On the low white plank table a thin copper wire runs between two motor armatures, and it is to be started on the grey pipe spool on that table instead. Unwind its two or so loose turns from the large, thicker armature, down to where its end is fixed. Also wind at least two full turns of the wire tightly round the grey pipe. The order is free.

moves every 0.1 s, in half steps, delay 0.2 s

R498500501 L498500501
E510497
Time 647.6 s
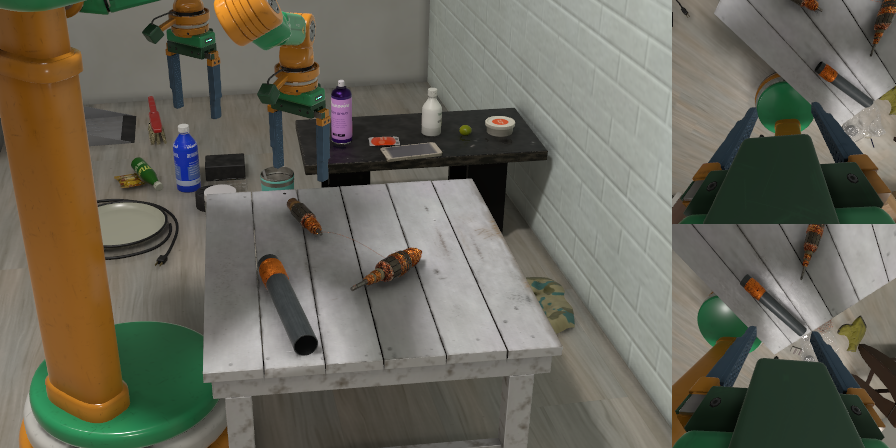C528 R482670614499600501581501442080e469590569 L434661659499600500581501442080e385605651

E535490
E569480
E599471
E616466
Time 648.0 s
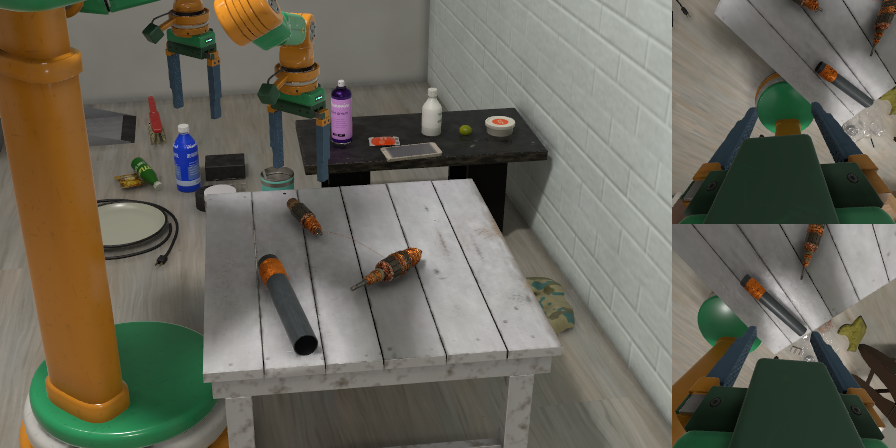C528 R482670615499600501581501442080e469590570 L434661659499600500581501442080e385605651

E613466
E591473
E556483
hold
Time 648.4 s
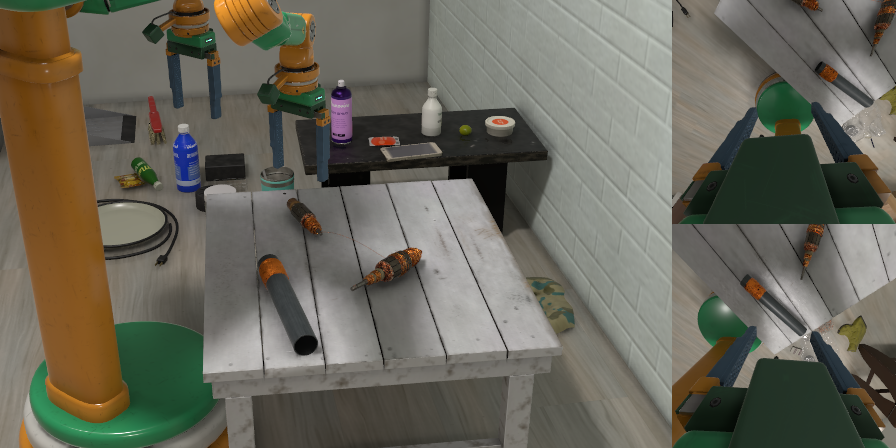C528 R482670615499600501581501442080e469590570 L434661660499600500581501442080e385605651

hold
hold
hold
hold
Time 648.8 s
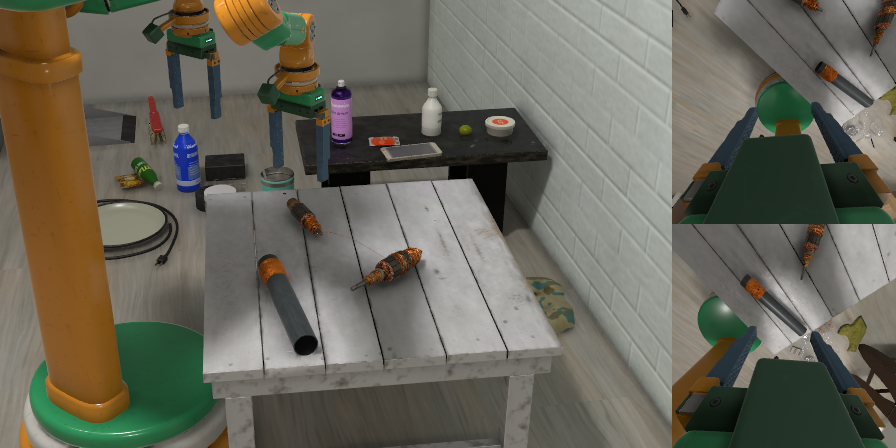C528 R482670615499600501581501442080e469590570 L434661660499600500581501442080e385605651

hold
R508484507503502497500 L508490490500514494500
R519470513508502496500 L519478481500528487500
R522464514508502495500 L523474477501534485500
R522466516508502495497 L523474477500536487497
R522468516508504495500 L523476477500536487500
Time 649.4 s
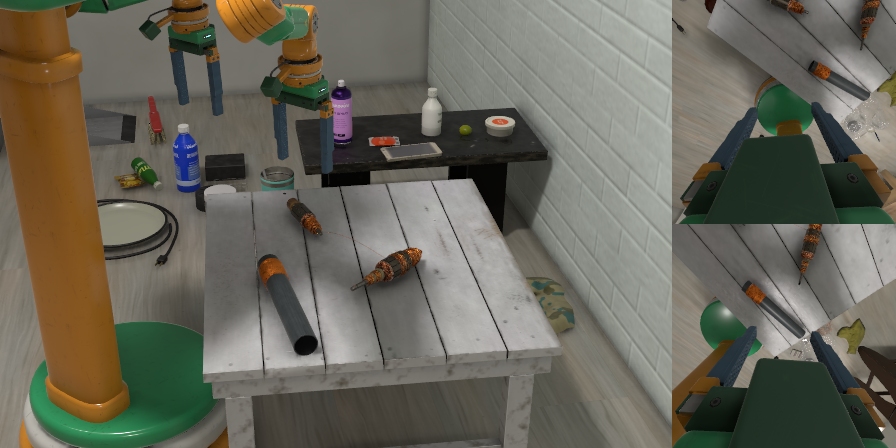C528 R485665617502600505580501441080e470588568 L438658656506600500571496429080e384605651

R522468516510504495496 L523476478501534485496
R522468516510504495500 L523476478499534485500
R522470516508502495500 L523478478499534485500
R520472516508502495500 L521480476501534485500
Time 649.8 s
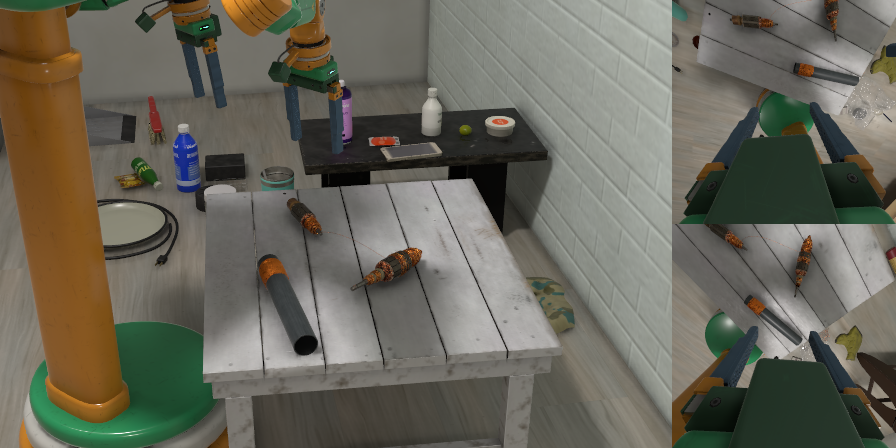C528 R489659620505599511579503439075e472586567 L442653652514599499552492415075e385605652

R522472516508504495500 L521480478501536485500
R520474516510504495500 L521478478498536487500
R520474516511504493497 L521480478498534487497
R521474514509502493500 L521482478501534485500
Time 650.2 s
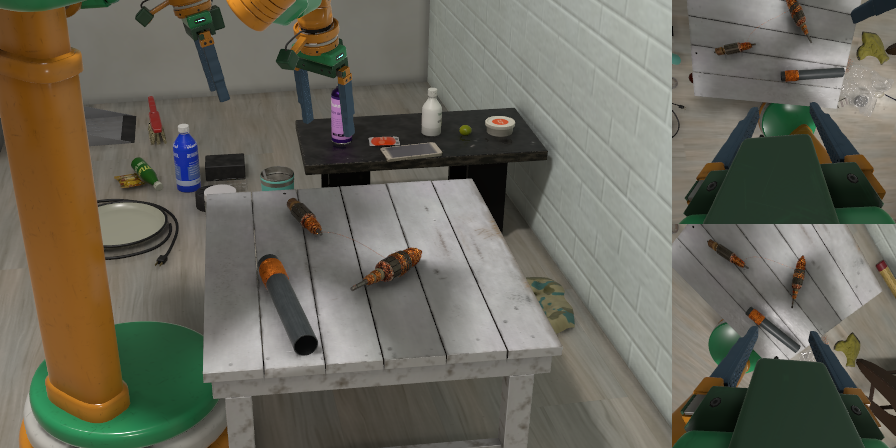C528 R494653623509598517578504437075e473584566 L447649647523597494528488405075e385605654

R521476514508502495500 L521482478501534485500
R520478516508502495500 L521482478501534485500
R520478516508504495497 L521482478499534485497
R520478516510504495500 L519482477499536485500
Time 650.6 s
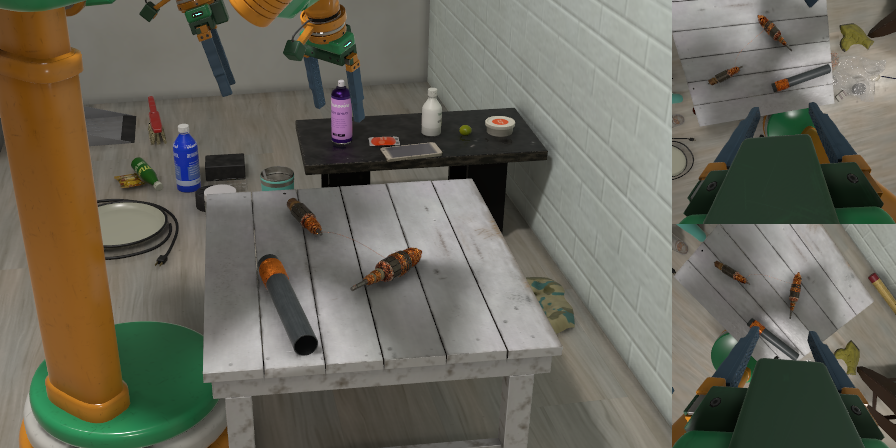C528 R499647627513596524577505436072e474582565 L453644642531594487498487401072e387604657

R518480515510504495500 L517484476501536485500
R519480513508504495500 L518486479501534485500
R519482513508502495500 L518486479499534485500
R519482513511502493500 L516486478499534485500
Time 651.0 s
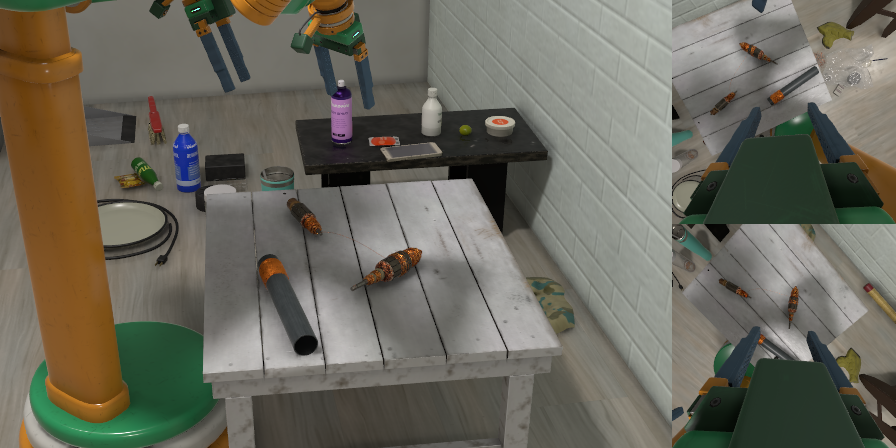C528 R503643629517594529575507434069e475581565 L456641638535591480475488404069e388604659

R517484512511504493497 L516486478501534485497
R517484512508504495500 L514486478501534485500
R516484514508502495500 L514488479500534487500
R516484514508502495500 L514490479498536487500
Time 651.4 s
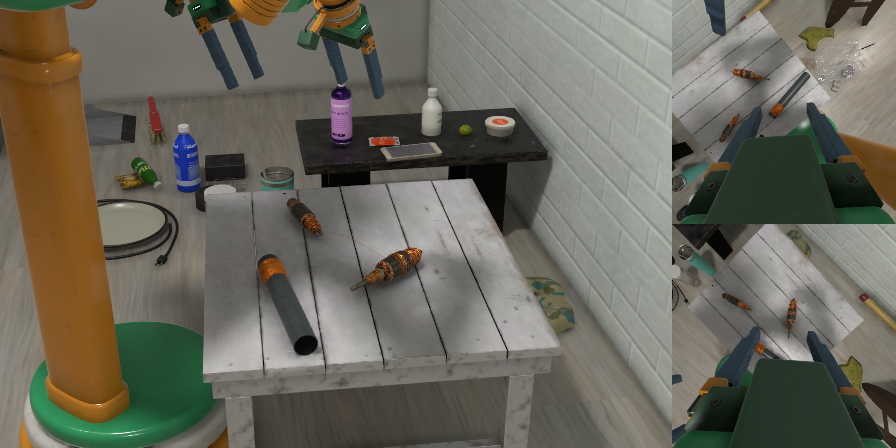C528 R508639632521591535574509433066e474582565 L461638633538587469448493415066e392603663

R517486512508504495500 L514490479499536485500
R517488512510504495500 L514490479501534485500
R515488512511504493496 L513490481501534485496
R514490509509502493500 L511490483501534485500
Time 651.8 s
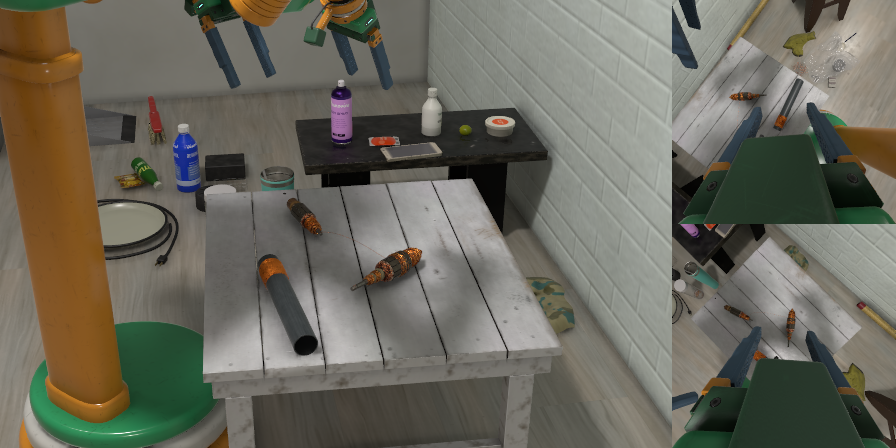C528 R512637635525588540573510432066e474582565 L464636629537584460429498429066e394601665

R513490511508502495500 L511492483499534485495
R513490511508504495500 L511494483499534485500e520484516
R513490511510504495500 L508494484501534485500
R512494509510504495500 L505494485501534485500
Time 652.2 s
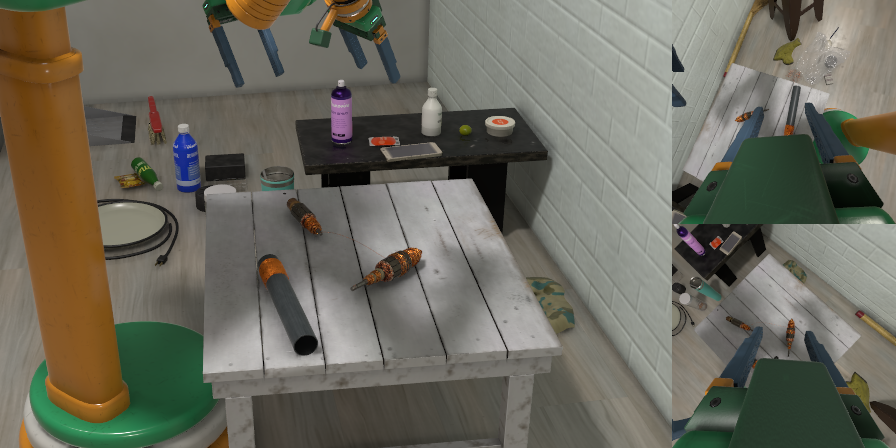C528 R515635637529584545572512431062e473583565 L467635625534580451414506449061e398599667

R510494508508502495497 L507494486501532485500
R505496504506502496497 L503496491501520492500
hold
R498498499500500500500
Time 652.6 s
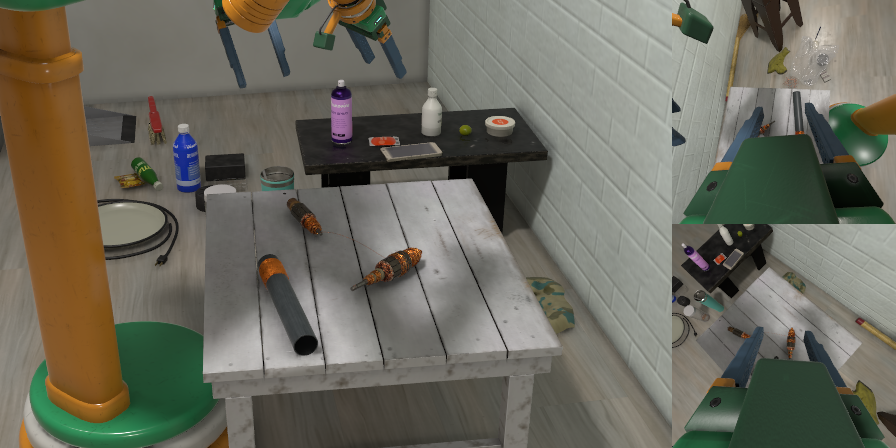C528 R518633639533580550571514431059e472584565 L469634622529578444405515472061e403595670

hold
hold
hold
hold
hold
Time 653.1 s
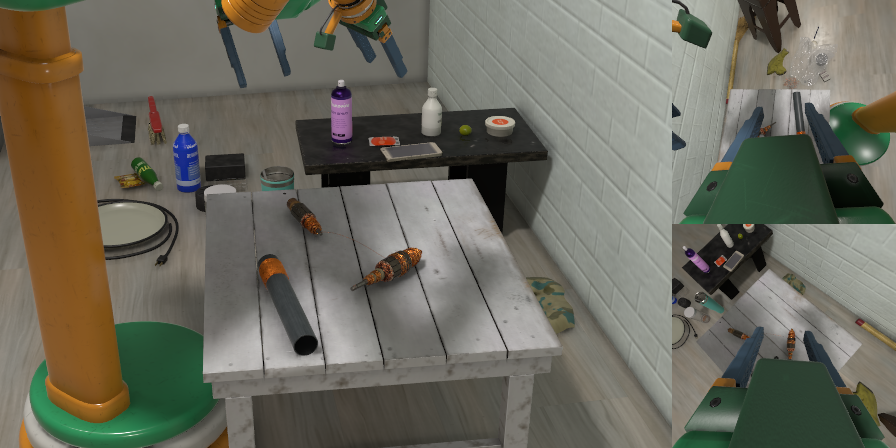C528 R518633639533580550571514431059e472584565 L469634622529577444405515472061e403595670

R496500501 L496500501
hold
R496498501 L496500499
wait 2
R498500499
R498504499 L498502499
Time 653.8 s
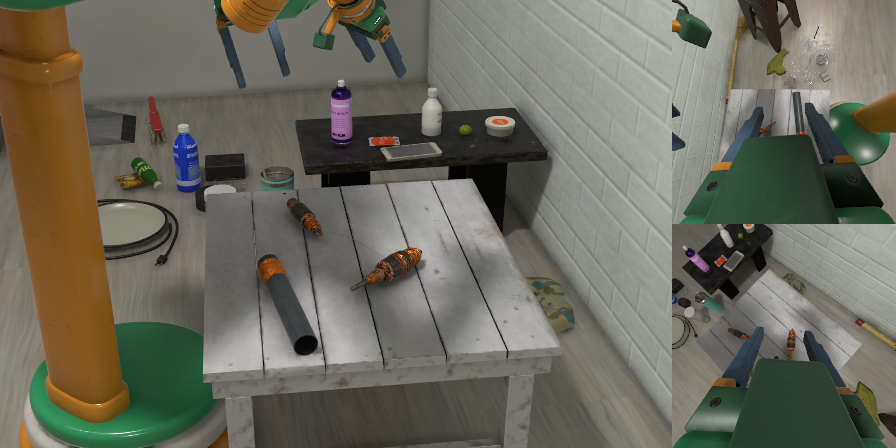C528 R518633639533580550571514431059e472584565 L469634622529578444405515472061e403595670

R498510499e500510500 L497510501e500512500
R498516499e501520498 L497518501e500520500
R497524501e501528498 L498524499e502528501
R497530501e500532500 L498530499e503532499
R498538499e500538500 L498538499e501538498
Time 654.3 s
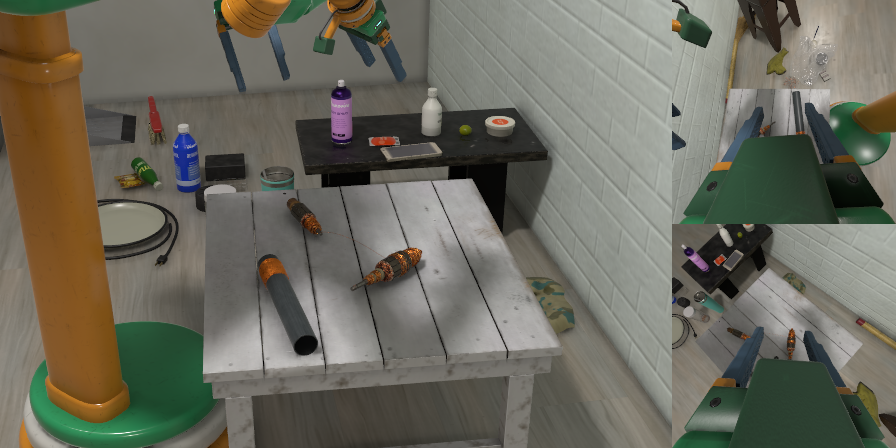C528 R518636639533580550571514431059e472588565 L469637622529577444405515472061e403599670

R498544499e498542499 L498546499e501542498
R498552499e497546501 L498552499e499544497
R498548499e498544499 L498550499e500544500
R496544499e500542500 L496546501e500544500
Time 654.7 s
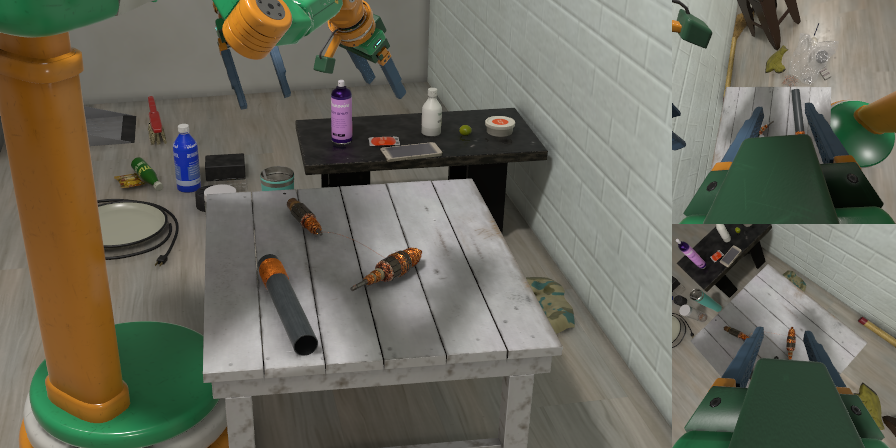C528 R518645639533580550571514431059e471597566 L469645622529577444405516472061e403608669

R496542501e500542500 L496544501e500542500
R497540501e500542500 L498540499e503540499
R500538500e502540501 L500538500e503540499
R498540499e500540500 L498540499e501542498
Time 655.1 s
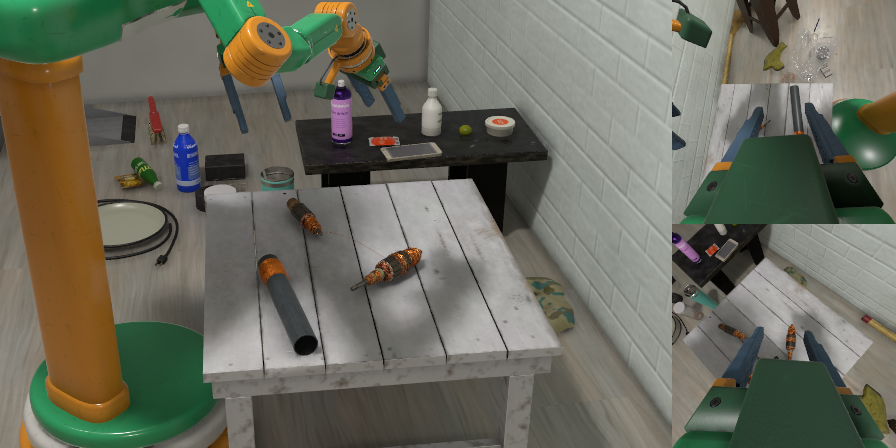C528 R517654639533580550571514431059e471604566 L469654622529577444405515472061e403615670

R498540499e500540500 L498542499e500542500
R498542499e500542500 L497542501e500542500
R498540499e500542500 L497540501e502542501
R497542501e500542500 L498542499e500542500
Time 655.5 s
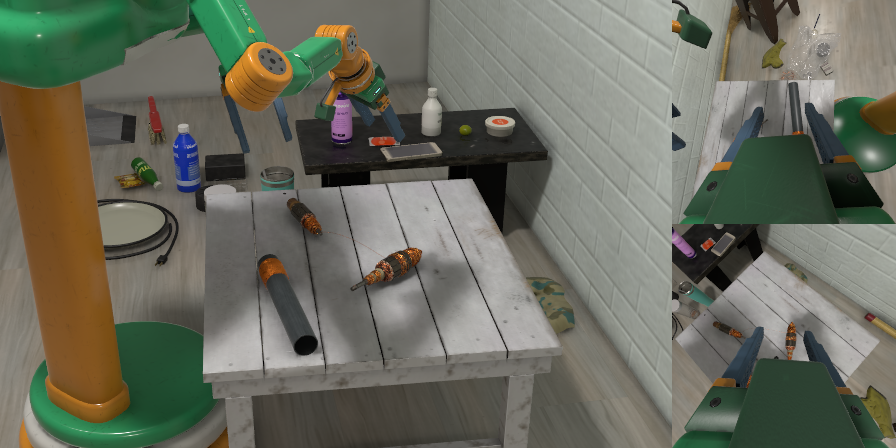C528 R518663639533580550571514431059e471613566 L469663622529577444405515472061e403623669

R497542501e500542500 L498542499e503542499
R498540499e500542500 L498542499e503542499
R498542499e500542500 L498542499e500542500
R498542499e500542500 L498542499e500542500
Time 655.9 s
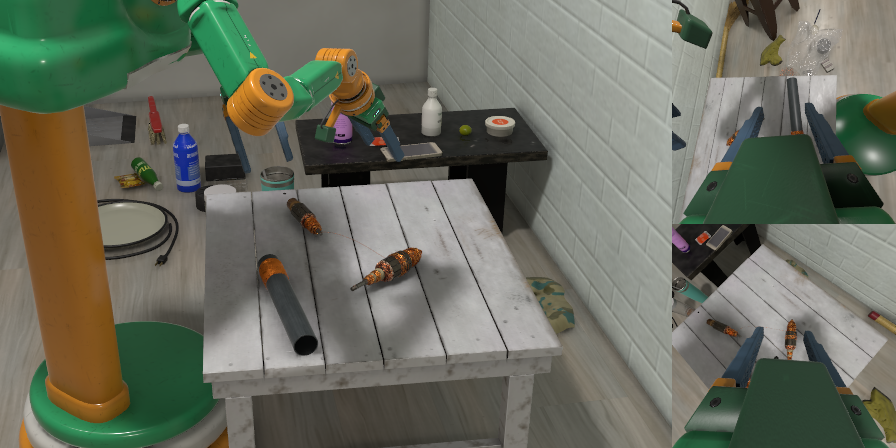C528 R518673639533580550571514431059e471624566 L469673622529577444405515472061e403635669

R498540499e500542500 L498542499e500542500
R498538499e501540498 L498540499e503542499
R498542499e502542501 L498542499e501542498
R498542499e500542500 L498540499e502542501
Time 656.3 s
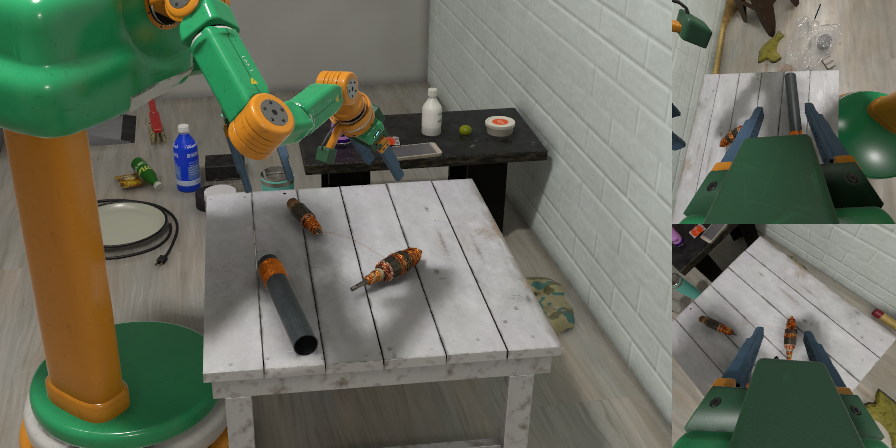C528 R517682639533580550571514431059e471633566 L469682622529577444405515472061e403644669

R497542501e500542500 L497542501e502542501
R497540501e502542501 L497540501e500542500
R500540500e500542500 L498542499e501542498
R500540500e500542500 L500542500e503542499
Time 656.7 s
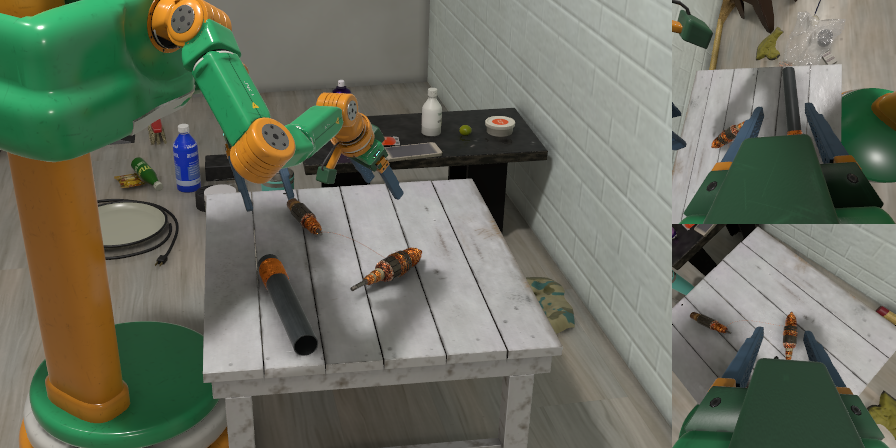C528 R517690639533580550571514431059e471640566 L469690622529578444405516472061e403650670

R498542499e500542500 L500542500e503542499
R498544499e500542500 L498544499e500542500
R498540499e500542500 L498542499e500542500
R498540499e500542500 L498540499e500542500
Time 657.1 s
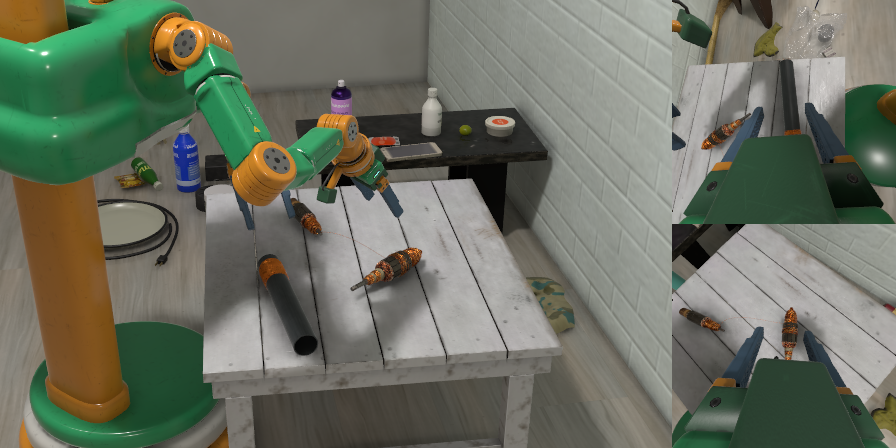C528 R517700639533580550571514431059e471651566 L469700622529577444405515472061e403662669

R498542499e500542500 L498542499e500542500
R500542500e500542500 L498542499e500542500
R500540500e502542501 L499542502e501542498
R498540499e500542500 L500540500e503542499
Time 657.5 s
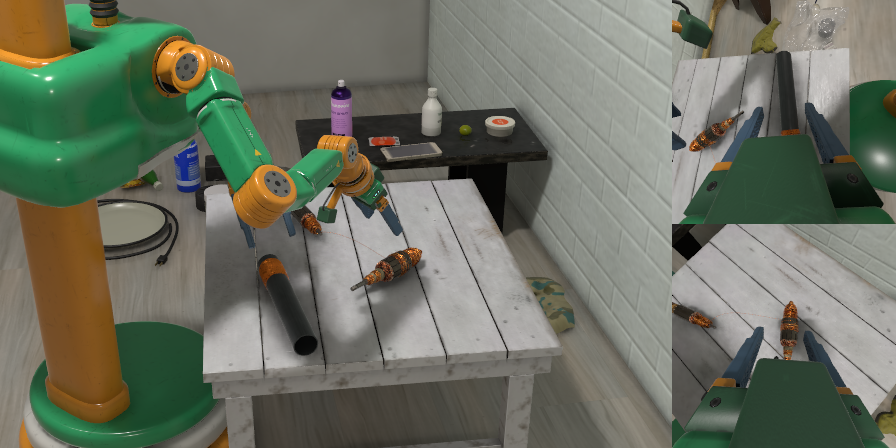C528 R517708639533580550571514431059e471658566 L469708622529577444405516472061e403668669

R497536501e501540498 L498538499e502542501
R497530501e503538499 L498530499e503540503
R498522499e503530499 L497522501e502530501
R498516499e501518498 L498514499e503518499
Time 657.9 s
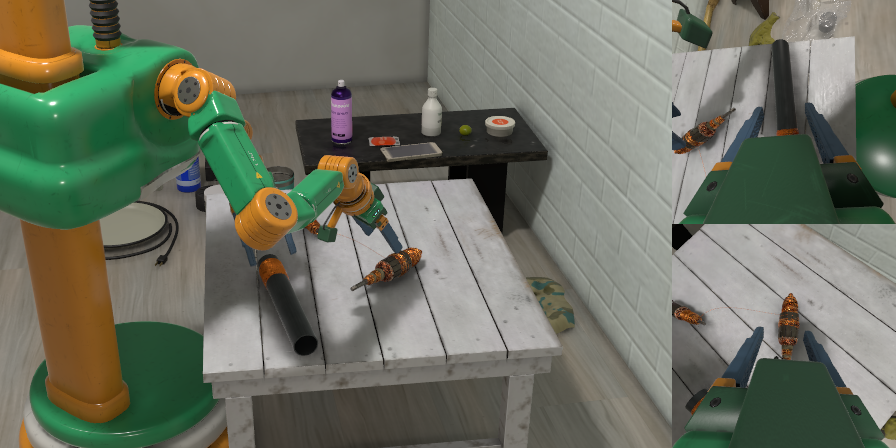C528 R517716639533580550571514431059e471666566 L469717622529577444405515472061e403677669

L498508499
R500502500 L500504500
hold
hold
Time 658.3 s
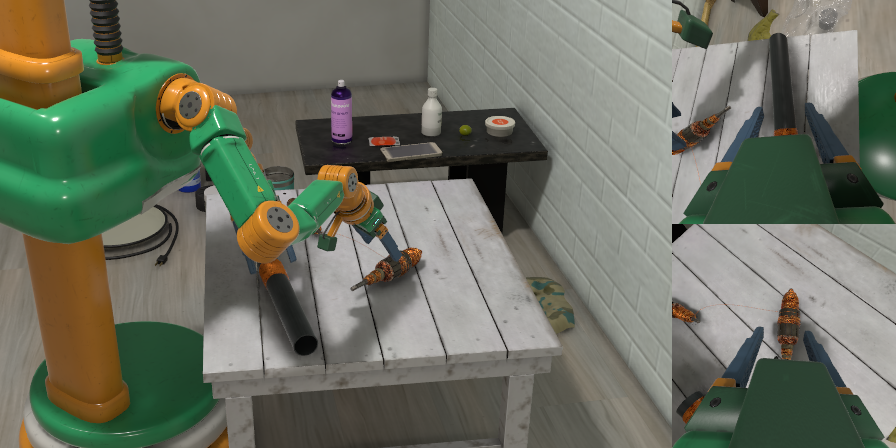C528 R517720639533580550571514431059e472671565 L468720622529578444405515472061e403682670

L498500499
Le503494514
Le511480536
L498500499e515470546
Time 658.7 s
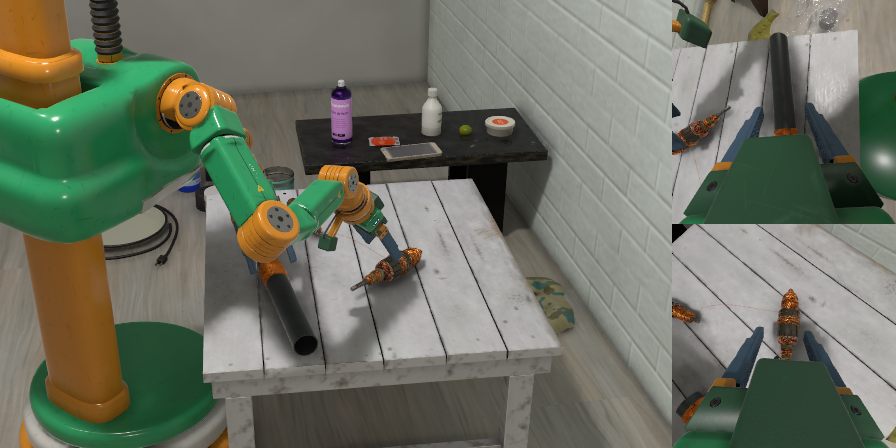C528 R517720639533580550571514431059e472671565 L469720622529577444405515472061e403682670

Le516464544
L498502499500502500500e517460540
R501512503 L501514498499502497500e513472522
R511544510 L512544490501500492500e503504491
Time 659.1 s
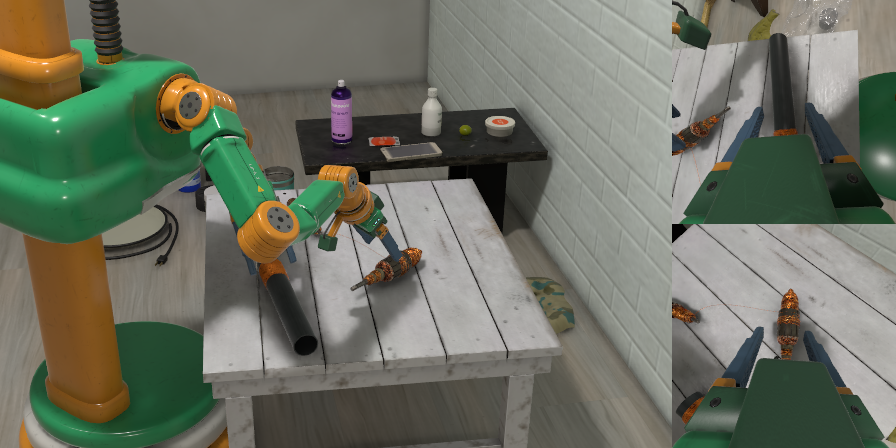C528 R518720639533580550571514431059e472671565 L469720622530578444405516472061e406676678

R517564517500498500500 L519564481502498488500e500522466
R518556521 L520556475
R512538521 L515538476
R507524515 L509524482501500498500
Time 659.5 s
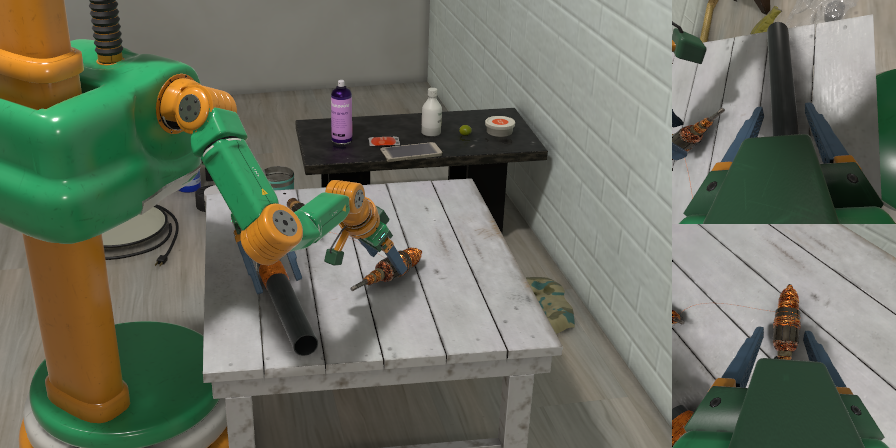C528 R520729642532580550571514431059e473674569 L472730619534576445406521472061e407675677

R505514508 L504514489
R503506503
hold
hold
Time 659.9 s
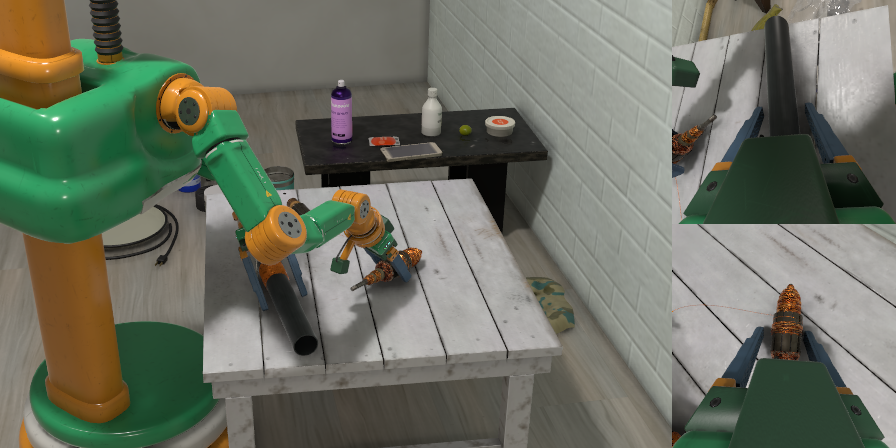C528 R522734645533580550571514431059e474677574 L473734616534576445406522472061e409677671

R498498499500500500460 L500500500501500498460
R498498499500500500460 L500500500501500498460
R497500501500500500460 L500500500500500500460
R499500502501500498490 L497500501500500500490
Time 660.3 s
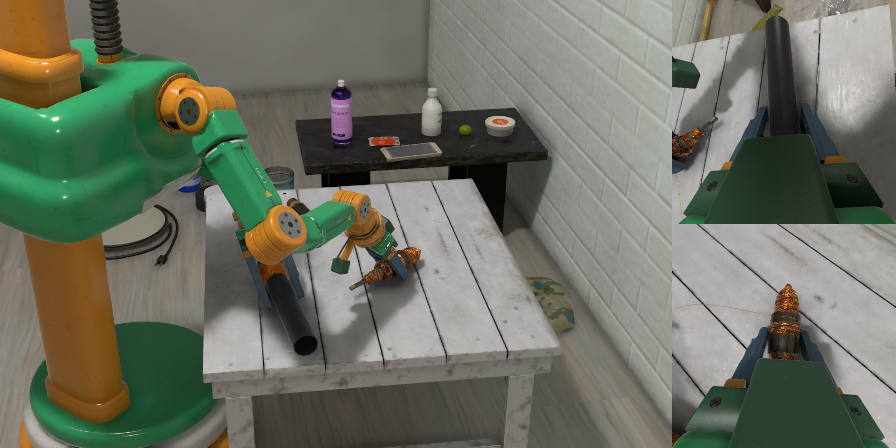C528 R522734645533580550571514431045e474677574 L474734616535576445407522472041e409677671

R500500500500500500490 L497500501500500500490
R500500500500500500490 L500500500500500500490
hold
hold
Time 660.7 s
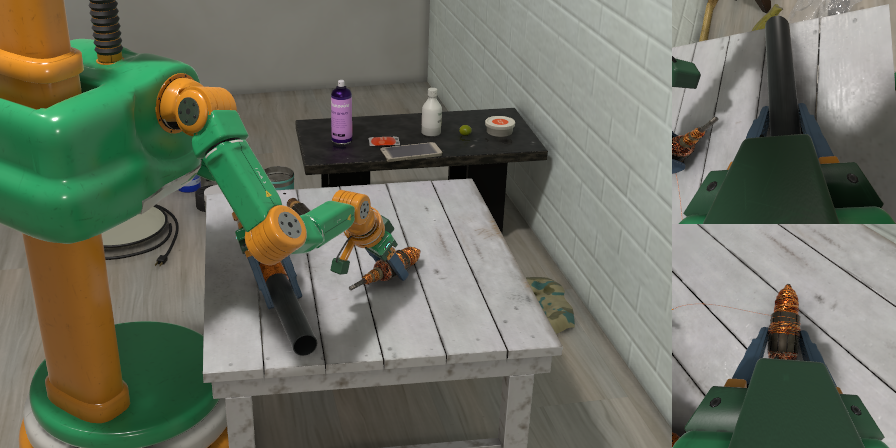C528 R522734645533580550571514431045e474677574 L474734616534576445407522472041e409677671

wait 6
L500502500
hold
hold
R495466496 L502492513500498500500
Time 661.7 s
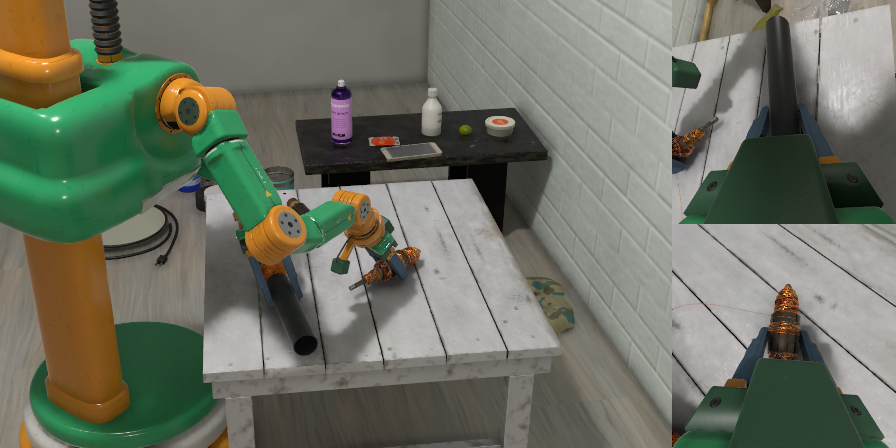C528 R522734645533580550571514431045e474677574 L474734616534576445407522472041e409676671

R493432489500502500500 L505482527
R496402482 L512470543499492502500
R497394473 L521464554498482506500
R498392465 L528464559495474507500
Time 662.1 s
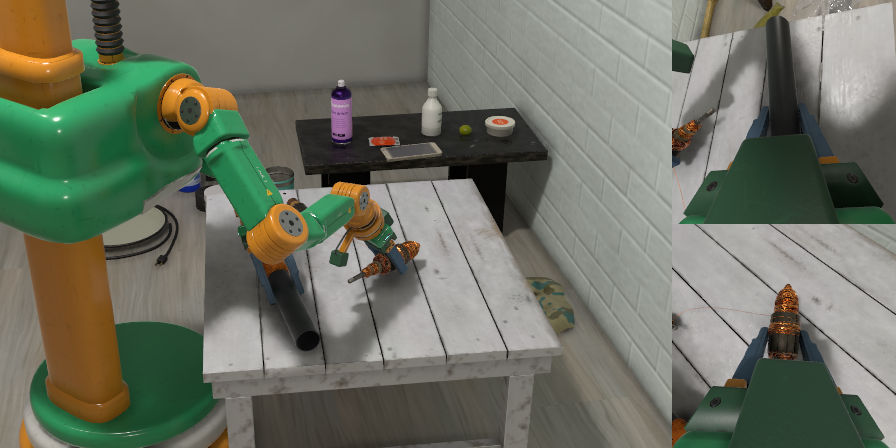C528 R522728643533581549570514430045e475674571 L475733619535576445407522471041e409676673

R500398460501502496500 L530466558495468507500
R503410456 L528468553495464507500
R506420455 L526470546495462509500
R506426455 L527474537495464509500
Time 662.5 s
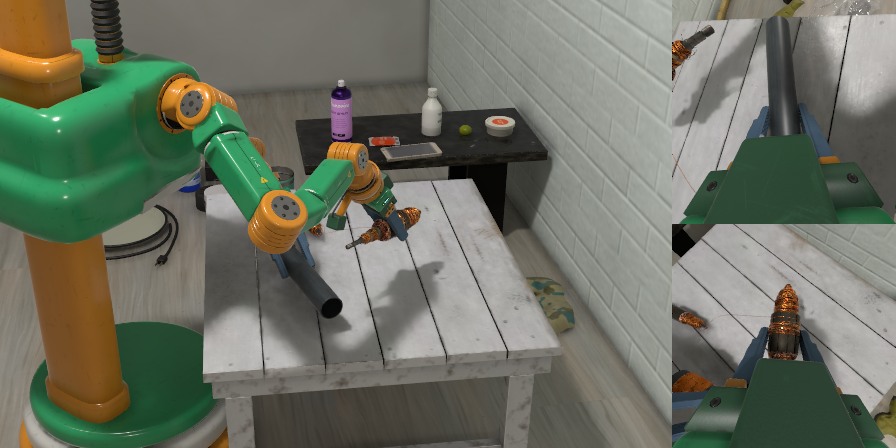C528 R521704635533580549570514430045e474664562 L481725632541577451414515452041e409672679

R506432455500502500500 L527474531493464508500
R507438456 L525474526494464506500
R508444460501502498500 L520478520494468506500
R505452463 L518480515494472504500
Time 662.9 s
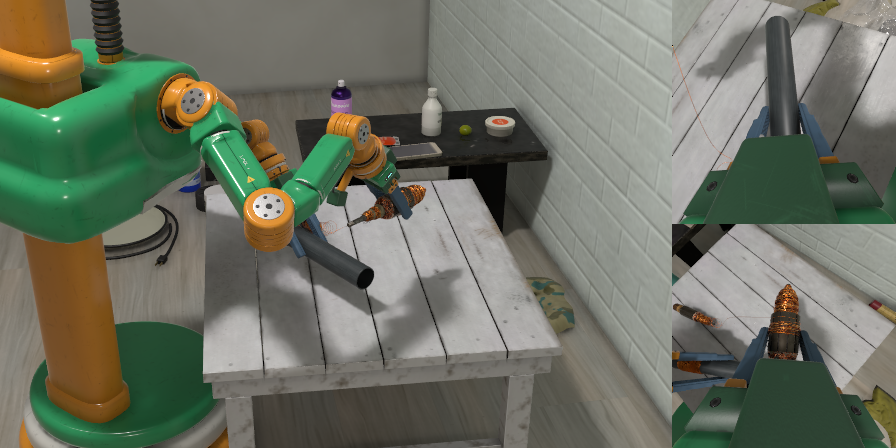C528 R522690625533581549570514430045e472662559 L487719640548578459429507430041e410670680

R503460467 L517482511495476502500
R505464470 L516482508495478502500
R506466472 L512484507495480502500
R504464472501502498500 L511484504495482502500
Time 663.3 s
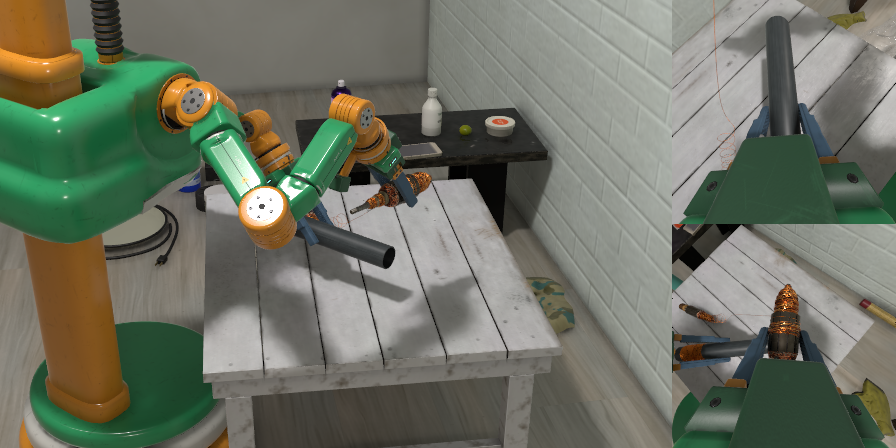C528 R524682618534580549569514429045e472661559 L491716643552578466443502418041e411669680

R502466471 L513484505496482501500
R504468472 L513484505496482501500
R505468470 L514482503496482501500
R505468468 L514480503496482501500
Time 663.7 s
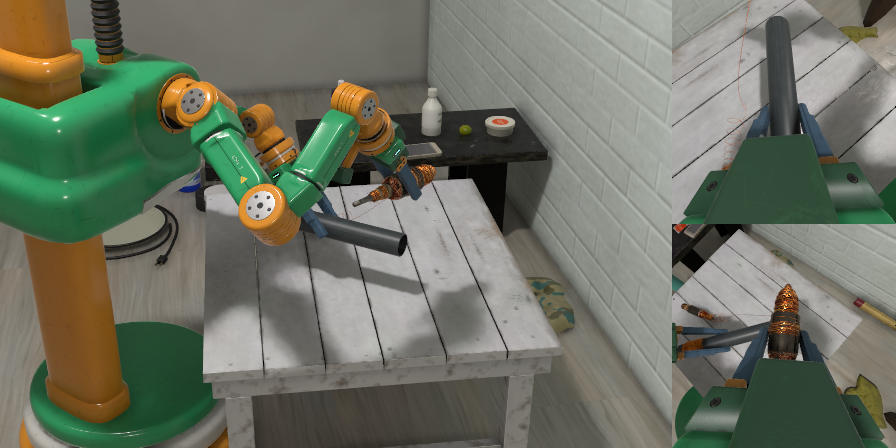C528 R525676612534580549569514429045e473660559 L494713644555578470455498411041e413668678

R507468464501502498500 L514480503493482502500
R508468460 L514476503493484502500
R507470456501502498500 L513474505496484501500
R507476451e498486493 L512470507
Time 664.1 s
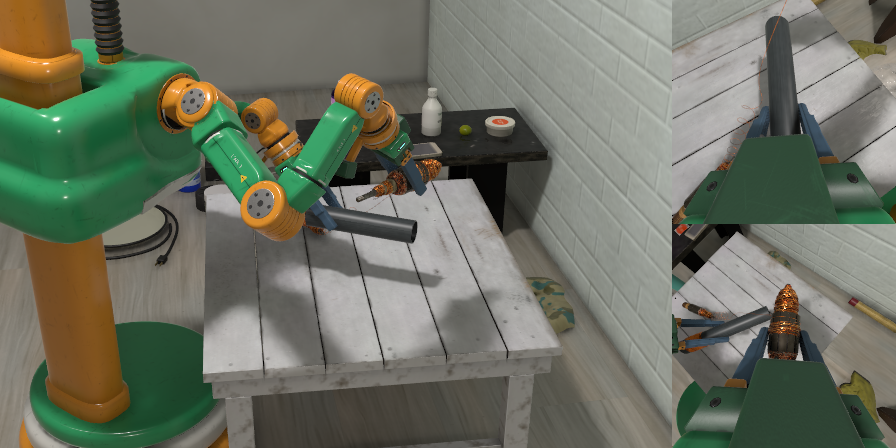C528 R527670604534580549569514429045e475658559 L498709645557578475469493405041e416666676

R508484450e490486488 L509470510498494499500
R504512455e479502488 L504476508
R496542463e467522490
R489562471 L495494502
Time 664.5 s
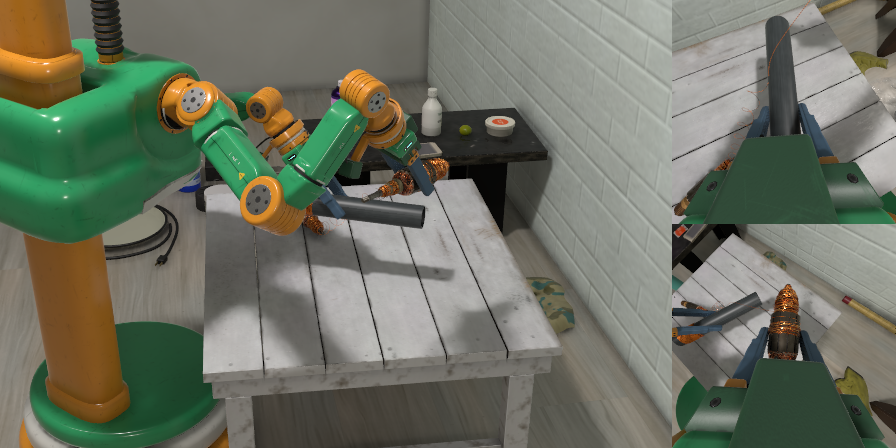C528 R528666595534580549568514428045e474656557 L501704646559578478475491404041e417664675

R485570477 L490492503
R483576488 L488490504e495496513
R482578498 L485490505
R480576508 L481488506
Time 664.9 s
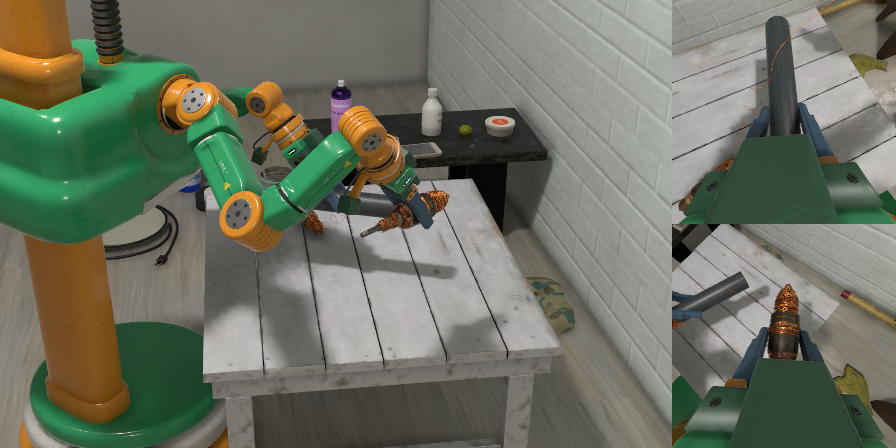C528 R527682589535580549568514428045e463665557 L500702647559578478476491403041e417663677

R481574519 L476486506
R480568531 L476486508
R482560538 L475486510
R486534527 L483490507
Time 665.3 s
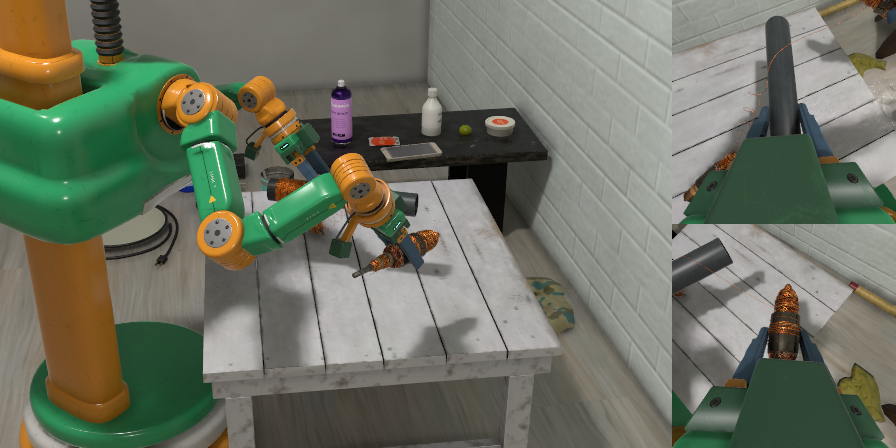C528 R524699591535580549568514428045e455673560 L496699649559578478476491403041e414664681

hold
hold
L498498499501500498500
R498494499500500500500
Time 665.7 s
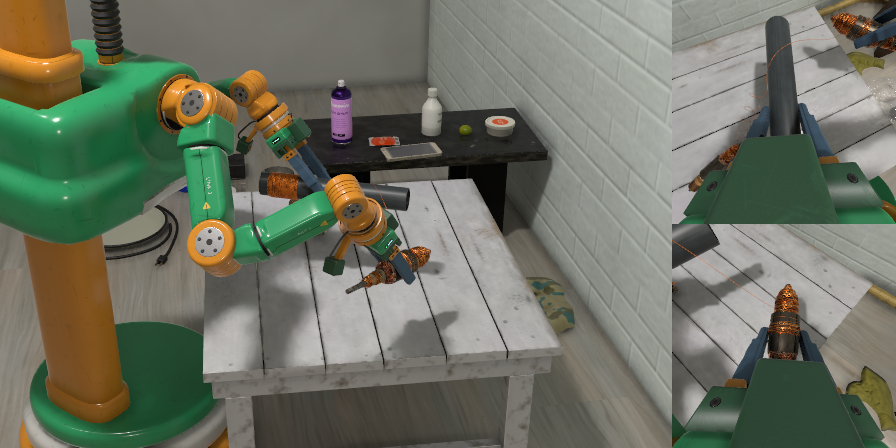C528 R522706596535580549568514428045e453675562 L494698650559578478476491403041e413664683

hold
hold
hold
hold
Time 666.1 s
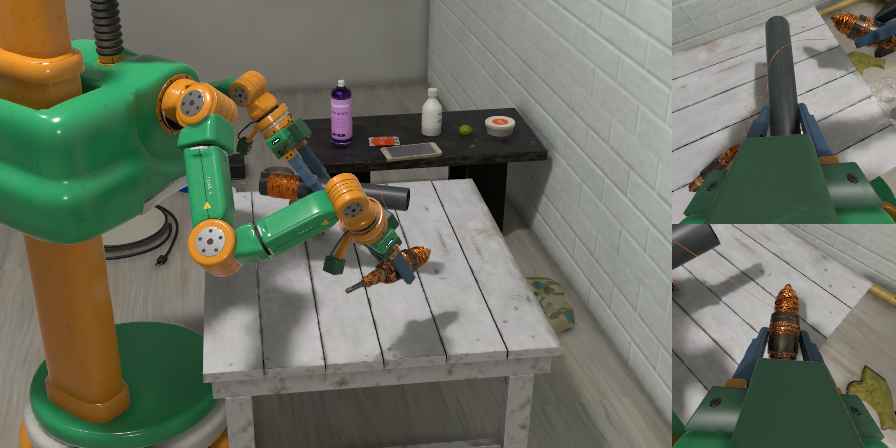C528 R522706596535580548568514428045e453675562 L494698650559578478476491403041e413664683

L496496499
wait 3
R491518526 L488490504
R485540554501498498500 L478484509500502500500
R479542569501496498500 L477484511502502501500
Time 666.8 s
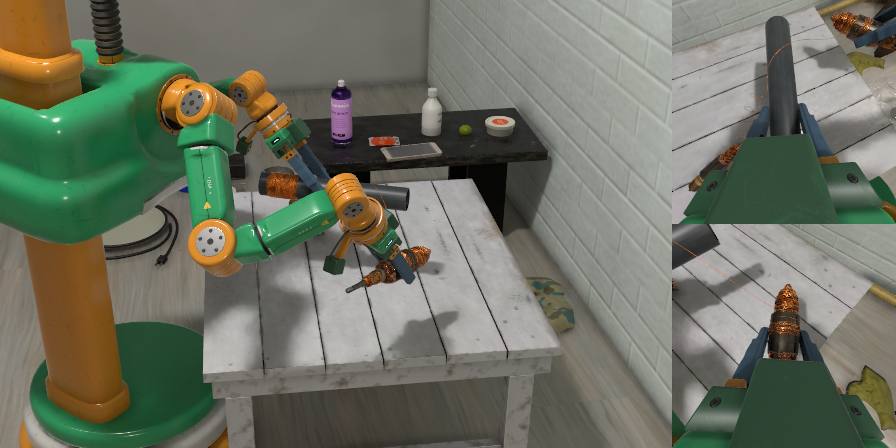C528 R522706596535580548568514428045e453676563 L493698649559578478476491403041e413665683

R479532571501492498500 L481486510503502499500
R481522565499482497500 L483488511503504499500
R482516557498474495500 L485492512501506498500
R483510547498470495500 L488494509503506499500
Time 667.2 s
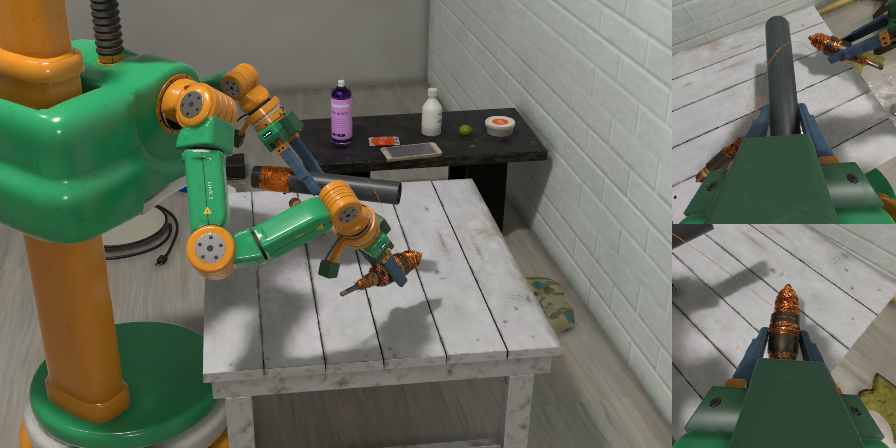C528 R519716611533580549571513431045e451681567 L489695652559578478475492404041e410664687

R485506537498470495500 L488496509503506499500
R487504531498470493500 L488496509503506499500
R487502529498472493500 L488498509503506499500
R490502528498472493500 L488498509503506499500
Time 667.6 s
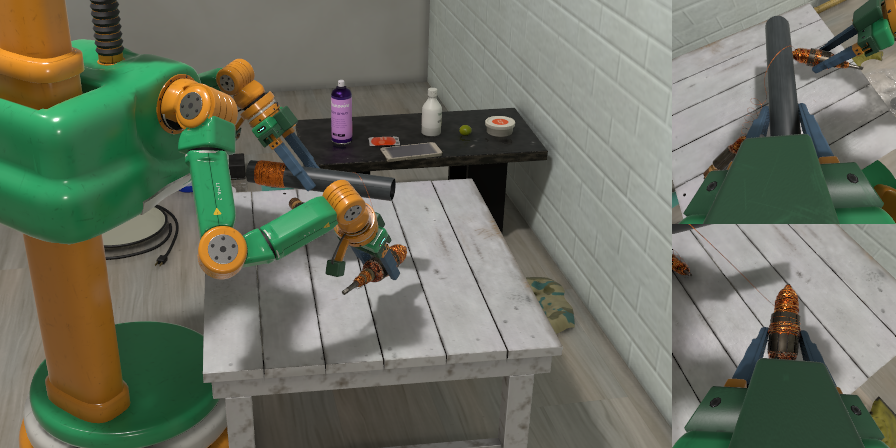C528 R516719620525581553584509447045e455681568 L487694654559578477470494405041e408664689

R491502526498470493500 L487498508503506499500
R492500529498470493500 L486498510503506499500
R492500529498470493500 L486498510503506499500
R492500529501468492500 L483498511503506499500
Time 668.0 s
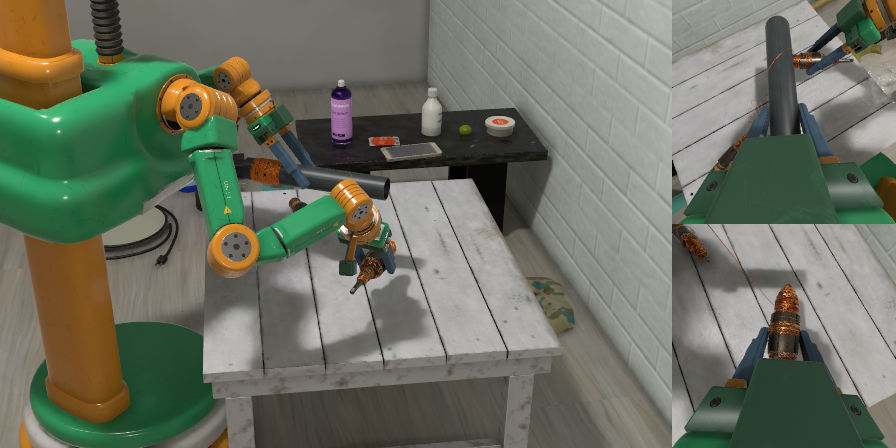C528 R514721626518581556593504464045e459680569 L485694656558578476467496406041e407664690

R493498531501466492500 L483498511503508499500
R495496532501464492500 L483498511503508499500
R495496532501464492500 L483498511504508499500
R494494534502464490500 L481498512505508498500
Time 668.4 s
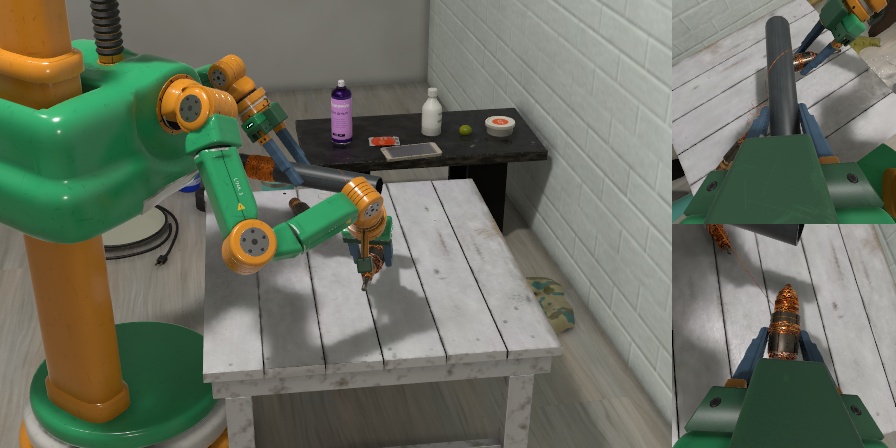C528 R513722634507581558600499490045e467679571 L482694658557578474461498408041e403664693

R496494535502464490500 L481498512503508497500
R497492537503464491500 L483500513503508499500
R499490538503464491500 L484500514503508499500
R501488539503464491500 L483498513503506499500
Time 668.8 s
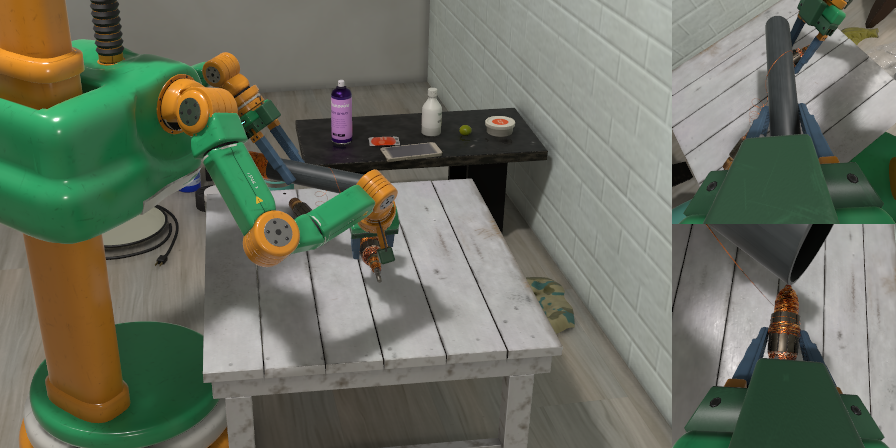C528 R512722641495581559598493518045e475677575 L478694661557578473456501410041e400664696

R500486540503464491500 L483498513503506499500
R502484541505464491500 L483498511503508497500
R501480543506462494500 L485498512503508497500
R503476546506462494500 L484498509503508499500
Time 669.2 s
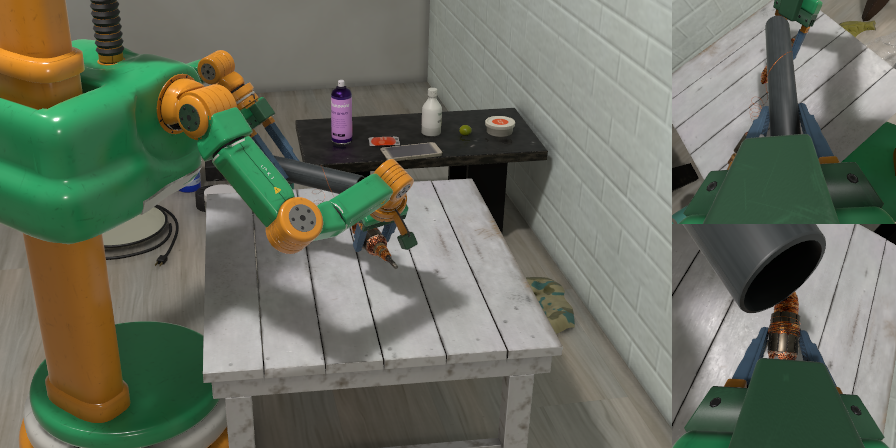C528 R512721648486581557591487540045e481676581 L475694663556578472452503412041e397664697

R504472548507464492500 L483498507503508499500
R505468551507466492500 L483498505503508497500
R505462551506468494500 L483498500503508497500
R504456548506474494500 L484498496503506499500
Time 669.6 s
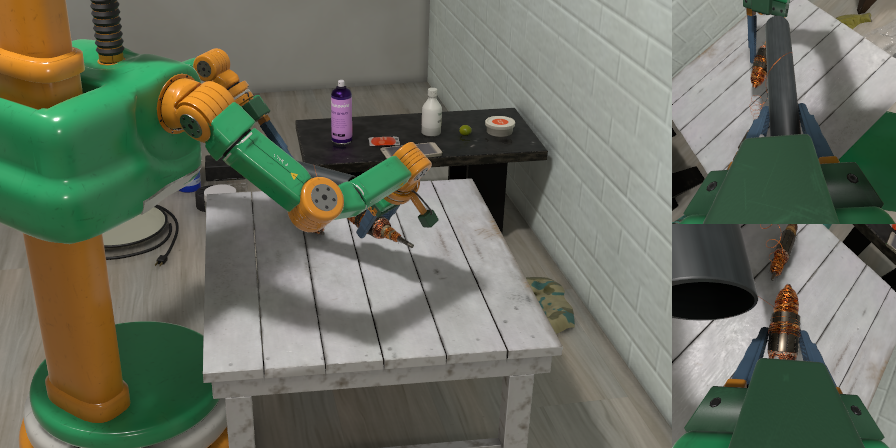C528 R513718658473580554575482563045e489673593 L472694666555578470447505415041e394664699

R503452544506480496500 L486498491500504500500
R502446537505486498500 L489498490500504500500
R501444528 L490498488
R499442521 L490498488
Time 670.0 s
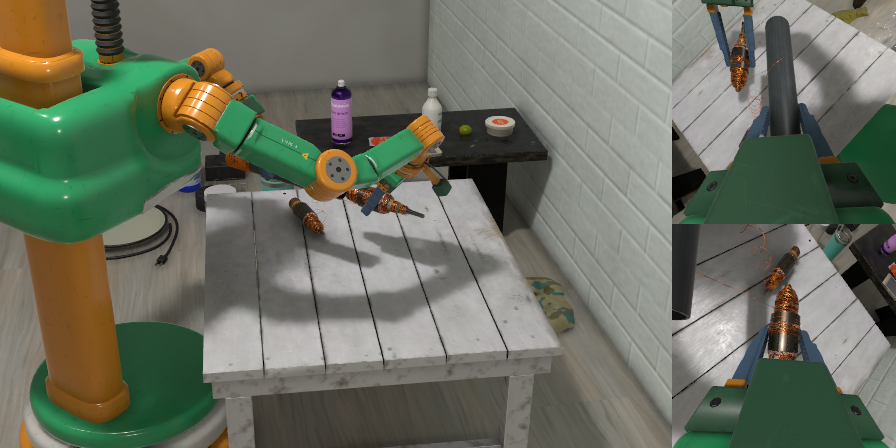C528 R514709669465579550559477578045e495664609 L470694665555578469443507418041e392664700

R496440516 L489498490
R497438509 L492498493498502499500
R497440503
R496460501
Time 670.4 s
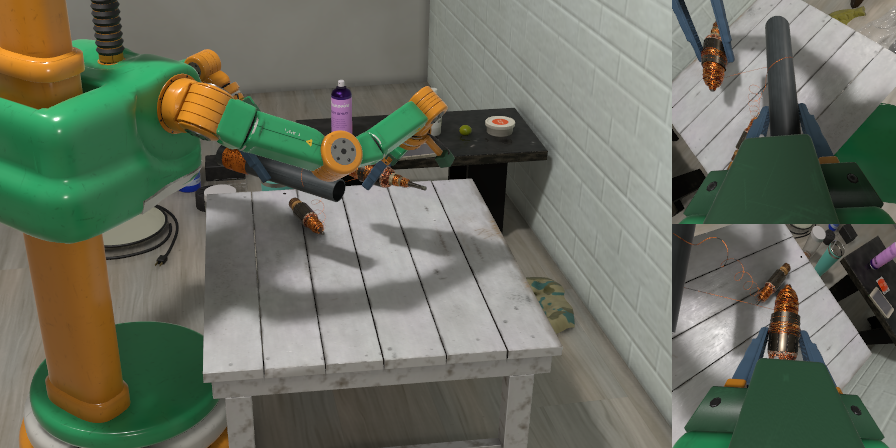C528 R514699673464579550557476579045e496661612 L468694663555578470443508418041e392665700

L497498497
hold
hold
R492454487 L502498505
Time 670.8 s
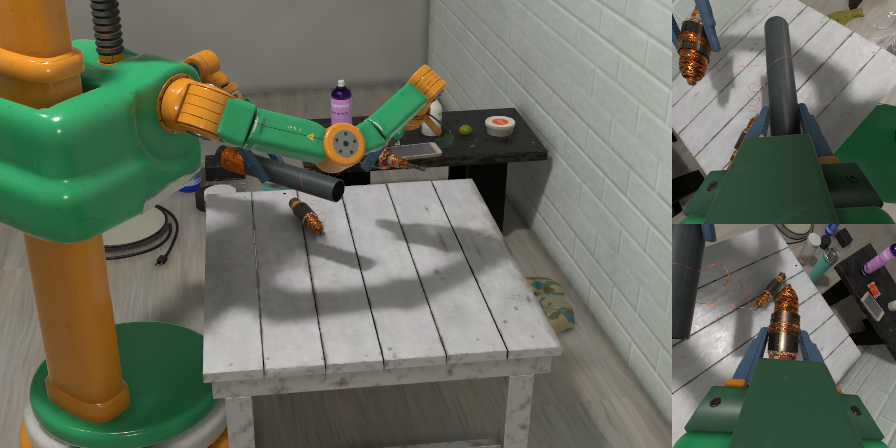C528 R514691673464579550557476578045e497658613 L468694663555578469443507418041e391665700

R485412471e512474472 L506498513
R473400456503500499500e518466449 L508496518
R462410446e516464433 L509498516
R454426434e510464421 L508498513
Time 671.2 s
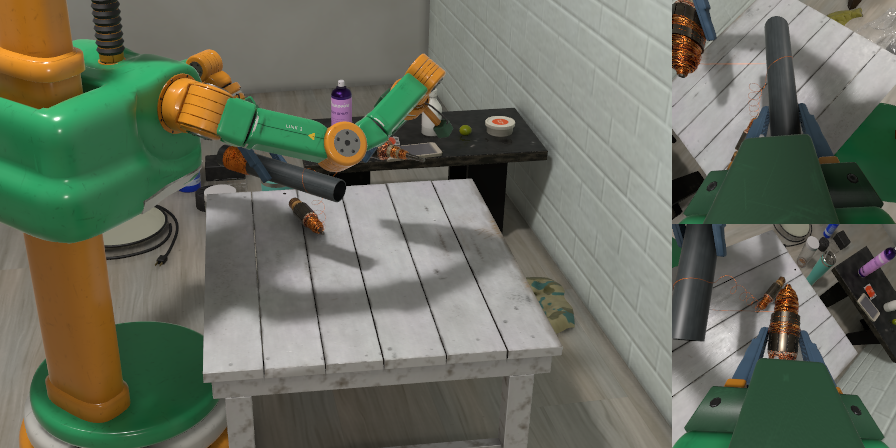C528 R512680670465579551558475578045e499654607 L469694664554578468442507419041e392664700

R448440426e500462406 L505498510
R447464423e488462398 L502498507
R450482427e474450391 L501498504
R452494434e456408391 L501498504
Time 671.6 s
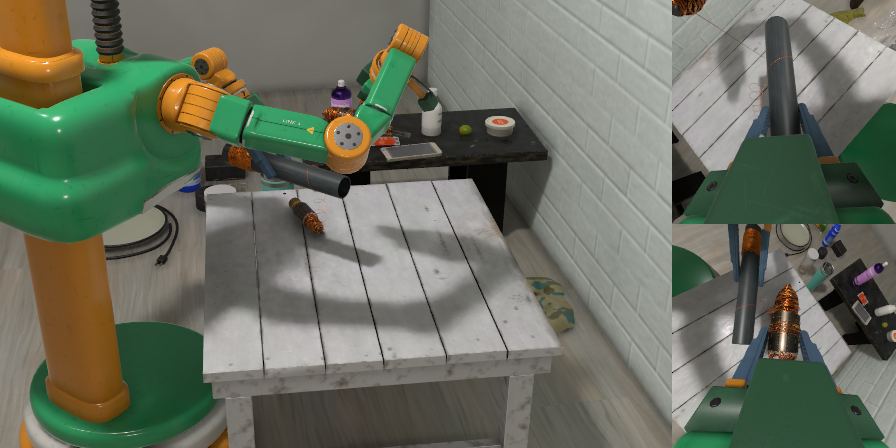C528 R504667658466579551558474578045e500649593 L471694667554578468442507419041e392664700

R456504444497496501500 L499498502
R463510450
R469514455500500500500
R469524451
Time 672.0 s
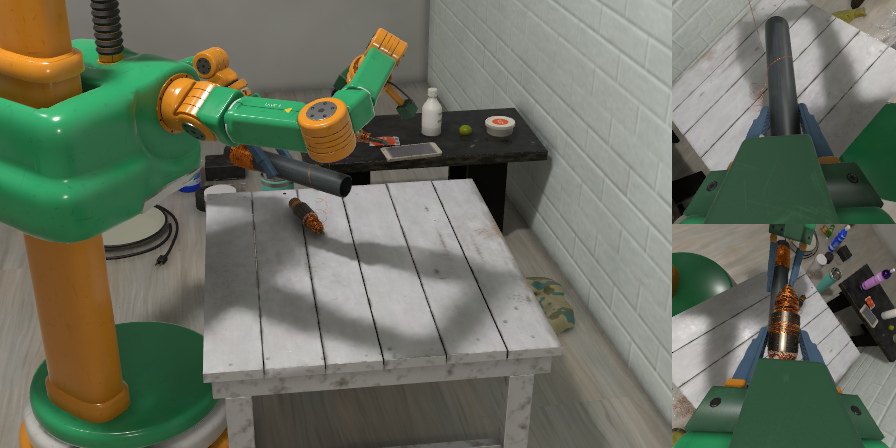C528 R495666645464578551557475578045e492631571 L471694668554578468442507419041e393663700

R462546442499500502500 L497498501503500499500
R460566441
R464582451 L496498501
R474592465 L496498501
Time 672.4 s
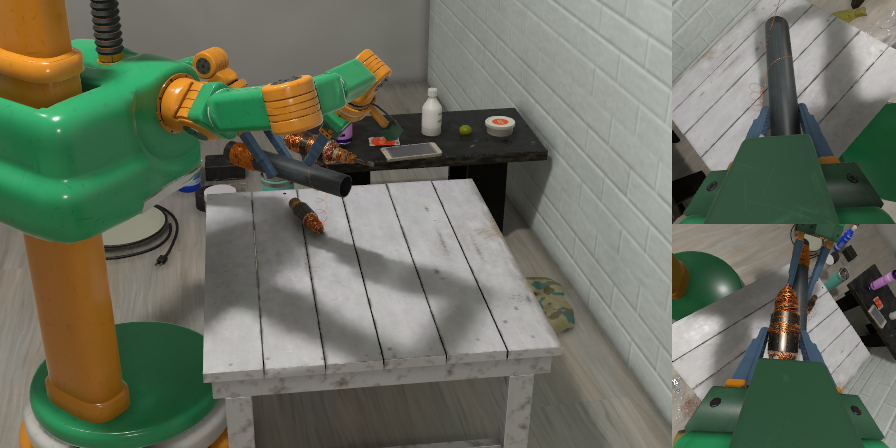C528 R487675634465578552558475577045e478620560 L471694668555578469442508419041e393663700

R487596483 L495498502
R502596501
R515594518
R528586535 L496500501
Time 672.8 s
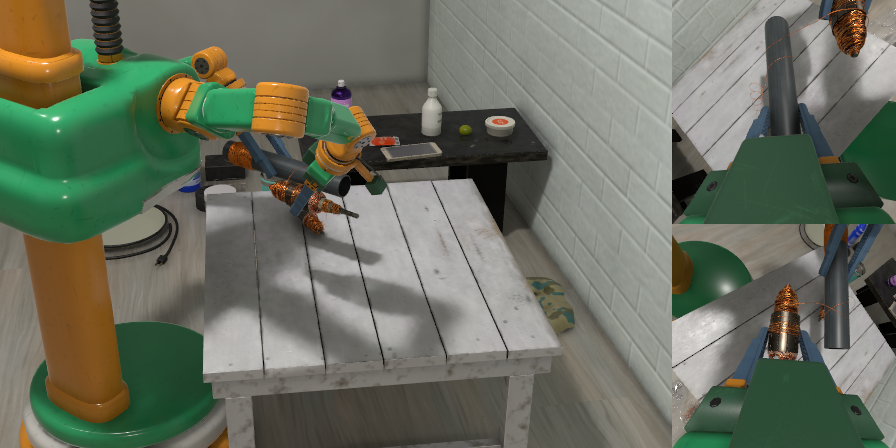C528 R483696628464578551558476578045e482625561 L471694668555578469442508419041e392663700

R539572552
R548556568 L497498501
R554538579
R559518585
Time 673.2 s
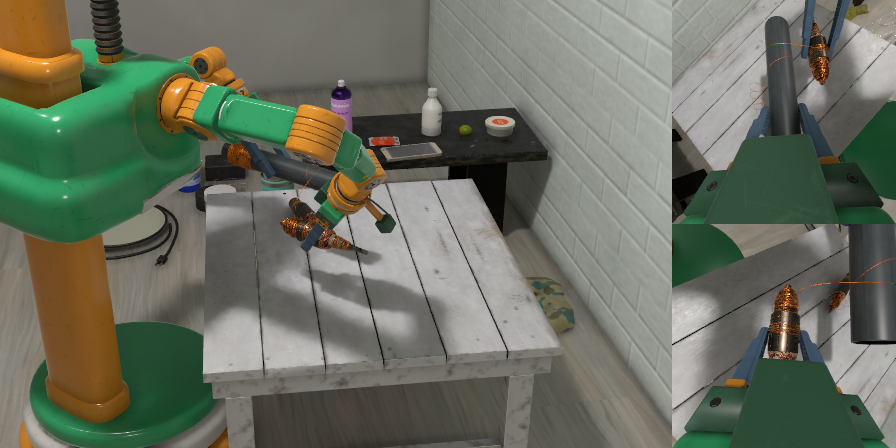C528 R489715637463578550557477579045e493640572 L470694668555578469443508419041e392663700

R562494586
R561470586 L496498499
R556446582 L496498499498500499500
R549428571
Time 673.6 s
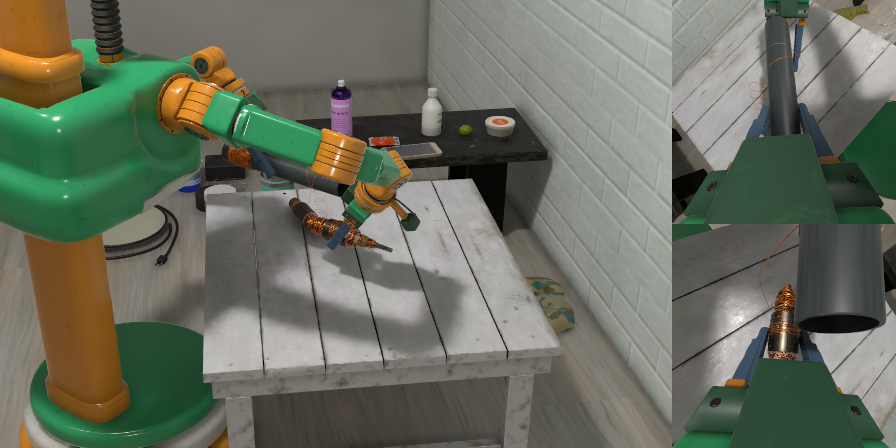C528 R500720652463579549557477579045e498649584 L471694669554578469443508419041e392663700

R541410557
R527398542
R513388524
R504402508
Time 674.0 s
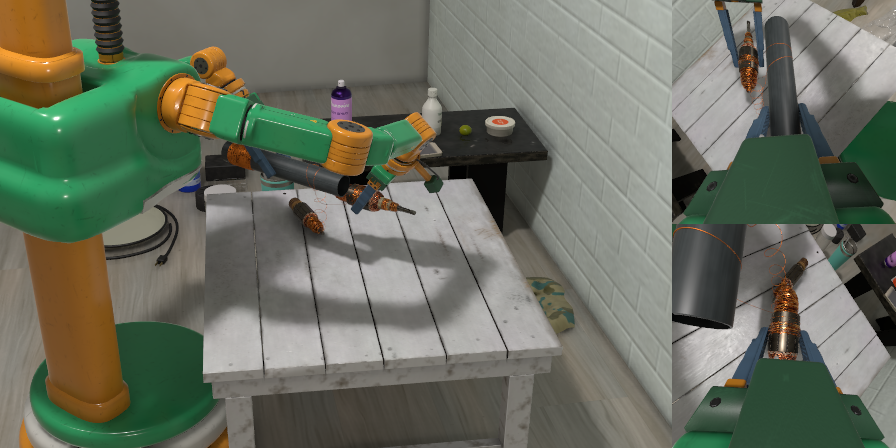C528 R510707667464579549557477579045e501650597 L470694669555578469443507418041e391664700

R499442502
hold
hold
hold
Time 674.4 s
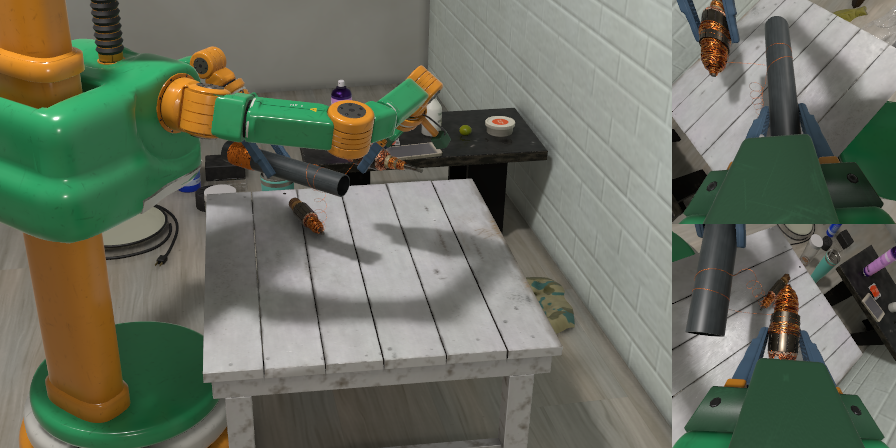C528 R512690670465579550557476578045e502645599 L470694668555578469443507418041e391664700

hold
hold
R496492499
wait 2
R499494497
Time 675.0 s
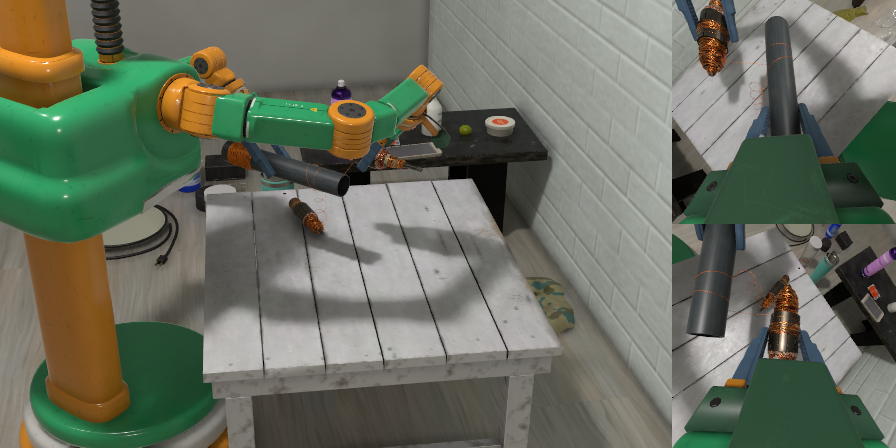C528 R512689670464579550557476578045e502645599 L470694668555578469443507418041e391664700

hold
R497492497
R488466485 L498498499
R477432468500502500500 L500498500503500499500
R464418451
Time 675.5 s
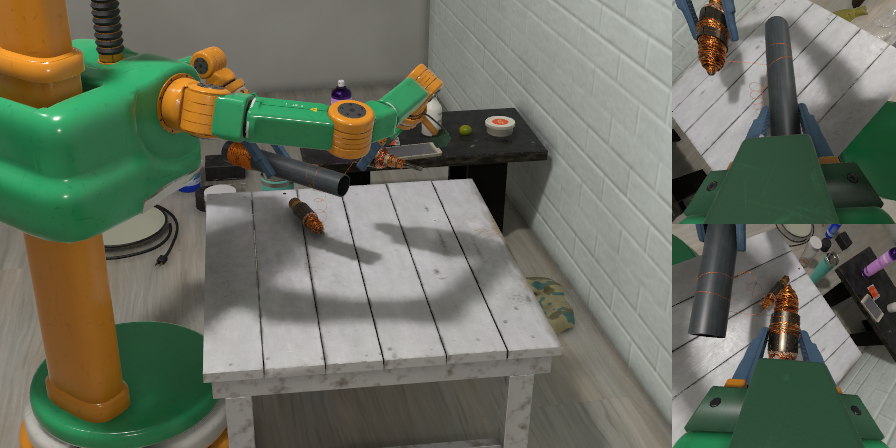C528 R512689669464579550558476578045e502645599 L470694669555578469443507418041e391664700

R455428437 L498496499503498497500
R446450425 L496498499506498496500
R441470417 L495498496506500496500
R439494414 L495498492506500496500
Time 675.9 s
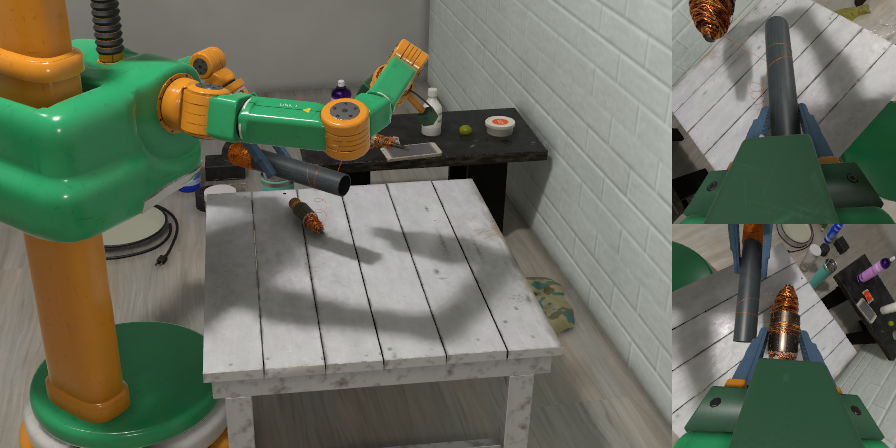C528 R504674659466579551558475577045e500640588 L471694669556578471443510418041e392664700

R441512415 L495498490506500496500
R445532416e439478423 L494498487506500496500
R452548421e436484435 L491498484503502497500
R459562432 L490500481
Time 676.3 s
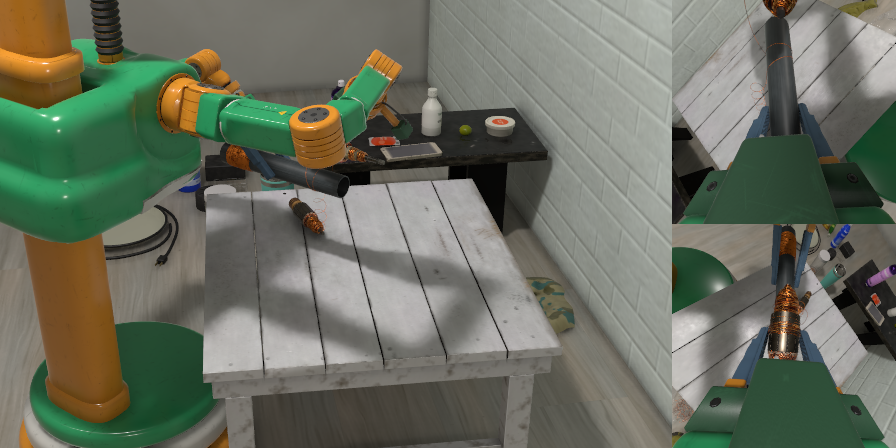C528 R493675641465578552559475577045e491634568 L470694667558577474444515419041e391664700

R465572443 L490500481501502498500
R476580455 L488506481
R486586469 L488514481
R497590484 L488524481
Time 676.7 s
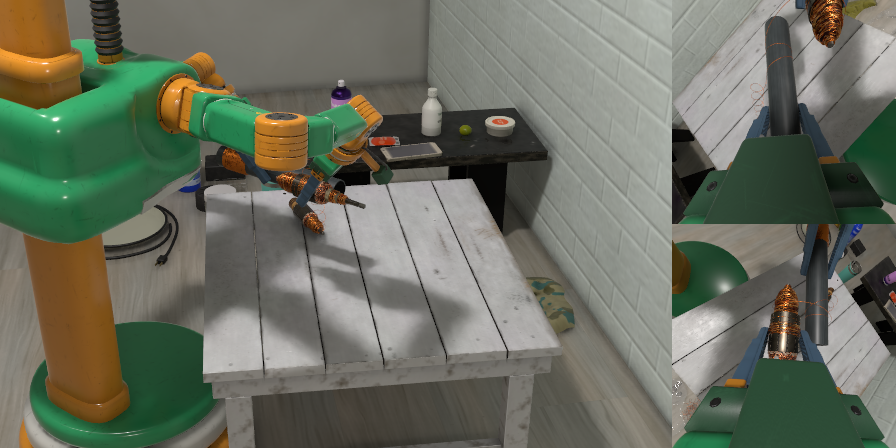C528 R484692628465578552559475577045e477631556 L468695663559577475443517420041e390666699

R504592495 L488530481
R511588506498502499500 L486536480
R516582514497502501500 L485536482501502498500
R522566523495502502500 L485532482503502499500
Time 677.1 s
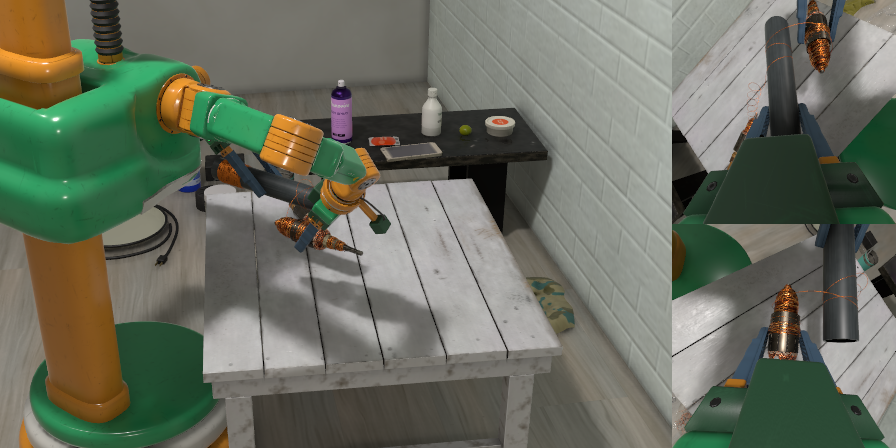C528 R485710626464578551559476577045e482634559 L466700659559577475443517420041e389669698

R526550528492500504500 L487528483
R528530534492502504500 L489518483
R529514536492502505500 L489512483501502498500
R529506538492502505500 L488518485
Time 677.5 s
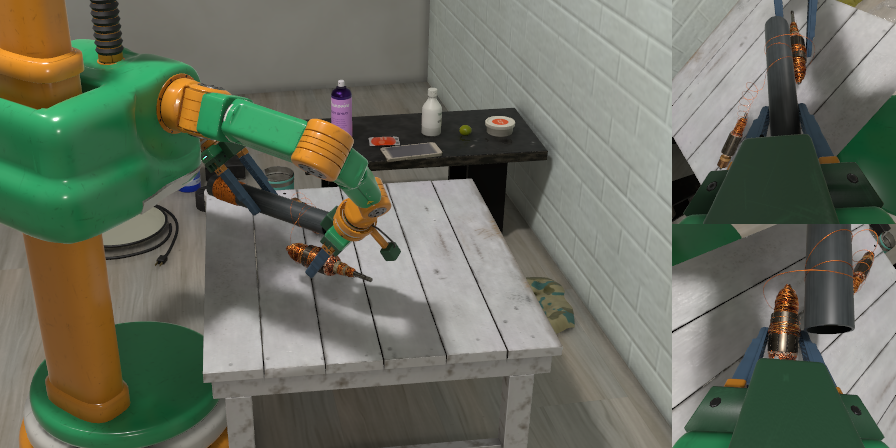C528 R490725632462579547560482578045e494642573 L463707655559577475442518420041e386674695

R529506538494502506500 L490534486
R526514535494502504500 L491552488501500498500
R521520529494502504500 L493566491
R517518523497502503500 L494568494
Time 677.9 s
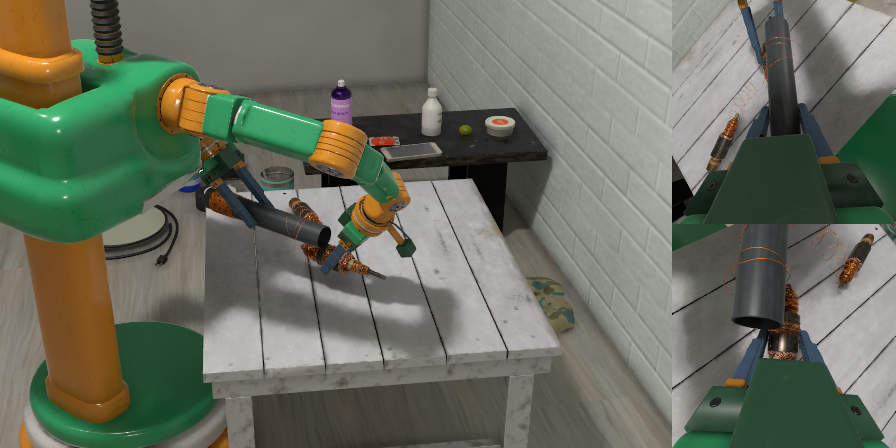C528 R496727639459580543561489579045e497645581 L462713652559577475442519421041e384676693

R513516517497502501500 L495566496
R507512511 L494560498
R502506505500500500500 L496554501
R501500503 L497534501
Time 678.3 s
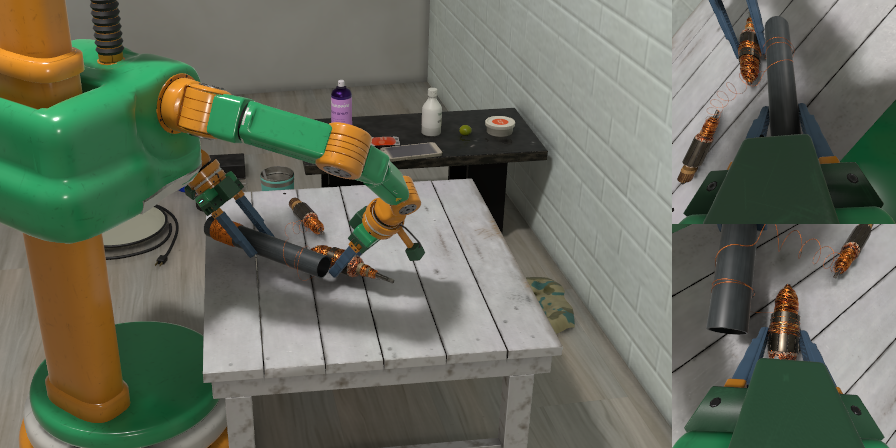C528 R499732644457581541562493578045e500650590 L461728651560576475442520421041e380681689

L497512501
hold
hold
hold
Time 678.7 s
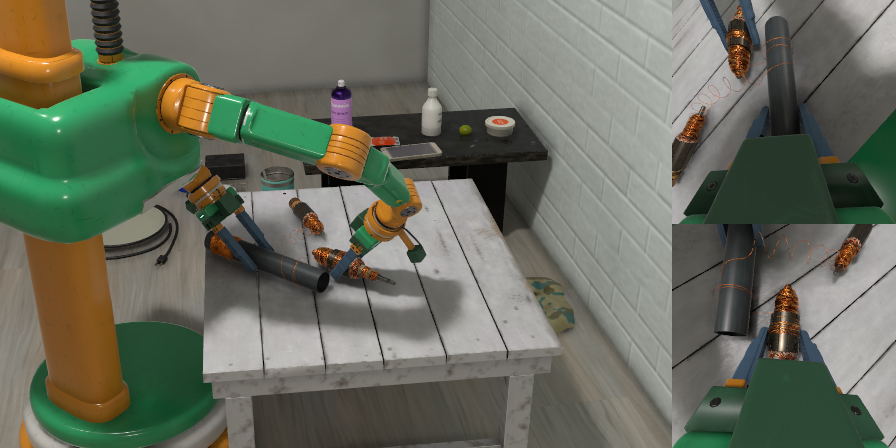C528 R500734644457581541562493578045e500651592 L461734651560576476442520421041e379682687

hold
hold
R500496500 L500500500
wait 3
L499498497
R501496503 L496498494
R502496505 L494498494
R504496506 L494498494
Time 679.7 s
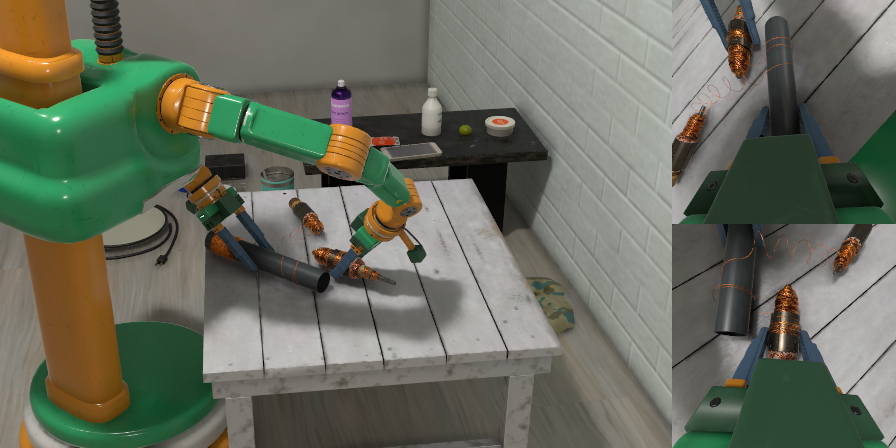C528 R500734644457581541562493578045e500651592 L461734651560576476442520421041e380682687

R504494506 L494498494
R504494506 L494498494
R504494506 L494498494
R502496505 L494498494
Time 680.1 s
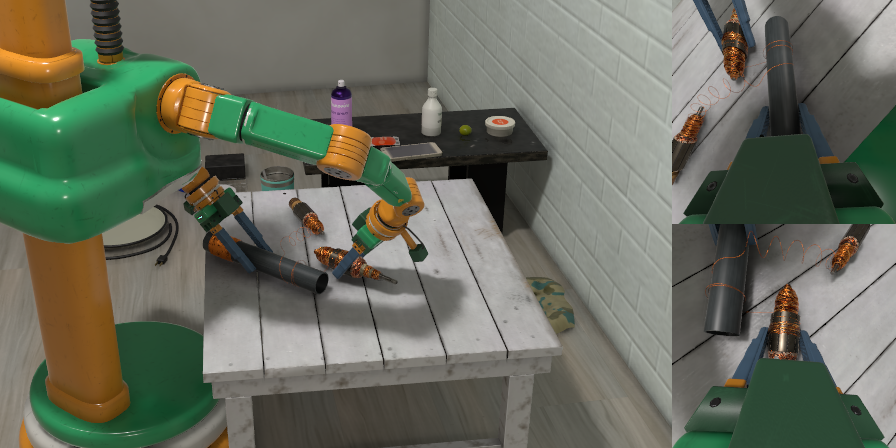C528 R501734646457581541562493579045e500652593 L460734649560576476442520421041e379683686

R502496505 L494500494
hold
R501494503 L497498497
R501494503 L497498497
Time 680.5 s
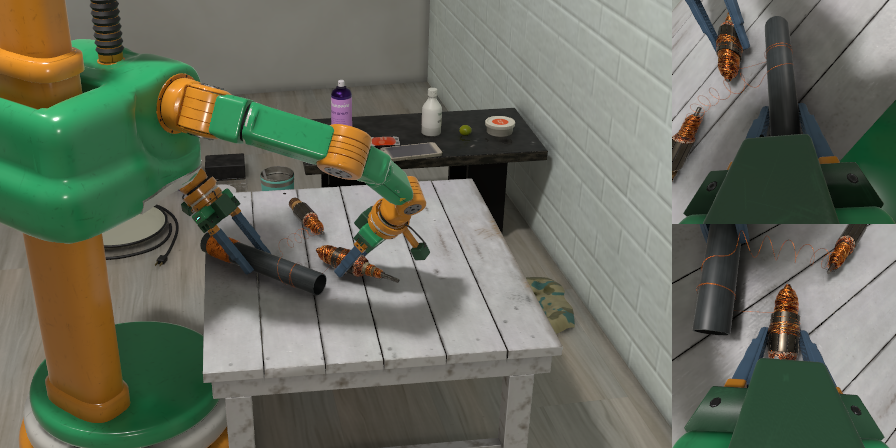C528 R502734647457581541562493579045e500652595 L459734648560576476442520421041e378683686

R501494503 L495498496
R501496503
R501496503 L497500497
R501496503 L497500497
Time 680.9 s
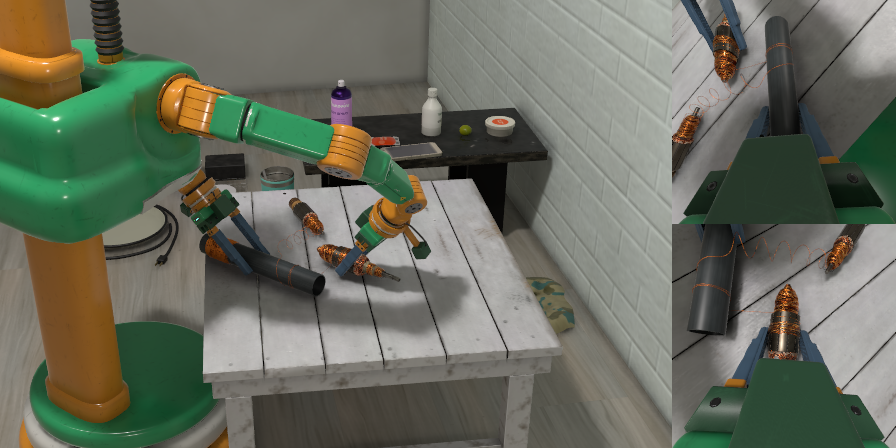C528 R502734648457581541562493579045e500652596 L459733648560576476442520421041e378684685

R501494503 L495498496
R501494503 L495498496
R501494503 L496498494
hold
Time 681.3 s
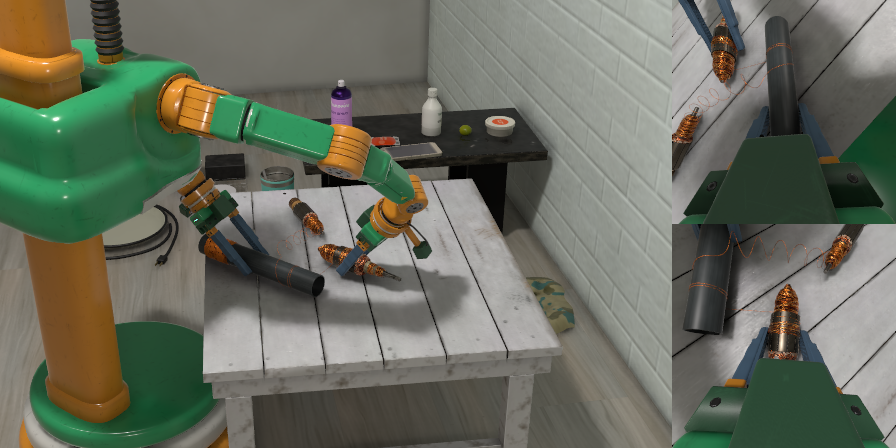C528 R502734648457581541561493579045e500653596 L458734647560576476443520421041e378684685

hold
hold
hold
hold
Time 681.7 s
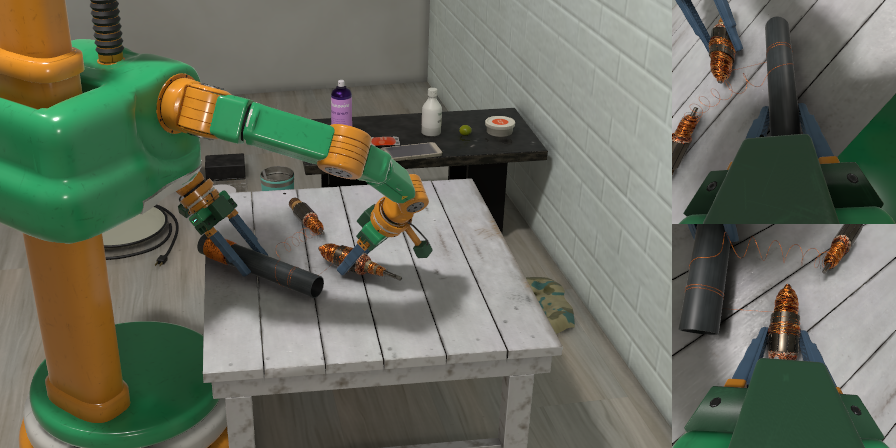C528 R503734648457581541561493579045e500653597 L458734647560577476442520421041e378684685

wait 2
R500498500 L498502499
R498504499500500500513 L498506499500502500517
hold
R498500499
hold
R501498498 L497498501
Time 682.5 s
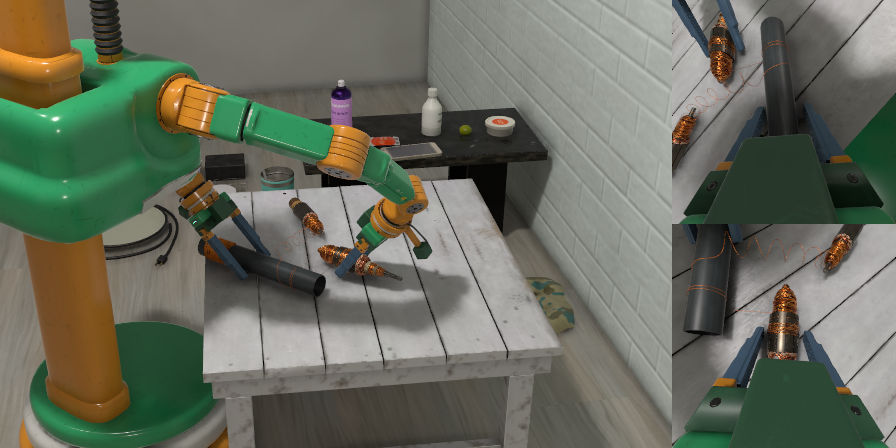C528 R503734649457581541561493579058e500653597 L458734647560576476442520421058e378684685

R504490495 L492490504
R510480489 L483480505
R517466483500500500503 L473468509501500498503
R520450475500500500510 L466454513501500498510
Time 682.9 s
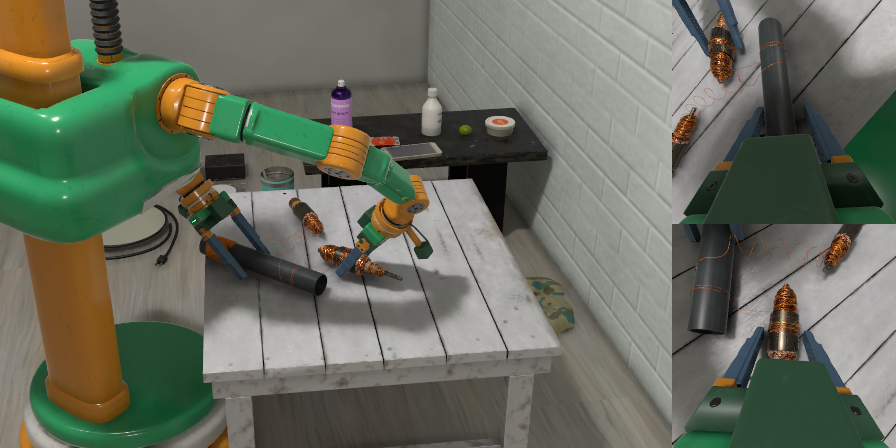C528 R503733648457581541561493579058e500652596 L457733647559577475442520421058e376683686

R508434473 L460438511
R492422474500500500512 L459424508500500500512
R477420475 L459424507e487472529
R471430475 L461432503
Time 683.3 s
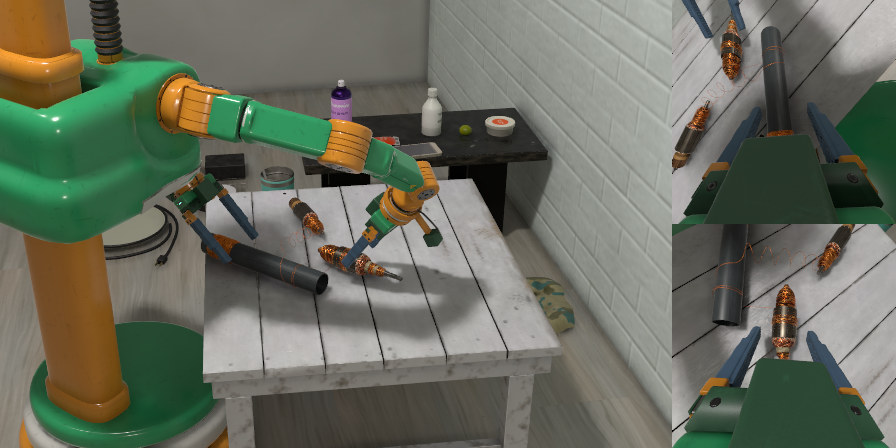C528 R506722643458581541562493578077e500645587 L450722649560576476442521421077e370679691

R478458484 L474460501
R488484493 L489486500
hold
hold
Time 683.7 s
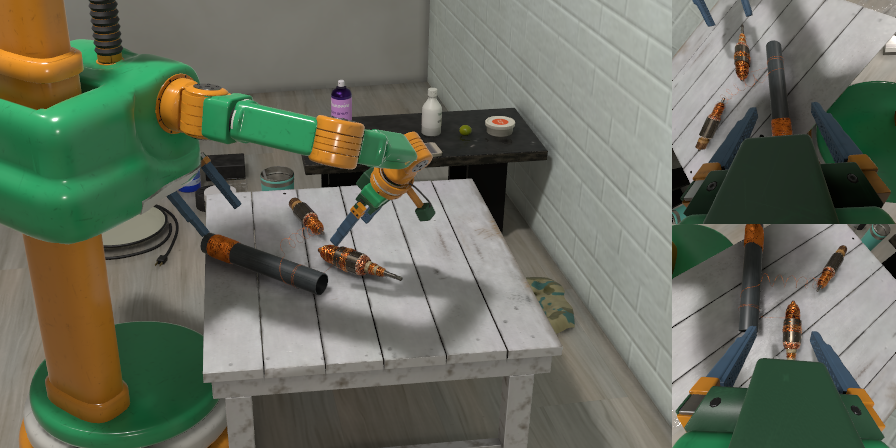C528 R502710639458581541562492578080e497641579 L443710650560576476442521421080e368676694

R505520510500498500484
R510542520
R509558522500496500500 L500500500
R505560521
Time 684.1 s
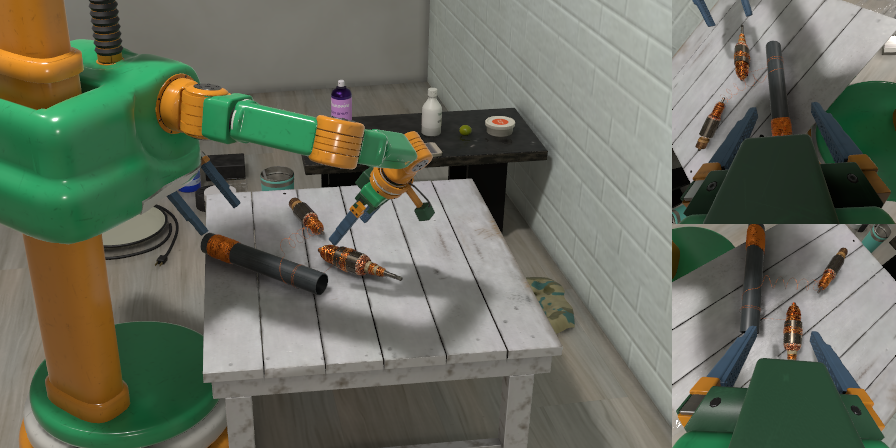C528 R503713640457580541561493579064e499643583 L443710650560576476442521421080e368676694

R503560520
R498556518
R492550516
R490542516
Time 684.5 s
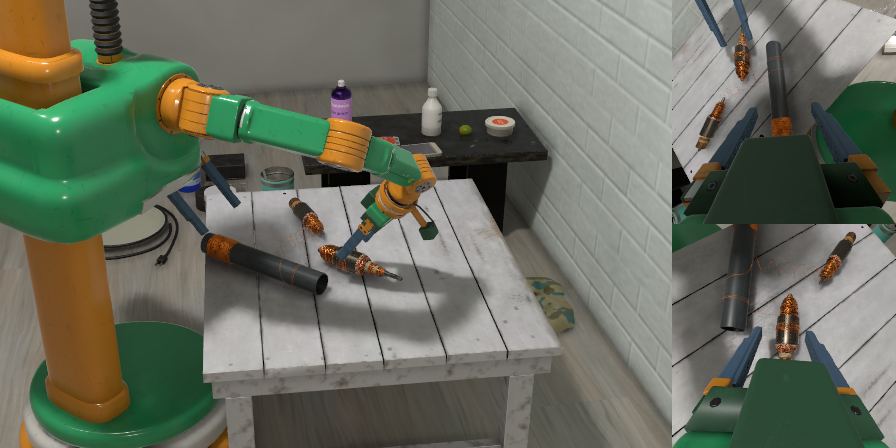C528 R504724645455580540560493580064e500648591 L443710650560576476442521421080e368676694

R491530512
R491518507
R494508504
R497502501
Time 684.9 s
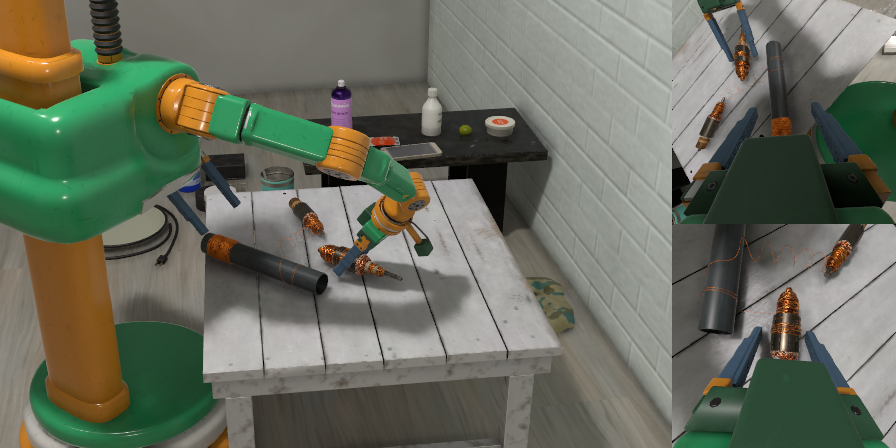C528 R502733648456580540560493580064e499654596 L443710650560576476442520421080e368676694

R500500500500500500500
R500500500500500500460
R498498499500500500460
R498498499500500500460
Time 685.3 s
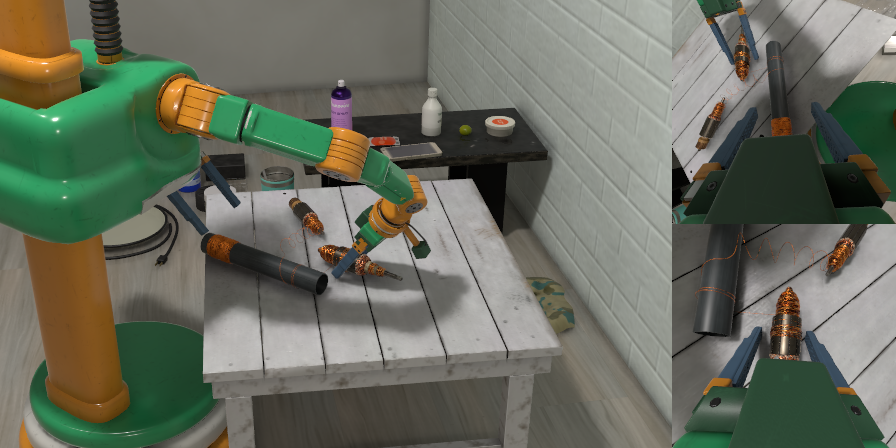C528 R501734648456580540560493580063e499654597 L443710650560576476442520421080e368676694

R498500499500500500490
R498498499500500500490
R501498503500500500490
R502496505
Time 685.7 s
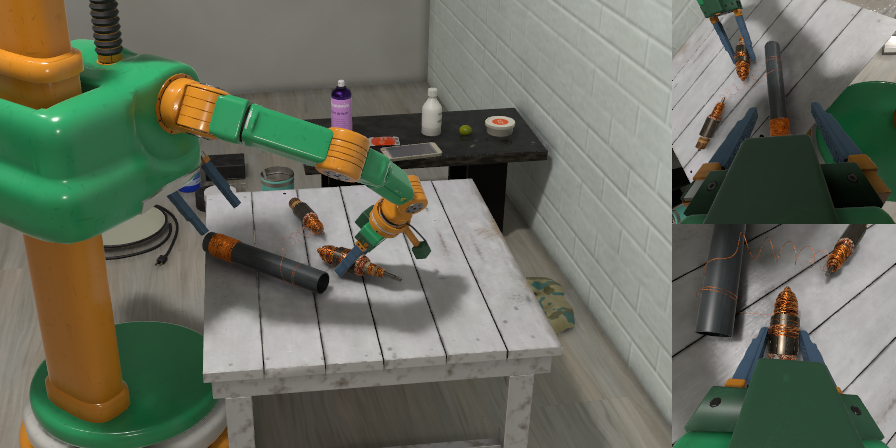C528 R501734648456580540560493580045e499654596 L443710650560576476442521421080e368676694

R504496508
R504496508
R505496508
R505496508
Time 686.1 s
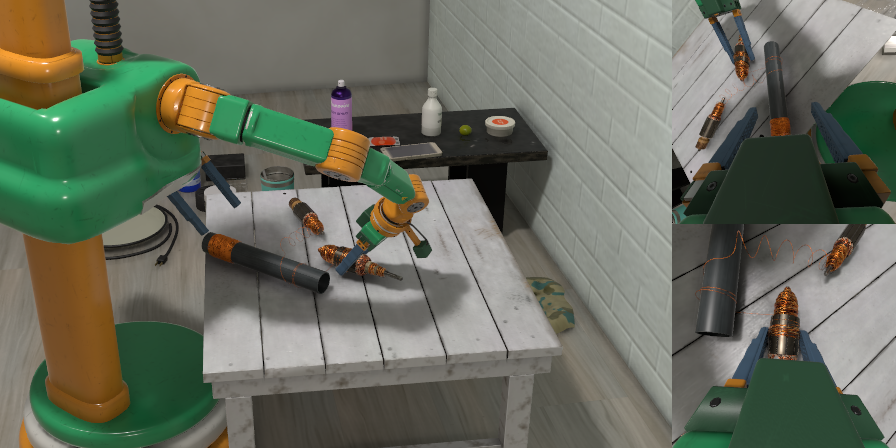C528 R502734649456580540560493580045e499655597 L443710650560576476442520421080e368676694

R504496508
R504496506
R503498503
R501500503
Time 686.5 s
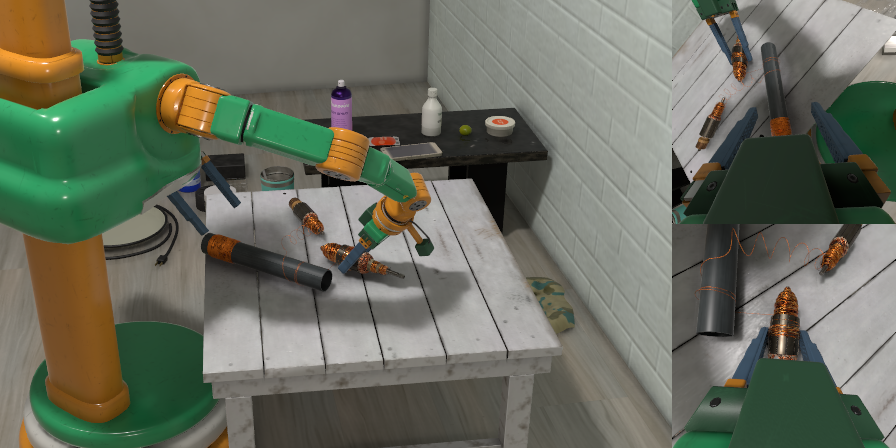C528 R503734651456580540560493580045e499655600 L443710650560576476442520421080e368676694

hold
hold
hold
L518518509500494500484
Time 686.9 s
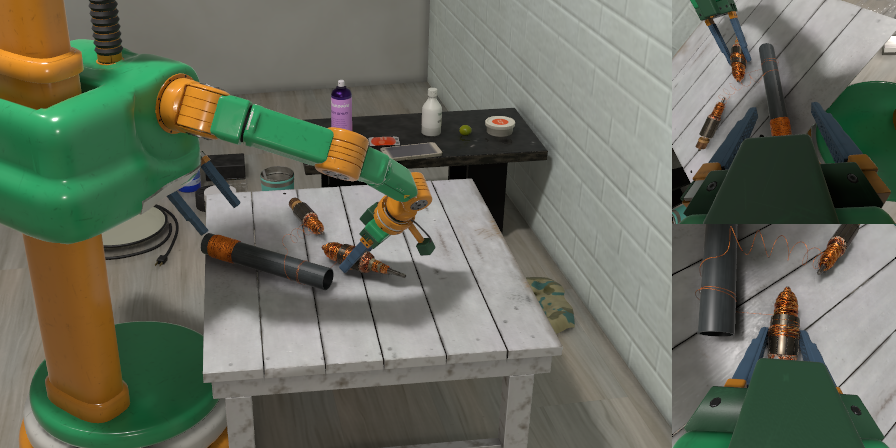C528 R504734651456580540560493580045e499656601 L443710650560576476442521421080e368676694

L537540515499486502500
L542552513499484502500
L540556506500486500500
L540558500501490498500
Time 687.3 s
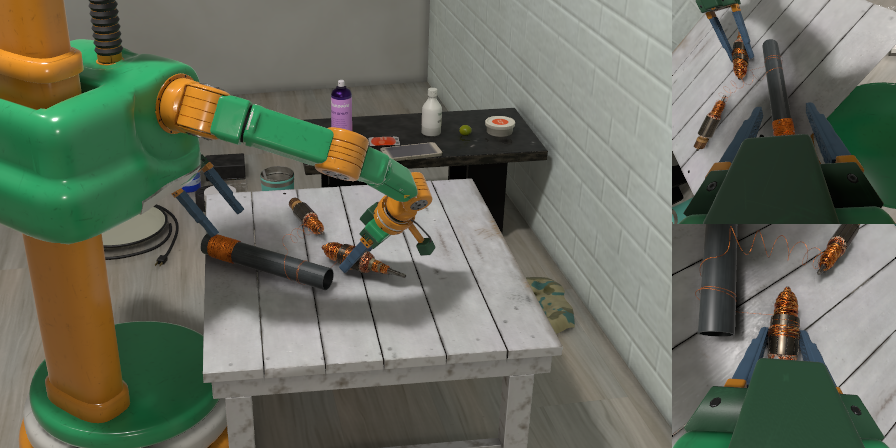C528 R504734651456580540560493580045e499656601 L447714652560577478445520419064e370678693

L538558495
L533550491
L529542489
L520530490
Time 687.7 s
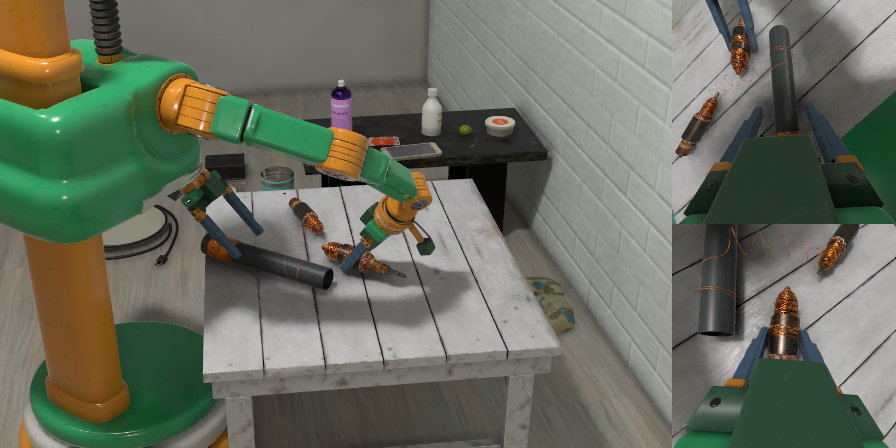C528 R504734651456580540560493580045e499656601 L456727652562577483451520415064e375683687

L513520494
L507510498
hold
hold
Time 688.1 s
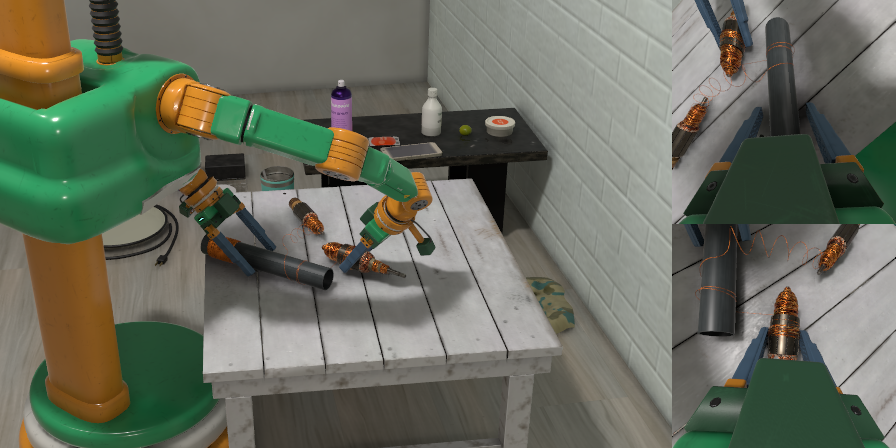C528 R504734651456580540560493580045e499656601 L461734650562577483451520415064e379685683

hold
L498500499500500500460
L498500499500500500460
L498500499500500500460
L500500500500500500460
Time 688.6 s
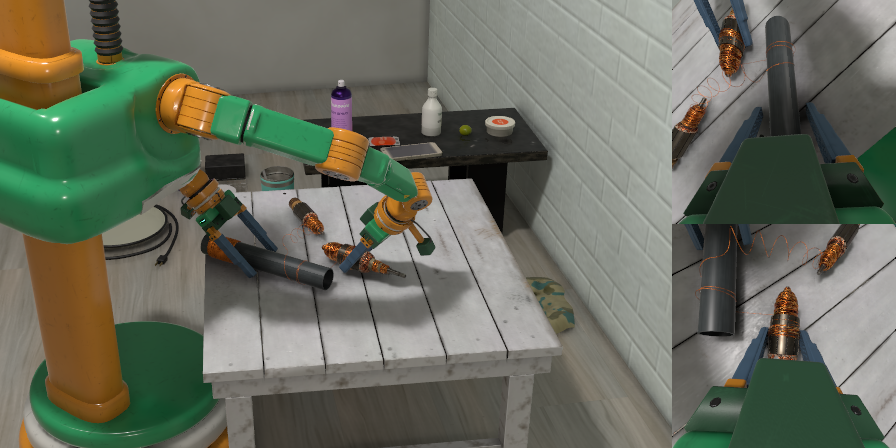C528 R504734651456580540560493580045e499656601 L461734650562577483451520415063e379685683

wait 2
L498498499
L498496499
L497496497500504500500
L496496494500506500500
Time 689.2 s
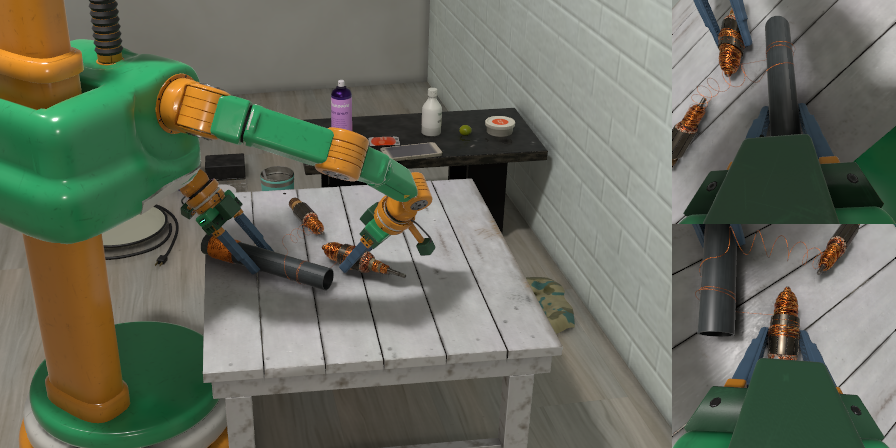C528 R504734651456580540560493580045e499656600 L461734650562577483451520415041e379685683

L494496494500508500500
L494498494500508500500
L494500494500506500500
L494498494500506500500
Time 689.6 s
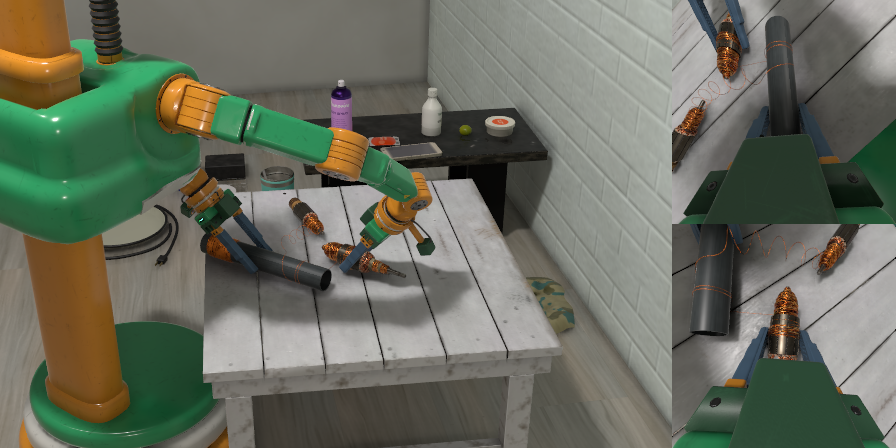C528 R504734651456580540560493580045e499656600 L460734649561577480448520417041e379684685

hold
L496498494
L498498495498502499500
hold
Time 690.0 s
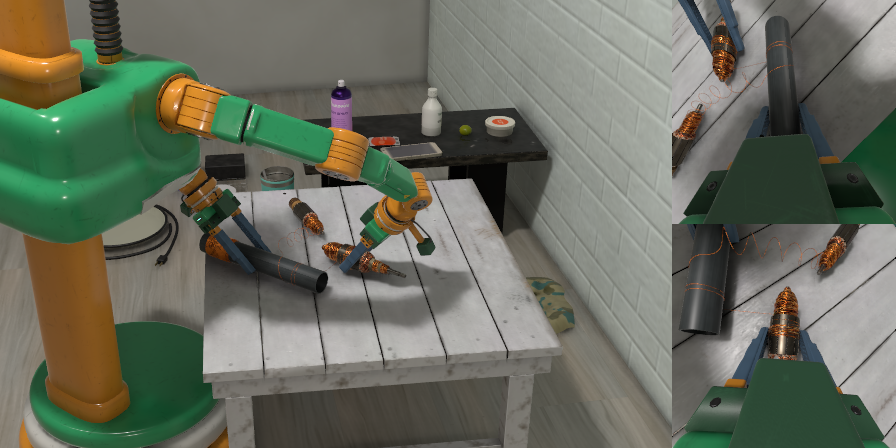C528 R504734651456580540560493580045e499656600 L460734649560577479445520419041e379684685

L499500502
L501500504
hold
hold
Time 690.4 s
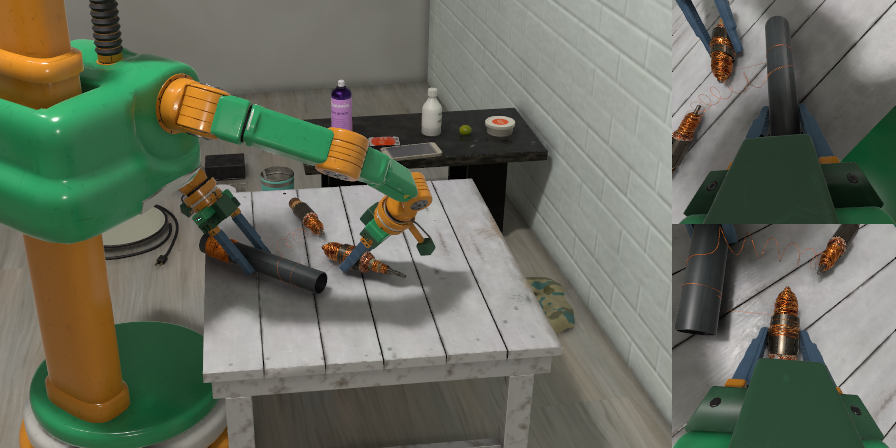C528 R504734651456580540560493580045e499656600 L460734648560577477445519419041e379684685

hold
L500502500
L500504500
hold
R500500500500500500510 L498502499500500500510
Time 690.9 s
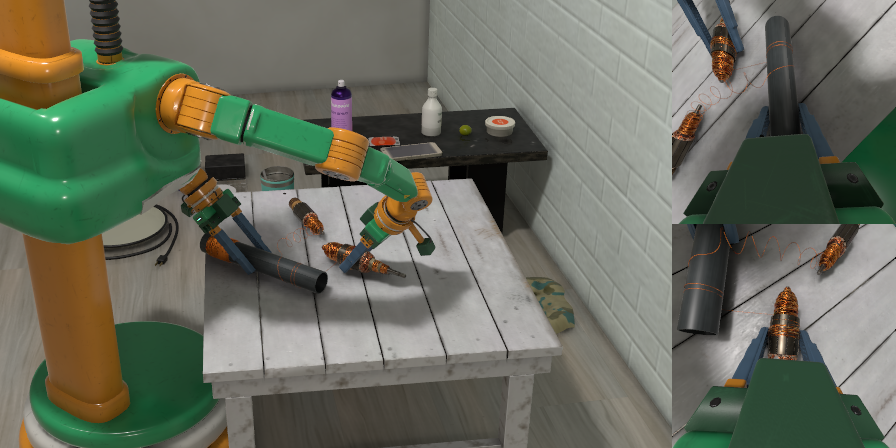C528 R504734651456580540560493580045e499656600 L460734649560577477445519419041e379684685

R500500500500500500506 L498500499500500500505
hold
hold
R498498499501500498508 L499500502501500498513
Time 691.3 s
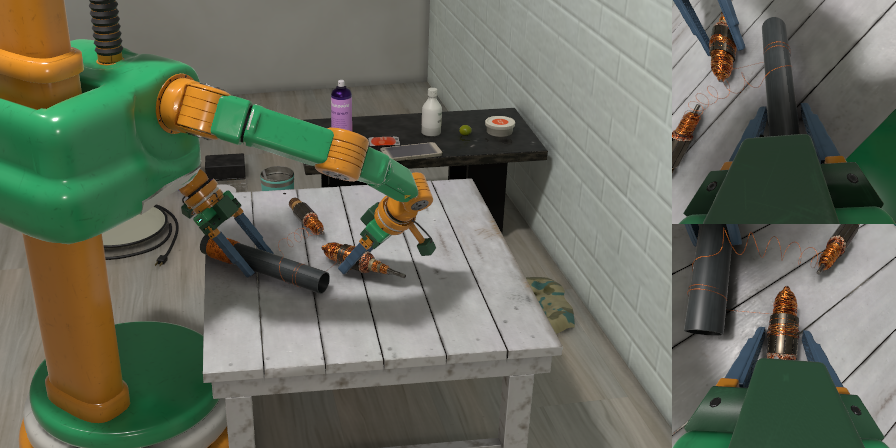C528 R504734651456580540560493580051e499656601 L460734648560577477445519419046e379684685

hold
hold
hold
R498498499 L498498499
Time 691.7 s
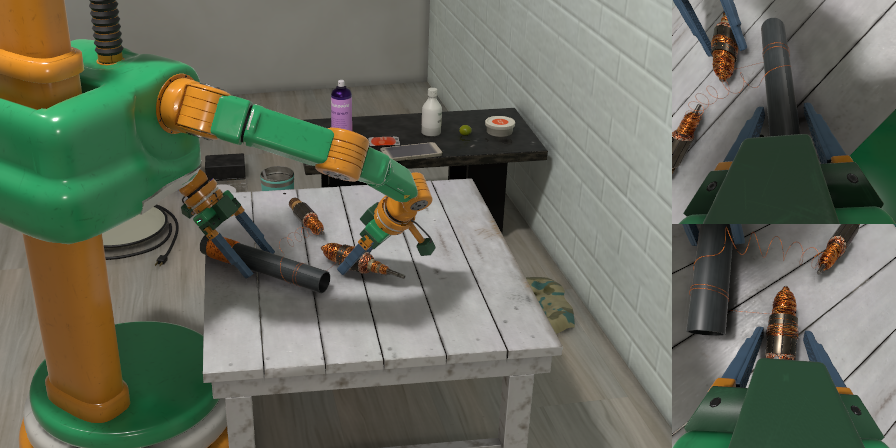C528 R504734651456580540560493580059e499656600 L460734649561576478445520419059e379684685

R503490497 L491490501
R510478491500500500505 L483482505500500500505
R517464483 L473468509
R521450476498500499508 L464454512500500500513
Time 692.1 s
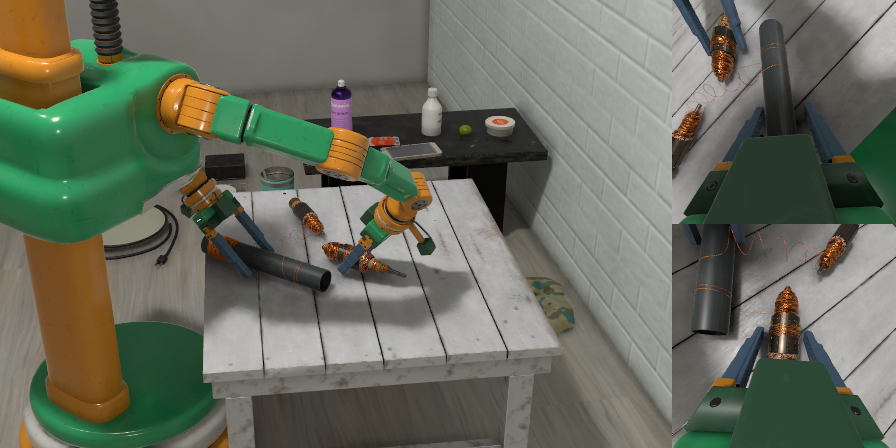C528 R504734651456580540560493580059e499655600 L459733649561576478445520419059e378683686

R509434474 L460438511
R492422474500500500508 L459426507500500500508
R477420475 L458424504
R470430477 L460432500
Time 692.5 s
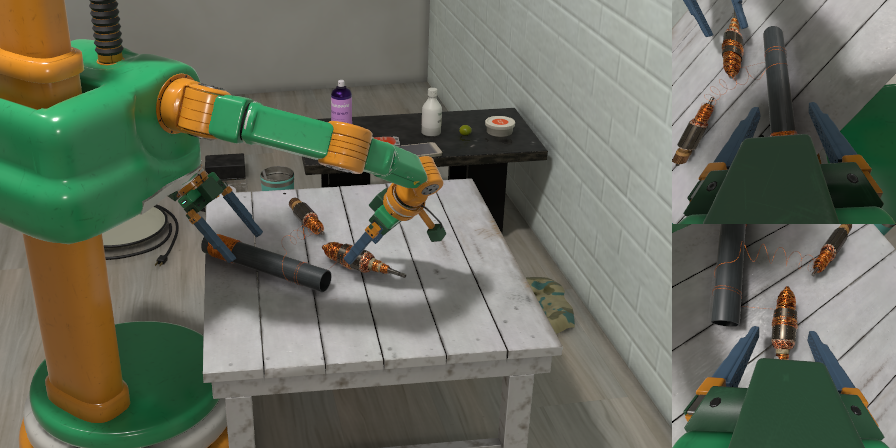C528 R507721646457581540560493580080e500647590 L452722651561576478445520419080e371679691

R478458484 L475460499
R489484494
L498500499
hold
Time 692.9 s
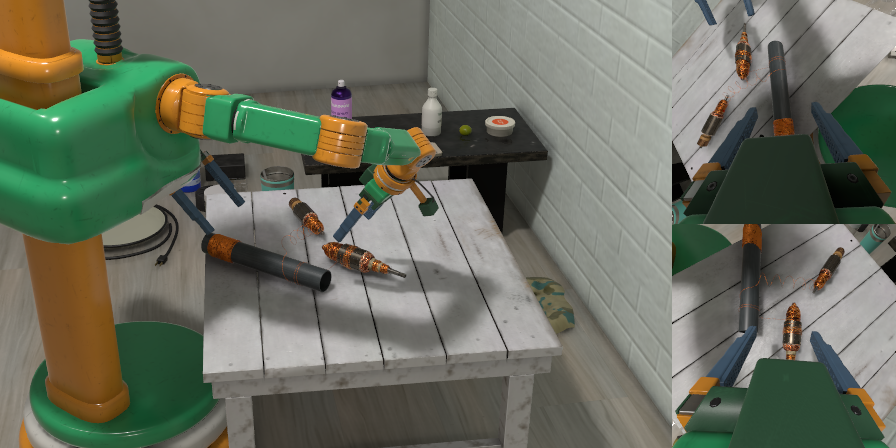C528 R503710642457581540560492580080e498642582 L445710652561576478445520419080e369677694

hold
hold
R498500499
hold
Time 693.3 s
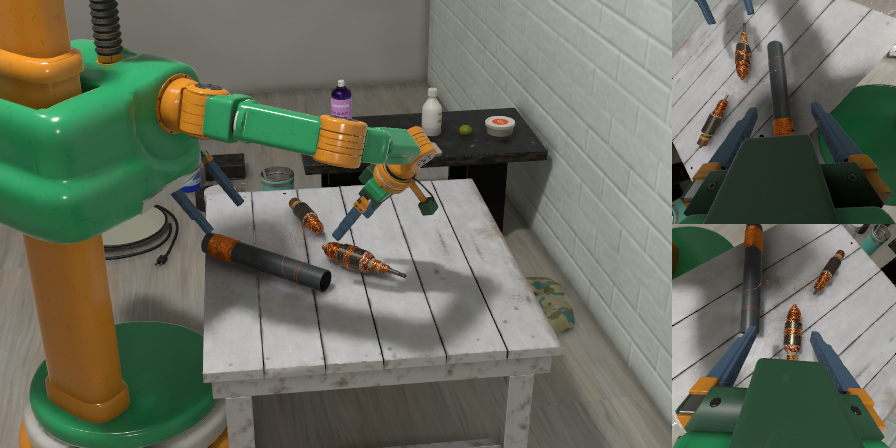C528 R503710642456580540560493580080e498642582 L445710652561576478445520419080e369676694

hold
hold
hold
hold
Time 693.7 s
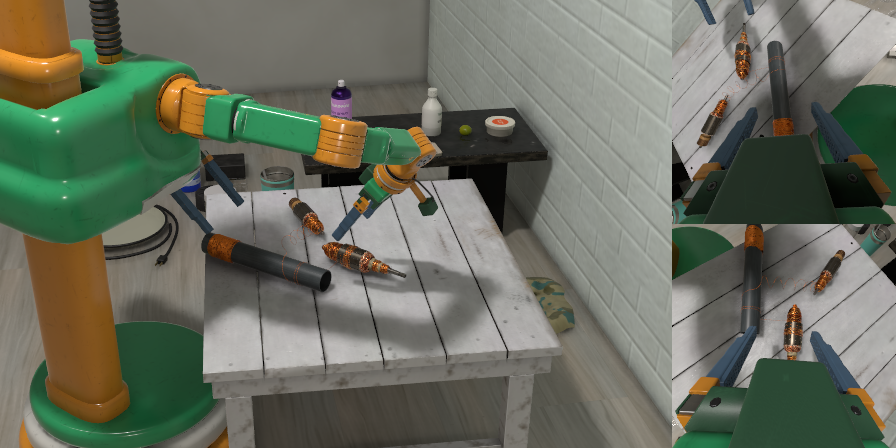C528 R503710642456580540560493580080e498643582 L445710652561576478445520419080e369676694

hold
hold
hold
hold
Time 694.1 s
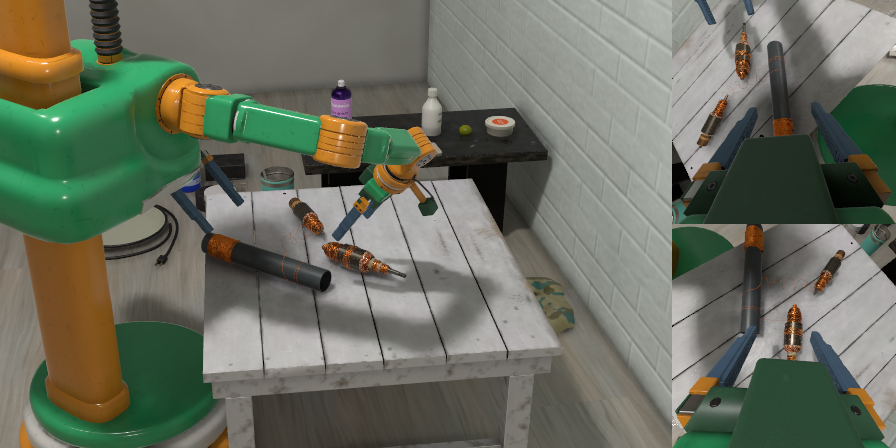C528 R503710642456580540560493580080e498643582 L445710652561576478445520419080e369676694

done
